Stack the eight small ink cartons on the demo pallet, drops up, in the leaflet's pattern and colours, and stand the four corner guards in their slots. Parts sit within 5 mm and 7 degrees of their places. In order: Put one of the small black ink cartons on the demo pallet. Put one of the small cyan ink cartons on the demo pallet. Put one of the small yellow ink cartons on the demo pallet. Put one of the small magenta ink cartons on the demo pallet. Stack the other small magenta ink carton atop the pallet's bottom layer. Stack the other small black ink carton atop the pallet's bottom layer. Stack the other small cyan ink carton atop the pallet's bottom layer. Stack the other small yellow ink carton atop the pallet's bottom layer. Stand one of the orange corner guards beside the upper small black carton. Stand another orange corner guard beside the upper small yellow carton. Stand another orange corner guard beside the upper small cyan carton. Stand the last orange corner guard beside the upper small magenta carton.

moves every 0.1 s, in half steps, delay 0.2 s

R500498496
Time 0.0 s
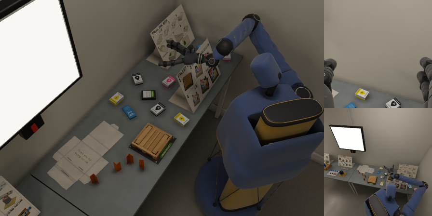C552 R518789574404507526527502596152t500408677i515590678m485590678e655789647

hold
R499492498e505502504
R499484498e505494504
R501476497e503484505
R500470496e502478503
R498462497e504472502
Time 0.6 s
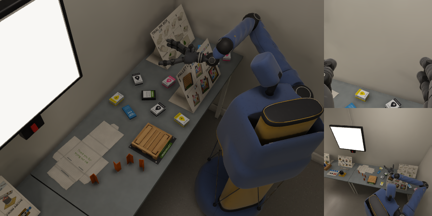C552 R519786574404507526527503596152t500408677i515590678m485590678e655787647

R498458497e504468502
R501450497e504460502
R500446496e504458502
R500450496e504462502
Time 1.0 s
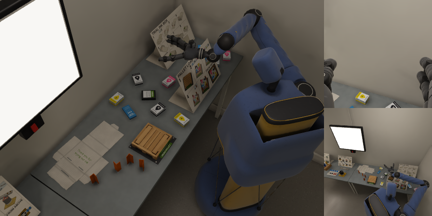C552 R518778574404507526527503596152t500408677i515590678m485590678e655781647

R498454497e505466504
R499458498e505468504
R499462498e505470504
R500462496e503472505
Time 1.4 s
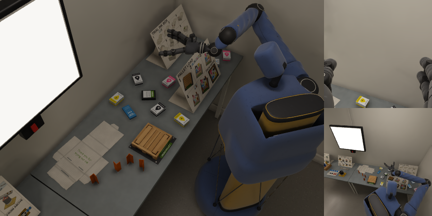C552 R518768574404507526527503596152t500408677i515590678m485590678e655771647

R500456496e502466503
R500456496e503464505
R500456496e505464504
R498456497e505466504
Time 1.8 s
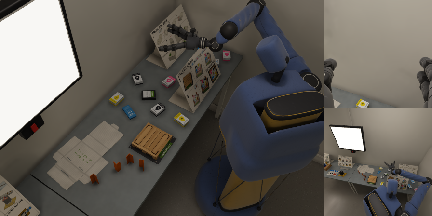C552 R519760574404507526527503596152t500408677i515590678m485590678e655762647

R498458497e505468504
R500460496e503470505
R500454496e503466505
R500450496e505462504
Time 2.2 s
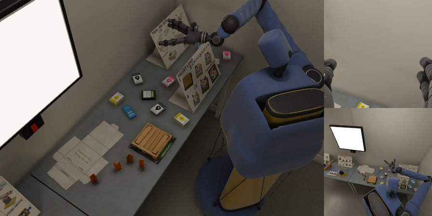C552 R518751574404507526526503596152t500408677i515590678m485590678e655753647

R498458497e505468504
R499462498e505472504
R499464498e503474505
R500458496e503468505
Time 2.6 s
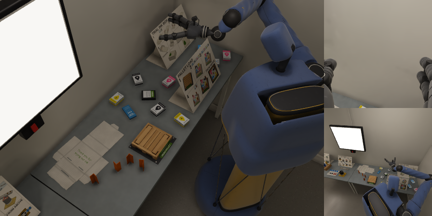C552 R518742574404507526527503596152t500408677i515590678m485590678e655744647

R500454496e503464505
R500450496e505460504
R500452496e505462504
R500452496e505464504
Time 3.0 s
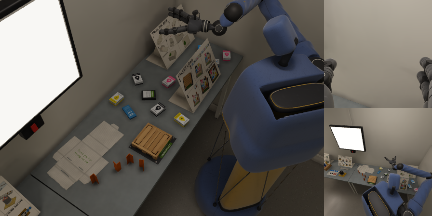C552 R519733574404507526527503596152t500408677i515590678m485590678e655735647

R498456497e505468504
R498460497e503472505
R500458496e503468505
R500452496e505462504
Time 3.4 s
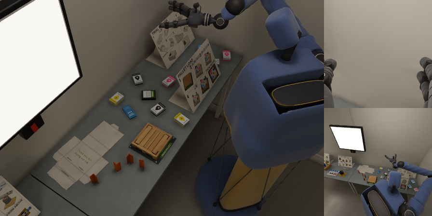C552 R518724574404507526527503596152t500408677i515590678m485590678e655726647

R500456496e505466504
R498456497e505468504
R498460497e505472504
R500464496e505474504
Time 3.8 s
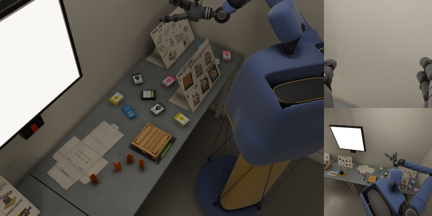C552 R519715574404507526527503596152t500408677i515590678m485590678e655717647

R500466496e503476505
R500458496e503470505
R500456496e504468507
R500462496e504470507
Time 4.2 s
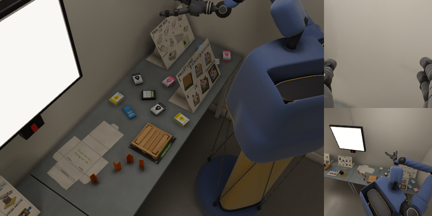C552 R519707574404507526527503596152t500408677i515590678m485590678e655709647

R498470497e504478507
R498478497e504488507
R498486497
hold
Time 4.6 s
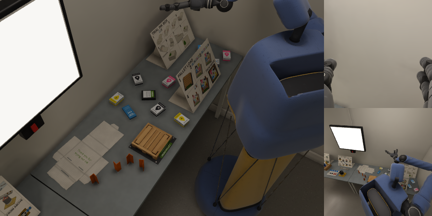C552 R519700574404507526527503596152t500408677i515590678m485590678e655701647

R500496496
hold
hold
hold
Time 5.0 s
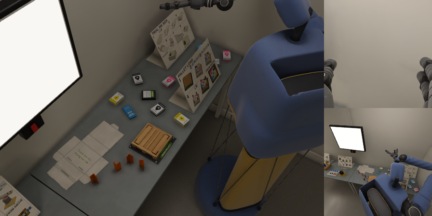C552 R519699574404507526527503596152t500408677i515590678m485590678e655700647

B500501501
B498506508
B495513518
B492520528
B488528538
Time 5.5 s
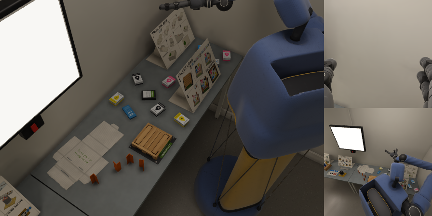C552 R517699571403507525525503597152t500408677i515590678m485590678e652699647

B485535547
B483541556
B480546564
B477551571
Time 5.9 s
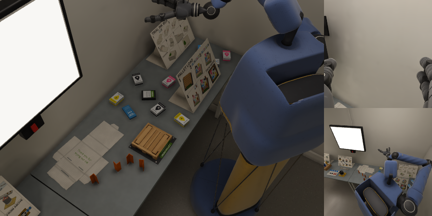C552 R496699545401507513513503599152t500408677i515590678m485590678e625699637

B475555576
B474558580
B473559582
B473560583
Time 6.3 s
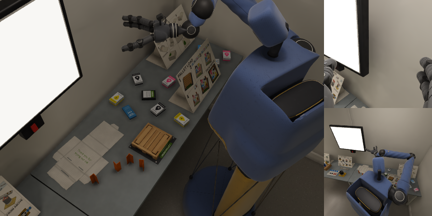C552 R470699495401507492492503600152t500408677i515590678m485590678e580699614

B473560582
B474558580
B475555577
B477552572
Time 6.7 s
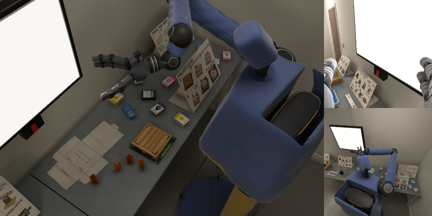C552 R454699433405507469469502595152t500408677i515590678m485590678e532699574

B479547565
B482543559
B485537550
B487530541
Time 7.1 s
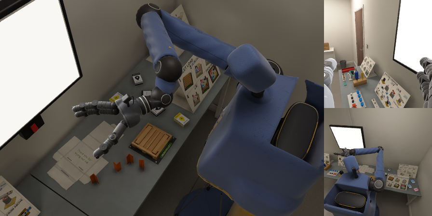C552 R452699377414508450450502587152t500408677i515590678m485590678e498699531

B490522531
B494515521
hold
hold
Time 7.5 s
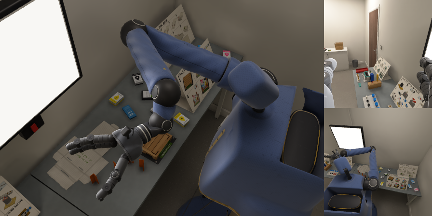C552 R456699348420507441441502581152t500408677i515590678m485590678e483699503

hold
hold
hold
hold
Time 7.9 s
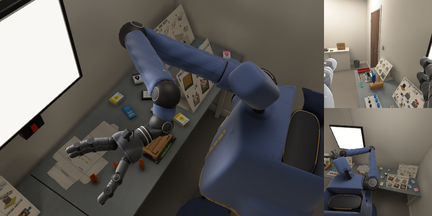C552 R456699347420507440440503580152t500408677i515590678m485590678e481699499

hold
hold
hold
E496500
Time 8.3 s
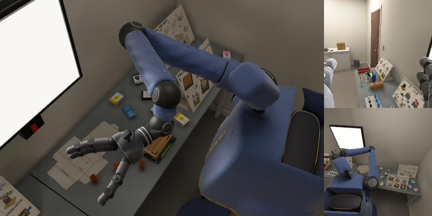C552 R456699346420507440440503580152t500408677i515590678m485590678e482699499

E479501
E451503
E418506
E387508
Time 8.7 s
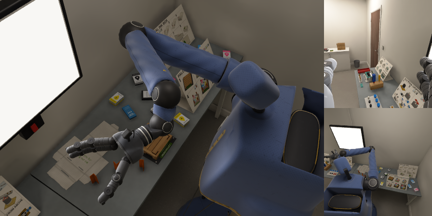C552 R456699347420507440440503580152t500408677i515590678m485590678e482699499

E363509
E348510
E344510
E350510
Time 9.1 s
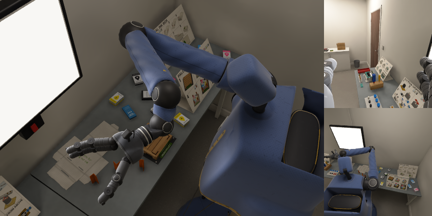C552 R456699346420507440440503580152t500408677i515590678m485590678e482699499

E367509
E393507
E426505
hold
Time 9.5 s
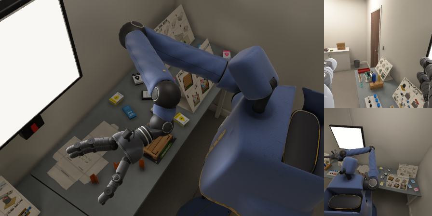C552 R456699347420507440440503580152t500408677i515590678m485590678e482699499

hold
hold
hold
hold
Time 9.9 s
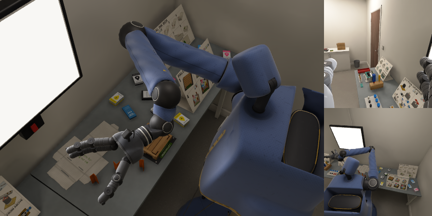C552 R456699347420507440440503580152t500408677i515590678m485590678e482699499

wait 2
R513530506503500492500t500507500i500493500m500493500
R522564517507500486500t500512500i500488500m500488500
R527590528509502480500t500511500i500489500m500489500
R530602535511504476500t500509499i500490499m500490499
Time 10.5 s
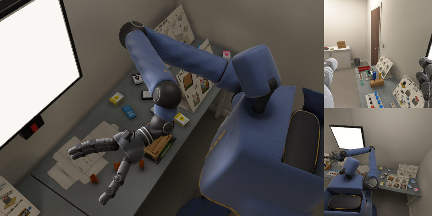C552 R458703348421511440440504580152t500412677i515586679m485586679e482699499

R530606537511504476500t500507500i500489500m500489500
R530606537512504475500t500506500i500489500m500489500e518464524
R529608539512504475500t500506500i500488500m500488500e534424528
R531604540514504476500t500507500i500489500m500489500e541408525
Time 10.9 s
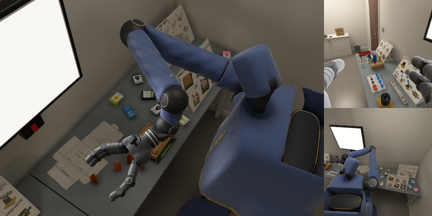C552 R464726356423527442442508581125t500424677i515571678m485571678e482698501

R531604543514504473500t500507500i500489500m500489500e538426519
R529602543514506473500t500508500i500488500m500488500e518470520
R526604547514506473500t500508500i500488500m500488500e502510518
R526608551512508475500t500509500i500495500m500495500e498516518
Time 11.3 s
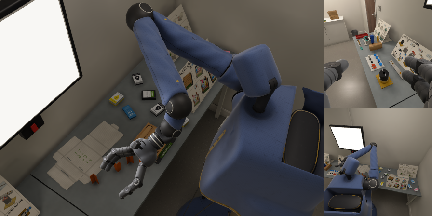C552 R470748365427544448447511584103t500432677i515558678m485558678e490681505

R526606554512510475500t500509500i500495500m500495500e509484508
R528604555512512475500t500510500i500497500m500497500e506488509
R527600557512512475500t500509500e499512512
R526602561511514473500t500502500i500496500m500496500
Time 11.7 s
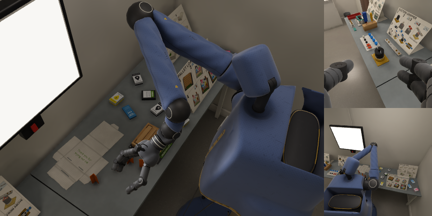C552 R475771377433560456454513588084t500443677i515550678m485550678e490681506

R522598568510518475500t500500499i500499500m500499500
R521596572511520476500t500504499i500497499m500497499
R522592575511522476500t500514499i500491499m500491499e504490501
R522588578510526478500t500503500i500501500m500501500e507478500
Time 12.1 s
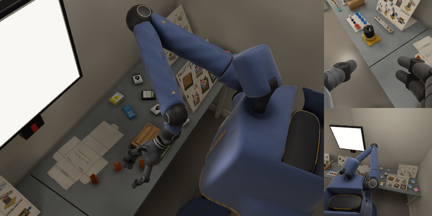C552 R481796394442575469468515594075t500448676i515546678m485546678e489688509

R522582582509528480500e503502509
R519582586507530478500e499534526
R516578591506534480500
R515576595507538483500
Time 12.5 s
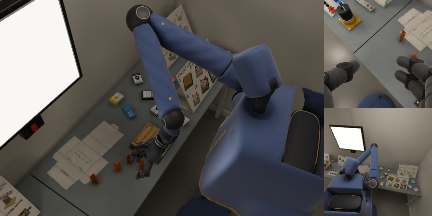C552 R485813409448584482486513598070t500453676i515546678m485546678e489686508

R516570598506542485500
R516564598505546486500e505516525
R516560601503550488500e509484508
R516556605504552491500e509488511
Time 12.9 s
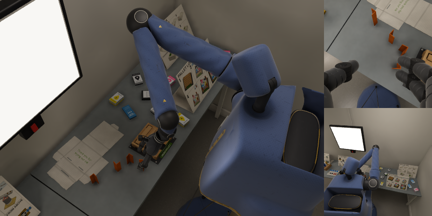C552 R489831434457590499520510597073t500452676i515547678m485547678e489695516

R514550608506554492500e510510528
R514548611504558493500e511526544
R515544614505562496500e511524544
R516540615506564499500e514524543
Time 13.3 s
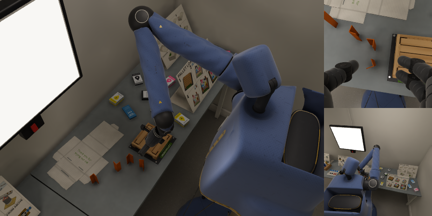C552 R492841454464592514552507585073t500452676i515547678m485547678e490694519

R515536614507566500500e515522542
R513534613509568501500e517522546
R514530615510570500500e522522546
R514530615511572498500e526522554
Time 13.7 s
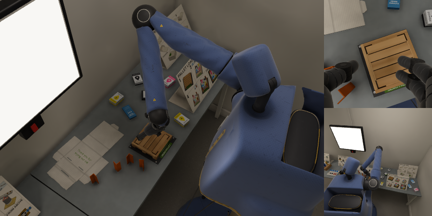C552 R495850479476592531585504552073t500452676i515547678m485547678e493699528

R512528617513574499500e528522555
R511528619514574500500
R513526620514574497500
R513526620515574496500
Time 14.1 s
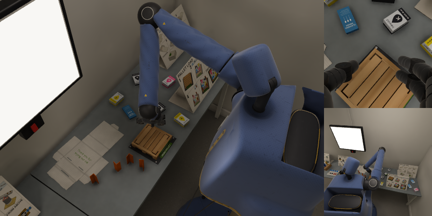C552 R499857505497589545600502502073t500452676i515547678m485547678e499703539

R513526620514574493500e538534557
R514530618514572490500e534538550
R513532598513560492500
R514534572509544494500
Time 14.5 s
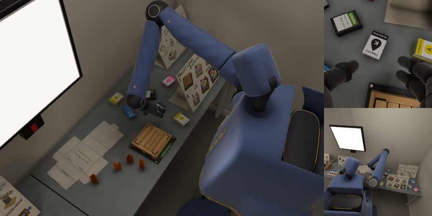C552 R502863531527584547587500450073t500452676i515547678m485547678e507709552

R509522540505524496500
R504508515
hold
hold
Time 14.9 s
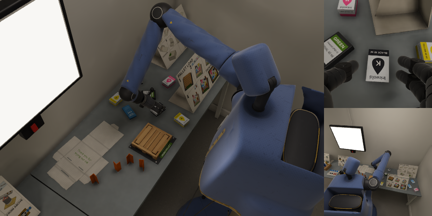C552 R505870545544580541570499428073t500452676i515547678m485547678e512716560

hold
hold
R501496496
hold
hold
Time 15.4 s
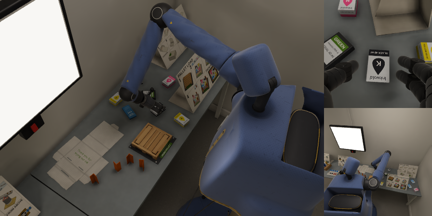C552 R505870545543580542570500429073t500452676i515547678m485547678e512716560

R501496496
hold
R501498498
R508522503
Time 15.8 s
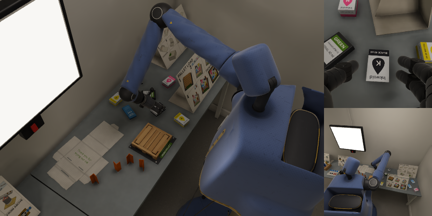C552 R505869544543580542570500429073t500452676i515547678m485547678e512716560

R515552506499502502500t500502500i500498500m500498500
R519566508t500505500i500495500m500495500
R515556510
R511534505t500504500e495528497
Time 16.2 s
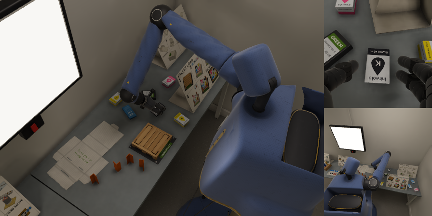C552 R506875545543580541570499428073t500452676i515547678m485547678e512721560

R504512501t500501500i500499500m500499500e498512499
Rt500505500i500496500m500496500e500502500
Rt500513498i500490499m500490499
Rt500523495i500482497m500482497
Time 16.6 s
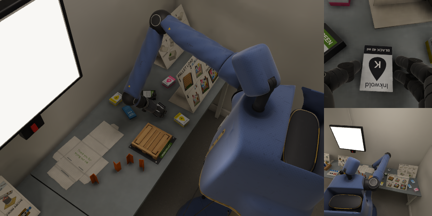C552 R508883547543580541570499428064t500456676i515542678m485542678e512726561

Rt500528491i500477494m500475494
Rt500525492i500478494m500478495
Rt500526492i500477494m500477495
Rt500525492
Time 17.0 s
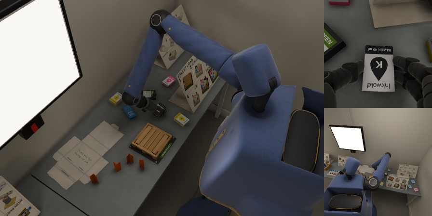C552 R508883547543580541570499428049t500465675i515536678m485537677e512726561

Rt500524493i500478495
Ri500479495m500479495
R499496497t500523493i500480495
R499476497t500522493i500481495m500481496
R501446496501502503500t500522494
R500430486498516506500
R496434473496536509500t500521494
R494450462495554514500
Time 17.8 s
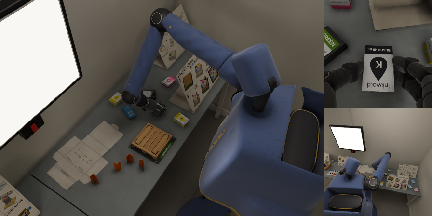C552 R508876546543581540568500427049t500465676i515536678m485536678e515720563

R491462456494566515500i500482496m500483496e558490549
R490472450496572517500t500521494i500483496e562500551
R488478446496574517500e565510551
R488482443495574514500t500520494
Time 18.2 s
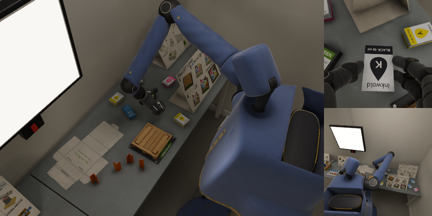C552 R507868539546586523540503409049t500464676i515536678m485536678e524716571

R487484441495574511500
R485486439492576509500
R485488437488576507500e576538549
R483488436487576505500e580542547
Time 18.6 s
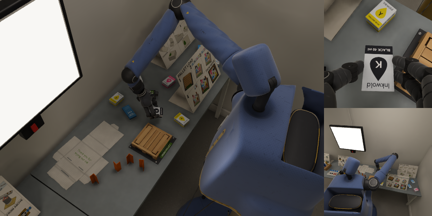C552 R504864526541591495482502402049t500464676i515536678m485536678e541721583

R481488436483576503500e587548547
R481490439482578502500e595554545
R480490440482578502500e599554543
R480490443483576500500e594554540
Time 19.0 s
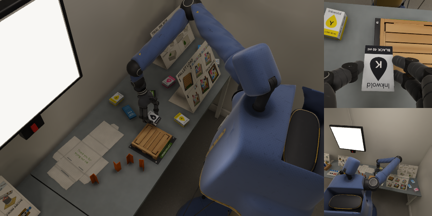C552 R500862514530591471439495421049t500464676i515536678m485536678e553727590

R483492447486576500500e591552533
R484492453488576497500e584546526
R485494454488574497500e576548520
R485494458489572495500e571540517
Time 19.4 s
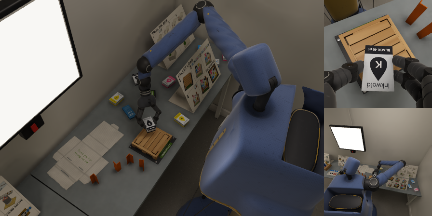C552 R495860502508587451407490465049t500464676i515536678m485536678e570736597

R486498459487572494500e560540512
R487504462487570494500e552540509
R488510465486568495500e545542504
R490520472489554498500e534538504
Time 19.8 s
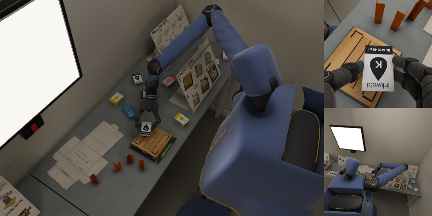C552 R491860493483583447403495523049t500464676i515536678m485536678e584746601

R495526479494536498500
R498524489496520499500
hold
hold
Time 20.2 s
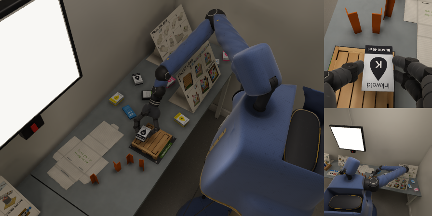C552 R489864488469581451415500553049t500464676i515536678m485536678e587751601

hold
hold
R501498496
hold
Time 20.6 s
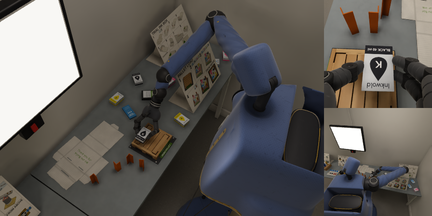C552 R489865488467581451417500556049t500464676i515536678m485536678e588753601

R501498496
R501498496
hold
hold
R500516500502500497500
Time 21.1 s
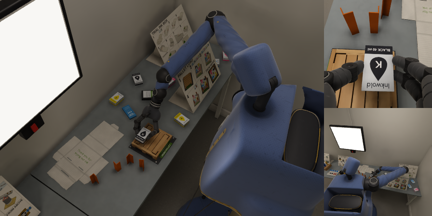C552 R488866488467581451417500556049t500464676i515536678m485536678e587753600

R501534503503500495500
R501536503
R500524500t500515496i500487497m500487497
R502512497t500505499i500496499m500496499
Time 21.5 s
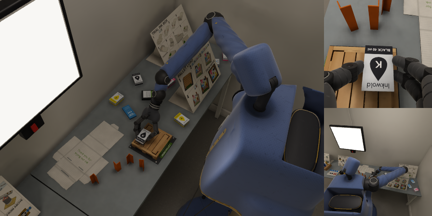C552 R488870488469582452417501556049t500464676i515536678m485536678e585755600

R502502497t500499500i500501500m500501500
Rt500498500i500502500m500502500
Rt500497500i500503500m500503500
Rt500497500i500504500m500504500
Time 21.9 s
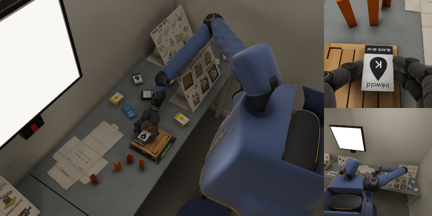C552 R488873488469582452417501556053t500462676i515537678m485538678e585757599

Rt500495500i500504500m500504500
hold
hold
hold
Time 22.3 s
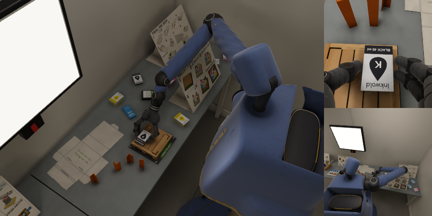C552 R488873488469582452417501556061t500458676i515541678m485542678e585757599

hold
Rt500500501
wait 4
R500496500
hold
hold
hold
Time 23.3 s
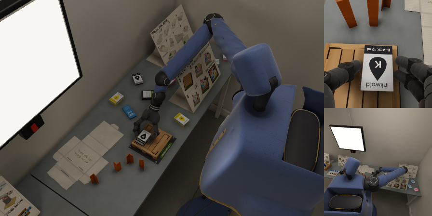C552 R488873489469582452417501556063t500456677i515542678m485542678e585757599

R502470497
R503442499502500501500e516468508
R502432516505496503500e524456511
R500440536507492507500t500496500i500505501m500504501e535462509
R498450571513484513500t500495500e557460512
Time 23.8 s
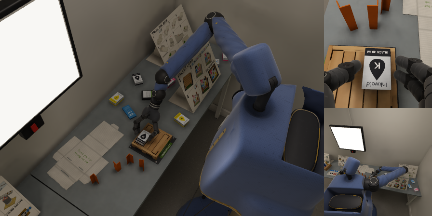C552 R488867489468582452417501556063t500456677i515542678m485542678e586754600

R498458603518480520500i500504500m500504500
R500468618520476521500
R500474621519474522500
R500480621519476522500e584480504
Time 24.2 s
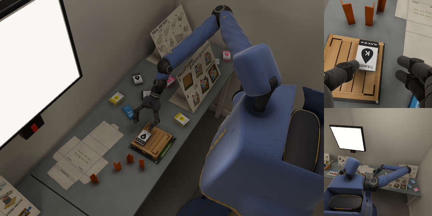C552 R488857503465583456413488547071t500452677i515546679m485546678e598745603

R503484623519476522500e584482501
R505486624519478522500e583488498
R508488624517478521500e575494496
R511490623515478520500e569494494
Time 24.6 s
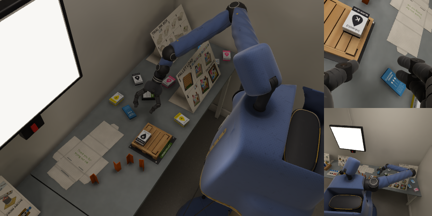C552 R488853530459582460409468527073t500452677i515547678m485547678e616741604

R513492623515478520500e559496494
R516494622515480517500e549498495
R520494624516480516500e543500493
R525496623514482515500e538496494
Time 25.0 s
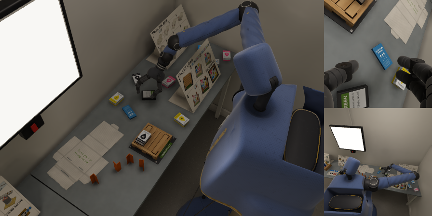C552 R490851557453580462413452508073t500452677i515547678m485547678e631739603

R529498621514482512500
R532496621516482508500
R536500618517482507500
R542502616517484504500
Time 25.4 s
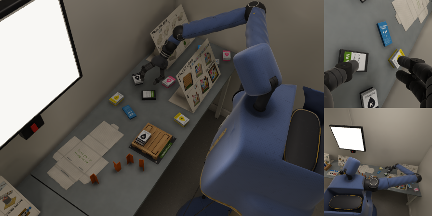C552 R495850583450578463418443491073t500452677i515547678m485547678e639739601

R549502613518484502500
R555502612519482501500e497492501
R560502608519480496500
R564502606519478493500
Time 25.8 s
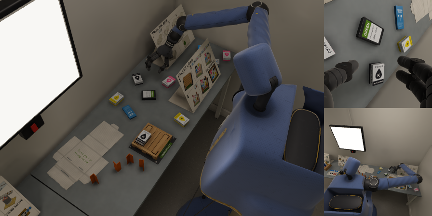C552 R504851609451580465423442473073t500452677i515547678m485547678e642739601

R568508599519478493500
R574508598520476492500
R579508597519474489500e462490506
R580506593518472488500e451486508
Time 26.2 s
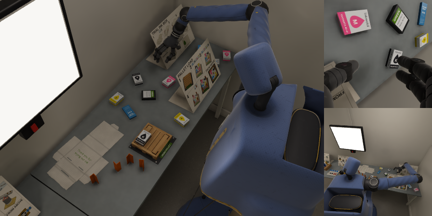C552 R520853635459586469429449452073t500452677i515547678m485547678e640737601

R582504589516468487500
R587506586516466484500
R591508583515466481500
R593508580516464480500
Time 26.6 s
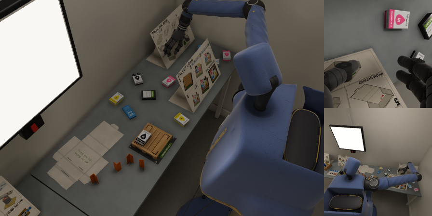C552 R535855652469591471437458435073t500452677i515547678m485547678e635735602

R593508577515464478500e407494509
R595508574516464477500e407496505
R595508574517462475500e410512504
R600512570517462475500
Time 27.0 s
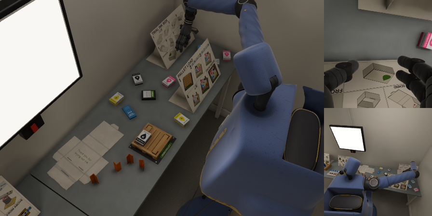C552 R555858670487596475452472417073t500452677i515547678m485547678e623733604

R601516568517462475500
R602518567518464474500e446540497
R595524559520466475500e465548498
R579532544516474480500e477546499
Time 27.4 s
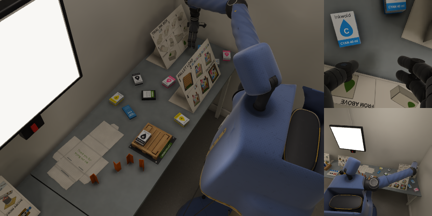C552 R576861686507598484474486404073t500452677i515547678m485547678e612735604

R557532527512482486500e478542500
R528522512e477538499
R510504500505498496500e477522501
Re477518501
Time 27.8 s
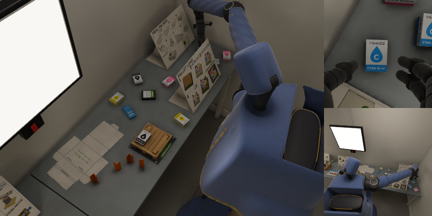C552 R593868697522597496492498400073t500452677i515547678m485547678e610741604

hold
R503502495
R507528490501500498500
R509558487t500504500i500496500m500496500
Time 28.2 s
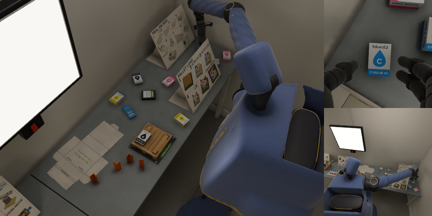C552 R594869698524597498493500400073t500452677i515547678m485547678e611742604

R511564488501500498500t500505500i500495500m500495500
R507550493m500495500
R506524494t500507499i500495500m500495500
Rt500501500i500499500m500498500
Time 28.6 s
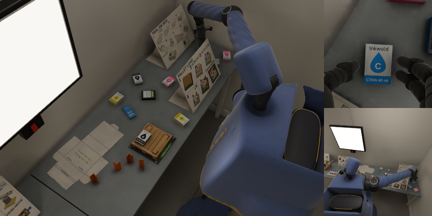C552 R596881697525597498493500400066t500455677i515543678m485544678e608749603

hold
Rt500504500i500496500m500496500
Ri500495500m500495500
Rt500505500
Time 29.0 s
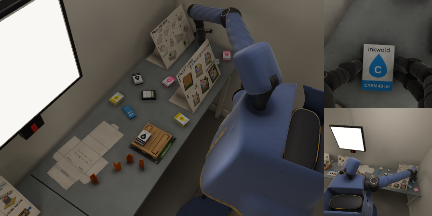C552 R596883697525597499493500400061t500458677i515541678m485541678e608750603

R502496494t500504500i500495500m500495500
Rt500510498i500493499m500493499
Rt500520494i500485496m500485496
Rt500528491i500480495m500480495
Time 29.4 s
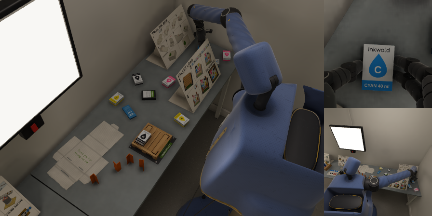C552 R596883696525597499493500400053t500462677i515537678m485537678e608750603

Rt500525492i500481495m500481495
Rt500524493
Rt500522494m500482496
Rt500521494i500483496m500483496
R502490494t500520494
R502468494i500484496m500484496
R497446491501496498500t500520495
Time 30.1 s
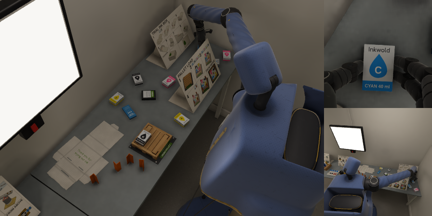C552 R596883696525597499493500400049t500464676i515536678m485536678e608750603

R475436473502488497500e521476505
R449438451503478492500e523468501
R426448431504470491500
R410458419503464488500
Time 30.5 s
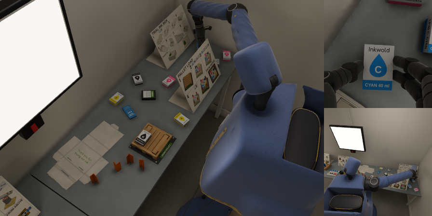C552 R592873693526597502499502400050t500464676i515536678m485536678e615743604

R405468412505462486500t500518495i500489498
R405474409505462489500t500515496i500494499m500486497
R408478408507462490500t500513497i500496500m500487498
R410480408507460490500t500512497i500497500m500488498e467488499
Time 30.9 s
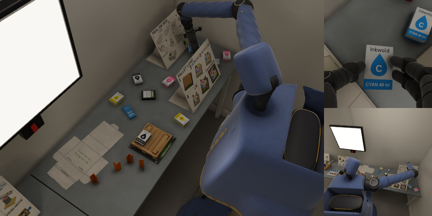C552 R574866677532594514526505403046t500465676i515531677m485537678e621736604

R410480405506460492500t500510498m500489498e458484501
R411482403506462492500t500508498i500498500m500489498
R415484401504462493500t500507498m500490498
R416486400506460494500i500499500m500491498
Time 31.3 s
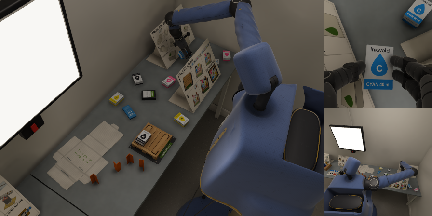C552 R554862659532590528553508415047t500466676i515532678m485538678e617733604

R421486398506460494500t500506499i500500499e448490499
R421488396503462495500m500489498e439488497
R425486393503462495500e437492496
R429488391503462495500t500508498i500499500m500488497e443498495
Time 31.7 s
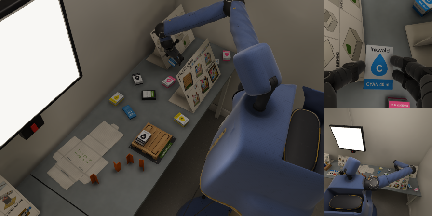C552 R534859636525587542578508437048t500465676i515532677m485538678e605730604

R434488387502462497500t500509497i500498500m500487497e444494493
R438490388499462497500t500511497i500497500m500486497e442494492
R443490384499462497500e439494490
R449490383499462497500i500497500e436488488
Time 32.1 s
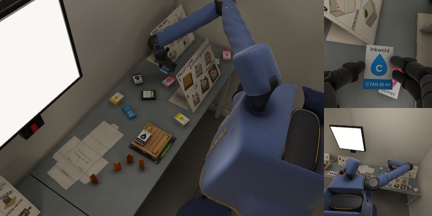C552 R521858616516586549591507459047t500465676i515532677m485538678e596728603

R454492379498462496500e431486484
R455490378498462496500e432482483
R463492376495462497500e425468476
R469492375495462497500e426468474
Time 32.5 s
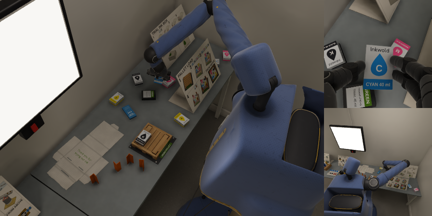C552 R509856591504585552599505486047t500465676i515531677m485538678e581725600

R474492374493464496500e438484477
R480494373493464496500t500509498i500498500m500487497e446500480
R484494373493464496500e444502479
R488492371491464496500e441502472
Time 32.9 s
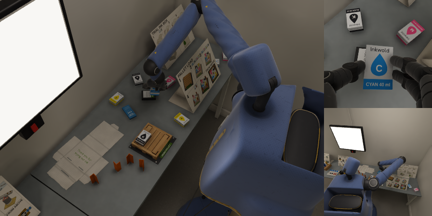C552 R502856565492587549599502513047t500465676i515531677m485538678e564719594

R492496369491466496500i500499500e443504473
R495496371491466496500e444508472
R497494372492464494500m500488498e443506471
R501496370490464493500e440510464
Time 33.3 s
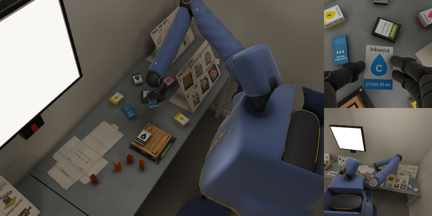C552 R500855538483590541593501538047t500465676i515531678m485538678e549719587

R504498370490466493500e438512460
R505498371490466493500e439514458
R507500372491466492500e437518455
R507504372491466492500t500508499m500487497e432520447
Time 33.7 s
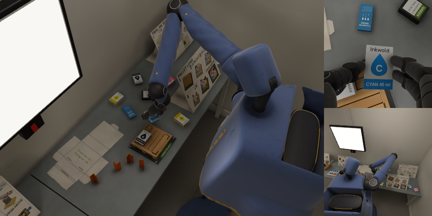C552 R500855511478593530580500560047t500465676i515531678m485538678e532720578

R509510373491468492500
R509512380491470492500e441526445
R510520407493476493500t500508498i500500499m500490498e452514450
R507524440494484494500t500507498i500501500m500491498e467496463
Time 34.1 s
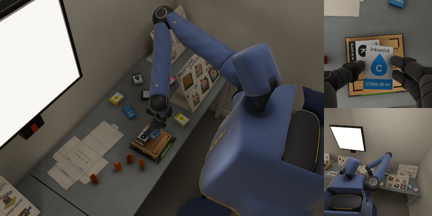C552 R501857485477595519563499578047t500465677i515531678m485538678e515723564

R504516469t500506498e485492483
R502504489498498499500m500490498
Rt500507498i500499500m500488497
Rt500509498i500498500m500486497
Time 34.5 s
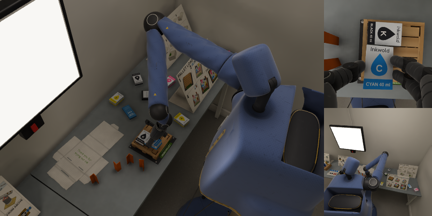C552 R502861473479597515555499584048t500465676i515532677m485538678e505724552

R502494501498500499500t500511498i500497500
R510478524500502490500m500486497
R522462553502504482500t500510498i500498500
R529454585503506478500t500509498m500489498
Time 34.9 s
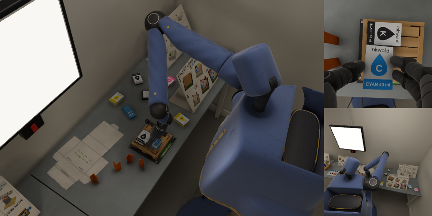C552 R502860474480597514555499584047t500465676i515531678m485538678e506723554

R530460605504506476500t500508498i500499500m500490498e603452587
R524480618505504482500t500507498i500501500e609468586
R513502623507500490500m500491498e611492585
R505522622506496499500t500506499e615516583
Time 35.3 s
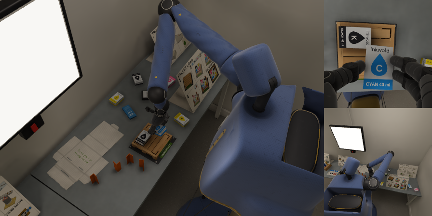C552 R508853493495599516557489582047t500465676i515532678m485538678e521714568

R499532620505494506500m500489498e613526572
R499538620508494510500t500507498i500499500m500487497
R497540619507494512500t500508498
R497546614507494512500e627542559
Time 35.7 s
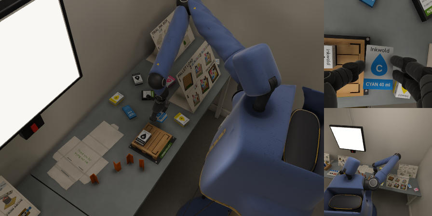C552 R509858520494598519555487583048t500465677i515532678m485538678e545715585

R499552605507494512500
R499558577503496509500e595568538
R499558545503498507500e577586528
R502552516504498508500e554584520
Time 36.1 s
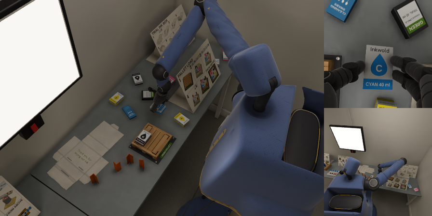C552 R508869543487597522552487585047t500465676i515532678m485538678e568723596

R506540499506498509500e541572511
R507524493505500511500e537554506
R506510492507500512500e534540506
R506506492507500512500e528528505
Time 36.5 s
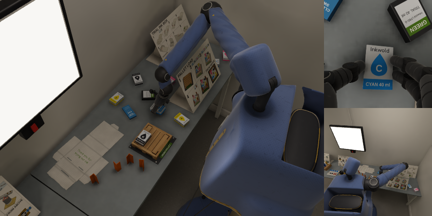C552 R509879547483595524552488585047t500465676i515532678m485538678e579739600

R506506492506500509500t500507498m500490498e518518505
Rt500502500m500497500
Rt500499500i500501500m500501500
Rt500498500i500502500m500502500
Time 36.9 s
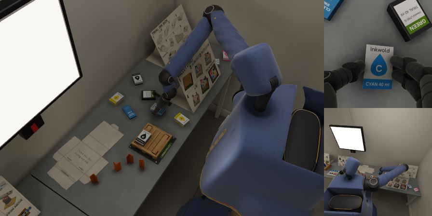C552 R510881547476593529553487584048t500465676i515532677m485538678e583745600

Rt500497500i500504500m500503500
Rt500496500i500505500m500504500
Rt500489500i500516501m500510500
Ri500517501m500508500
Ri500512501m500504500
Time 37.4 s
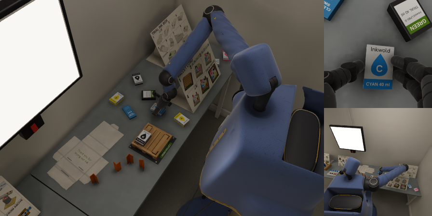C552 R510881546476593529553487584054t500461677i515534677m485541678e583745600

Ri500503500
hold
Ri500498500
hold
hold
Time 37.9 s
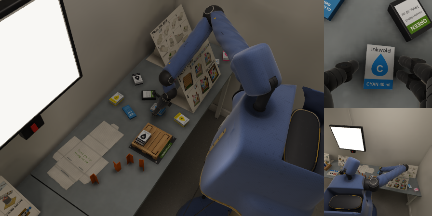C552 R509881546476593528553488584074t500452677i515548678m485548678e583745600

R501480498
R501462498
R501454496
R502456497496502499500
R506466499488502497500
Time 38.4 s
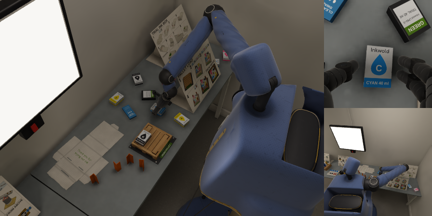C552 R509878546476593528552488584073t500452677i515547678m485548678e584743601

R506474502480502494500
R507480500477502494500
R506482499481502497500
hold
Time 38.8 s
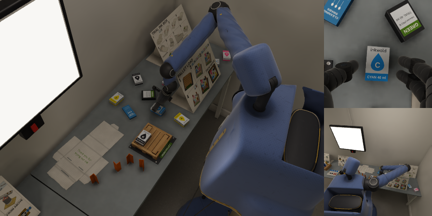C552 R510871546478595521553493584073t500452677i515547678m485548678e592739602

R501494498496500499500
hold
hold
R501518498
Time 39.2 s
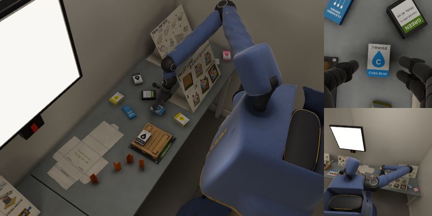C552 R511869546480597513554500584073t500452677i515547678m485548678e599738603

R498540499502500501500e493516500
R496552502
R496552502t500504500i500496500m500496500
R497542501t500505500i500495500m500495500
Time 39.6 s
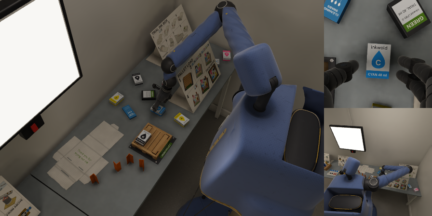C552 R511873547480597513554500584073t500452677i515547678m485548678e598740603

R498528499i500495500m500495500
R499512497t500503500
Rt500510499i500492499m500492499
Rt500501500i500499500m500499500
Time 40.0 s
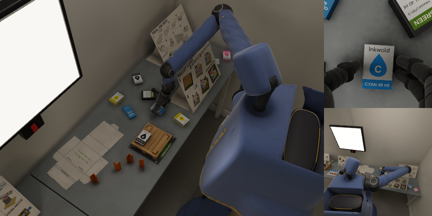C552 R510883547480597513554500584065t500456677i515543678m485544678e595744602

Rt500503500i500497500m500496500
Rt500504500i500496500m500495500
Rt500505500m500495500
Rt500500501i500495500m500495500
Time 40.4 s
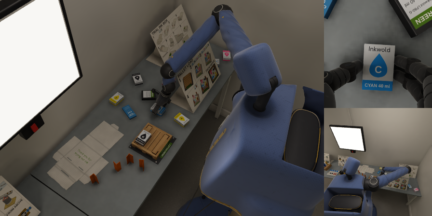C552 R510883547479597513554500584057t500460676i515539678m485540678e595745602

Rt500509498i500493499m500493498
Rt500520494i500486497m500485496
Rt500528491i500481495m500481495
Rt500525492i500483495m500482495
Rt500524493i500482496m500481496
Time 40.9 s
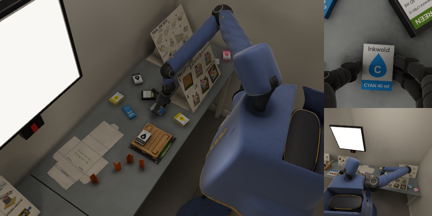C552 R510883547479597513554500584051t500463676i515536678m485536678e595745602

Rt500522494i500483496m500482496
Rt500521494m500483496
R501492498t500520494i500484496m500484496
R501466496t500520495i500485497
R500438490t500519495e511472502
R496426466503502502500e486468500
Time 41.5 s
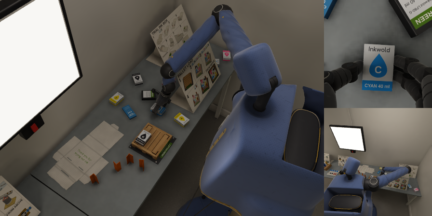C552 R510883547479597513554500584049t500464676i515536678m485536678e595745603

R491430438508502506500m500485497e453478497
R488444407510502510500e411484485
R486458389510502510500e379502476
R485470386509502508500e364516466
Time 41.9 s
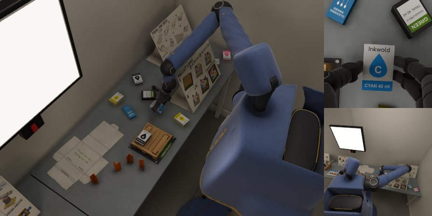C552 R509870541477596515555500584050t500464676i515536678m485536678e592739602

R488476390506500509500e363512453
R489480391
R490478387499498502500
R490476382497498498500
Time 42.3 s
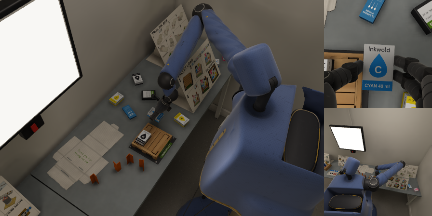C552 R506863519470593521556499583050t500464676i515536678m485536678e564740595

R493474379494498494500e365482421
R491478381494498491500e378482413
R492486383493498488500e394490418
R495500400495500487500e414496427
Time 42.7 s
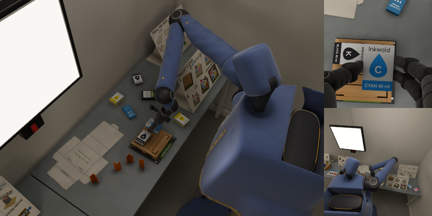C552 R503859495470594518555501584050t500464676i515536678m485536678e532738578

R496516432495500489500e439490444
R497524462497500493500e466486468
R500514486
hold
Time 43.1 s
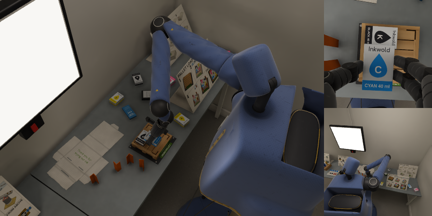C552 R502860474478596515554500584050t500464676i515536678m485536678e509734558

hold
hold
R499518494e495496497
R498538496502500501500e486498485
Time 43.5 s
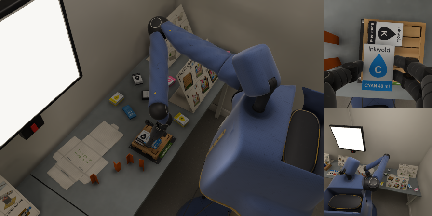C552 R502861474479597514554500584050t500464676i515536678m485536678e509734558

R497546498e491514492
R498540499e505530506
R500532500e511530512
R502522501t500514497i500489498m500489498
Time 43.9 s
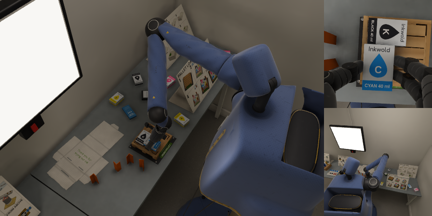C552 R501868473479597515554499584050t500464676i515536678m485536678e506735555

R500508500t500505499i500496499m500496499
R502502497t500499500i500501500m500501500
Rt500498500i500502500m500502500
Rt500497500i500503500m500503500
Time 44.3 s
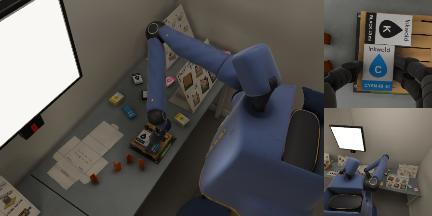C552 R501873474479597515554499584050t500463676i515536678m485536678e506739555

Rt500496500i500504500m500504500
Rt500495500i500505500m500505500
Ri500503500m500503500
hold
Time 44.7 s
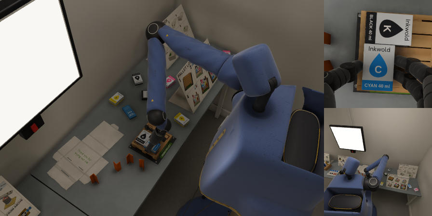C552 R501873474478597514554499584057t500460676i515540678m485540678e507739555

hold
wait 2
R499468497
R500440500
R494432508502500504500
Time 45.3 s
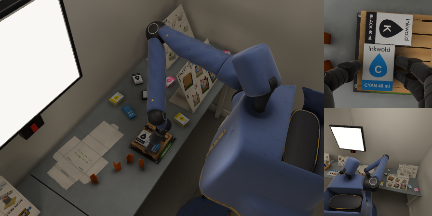C552 R501873474478597514554500584063t500456676i515542678m485542678e507739555

R487444520504498508500t500496500i500504500m500504500
R467462545509498516500t500487500i500513500m500513500e529466529
R452482571511498522500t500482500i500518500m500518500e541482542
R442500586515498525500
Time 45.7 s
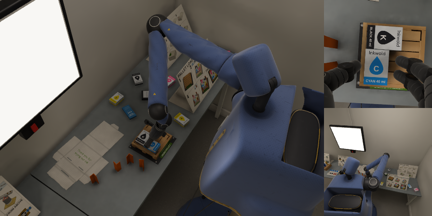C552 R499862476476596515554500584065t500456676i515543678m485543678e508729557

R440510592516498526500t500492500
R436514594516500526500
R438516595515502525500e565526561
R437512597516504523500e565522554
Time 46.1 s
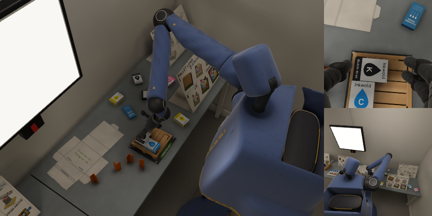C552 R487861494460589523552501585099t500439676i515560678m485560678e517728566

R438508598516506518500e561518549
R437504600513508513500e566512552
R438502598509508508500e589532561
R439500601505508503500e598534559
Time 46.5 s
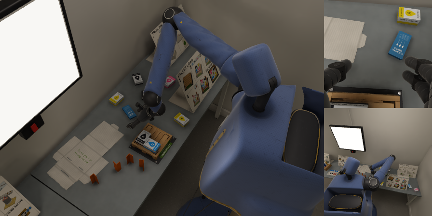C552 R472864518449578535555499583100t500438676i515560678m485560678e532731578

R441494605500508500500e586504551
R440492602495506497500
R439492601493504493500
R439498601490502490500
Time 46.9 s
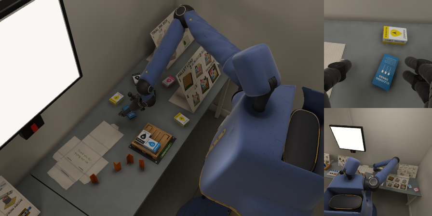C552 R461864537450577540560497580100t500438676i515560678m485560678e544734586

R442506596485502490500
R456520576488502492500
R469526549492500494500
R484518520
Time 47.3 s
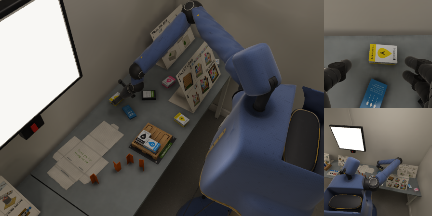C552 R448865559457583536562499578100t500438676i515560678m485560678e554732591

R495504504
hold
hold
R499518502e493510496
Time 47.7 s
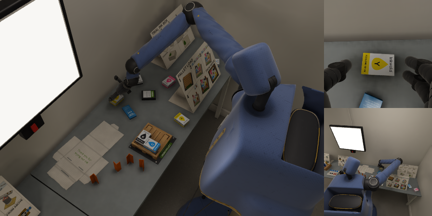C552 R444869566459585533562500578100t500438676i515560678m485560678e554734591

R497540505
R491554506
R490552508499500502500t500505500i500496500m500496500
R494542506t500506500i500497500m500497500
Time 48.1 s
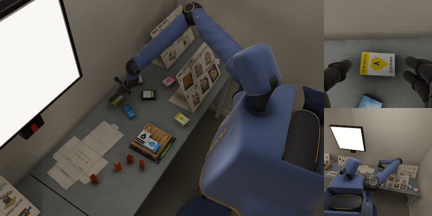C552 R443873566459585533562500579100t500438676i515560678m485560678e553735590

R498528503t500515500i500490500m500490500
R499514497t500501500i500498500m500498500
R499502497t500510500i500490500m500490500
R499500497t500518498i500482499m500481499
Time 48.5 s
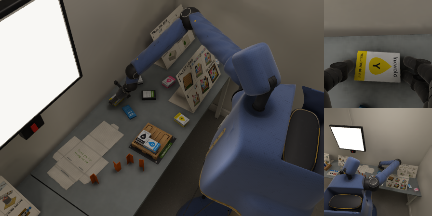C552 R442883568459585532562500578086t500447677i515555678m485556678e551742589

Rt500528495i500476497m500474497
Rt500527495i500476497
Ri500476497m500477498
Rt500521496i500480497m500481498
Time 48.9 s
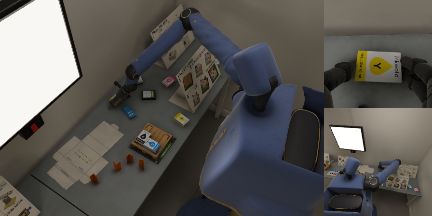C552 R442883568459585533562500578077t500451676i515550678m485551678e550742589

Rt500518497i500483498m500483499
Rt500515498i500485499m500486499
Rt500513499i500487499m500487500
Rm500488500
R501484496t500512499i500488499
R502458497t500513498i500487499
R515432488500500500500t500515498m500488499
R539418471503500499500t500516498i500487499e524454511
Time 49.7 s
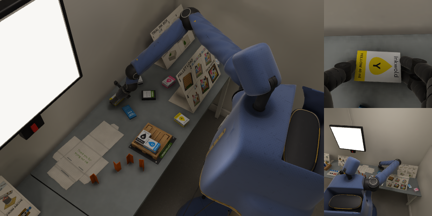C552 R442882568459585532562500579078t500450677i515550678m485550678e551741589

R560418451504502501500m500488499
R575424440506504499500
R585434435505506496500t500515498
R586440430505508496500e492468494
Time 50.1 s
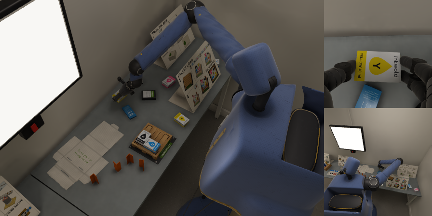C552 R451866561458584534562499578078t500450677i515550678m485550678e556733592

R588446427503510495500e477462487
R589450425502512494500e465462481
R590454424498518492500e450468474
R590460421493522488500e441468465
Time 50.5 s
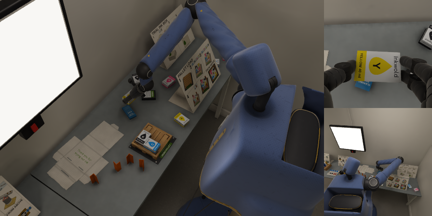C552 R469854547461584538566497575078t500450677i515550678m485550678e556725592

R585466417489532488500e433454460
R583476414482544488500e419418441
R570484415481554489500e411410428
R555496419483564493500e422450437
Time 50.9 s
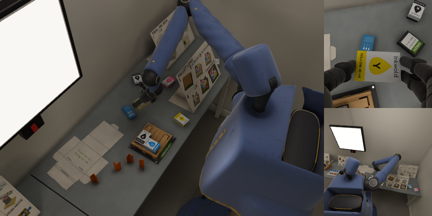C552 R488847531473589538579498562078t500450677i515550678m485550678e546717585

R539506428488570497500e427492443
R525512438496570499500e422512440
R515518442504572501500e410520427
R507522444511572498500e402530412
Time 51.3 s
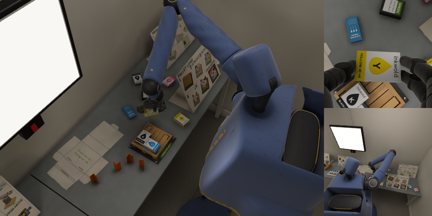C552 R499847514494593536599501514078t500450677i515550678m485550678e524706568

R500528447516572494500e406540410
R496534452520570492500e414544410
R495540461518558491500e425524411
R496544471513540492500e440508418
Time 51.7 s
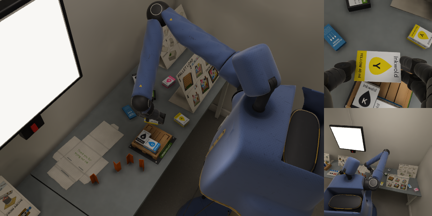C552 R500853505514590542595500469078t500450677i515550678m485550678e508711554

R498534482508524496500e459502439
R500516490
R501502498500502500500
hold
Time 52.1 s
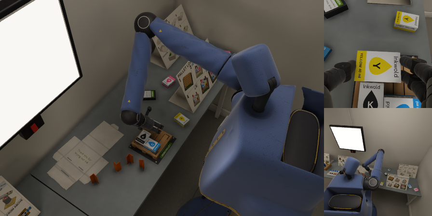C552 R499861500530584545584500445078t500450677i515550678m485550678e495714537

hold
R500516493499500502500e494498491
R501536491498500503500e487498479
R500544493498500503500e486512478
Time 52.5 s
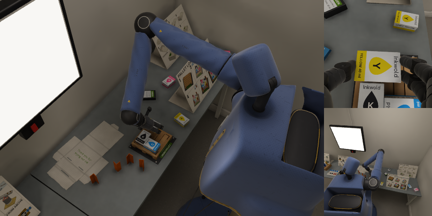C552 R499861500530585544583500445078t500450677i515550678m485550678e495714537

R501540496e491524492
R501530496
R501520496t500511499i500490499m500491499
R499508497t500504500i500497500m500497500
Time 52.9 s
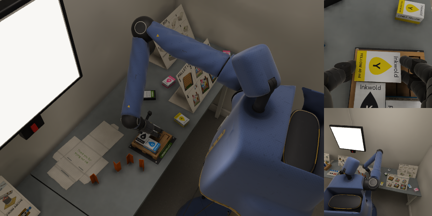C552 R499871499529586543583500445078t500450677i515550678m485550678e492716532

Rt500499500i500501500m500501500
Rt500498500i500502500m500502500
R502498497t500497500i500503500m500503500
Rt500496500i500504500m500504500
Rt500494500i500505500m500506500
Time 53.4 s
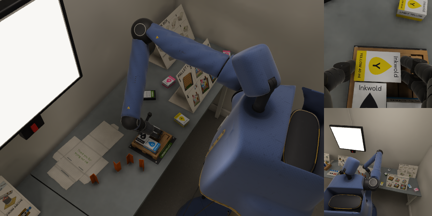C552 R499873499528586543583500445082t500447677i515551678m485552678e491719532

Rt500496500m500506500
Ri500502500m500505500
Rm500504500
hold
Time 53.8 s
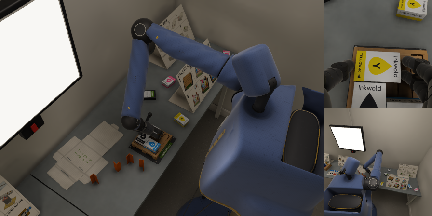C552 R499873499528586543583500445092t500442677i515556678m485557678e491719532

hold
R501468498
R500438500m500500499
R499430512501500503500m500497500
R501442530499498504500t500504500i500496500m500496500
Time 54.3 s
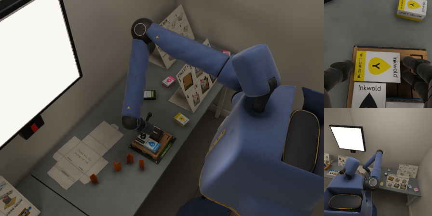C552 R499871499528586543583500445094t500442677i515556678m485560678e492717532

R500462568499498509500t500510500i500495500m500488501e551454561
R498480600500498514500m500489500e566462581
R498496617499498516500t500504500i500495500m500495500e579476594
R497504621499498516500t500502500i500495500m500496500e585488599
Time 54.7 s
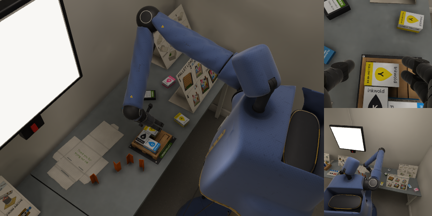C552 R499859509523588542584504446083t500448677i515553678m485553678e503704545

R496510620498500513500i500499500m500499500e587496593
R494512619499502512500t500506499i500497499m500495499e585502584
R496514620500502510500t500501500i500498500m500499500e586508580
R496512623500504507500e583508571
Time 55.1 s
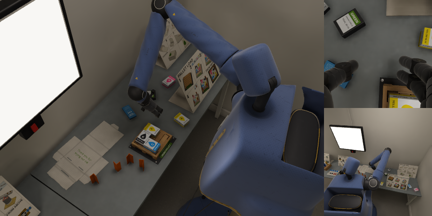C552 R497860532515590541584511446075t500451677i515549678m485548678e516701560

R499508623498506503500
R503506623497508501500
R519502622496508499500e598522569
R531498618491508499500e610524570
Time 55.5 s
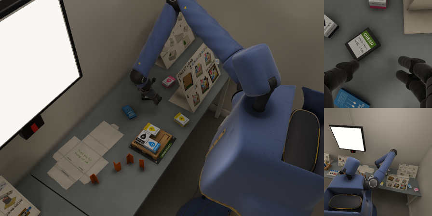C552 R497864558512591540581514443072t500452677i515547678m485547678e534702575

R551494610488510499500e629520570
R569490602486508500500e638522564
R581492591483508500500e650526560
R583498578482506502500e647534551
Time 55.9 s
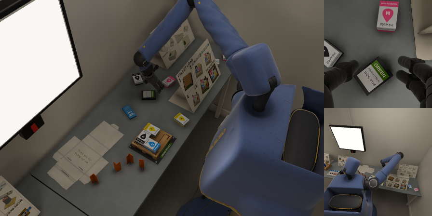C552 R503864584516593533577509437073t500452677i515547678m485547678e556705589

R567514555486504503500e615548537
R544524532492502502500e575554524
R520518513497502501500
hold
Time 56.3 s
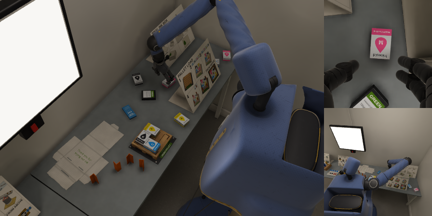C552 R519865600516597520575501433073t500452677i515547678m485547678e586712599

hold
R501496496500500500500
hold
hold
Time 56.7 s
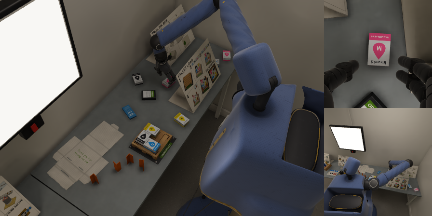C552 R521868602516597518574500433073t500452677i515547678m485547678e591716601

R503518499e498528503
R503540499e503552507
R507554500e503562507
R506552502t500504500i500496500m500496500e504560505
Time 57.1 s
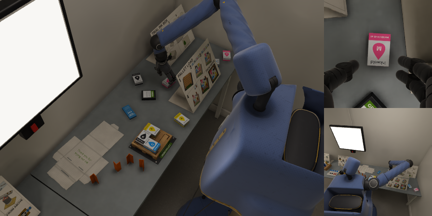C552 R522869602516597518574500433073t500452677i515547678m485547678e591717601

R506542502t500505500i500495500m500495500e502552504
R504528501i500495500m500495500e503536502
R502512497t500507499i500495499m500495499e502520501
R502502497t500501500i500499500m500499500
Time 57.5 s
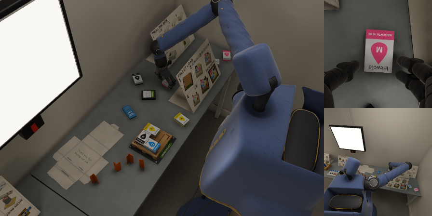C552 R523881603517597518574500432068t500455677i515545678m485545678e591729602

Rm500499500
Rt500504500i500496500m500496500
Ri500495500m500495500
Rt500505500i500495500m500495500
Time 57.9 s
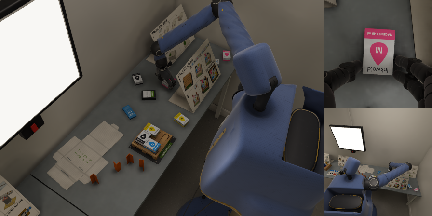C552 R523883603516597518574500433061t500458677i515542678m485542678e592731602

Rt500504500i500495500m500495500
Rt500505499i500497499m500497499
Rt500516496i500489498m500489498
Rt500526491i500482495m500481495
Rt500526491i500480495m500480495
Rt500525492m500479495
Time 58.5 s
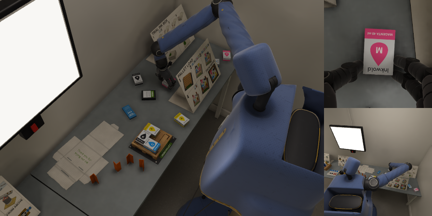C552 R523883603516597518574500433052t500463677i515537678m485537678e592731602

Rt500522493m500480495
Rt500521494i500481496m500481496
Ri500482496
Rt500520495m500482496
R499492497i500483496m500483496
R499468497t500519494e515512503
R494442494501498498500t500519495i500484497m500484497e522504503
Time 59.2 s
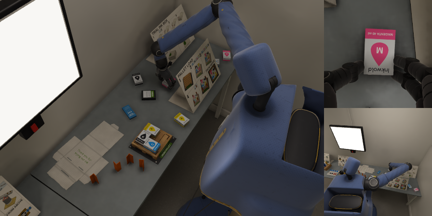C552 R523883603516597518574500433049t500465676i515536678m485537678e592731602

R477434480505496496500i500485497e485490497
R455444460512494493500t500518495m500485497
R431462434517490492500
R421478410520486492500t500517496e357484465
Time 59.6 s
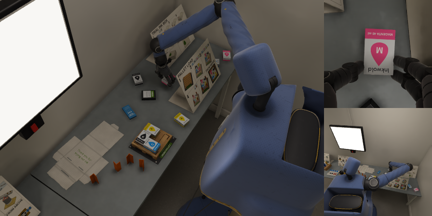C552 R521874602517597519575500434049t500465676i515536678m485537678e594730603

R432486393521486495500e351484457
R450486384517486500500i500486497m500486497e378488459
R475484379512486503500e407494463
R493480375510486507500t500517496i500487497e420492465
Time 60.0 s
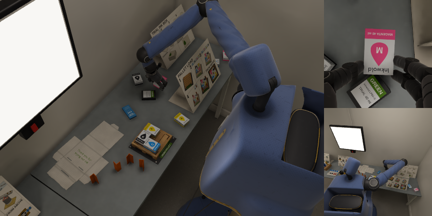C552 R506868586519592533580505441050t500464676i515536678m485536678e568726596

R504476372506488509500t500516496m500487497e426482462
R509476373502490508500e433476464
R515478375498492506500e425462454
R516474376497492505500e424460451
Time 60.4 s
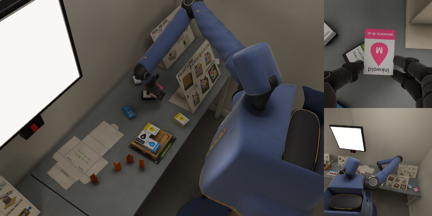C552 R503865560510590542585514450050t500464676i515536678m485536678e550722588

R519478373493496503500e434482455
R519476373490498500500e442492458
R516480376489500498500e439498454
R514480376488504497500e442502454
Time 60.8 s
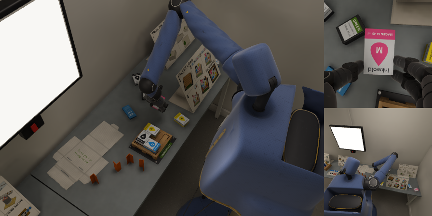C552 R506860531503592540587517454050t500464676i515536678m485536678e529715575

R510484374485506494500e448506455
R508486370483506493500e443488445
R506494374482508490500e442478439
R504500380482510490500e453492451
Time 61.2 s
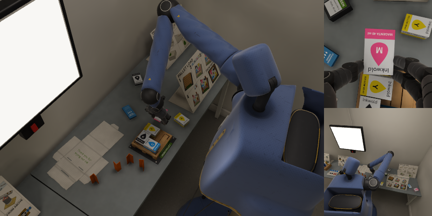C552 R509857508505594533587512452050t500464676i515536678m485536678e519715566

R502514407484510492500e471520471
R500526440487506494500
R497520472
hold
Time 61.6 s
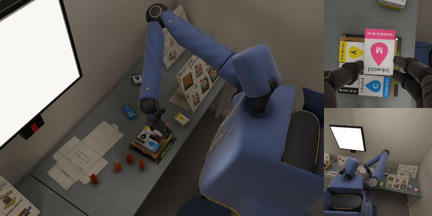C552 R510857484512597523584502446050t500464676i515536678m485536678e507714553

hold
hold
R501498496
hold
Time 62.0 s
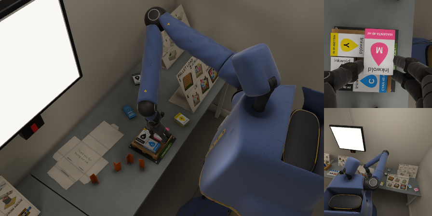C552 R510860481514597519583499445050t500464676i515536678m485536678e506717553

hold
hold
hold
R499518497
R499540497503502499500
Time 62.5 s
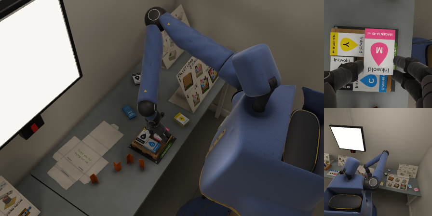C552 R509860481514597519583499445050t500464676i515536678m485536678e506717553

R500550500
R498542499
R498532499
R499522497t500512497i500490498m500490498
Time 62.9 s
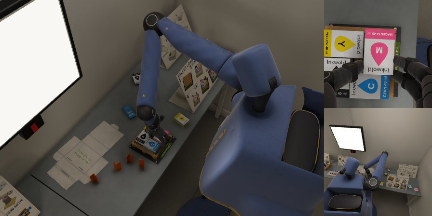C552 R509869481514597520583499444050t500464676i515536678m485536678e504724552

Rt500504499i500497499m500497499e502508504
Rt500499500i500501500m500501500
R501500498t500498500i500502500m500502500
Rt500497500i500503500m500503500
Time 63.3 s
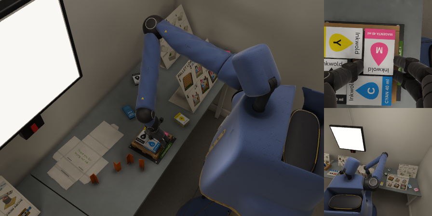C552 R509873481514597520583499444051t500463676i515537678m485537678e503728551

R501500498t500497500i500503500m500503500
hold
Rt500498500i500501500m500501500
hold
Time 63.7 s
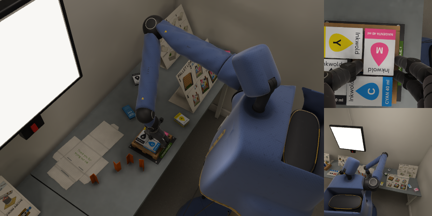C552 R509873481514597520583499444058t500460676i515540678m485540678e503728551

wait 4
R501496498
hold
hold
hold
R501478498
R503456499500498500500
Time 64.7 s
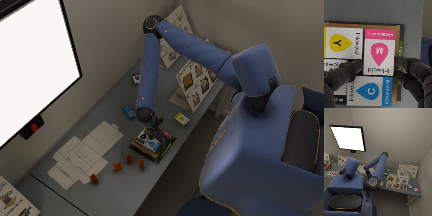C552 R509873481514597520583499444059t500459676i515540678m485541678e503728551

R514448505496494502500e529456532
R530454516492492502500t500495500i500504500m500504500e547454549
R549470531486486503500t500493500i500507500m500506500e571460570
R561484541483482503500i500506500m500506500e595480591
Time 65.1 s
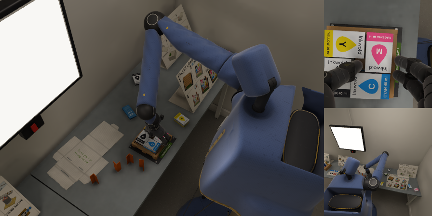C552 R510866482513597519584499446059t500459676i515540678m485541678e506722554

R570492547482480502500e619500607
R571496548482482502500e631508606
R571502548484484502500
R570504547487484501500
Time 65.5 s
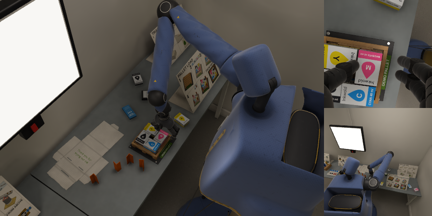C552 R523862491509599508591495458072t500452676i515546678m485546678e530717576

R570506550487484501500
R573506552488484499500
R575508553491486499500e659518564
R575510553494488498500e655516552
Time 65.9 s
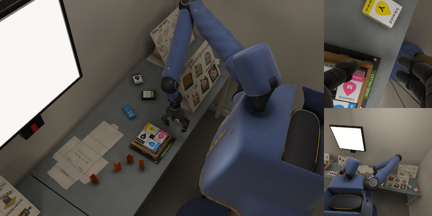C552 R536863501507600500595493469072t500452676i515547678m485547678e552720589

R576510556494488498500e661516541
R579512558498488499500e663518533
R582512561501490498500e663520523
R584512562506492499500
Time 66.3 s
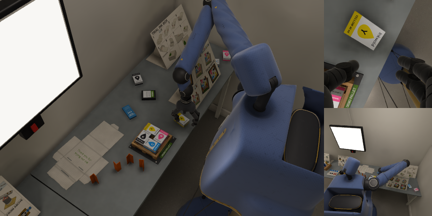C552 R552865513508599494597491479072t500452676i515547678m485547678e585724601

R584512564508494498500
R586514566513496499500
R583512566517500500500
R582510565520502499500
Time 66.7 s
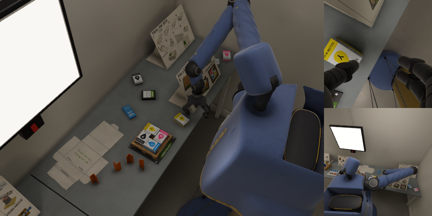C552 R570869526509600496598491485072t500452676i515547678m485547678e619729604

R582510568524504500500
R583512573530504501500
R587512578534508499500e637548451
R588510584539510500500e626546445
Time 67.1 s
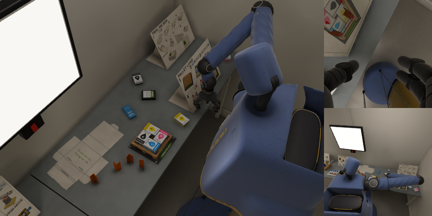C552 R587871541509599508598493483072t500452676i515547678m485547678e651737599

R587508586542512499500
R588506588543514498500
R581506594544516496500
R577506596544516496500
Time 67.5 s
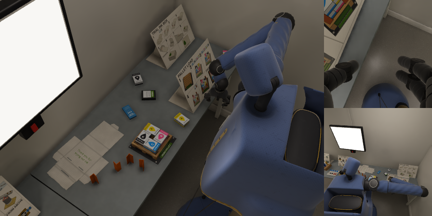C552 R608875561510594534597499475072t500452676i515547678m485547678e682747585

R572504600542516495500
R570502603539516495500
R562498608537516496500e510496492
R556494610532514495500e540504474
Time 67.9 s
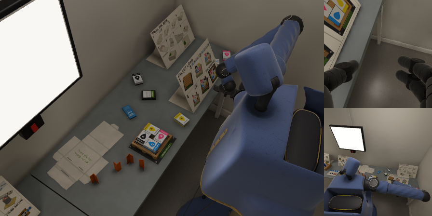C552 R623876580517582554594504466072t500452676i515547678m485547678e686746583

R544492600525508495500e566492456
R531492579517504497500e574478448
R518488563e566464453
R507484558507500500500e548462465
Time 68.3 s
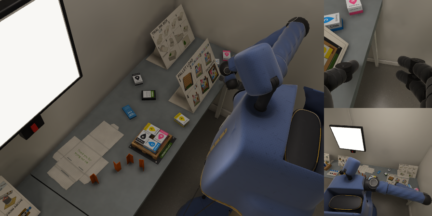C552 R636876602525569568591508458072t500452676i515547678m485547678e695746577

R504482565506498502500e535454473
R502482576501494503500e521440480
R503482584498490503500e516434491
R501476598492486504500e516440487
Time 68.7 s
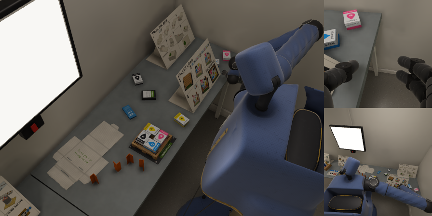C552 R642875616527565571590508458072t500452676i515547678m485547678e707741568

R500474614484482506500e518454483
R495472625477478506500e513470485
R492472630472474505500e504486498
R486474631466472504500e484494513
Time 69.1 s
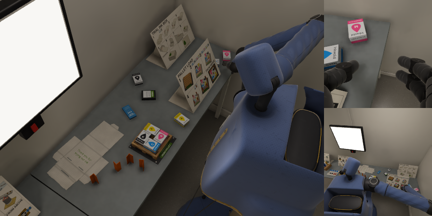C552 R643871637521570568593507465072t500452676i515547678m485547678e711731564

R480478629463470501500e460504538
R480490607466474501500e446514551
R483504578474482499500
R490508544484490499500
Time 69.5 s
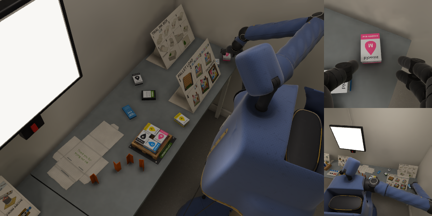C552 R641868664507585552598502483072t500452676i515547678m485547678e708729566

hold
hold
R501494496
hold
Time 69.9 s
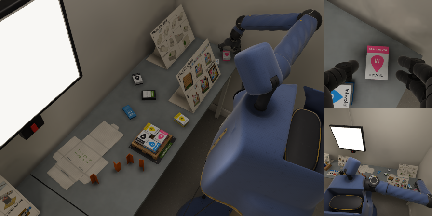C552 R639869675503592540600500491072t500452676i515547678m485547678e701731573

hold
hold
R498498499
hold
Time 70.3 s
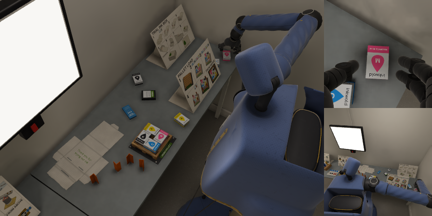C552 R639869675503591540600500491072t500452676i515547678m485547678e701731573

hold
R501500498
R502528504
R502558508501498498500t500504500i500496500m500496500
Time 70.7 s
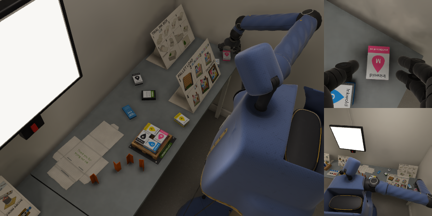C552 R639869675503591540600500491072t500452676i515547678m485547678e700731573

R502566511t500505500i500495500m500495500e457520531
R502550508t500501500i500499500m500499500
R501524503t500507499i500495499m500495499
Rt500501500i500498500m500498500
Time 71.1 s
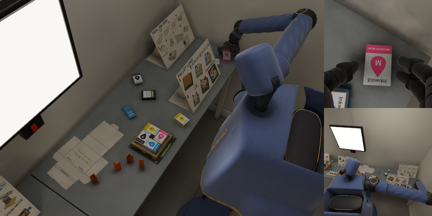C552 R639879677504591540600499492067t500455676i515544678m485544678e695733577

Rt500507500i500495500m500495500
Rt500513498i500490499m500490499
Rt500522495i500483497m500483497
Rt500500501i500500501m500500501
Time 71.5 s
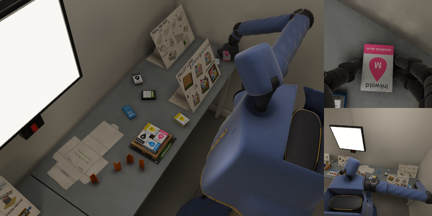C552 R639883678504591541600499492058t500460676i515540678m485540678e693734579

Rt500509498i500493499m500493499
Rt500520495i500484497m500485497
Rt500527491i500478494m500478494
Rm500479495
Ri500479495m500479495
Rt500524493i500480496m500480496
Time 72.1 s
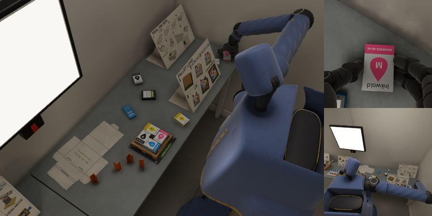C552 R639883678504591541600499492049t500465676i515536678m485537678e693734579

Rt500523493i500481496m500481496
Rt500522494m500482496
Rt500521494i500482496
Rt500520494i500483496m500483496
Rm500484496
Rt500520495i500484497
Rt500519495m500484497
R501496496
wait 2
R498470499
R491444499498502503500t500518496i500485497m500486497
R465426498491504513500
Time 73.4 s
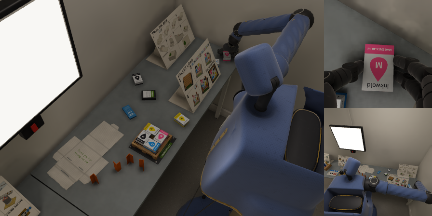C552 R639882677504591541600499492050t500465676i515536678m485537678e694733578

R430424496485504522500i500486497e505510496
R404426495480504530500t500517495
R390430495479502534500
R382434495478500536500t500516496i500487497m500487497
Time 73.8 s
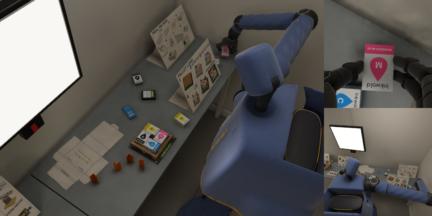C552 R632870677497593536599507490050t500464676i515536678m485537678e697733576

R380436491478498536500e469514520
R380440489479496534500m500488497e466516525
R378442485480494533500e460516526
R376444484480492533500e455516530
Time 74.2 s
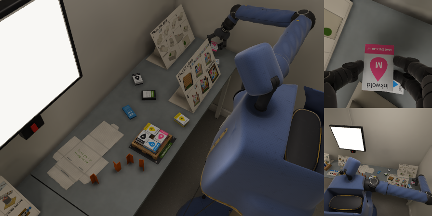C552 R608857676474594522595530486050t500464676i515537678m485537678e695735578

R375446481481490531500
R376448476484488530500
R377450472485486529500
R377452467486484524500
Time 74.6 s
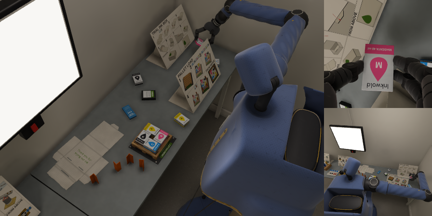C552 R582846673453588508587548485050t500464676i515537678m485537678e688738582

R377454465487482520500
R378456459489480517500
R380458452491480513500
R381460444492478509500
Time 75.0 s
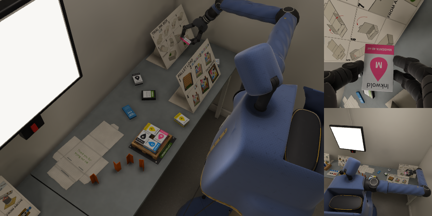C552 R555836667439579493579560489050t500464676i515537678m485537678e677738589

R384462436492478502500
R390466428495476494500
R394470421500474490500e399490531
R398474412503472485500e392484531
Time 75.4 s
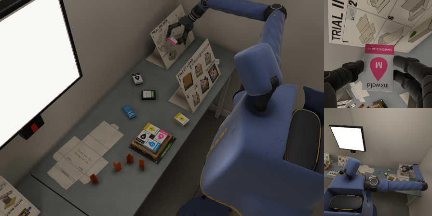C552 R530829656437574479577564497050t500464676i515537678m485537678e662737595

R404476403506472480500e387480527
R413482393512472475500
R419486387516470472500
R429490380521470473500
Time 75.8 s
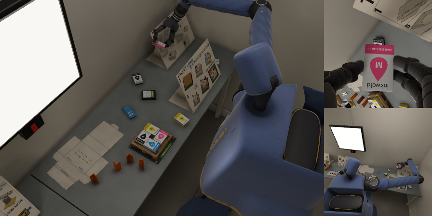C552 R508824638450581469582556513050t500464676i515537678m485537678e642735601

R435496374525470474500e392474509
R445500371528470476500e396474504
R452504368531470480500e395476499
R461510365533472484500e404476495
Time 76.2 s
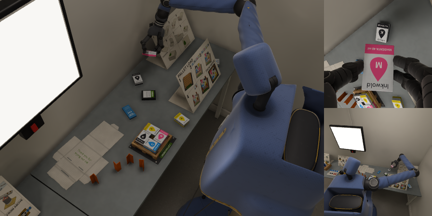C552 R493824614473592473585536537050t500464676i515537678m485537678e620730604

R469512363533474486500
R478514362531474490500
R481516361528474495500e410484487
R488520361526476498500e405456479
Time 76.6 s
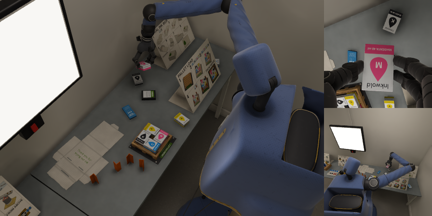C552 R484826586489599493579514560050t500464676i515537678m485537678e600724603

R494522363523480501500e403438473
R501524363519482503500e400460469
R504526362517484507500e405488469
R507530365514486507500e403506468
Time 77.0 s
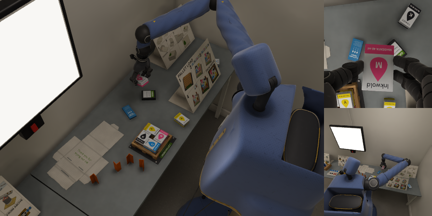C552 R481832555490599512566497575050t500464676i515537678m485537678e574714597

R512530365510488510500e399512460
R513532366508488510500e397516456
R516534366505490511500e392522449
R518536367504492512500e388530441
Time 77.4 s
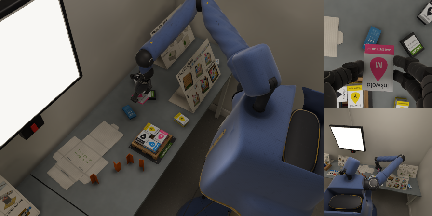C552 R482837531483596521559493580050t500464676i515537678m485537678e557714590

R521540369503494514500e382536428
R523542378501496513500
R523544385499496512500
R521546405499498512500e399526410
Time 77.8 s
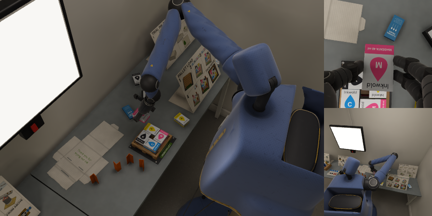C552 R486847500472593523555496584050t500464676i515537678m485537678e524721571

R518546427499500509500e408494404
R509530458498500506500e448486441
hold
hold
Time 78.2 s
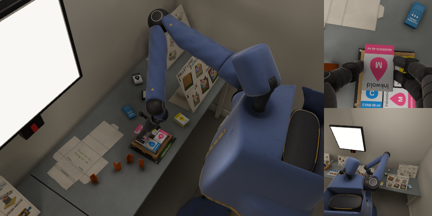C552 R489857482465591523554500584050t500464676i515537678m485537678e504722552

R504496501
R502498497
R501514496501500498500
R499534497501500496500
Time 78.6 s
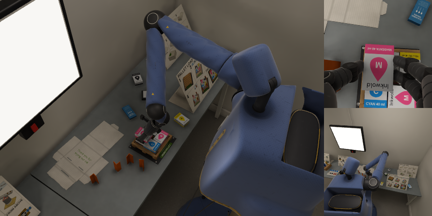C552 R489857482464591522554501584050t500464676i515537678m485537678e505722552

R501540498
R503530499t500514497i500489498m500489498
R502514497t500506499i500495499m500495499
Rt500499500i500501500m500501500
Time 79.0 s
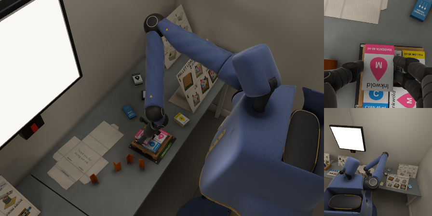C552 R489864482467592522554499584050t500464676i515537678m485537678e505729553

R501498496t500498500i500502500m500502500
Rt500497500i500503500m500503500
Rt500496500i500504500m500504500
Rt500494500i500505500m500505500
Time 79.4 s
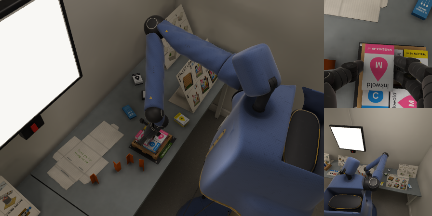C552 R489866482466592522554500584054t500462677i515539678m485539678e505729553

Ri500503500m500503500
Ri500501500m500501500
hold
hold
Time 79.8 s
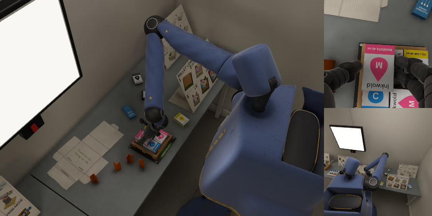C552 R489866482466592522554500584063t500457677i515543678m485543678e505729553

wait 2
R502468497
R501438498502500501500e506442502
R499430512502502504500e508406496
R496444531503504507500t500496500i500504500m500504500e520412506
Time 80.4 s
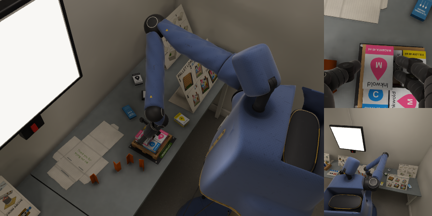C552 R489862482466591522554500584064t500456677i515543678m485543678e505728553

R490466565505506513500e546452543
R484484598508510520500t500496500e568492575
R482502616508512524500e578518584
R480512619509514526500e581530584
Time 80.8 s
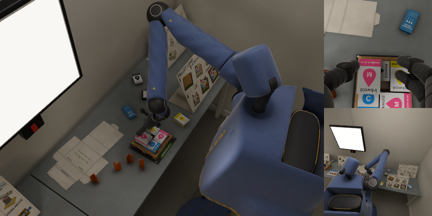C552 R487852492460588526557502582070t500453677i515546678m485546678e508711554

R481518617511516522500e574532572
R481518617514518519500e571530563
R482516616513520516500e567526555
R482516619513522513500e560524548
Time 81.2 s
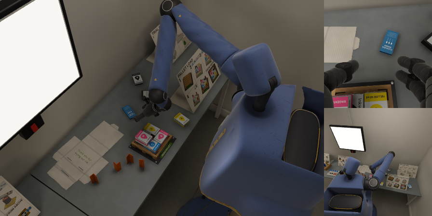C552 R483855518450579536565507576072t500452677i515547678m485546678e524716570

R484514620512524511500e555516540
R485514622511524505500e551510535
R487510622509524501500e554504534
R487506622506526499500e555500533
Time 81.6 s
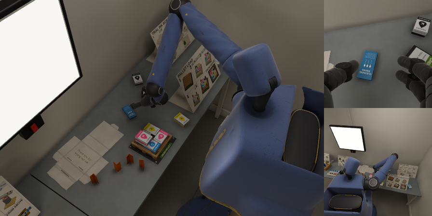C552 R479858544451571550575507565072t500452677i515547678m485546678e535719580

R489504620501526496500e560496533
R490504621497524493500e564496534
R491502620496522492500
R494504616493520493500e583526542
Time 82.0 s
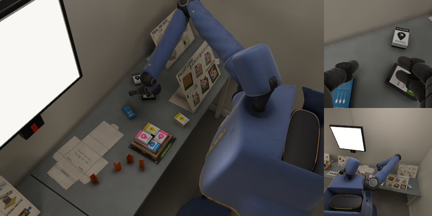C552 R477861571463571559586503551072t500452677i515547678m485546678e546719586

R492508615488520492500e607572553
R495516618488518492500e612598549
R498526600490514493500e579588529
R497530568494508498500
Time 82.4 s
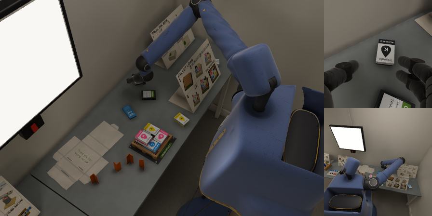C552 R475863596477577559593500537072t500452677i515547678m485547678e562724594

R497520529497504501500
R498504506
R499496494
hold
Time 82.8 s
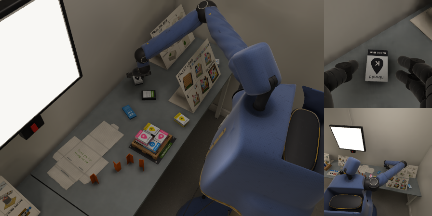C552 R475869609482580557595499531072t500452677i515547678m485547678e572736598

R502498497
hold
hold
hold
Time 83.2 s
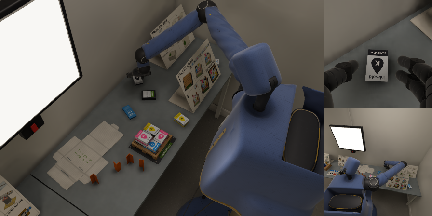C552 R475869609482580557595500531072t500452677i515547678m485547678e573736598

R501496496
hold
hold
hold
R501518503498498499500
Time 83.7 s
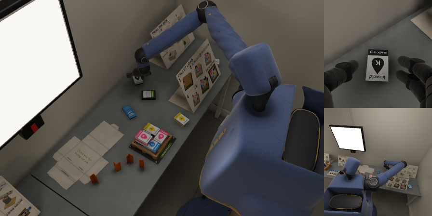C552 R474869609481580557595500531072t500452677i515547678m485547678e572736598

R499540509
R497554515
R495552514t500504500i500496500m500496500
R498542511t500505500i500495500m500495500
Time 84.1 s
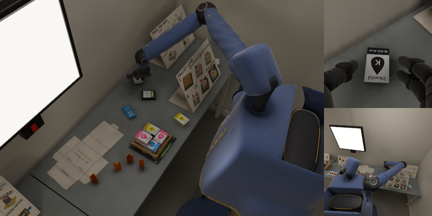C552 R474875611482581556595499532072t500452677i515547678m485547678e572738598

R498528506t500501500i500499500m500499500
Rt500508499i500494499m500494499
R502500497t500501500i500499500m500499500
Rt500508499i500494499m500494500
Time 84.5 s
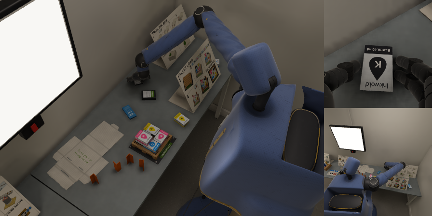C552 R473883613482581556595499532066t500455677i515543678m485543677e570744597

Rt500517496i500486498m500486498
Rt500527493i500479496m500478496
Rt500526492i500478495m500478495
Rt500526492i500477495m500477495
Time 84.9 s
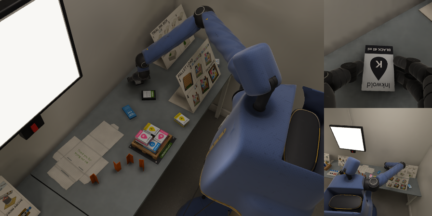C552 R474883613482581556595499532050t500465675i515537677m485537677e570744597

hold
R499498497499500502500
Ri500479495m500479496
Rt500524493m500480496
R499484494
R499460494t500523494i500481496m500481496
R508436481502494501500t500522494e525468512
R521424454504484501500i500482496m500482496e538460511
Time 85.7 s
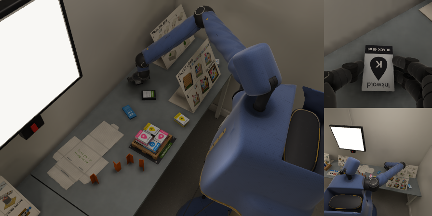C552 R474883613482581556595499532049t500465675i515536678m485536678e570743597

R532424428509474501500t500521494i500483496m500483496e553468514
R537432407509468501500t500520494m500484496e573496518
R541440397508464503500t500519495i500484496m500484497e584506518
R543446394508464503500m500485497e575502517
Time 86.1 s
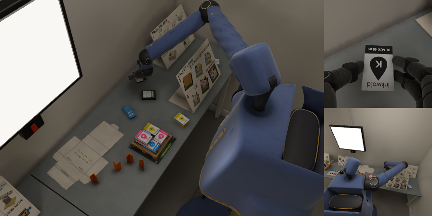C552 R477869605475579556591499542049t500464676i515536678m485536678e578736600

R544452389506466502500t500518495e563500511
R541450390503470502500i500485496e553492507
R541454386502472501500e538490504
R541456386500476500500
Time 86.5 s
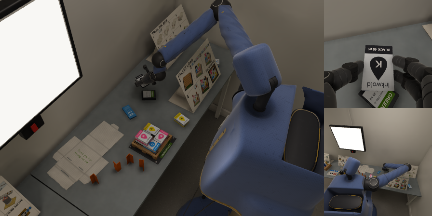C552 R485857583460575552577498564049t500464676i515536678m485536678e593736602

R541458386497480498500
R540460384493486496500
R535462391491492492500e425468490
R527468403488500489500e397456481
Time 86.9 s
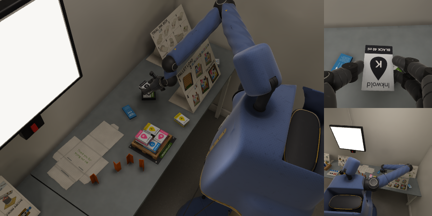C552 R493848560451575544565498576049t500464676i515536678m485536678e596733603

R523472412489508488500e384440467
R524474415486516485500e374434458
R521472415483524486500e372438450
R521476413481530485500e382448446
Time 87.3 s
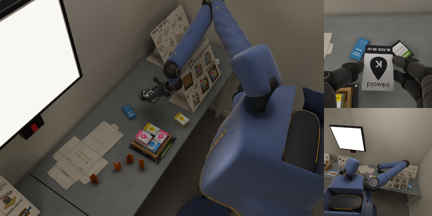C552 R500842539454581536563501577049t500464676i515536678m485536678e576725598

R515482411480542484500e382454439
R509488412478554485500e388462434
R501494421482564490500e393472430
R494500431489570495500e395478424
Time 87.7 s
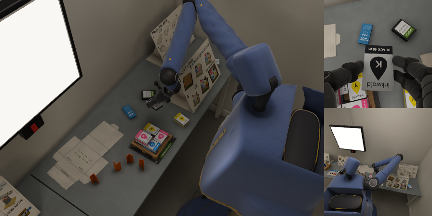C552 R504838522469589532578505562050t500464676i515536678m485536678e549712587

R488508443498568496500e394476414
R483512457507562497500e398476409
R480514465511558498500e405480404
R478518468515558496500e411486403
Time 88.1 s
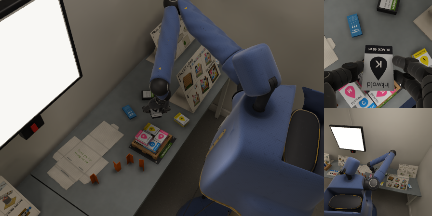C552 R504838508488593535598505519050t500464676i515536678m485536678e525706569

R474524470517560492500e414496396
R471532475521558487500e420508400
R469538479520556485500e426504395
R474542485516544487500e439498401
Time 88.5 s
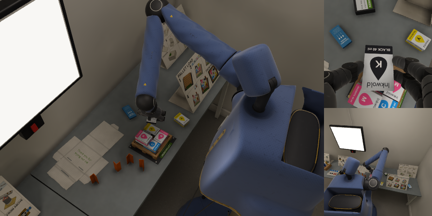C552 R500843502509589545597503476049t500464676i515536678m485536678e505703547

R481540489513530492500e452502417
R492530494506516494500e472508449
hold
R501498498
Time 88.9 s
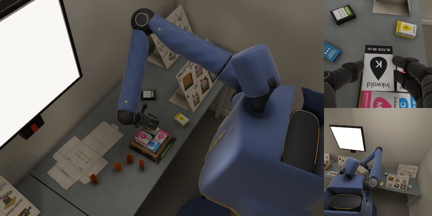C552 R495852499532581549584499446050t500464676i515536678m485536678e491703526

hold
hold
R499512494e493504488
R498530492501500503500e484504467
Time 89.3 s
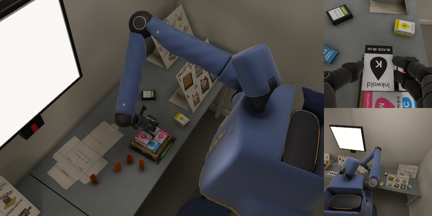C552 R494853499534580549583498444050t500464676i515536678m485536678e490703524

R498542492e480516465
R499542494e485526480
R501536496
R502524497t500516496i500486497m500486497
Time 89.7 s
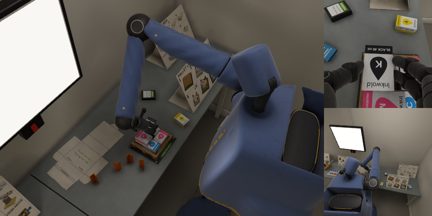C552 R494859498534580549583499444050t500464676i515536678m485536678e487705519

R501512496t500507499i500494499m500494499
Rt500499500i500501500m500501500
Rt500498500i500502500m500502500
Rt500498500i500503500m500503500
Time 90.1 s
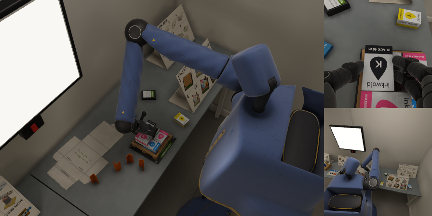C552 R494865498534580549583499444051t500463676i515536678m485537678e486709517

Rt500497500i500504500m500504500
Rt500495500i500505500m500504500
Ri500503500
Ri500502500
hold
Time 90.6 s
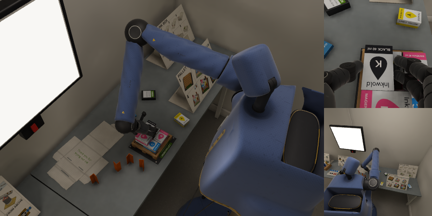C552 R494865498534581549583499444059t500459676i515540678m485541678e486709517

hold
hold
R502470497
R502442501500502500500
R504432515498508503500
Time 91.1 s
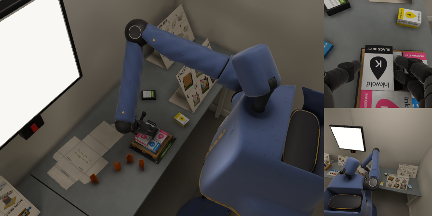C552 R494865498534581549583499444063t500456676i515542678m485542678e486709517

R508442534496516507500t500496500i500505500m500504500e544442556
R510456560494526513500t500487500i500513500m500513500e561438578
R514464579492534516500t500482500i500518500m500518500e581448605
R518472592490538518500e598464627
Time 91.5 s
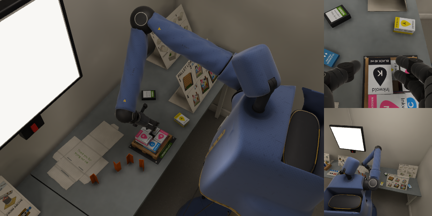C552 R494853503534583544578501438067t500455676i515544678m485544678e492698525

R517476596490540518500
R520480598492540519500
R521480601495542518500
R523484602497542519500e626494607
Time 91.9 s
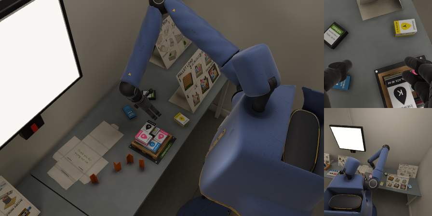C552 R498848522533590529558505418099t500438676i515560678m485560678e511689549

R525484606497544519500e633500600
R529484611498546518500e641506595
R531486615496546517500e642514587
R532488613497544515500e642526579
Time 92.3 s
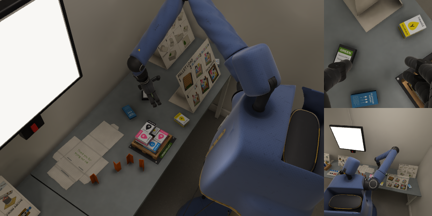C552 R502845545528595516528508404100t500438676i515560678m485560678e539687573

R533486612497544515500e641536569
R535486613495546514500e643542560
R538486618495546511500e637546552
R543486618493546510500
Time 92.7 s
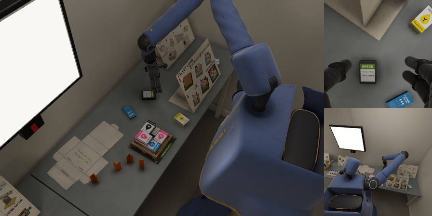C552 R510843572520598503490505401100t500438676i515560678m485561678e578693593

R546486618490546510500
R547486616489546509500
R551484614487544508500
R552486608486542510500e598560513
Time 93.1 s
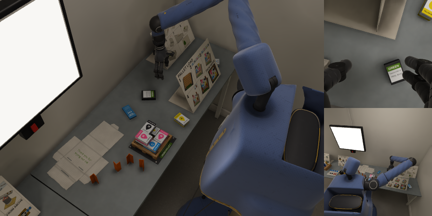C552 R518841595512599492461497408100t500438676i515561678m485561678e599700599

R555488607484540509500e596582512
R562488608482540509500e582586507
R570490608482540509500e569562501
R572492604480538511500e557540498
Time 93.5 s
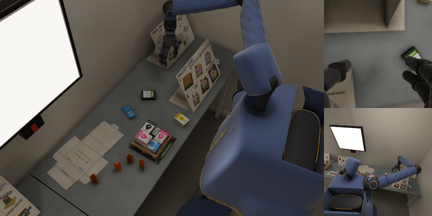C552 R529838618501597477435483426100t500438676i515561678m485561678e622714602

R576494598480538511500e541530496
R584500593482536509500e531524497
R589504589484534509500e521522497
R595508581487532505500
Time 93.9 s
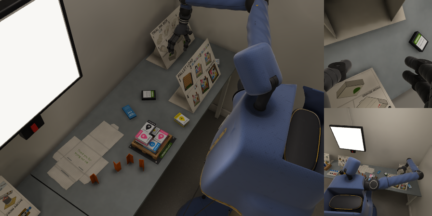C552 R544837640485592464419468451100t500438676i515561678m485561678e637724601

R603516570487532501500
R608524559492530494500
R610532548493528488500
R610538534495526482500
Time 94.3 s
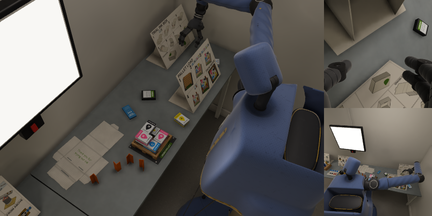C552 R565840657473587460411461475100t500438676i515561678m485561678e644729600

R611546522497526476500
R610550512497524472500
R608556505497520469500e467502509
R602564496496518466500
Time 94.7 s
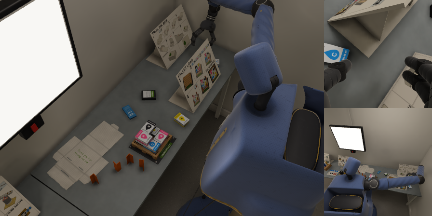C552 R591851665478590461403475497100t500438676i515561678m485561678e647734600

R590564491496516466500
R566562484496512473500
R542548485498506482500
R519526489
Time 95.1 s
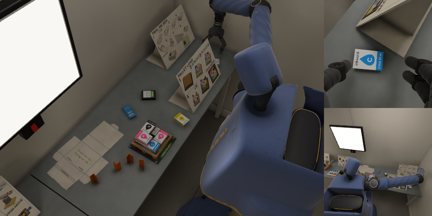C552 R609864664492591460400495508100t500438676i515561678m485561678e644735601

hold
R502494494
hold
R500504493
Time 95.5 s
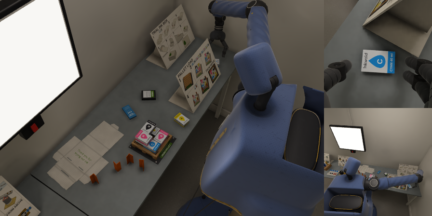C552 R613869663496591459400500510100t500438676i515561678m485561678e640737601

R497536486502502501500
R499560480t500505500i500495500m500495500
R501562481t500508500
R498544484t500502500i500499500m500499500
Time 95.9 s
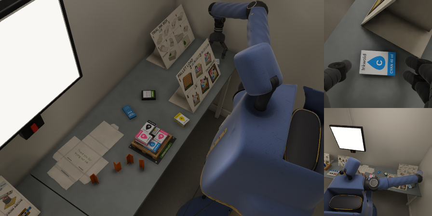C552 R612876661496591459401500511099t500439676i515560678m485560678e640739601

R500520490t500504500i500496500m500496500
R502502494t500512500i500489500m500489500
Rt500500501i500498500m500498500
Rt500506500i500492500m500492500
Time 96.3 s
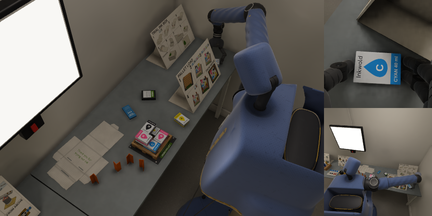C552 R612883660496591459401500510090t500444676i515556678m485556678e639741601

Rt500515498i500486499m500486499
Rt500527495i500478497m500477497
Rt500527495i500479497
Rt500527495i500478497m500478497
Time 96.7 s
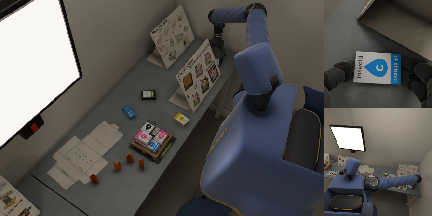C552 R612883660495591460401500511079t500449677i515550678m485550678e640741601

Rt500523497i500481498m500481498
Rt500519497i500484498m500484498
Rt500516498i500487499m500487499
Rt500514499i500488499m500488499
Rt500513499i500489499m500489499
Rt500513499
R501492496
Rt500515498i500488499m500488499
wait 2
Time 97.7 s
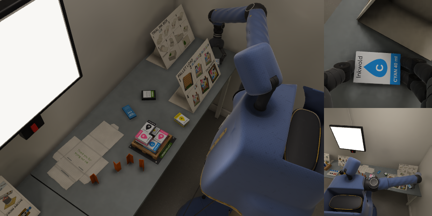C552 R612883660496591460401500511078t500449677i515549678m485549678e640741601

R499466497e496512499
R496436499499502504500e511508498
R475414505495506514500e503500499
R450406510494508523500e483494503
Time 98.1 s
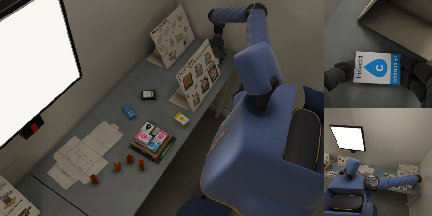C552 R612881660496592460401500511078t500449677i515549678m485549678e641741601

R422398512491510530500e473494504
R414404509491512535500e471490507
R406422504491512535500e474500506
R402424499493510536500
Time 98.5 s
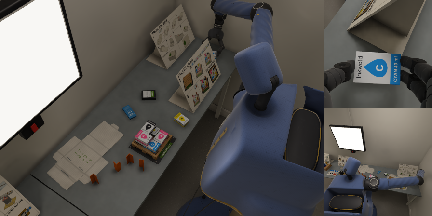C552 R602863663480589458402486516078t500449676i515549678m485549678e647739600

R397430491495510535500
R396432483496510534500
R394440471497510529500
R389446461499508526500
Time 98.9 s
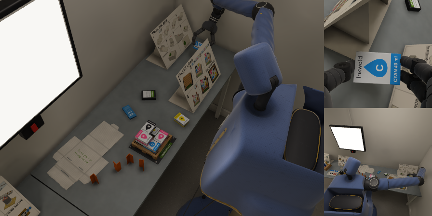C552 R581848664457579457410464524078t500449676i515549678m485549678e650738599

R391454448501508520500
R394462435502508516500
R400472423
R406480414502506504500
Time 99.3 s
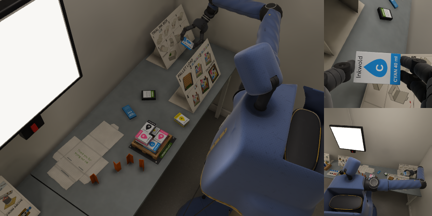C552 R558837657442571459418450529078t500449676i515549678m485549678e660738596

R410488405503504499500
R417492398502502497500
R425498393500500493500
R431502388501498491500
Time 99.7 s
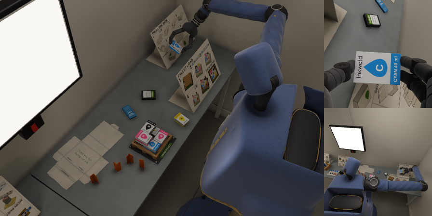C552 R536834638440571462420448530078t500449676i515549678m485549678e665738594

R435504386501494488500
R442506383502492487500
R447508382503490485500
R451510380503488485500
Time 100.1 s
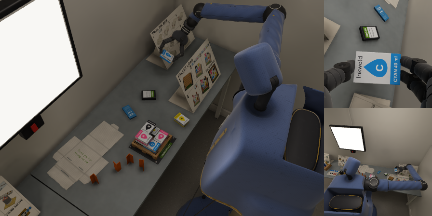C552 R523835619446575462416454529078t500449676i515549678m485549678e662738595

R457510379501484484500
R461510379501482484500
R467510378504480483500
R470510376504476483500e408470518
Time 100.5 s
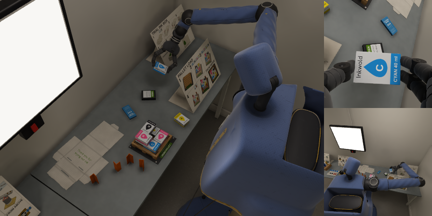C552 R512838594458581459409463520078t500449676i515549678m485549678e651737599

R472506374505474486500e401460518
R475506362504468483500e381458516
R478508347506464485500e373466513
R482508359505464486500e377478506
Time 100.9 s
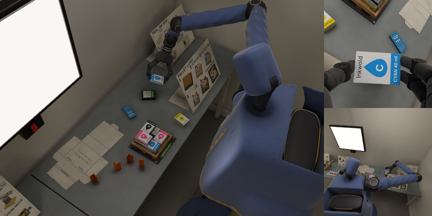C552 R506841572472586456404472507078t500449676i515549678m485549678e636735602

R490506372503466488500e385484502
R495508371505464489500e376488494
R496504374504462491500e374490487
R498504371504460491500e365488481
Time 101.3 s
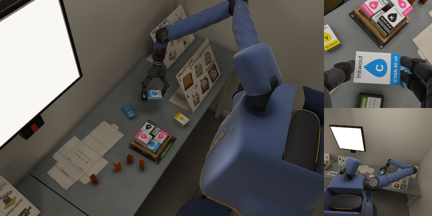C552 R503843542493589455403483481078t500449676i515549678m485549678e609729604

R501504370504458491500e359490472
R501504370506458492500e355490465
R504510372506458492500e353496456
R505508378504458493500e357496447
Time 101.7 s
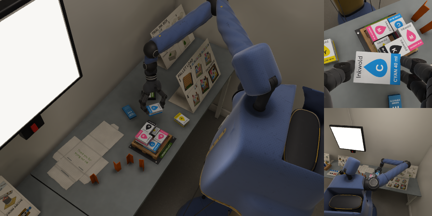C552 R503845512514591460414491450078t500449676i515549678m485549678e573725598

R509510380503458495500e360500436
R510514386503458495500e364506430
R509520405503466495500e383510430
R508526431502476497500
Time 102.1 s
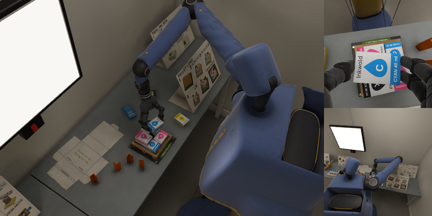C552 R504848490527591469430496429078t500449676i515549678m485549678e549725588

R504518462501486498500
R503506485
hold
hold
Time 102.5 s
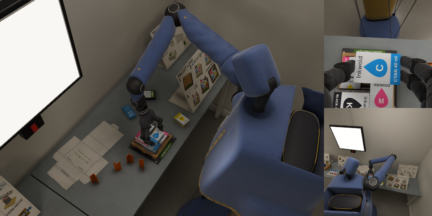C552 R505852475535591477445500416078t500449676i515549678m485549678e530727576

hold
hold
R499500497
hold
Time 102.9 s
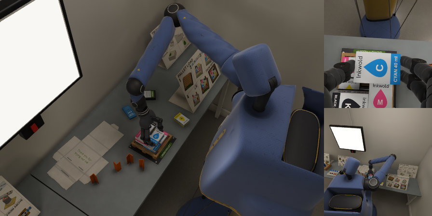C552 R505853475535591477446499416078t500449676i515549678m485549678e529727576

R501500498
hold
hold
R501518498
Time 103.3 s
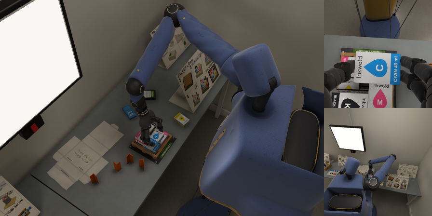C552 R505853475535591477446499416078t500449676i515549678m485549678e529727576

R500538500502500501500
R500548500
R497544501e490526493
R498534499
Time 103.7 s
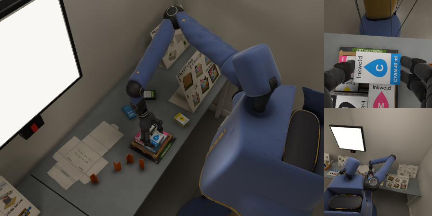C552 R505858475535591477446500416078t500449676i515549678m485549678e529731576

R498522499t500511499i500491499m500491499
Rt500504500i500497500m500497500
R501500498t500499500i500501500m500501500
Rt500498500i500502500m500502500
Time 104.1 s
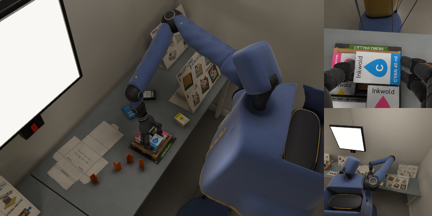C552 R505866476535591477446500416078t500448676i515549678m485549678e527735574

Rt500497500i500503500m500503500
Rt500496500i500504500m500504500
Rt500495500i500506500m500506500
Rt500497500i500504500m500504500
hold
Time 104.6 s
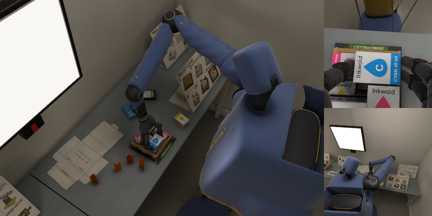C552 R505866476535591477446500416085t500445677i515552678m485552678e527735575

hold
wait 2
R499468497
R501438498
R510426507
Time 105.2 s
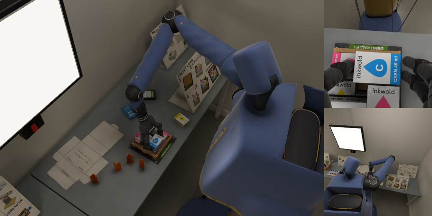C552 R505865476535591477446500416092t500442677i515556678m485556678e527735575

R524438518501502503500t500504500i500496500m500496500e544458532
R541456542499504509500t500505500i500495500m500495500e581468552
R561480563499508512500t500505500i500495500m500495500e617486574
R576502580499510512500t500505500i500495500m500495500e640502578
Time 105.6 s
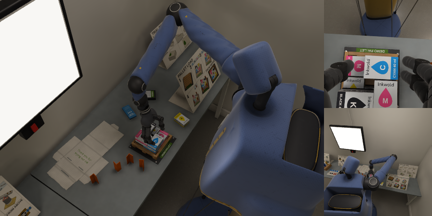C552 R509851480531592477444498417087t500445677i515554678m485554678e537725582

R581514584502510511500t500505500i500495500m500495500e643510568
R581520584506510509500t500501500i500499500m500499500e639512558
R580522581510510507500t500507500i500494500m500494500e629512544
R582524582511510505500t500502500i500498500m500498500e627512538
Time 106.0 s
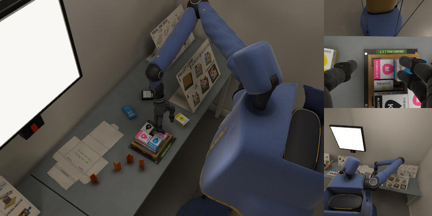C552 R523853496522594475439493421077t500449677i515549678m485549678e559726593

R580524581511508502500t500507500i500494500m500494500
R579528580510508500500t500499500i500501500m500501500
R574538572510506500500
R553540550507504500500e578534510
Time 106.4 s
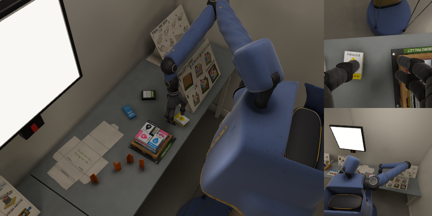C552 R539859514517596480434496425069t500454677i515545678m485545678e586728601

R533542527506502499500
R514526507
R503506499e512514501
hold
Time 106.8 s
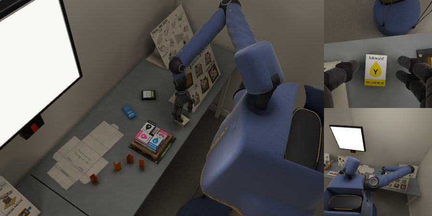C552 R550867524518597483432500427072t500452677i515547678m485547678e603734604

hold
hold
hold
R505532496498500499500
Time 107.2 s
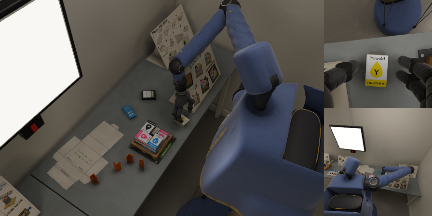C552 R550868524518597484432500427072t500452677i515547678m485547678e604736604

R508564496t500504500i500496500m500496500
R509570494t500505500i500495500m500495500
R506552494i500495500m500495500
R504528493t500507499i500495499m500495499
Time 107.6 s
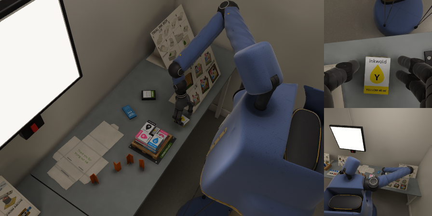C552 R551878523519597483432500427067t500455677i515544678m485544678e601741603

Rt500501500i500499500m500499500
hold
Rt500503501i500497501m500497501
Rt500505500i500495500m500495500
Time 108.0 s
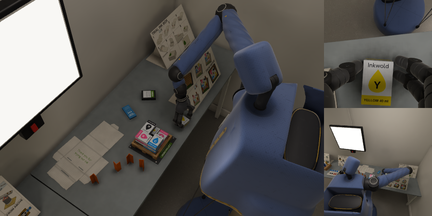C552 R552882523518597483432500426060t500459676i515541678m485541678e600744603

Rm500495500
Rt500504500i500495500m500495500
Rt500505499
Rt500516496i500489498m500489498
Rt500526492i500481495m500481495
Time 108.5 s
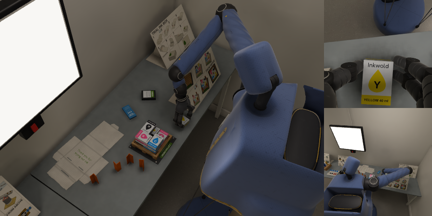C552 R551882523518597483432500427053t500462677i515537678m485537678e601744603

Rm500481495
Ri500481495m500481495
Rt500521494i500483496m500483496
Rt500519494i500484496m500484496
R499492497t500518495i500485497m500485497
R499466497500498500500t500517496i500486497m500486497
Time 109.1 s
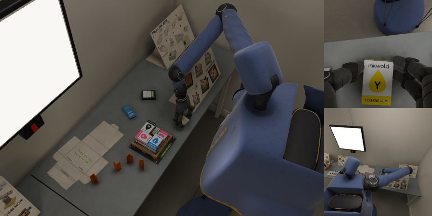C552 R551882523518597483432500427049t500465676i515536678m485536678e601744603

R497436498501494498500
R488424492501476498500
R479430488501458498500i500487497e446466495
R468442486502442497500t500517496m500487497e415464490
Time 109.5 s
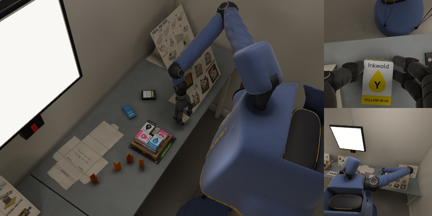C552 R551874523519597484435500424050t500464676i515536678m485536678e602741603

R464450485502434497500e401466486
R464458483502430497500e397470481
R465464481502430497500e393468473
R466470479502430497500e385448466
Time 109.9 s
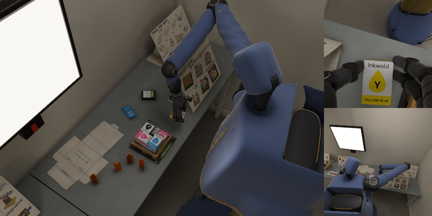C552 R544862521524597493472501404050t500464677i515536678m485536678e586734601

R465470481502430497500e392448460
R465470481502432497500e405454462
R466474479501432498500t500516496e408442454
R465474481501432498500i500488497e411440449
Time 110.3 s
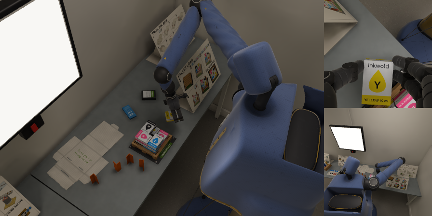C552 R536856518526596507523501403050t500464677i515536678m485536678e562724594

R467476480503430499500e427460455
R469478479501430498500e443478464
R467480478500432500500e444464457
R469480479500432500500e444446450
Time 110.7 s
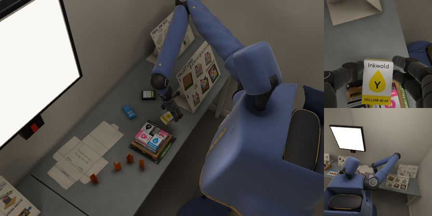C552 R528851514519596521572501431050t500464677i515536678m485536678e540712582

R470480477500432500500e458456459
R471482475500432500500e470478470
R474486475500432500500
R475488476500432500500
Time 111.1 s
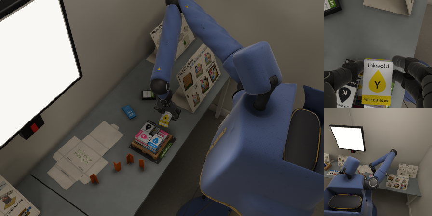C552 R522848510508596527595501468050t500464677i515536678m485536678e531704574

R475490476498432499500
R476492474498432499500e507502504
R476494474498430499500e515504513
R477496473500430500500e521512522
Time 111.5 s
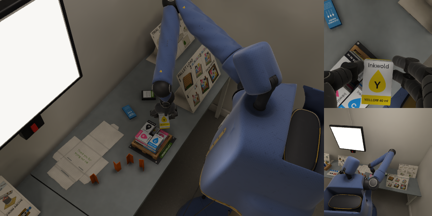C552 R515846505494596526597500524050t500464677i515536678m485536678e526703570

R479500474498432499500
R479508474498434499500e545546547
R480514477497440501500e548550547
R486524481499454502500
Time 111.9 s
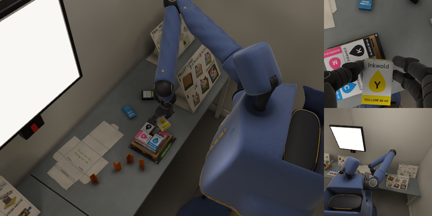C552 R510847500484597521577499564050t500464677i515536678m485536678e528705572

R490528483499470502500
R495518489500484500500
R499504494
hold
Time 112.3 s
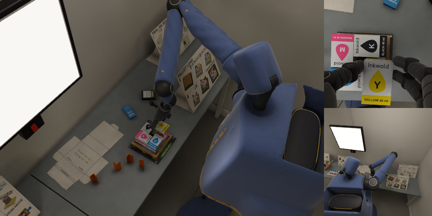C552 R507852497479597515555499584050t500464677i515536678m485536678e532714577

hold
hold
hold
R498518496498500499500
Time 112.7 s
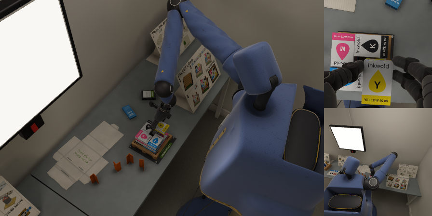C552 R507852497479597514554499584050t500464677i515536678m485536678e533715577

R498538496497498498500
R498548496
R498542496
R500532493
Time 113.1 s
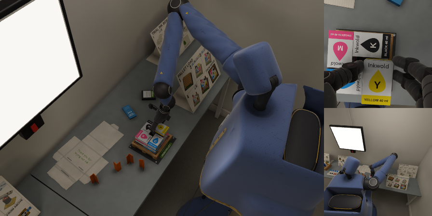C552 R506858497480597513553500585050t500464677i515536678m485536678e533719578

R502522494t500512497i500490498m500490498
Rt500504499i500497499m500497499
Rt500499500i500501500m500501500
Rt500498500i500502500m500502500
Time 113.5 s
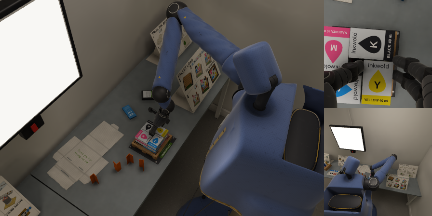C552 R506865496480597513553500585051t500464677i515537678m485537678e532727578

R499498497501500498500t500497500i500503500m500503500
Rt500497500i500503500m500503500
hold
R502498497t500498500i500501500m500501500
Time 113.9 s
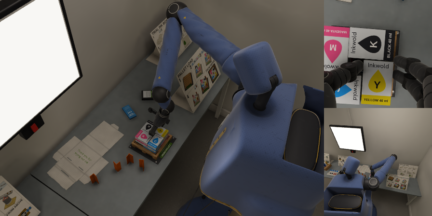C552 R506865496480597513553500585056t500461677i515539678m485539678e532727578

hold
hold
hold
R501476498
R501454496
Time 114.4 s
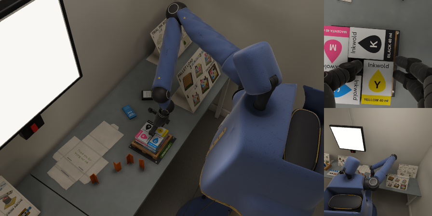C552 R506865496480597513553499585059t500459677i515540678m485540678e532726578

R492438487500496500500
R481438475501490498500t500504500i500496500m500496500
R458456455505476496500t500512500i500488500m500488500e456460461
R438482431507464493500t500512500e426478438
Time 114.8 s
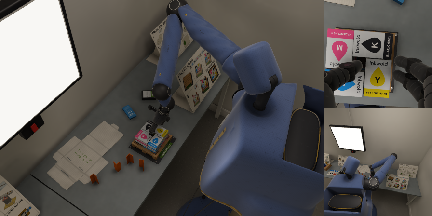C552 R506857495480597513552500585060t500459677i515540678m485540678e532721578

R421500413507456490500t500512500i500488500m500488500e414494424
R418506403505452489500t500512500i500489500m500488500e417502422
R419500402505450486500t500507500i500489500m500489500
R422492401503450481500t500507498i500495499m500495499
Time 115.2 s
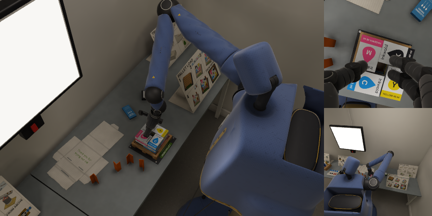C552 R493852483482598512531494595036t500471677i515529678m485529678e517714565

R422490404503454478500t500503500i500498500m500497500
R430498411500458478500t500506498i500497499m500496499e441500419
R451516438500470486500t500513495i500490497m500489496
R473528465501482491500t500501500i500499500m500499500
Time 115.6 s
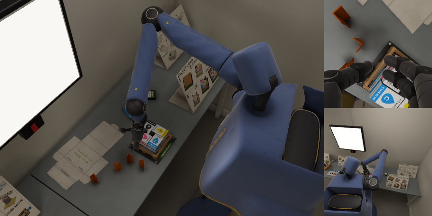C552 R475852460493599510491490599018t500480676i515520677m485520678e497714541

R493522486t500507498i500495498m500495498
R499508494t500493503i500504502m500505502
hold
Rt500493503i500503502m500504502
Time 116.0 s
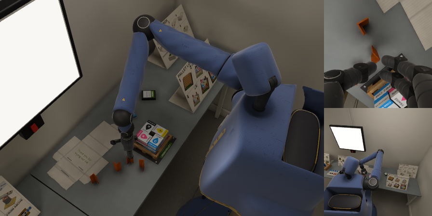C552 R469856454499600510478490597007t500486674i515516676m485515676e493716535

R501502498
R499522497
R499542497498500499500
R499546497
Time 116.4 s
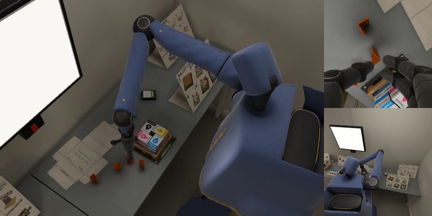C552 R469857454498600509479490597015t500481677i515518678m485518678e493717535

R501536498500502500500
R502518497
R502504497
hold
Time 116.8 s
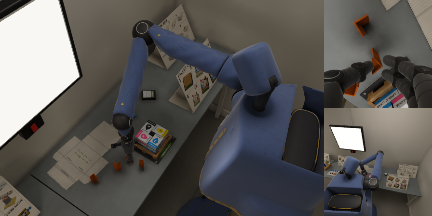C552 R469866454499600509479491597016t500480677i515518678m485518678e492724535

Rt500505500i500496500m500496500
Rt500506500i500495500m500495500
Rt500506500
Rt500506500i500495500m500495500
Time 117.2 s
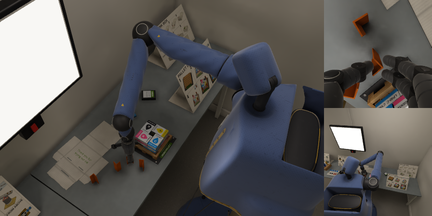C552 R469867454499600509479491597012t500482677i515517678m485517678e492724535

Rt500506500i500495500m500495500
Rt500505500i500495500m500495500
Ri500495500m500495500
Rt500508497i500495498m500495498
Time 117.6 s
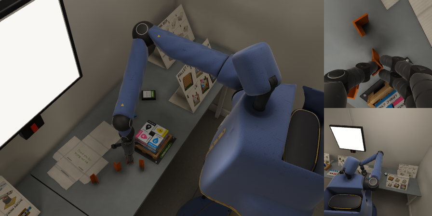C552 R469867454499600509479491597000t500489677i515512678m485512678e492724535

Rt500517491i500488494m500488494
Rt500526484i500481490m500481490
Ri500481490m500481490
R501494498t500524486
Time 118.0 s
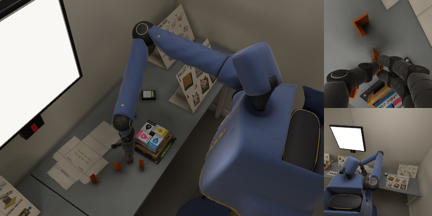C552 R469867454499600509479491597000t500493676i515508678m485508678e492724535

R500472500i500481491m500481491
R497446508501498503500
R493434529505498511500
R491438557509496516500e529440532
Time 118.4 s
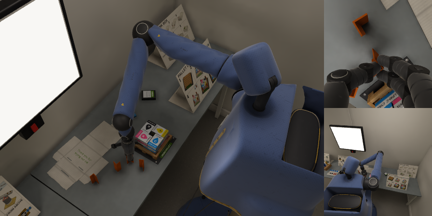C552 R469865454499600509479491597000t500494675i515507677m485507677e492723535

R489452584513496521500e539446546
R490464600514494522500e547456556
R499474608517494518500
R511480612517494514500
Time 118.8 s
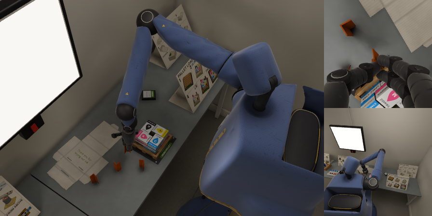C552 R467853465488598514478484596000t500494675i515507677m485507677e498711542

R526486607517496507500
R537486605514498500500e556482557
R549488599511500495500e564480563
R560490594505504489500
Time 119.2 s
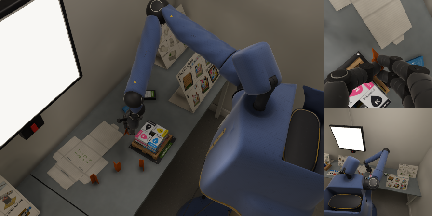C552 R468849489477594524476471593000t500494675i515507677m485507677e509705554

R568494582497506483500
R570498567487508479500
R567506543477510480500
R557516519474510482500e600542577
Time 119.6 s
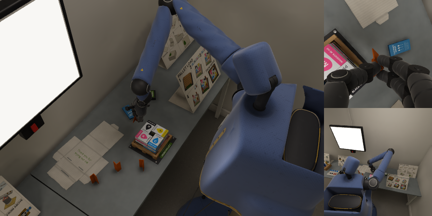C552 R483847511486596525476472593000t500494675i515507677m485507677e530703573

R540526501480506487500e568564556
R525532488487504491500e535560531
R510522485
hold
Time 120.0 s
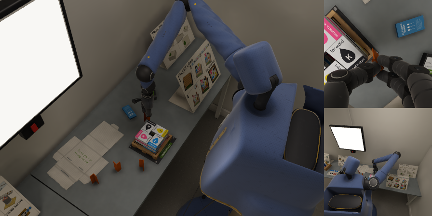C552 R493851515497599511479488597000t500494675i515507677m485507677e543710583

hold
hold
R503498499
hold
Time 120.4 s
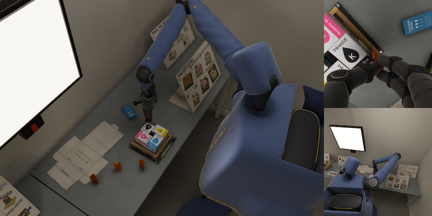C552 R494854514499600509480491598000t500494675i515507677m485507677e544713584

R501498498
R501498498
hold
hold
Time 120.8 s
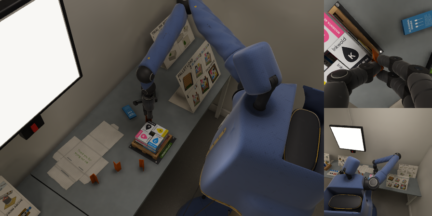C552 R494854514499600509480491598000t500494675i515507677m485507677e545714585

R505504489502500501500
R506510480503498502500
R506512480
R502510487
R502506494
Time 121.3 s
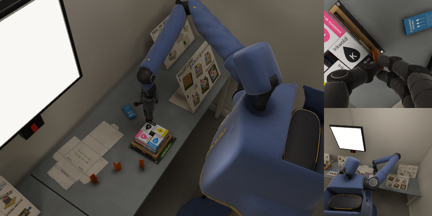C552 R495856512498599510479490597000t500494675i515507677m485507677e542715583

R502504497
R503502495
R503500492
R501500491t500523487i500481490m500481490
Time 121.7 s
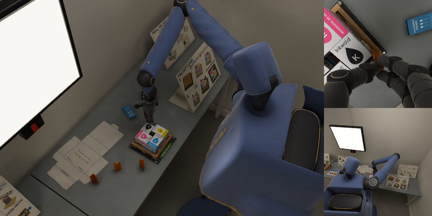C552 R495857511498599510479490597000t500494675i515507677m485507677e541716583

R501500491
R501500496
R501502498
R502508501
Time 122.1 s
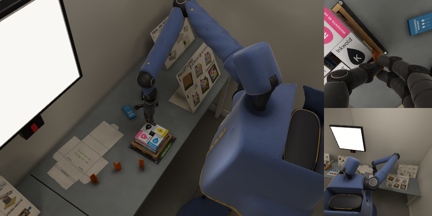C552 R495858510498599510479490597000t500494675i515507677m485507677e540717582

R502510501
R500506500
hold
hold
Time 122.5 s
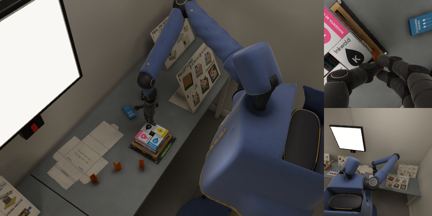C552 R495860511498599510479490597000t500494675i515507677m485507677e540718583

hold
hold
R502498497
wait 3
Rt500512495i500490496m500490496
Rt500499500i500499500m500499500
Rt500499500i500501500m500501500
R501498496t500497500i500503500m500503500
Rt500497499i500504499m500504499
Rt500491500i500508500m500508500
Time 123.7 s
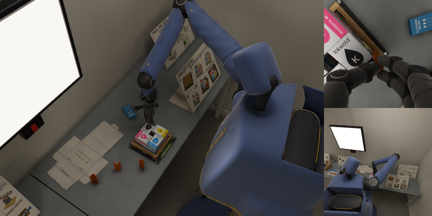C552 R495860511498599510479490597000t500493676i515508677m485508678e540718583

Rt500489501i500509500m500509500
Rt500488502i500505501m500505501
Rt500490502
Rt500492502
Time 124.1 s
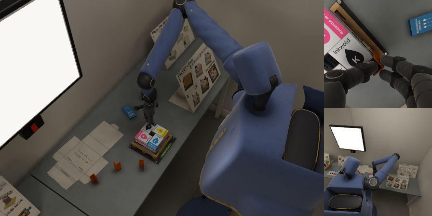C552 R495860511498599510479490597006t500487675i515515677m485515677e540718583

R502488497t500493502
R502466497
R494448491502500501500t500500501
R481444478504500505500t500504499
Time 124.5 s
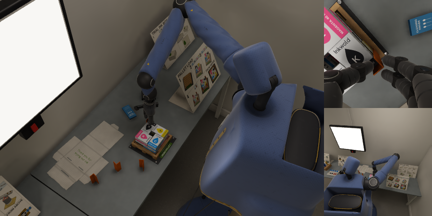C552 R496859511498599510479490597017t500478677i515517678m485517678e540718583

R462458457508498513500i500499500m500499500e455470467
R440478432513496521500i500501500m500501500e413482436
R422496416516496523500t500501500e388498416
R416508407514496522500e382512403
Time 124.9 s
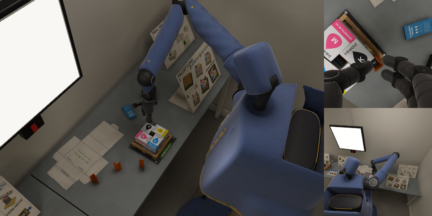C552 R491849507493599512479486597015t500479677i515517678m485517678e537711579

R416514407513496521500e388518398
R419514406511498519500e398520394
R420512405508500517500e407522391
R420510405504504512500e419520395
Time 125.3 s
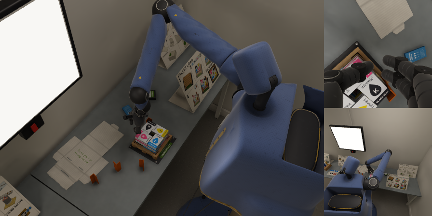C552 R474850489479595522479474594015t500480677i515518678m485518678e512711559

R419506402501506506500
R420502400497508501500
R423496400495512497500e450492406
R427492397491514492500e455478402
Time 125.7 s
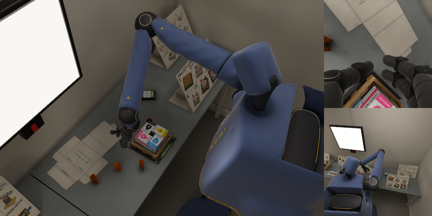C552 R456853469472592526484469594015t500480677i515518678m485518678e494715535

R428490396488514485500e464494418
R429490394485514483500e469520431
R431494398483514482500e472534435
R433498399482514480500e475538437
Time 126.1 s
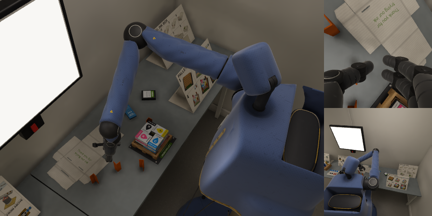C552 R440852448481595523491475596015t500480677i515518678m485518678e483713515

R446510415483510482500
R463524441487506487500
R481524468492504494500
R495512489
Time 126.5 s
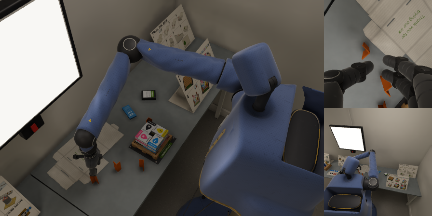C552 R426854426499599512498488599015t500480677i515518678m485518678e477722498

hold
R503498499
hold
R501512498
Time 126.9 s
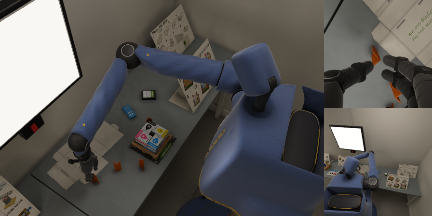C552 R424856423500600509499491600015t500480677i515518678m485518678e477724498

R501536498
R501548498501500498500
R499544497
R501528498
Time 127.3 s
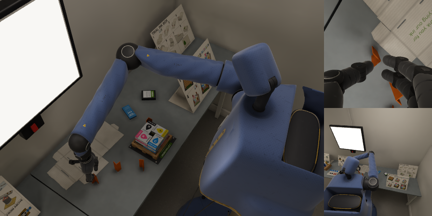C552 R424860424500600509499491600015t500480677i515518678m485518678e476727497

R503512499
hold
hold
Rt500505500i500496500m500496500
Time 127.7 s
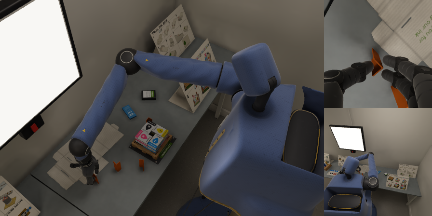C552 R424867424501600510499490600015t500480677i515518678m485518678e476731496

hold
Rt500505500i500496500m500496500
Rt500505500i500495500m500495500
Rt500505500
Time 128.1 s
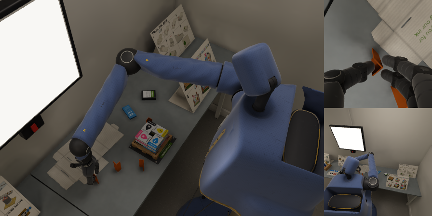C552 R424867424501600510499490600008t500484677i515515678m485515678e476731496

Rt500505500i500495500m500495500
Rt500504500i500495500m500495500
Rt500501500i500499500m500499500
Rt500508497i500495498m500495498
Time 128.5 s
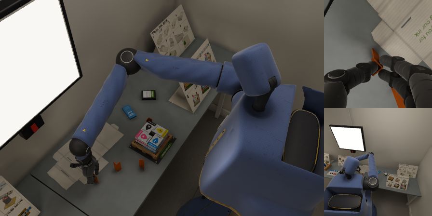C552 R424867424501600510499490600000t500489677i515511678m485511678e476731496

Rt500517491i500488494m500488494
Rt500526485i500480490m500480490
Rt500523486
Ri500481491m500481491
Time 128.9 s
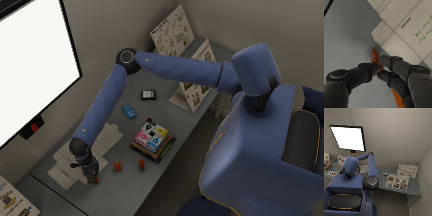C552 R424867424501600510499490600000t500493676i515508677m485508677e476731496

R503484499500502500500
R506458502499502502500
R522432515501502506500
R544420532503504509500
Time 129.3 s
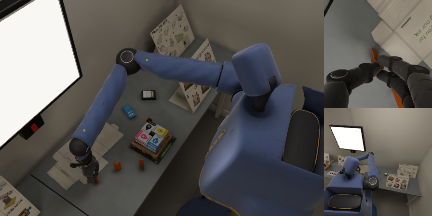C552 R424866424501600510500490600000t500494675i515507677m485507677e476731496

R563418545505508513500
R576424556506510516500
R581432559507510514500
R582438561508512513500
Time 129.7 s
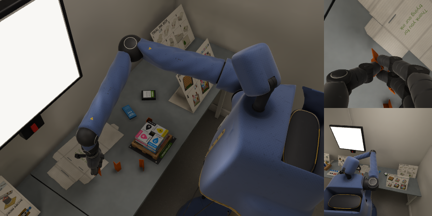C552 R432851430494599511504489599000t500494675i515507677m485507677e480719507

R584442562509514511500e531446550
R587448561509514511500e532444546
R590452563512514508500
R593458563513516506500
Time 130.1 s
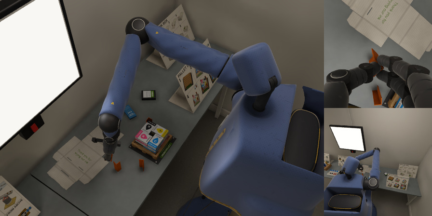C552 R448837443484597517514485598000t500494675i515507677m485507677e487707521

R593462563512518503500
R594466561512520501500
R595474560511522498500e522438500
R592480557511522495500e523398470
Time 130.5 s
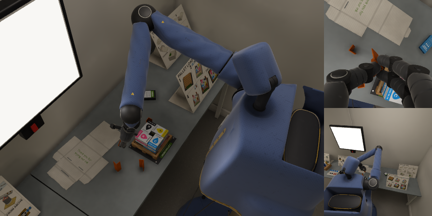C552 R467828457480594526525480595000t500494675i515507677m485507677e494697528

R593484556510524492500e526392462
R597488556510528490500e525432488
R599498560507534486500e523480523
R600508563504538483500e525508556
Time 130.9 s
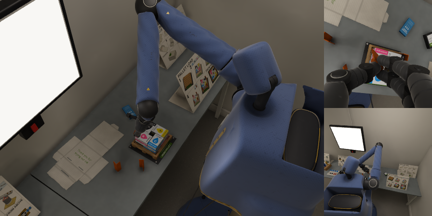C552 R487824470485593535539473588000t500494675i515507677m485507677e498679525

R598516562498544484500e535522577
R597528556493550486500e548536600
R590538549489554488500e562552619
R575548539483556493500e577564629
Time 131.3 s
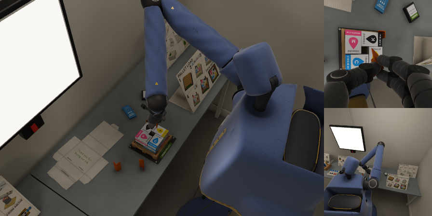C552 R508825484503592538558467575000t500494675i515507677m485507677e505677534

R559552528480556501500e590568631
R543564519478556507500e600580631
R528578512477558516500e609596625
R511578505482548516500e597610607
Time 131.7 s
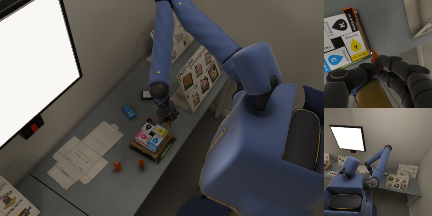C552 R525835492519596522582472550000t500494675i515507677m485507677e519689558

R497568498488532514500e571614580
R490546493493516510500e541580543
R495520494498506506500e521534519
Re513510509
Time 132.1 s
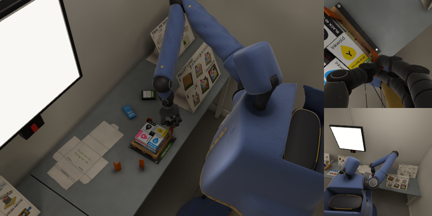C552 R528851494515599504596485522000t500494675i515507677m485507677e536710579

hold
R501496498
R494500498
R486508495
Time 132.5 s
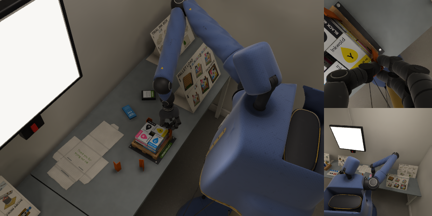C552 R527854493512599503597487520000t500494675i515507677m485507677e538714581

R484512492501498498500
R488510492
R493508496500500500500
R499506497
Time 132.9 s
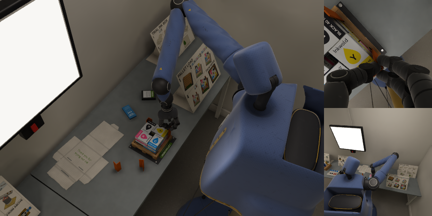C552 R524856493513599503597487521000t500494675i515507677m485507677e535716579

R502504497
R498500496
R495500497
R495498497t500521488i500481490m500481490
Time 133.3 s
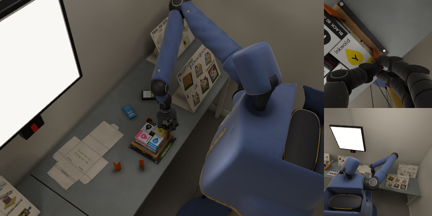C552 R524857492513599503597487520000t500494675i515507677m485507677e535717579

R498500496
R501502496
R504506498
R506510499
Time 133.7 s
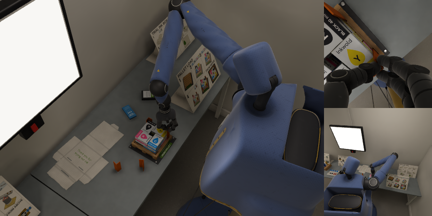C552 R523857492513599503597487520000t500494675i515507677m485507677e535717579

R504508498
hold
hold
R501498498t500520489i500482491m500482491
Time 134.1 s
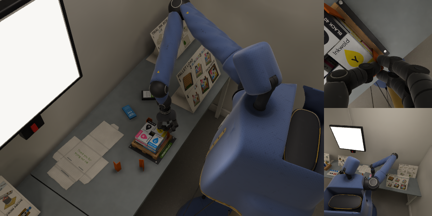C552 R523860492513599503597487520000t500494675i515507677m485507677e534719579

Rt500510495i500491496m500491496
Rt500499500i500500501m500500501
Rt500498500i500502500m500502500
Rt500498500i500503500m500503500
Rt500497499i500504499m500504499
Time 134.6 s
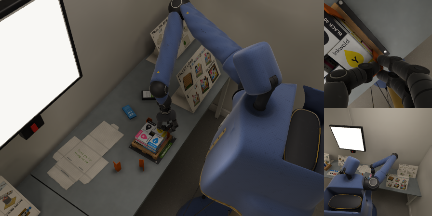C552 R523860492513599503597487520000t500492675i515508678m485508678e535719579

Rt500492500i500507500m500507500
Rt500490501i500508501m500508501
Rt500493501i500505501m500505501
Rt500495502
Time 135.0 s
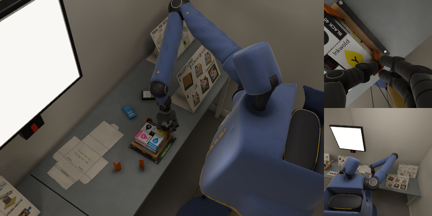C552 R523860492513599503597487520004t500487675i515513677m485513677e535719579

hold
R501486496t500496501
R501466496t500496501
R497450493500498500500t500499500
R493444486502496501500i500501500m500502500
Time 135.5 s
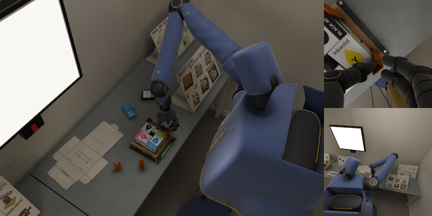C552 R523859492513599503597487520012t500482676i515517678m485517678e535719579

R478458468502490504500e474466475
R460480449501482506500e445478456
R445502431503476507500i500501500
R435516417502472508500
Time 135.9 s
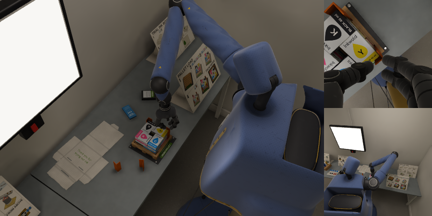C552 R520849488510599504596489525015t500480677i515517678m485518678e529710574

R432520411502470508500
R435514407500468507500e419518421
R437502407498468503500e431504424
R437492404497470501500e437498421
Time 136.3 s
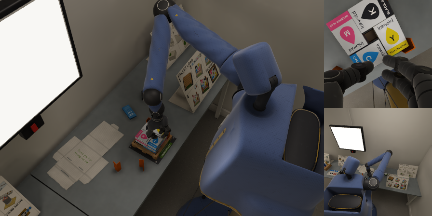C552 R508852474505600506591493542015t500480677i515518678m485518678e513713560

R439492408498472496500e441500419
R443500416499474494500e448506426
R458514438499482494500e462516443
R476528460501488496500
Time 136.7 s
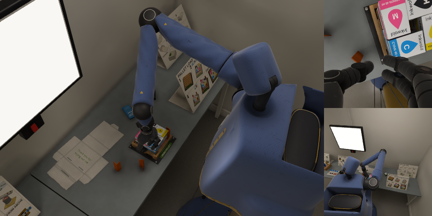C552 R492852452505600506577492563015t500480677i515518678m485518678e495713537

R489524481
hold
hold
R502498497
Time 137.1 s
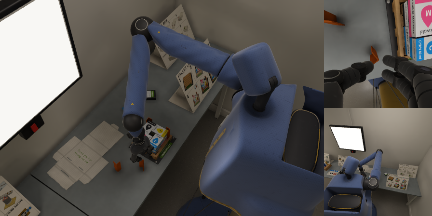C552 R488856445507599507572490569015t500480677i515518678m485518678e491716531

hold
hold
R499524497498506499500
R499546497497512498500
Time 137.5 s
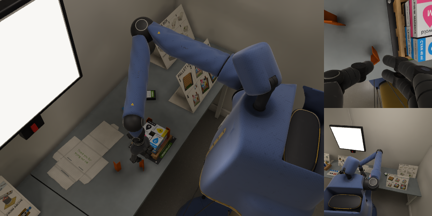C552 R487856445507600507572490569015t500480677i515518678m485518678e491716531

R501550498498510499500
R501538498500506500500
R502518497
R502504497
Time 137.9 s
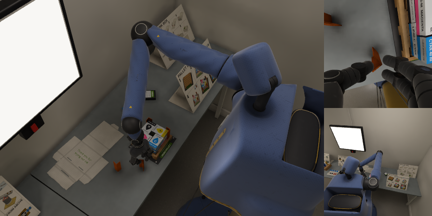C552 R487864445509600505576490564015t500480677i515518678m485518678e491723532

hold
Rt500504500i500497500m500497500
Rt500505500i500496500m500496500
Rt500505500i500496500m500496500
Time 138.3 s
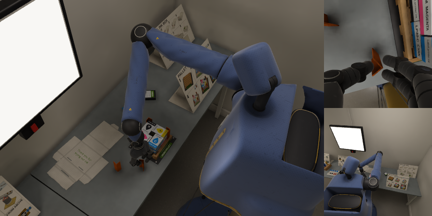C552 R487867445508600505577490564015t500480677i515518678m485518678e490726532

Rt500505500i500496500m500496500
Rt500505500i500496500m500496500
Rt500505500i500496500m500496500
Rt500504500i500496500m500496500
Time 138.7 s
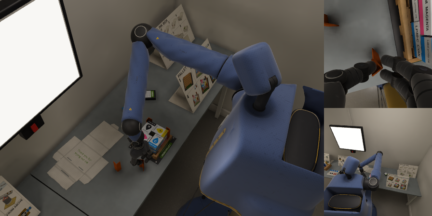C552 R487867445508600505577490564006t500486677i515514678m485514678e490726532

Rt500503500i500495500m500496500
Rt500501500i500499500m500499500
Rt500509495i500494497m500494497
Rt500519489i500487493m500487493
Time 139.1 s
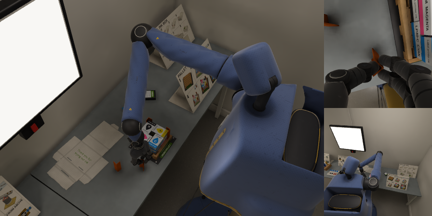C552 R487867445508600505577490564000t500491677i515510678m485510678e490726532

Rt500526485i500481490m500481490
Rt500523487
R501494496
R502476497498504499500t500521488
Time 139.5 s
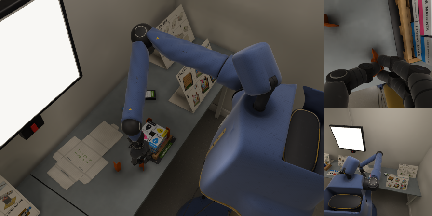C552 R487867445508600505577490564000t500495674i515508677m485508676e490726532

R502456497496510499500
R506456499489526498500i500482491
R511468498485544494500
R513480499480558494500
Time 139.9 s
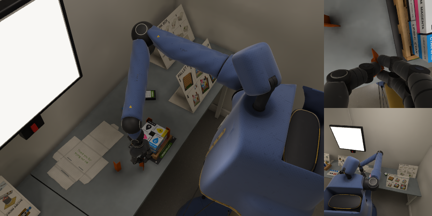C552 R487862445509600503579491561000t500495674i515508677m485508676e492723534

R516488498477566494500e573542603
R521492502476570496500e584546605
R522494503477570494500e585550599
R524496504478570493500e588550588
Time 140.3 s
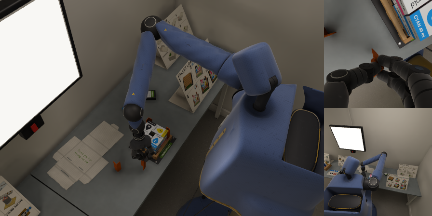C552 R490858444510599486596494528000t500495674i515508677m485508676e503728551

R527500506481570489500e588548581
R528494512485568487500
R529492517490566483500
R529488522495566482500
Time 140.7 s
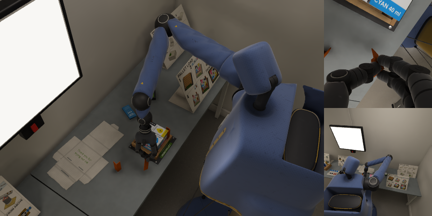C552 R495857446504595469597489478000t500495674i515508677m485508676e520737569

R530486523502566482500
R528482526511566483500e517482514
R524480528518564484500e486460488
R521484529525562481500
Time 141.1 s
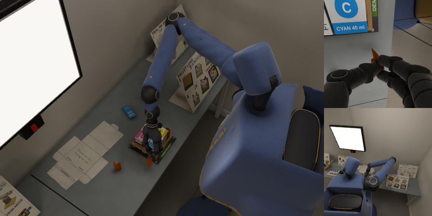C552 R501855450498594465573477436000t500495674i515508677m485508676e532741578

R516488530528558480500
R511498527522544481500
R507510522516530487500
R503510514510514492500
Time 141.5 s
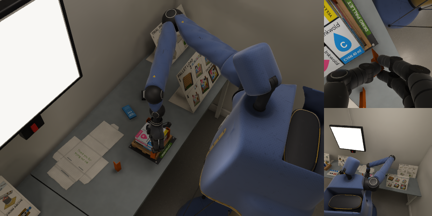C552 R505852457498598481534482408000t500495674i515508677m485508676e525733573

hold
hold
hold
hold
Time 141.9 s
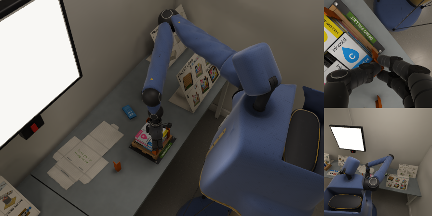C552 R506854461502599488520487403000t500495674i515508677m485508676e522732570

R501504506
R498512513498500499500
R498514513
R499510509
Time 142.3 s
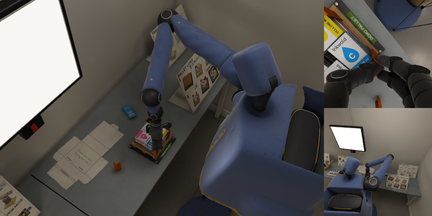C552 R506854462502599488521488403000t500495674i515508677m485508676e522732570

R502506501
R501506498
R501504498
R501500503
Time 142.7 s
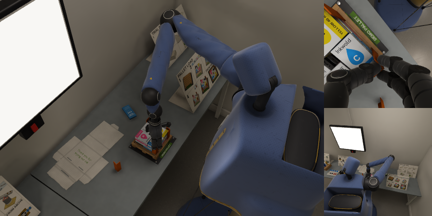C552 R505857464503599487520487403000t500495674i515508677m485508676e524734573

R501498503
R501500503
R500502500
R501504496i500481490
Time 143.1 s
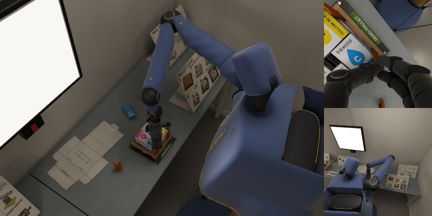C552 R505858465503599487520487403000t500495674i515508677m485508676e525735573

R502508494
R502510494
hold
hold
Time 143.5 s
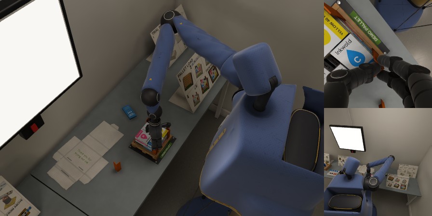C552 R505859465503599487520487403000t500495674i515508677m485508676e525736573

hold
Rt500510495i500490496m500491496
Rt500499500i500499500m500499500
Rt500499500i500501500m500501500
Rt500498500i500503500m500503500
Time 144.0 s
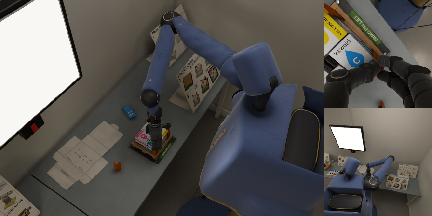C552 R505860464503599487520487403000t500495675i515508677m485508676e525736573

Rt500497500i500504500m500504500
Rt500492500i500507500m500507500
Rt500490501i500508501m500508501
Ri500505501m500504501
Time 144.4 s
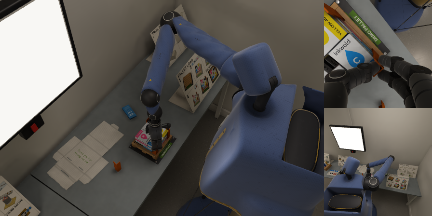C552 R505860464503599487520487403000t500491675i515511677m485511677e525736573

hold
Rt500496502
R502486497t500496502e505488503
R502462497t500496502
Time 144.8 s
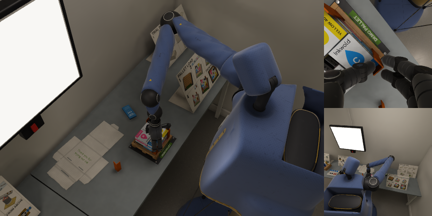C552 R505860464503599487520487403011t500483675i515517678m485517678e525736573

R493446493499500502500
R482444488499502502500t500501499m500501500
R455462477497506505500t500501499i500501500m500502500e493472493
R427488462494510508500
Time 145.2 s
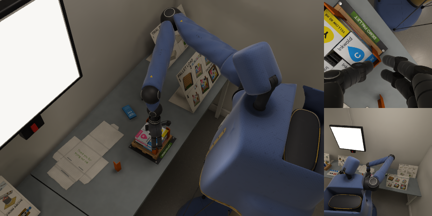C552 R504852464502599487520486403015t500480677i515517678m485516678e525731573

R404512452494512508500
R393520447496514507500
R387516445498514503500
R384504446503514499500e432502430
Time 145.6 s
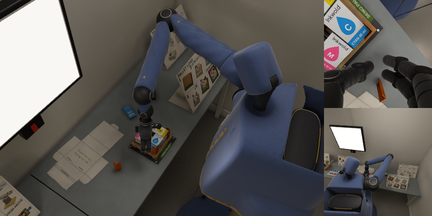C552 R488851456496599484514484402015t500481676i515518678m485518678e519730568

R386496447507512497500e425488415
R391494448509510494500
R414506459509508494500
R445526475508506496500
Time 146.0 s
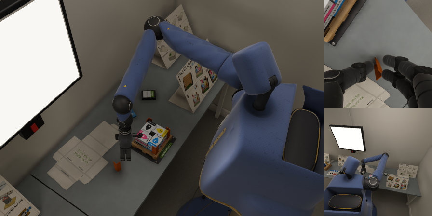C552 R463852446497599486504487401015t500481676i515518678m485518678e505731553

R475528488
R493514496
hold
hold
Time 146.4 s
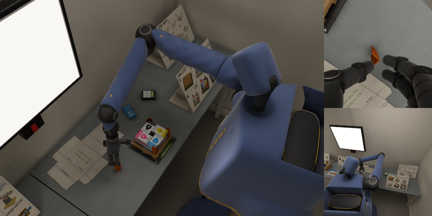C552 R453857441501600490501490400015t500481676i515518678m485518678e495732541

hold
R499524497500502500500
R499546497
R501550498
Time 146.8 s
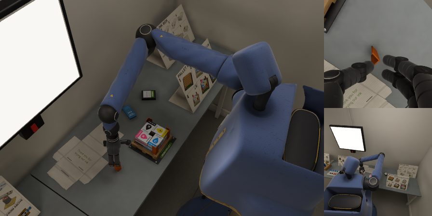C552 R453857441500600490501490400015t500481676i515518678m485518678e495733540

R501536498
R503520499
hold
hold
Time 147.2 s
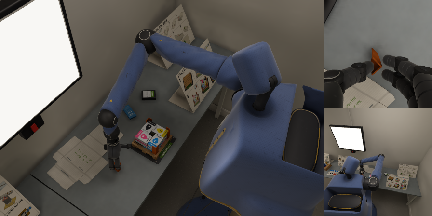C552 R452866441500600490500490400015t500481676i515518678m485518678e495740540

Rt500504500i500496500m500496500
Ri500495500
Rt500504500i500495500m500496500
Rt500504500i500495500m500496500
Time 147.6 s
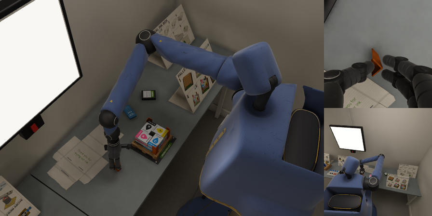C552 R453867441500600490500490400012t500483676i515517678m485517678e495740540

Rt500504500i500495500m500496500
Rt500504500i500495500m500496500
Rt500504500i500495500m500495500
Rt500504500m500495500
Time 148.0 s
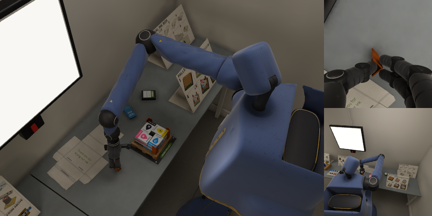C552 R453867442500600490500490400000t500488676i515510678m485512678e495740540

Rt500504499i500496499m500497499
Rt500513493i500489494m500491495
Rt500522487i500482490m500484491
Rt500524486i500480490m500482491
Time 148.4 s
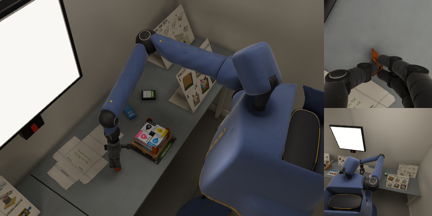C552 R453867442500600490500490400000t500490677i515508678m485508678e495740540

hold
R501492498500502500500
R501470498500504500500
R503446502499506502500
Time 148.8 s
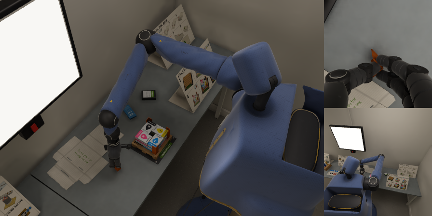C552 R453866442500600490499490400000t500493675i515506677m485506676e495740540

R510444514495518504500
R516458526490532508500
R522480542488548511500e565516583
R527492552487558513500e576522590
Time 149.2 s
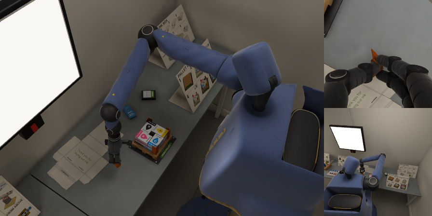C552 R454858444497599488490488401000t500493675i515506677m485506676e498736544

R533498558488564511500
R535498562489566509500
R536492565492564504500
R537484571497564498500e558494554
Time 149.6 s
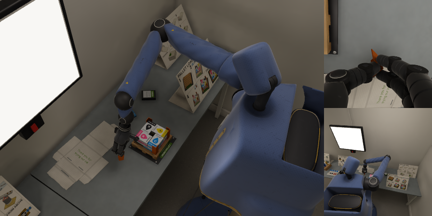C552 R460856457480597484447476419000t500493675i515506677m485506676e516741565

R532474570500564490500e538476533
R530472566501562484500e526470525
R528478558501558481500e519474515
R527486550499550480500e518484512
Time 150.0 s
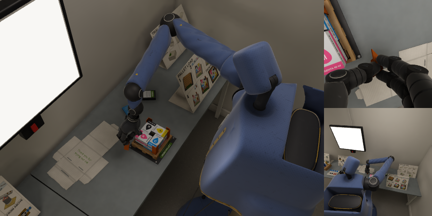C552 R467852473480598492415479452000t500493675i515506677m485506676e526738573

R525504534500536483500
R524518521500522490500
R515516510501510496500
hold
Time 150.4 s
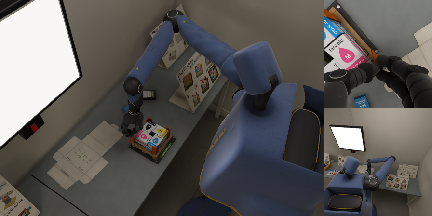C552 R472852480489599495404488477000t500493675i515506677m485506676e528736576

R501496496501500498500
hold
hold
R509506501
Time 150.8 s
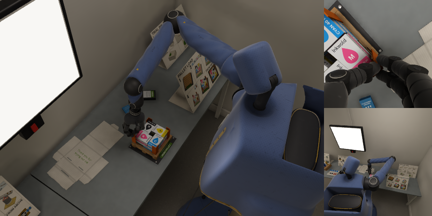C552 R474853481490599495403489479000t500493675i515506677m485506676e529738576

R515514503501502503500
R515516503
R513512499i500480490m500484493
R507508497
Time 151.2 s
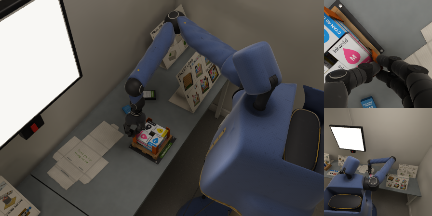C552 R475855482489599496403488480000t500493675i515506677m485506676e530739577

R504506498
R504502498
R506500499
R506498499
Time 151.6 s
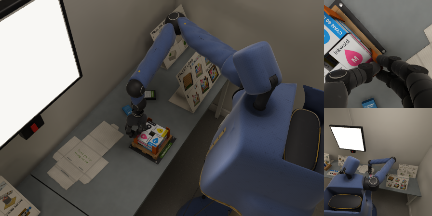C552 R476858482489599496403488480000t500493675i515506677m485506677e531741577

R506500499
R504502498
R502504497
R498506496
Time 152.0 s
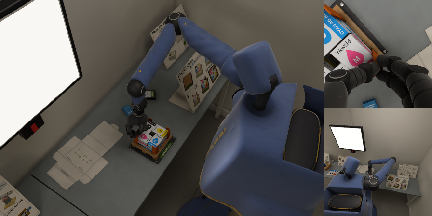C552 R477858483489599496403488480000t500493675i515506677m485506677e532741578

R498508496
R498506496
hold
hold
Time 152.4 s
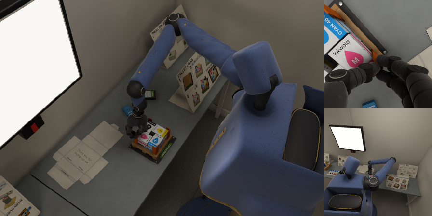C552 R477860482489599496403488480000t500493675i515506677m485506677e531742577

hold
Rt500511494i500490495m500492496
Rt500501500i500499500m500499500
Rt500499500i500501500m500501500
Rt500498500i500503500m500503500
Rt500497500i500504500m500504500
Rt500492500i500509500m500508500
Rt500490501i500509500m500509501
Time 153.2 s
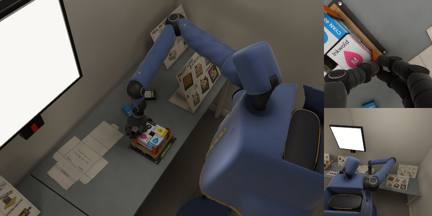C552 R477860482489599496403488480000t500491675i515508677m485509677e531743577

Rt500489501m500506501
Rt500491502i500503501
Rt500493502
R502490497t500494502
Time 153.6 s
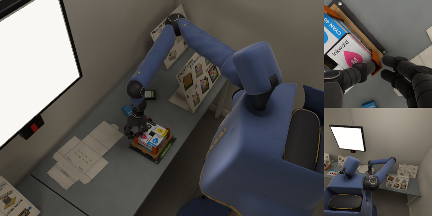C552 R476860482489599496403488480012t500482675i515517677m485517678e531742577

R504474498
R501450498t500500501
R501424498t500504500
R499408497t500505499
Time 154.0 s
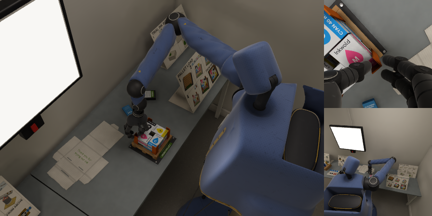C552 R477857482489599496403488480019t500476677i515517678m485517678e531741578

R502402497
R501410496e510426507
R501428498t500501500e506414499
R499454497e506432499
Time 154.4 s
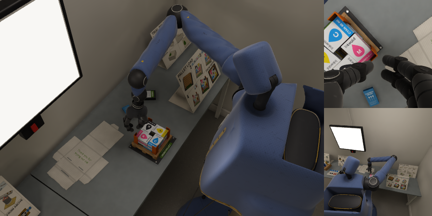C552 R477838483488599496403488480014t500481676i515517678m485517678e533731579

R501478496e504470501
Re505496503
hold
hold
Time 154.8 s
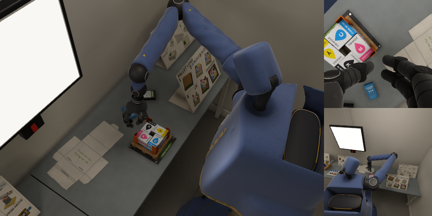C552 R477830482489599496403488480013t500481677i515517678m485517678e533717578

hold
hold
hold
hold
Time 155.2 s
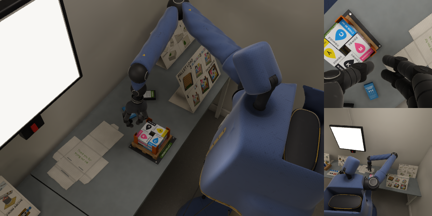C552 R477830482489599496403488480013t500481677i515517678m485517678e533717578

hold
hold
hold
hold
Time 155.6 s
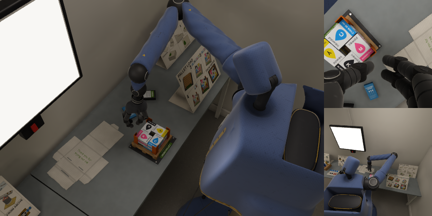C552 R477830482489599496403488480013t500481677i515517678m485517678e533717578

done
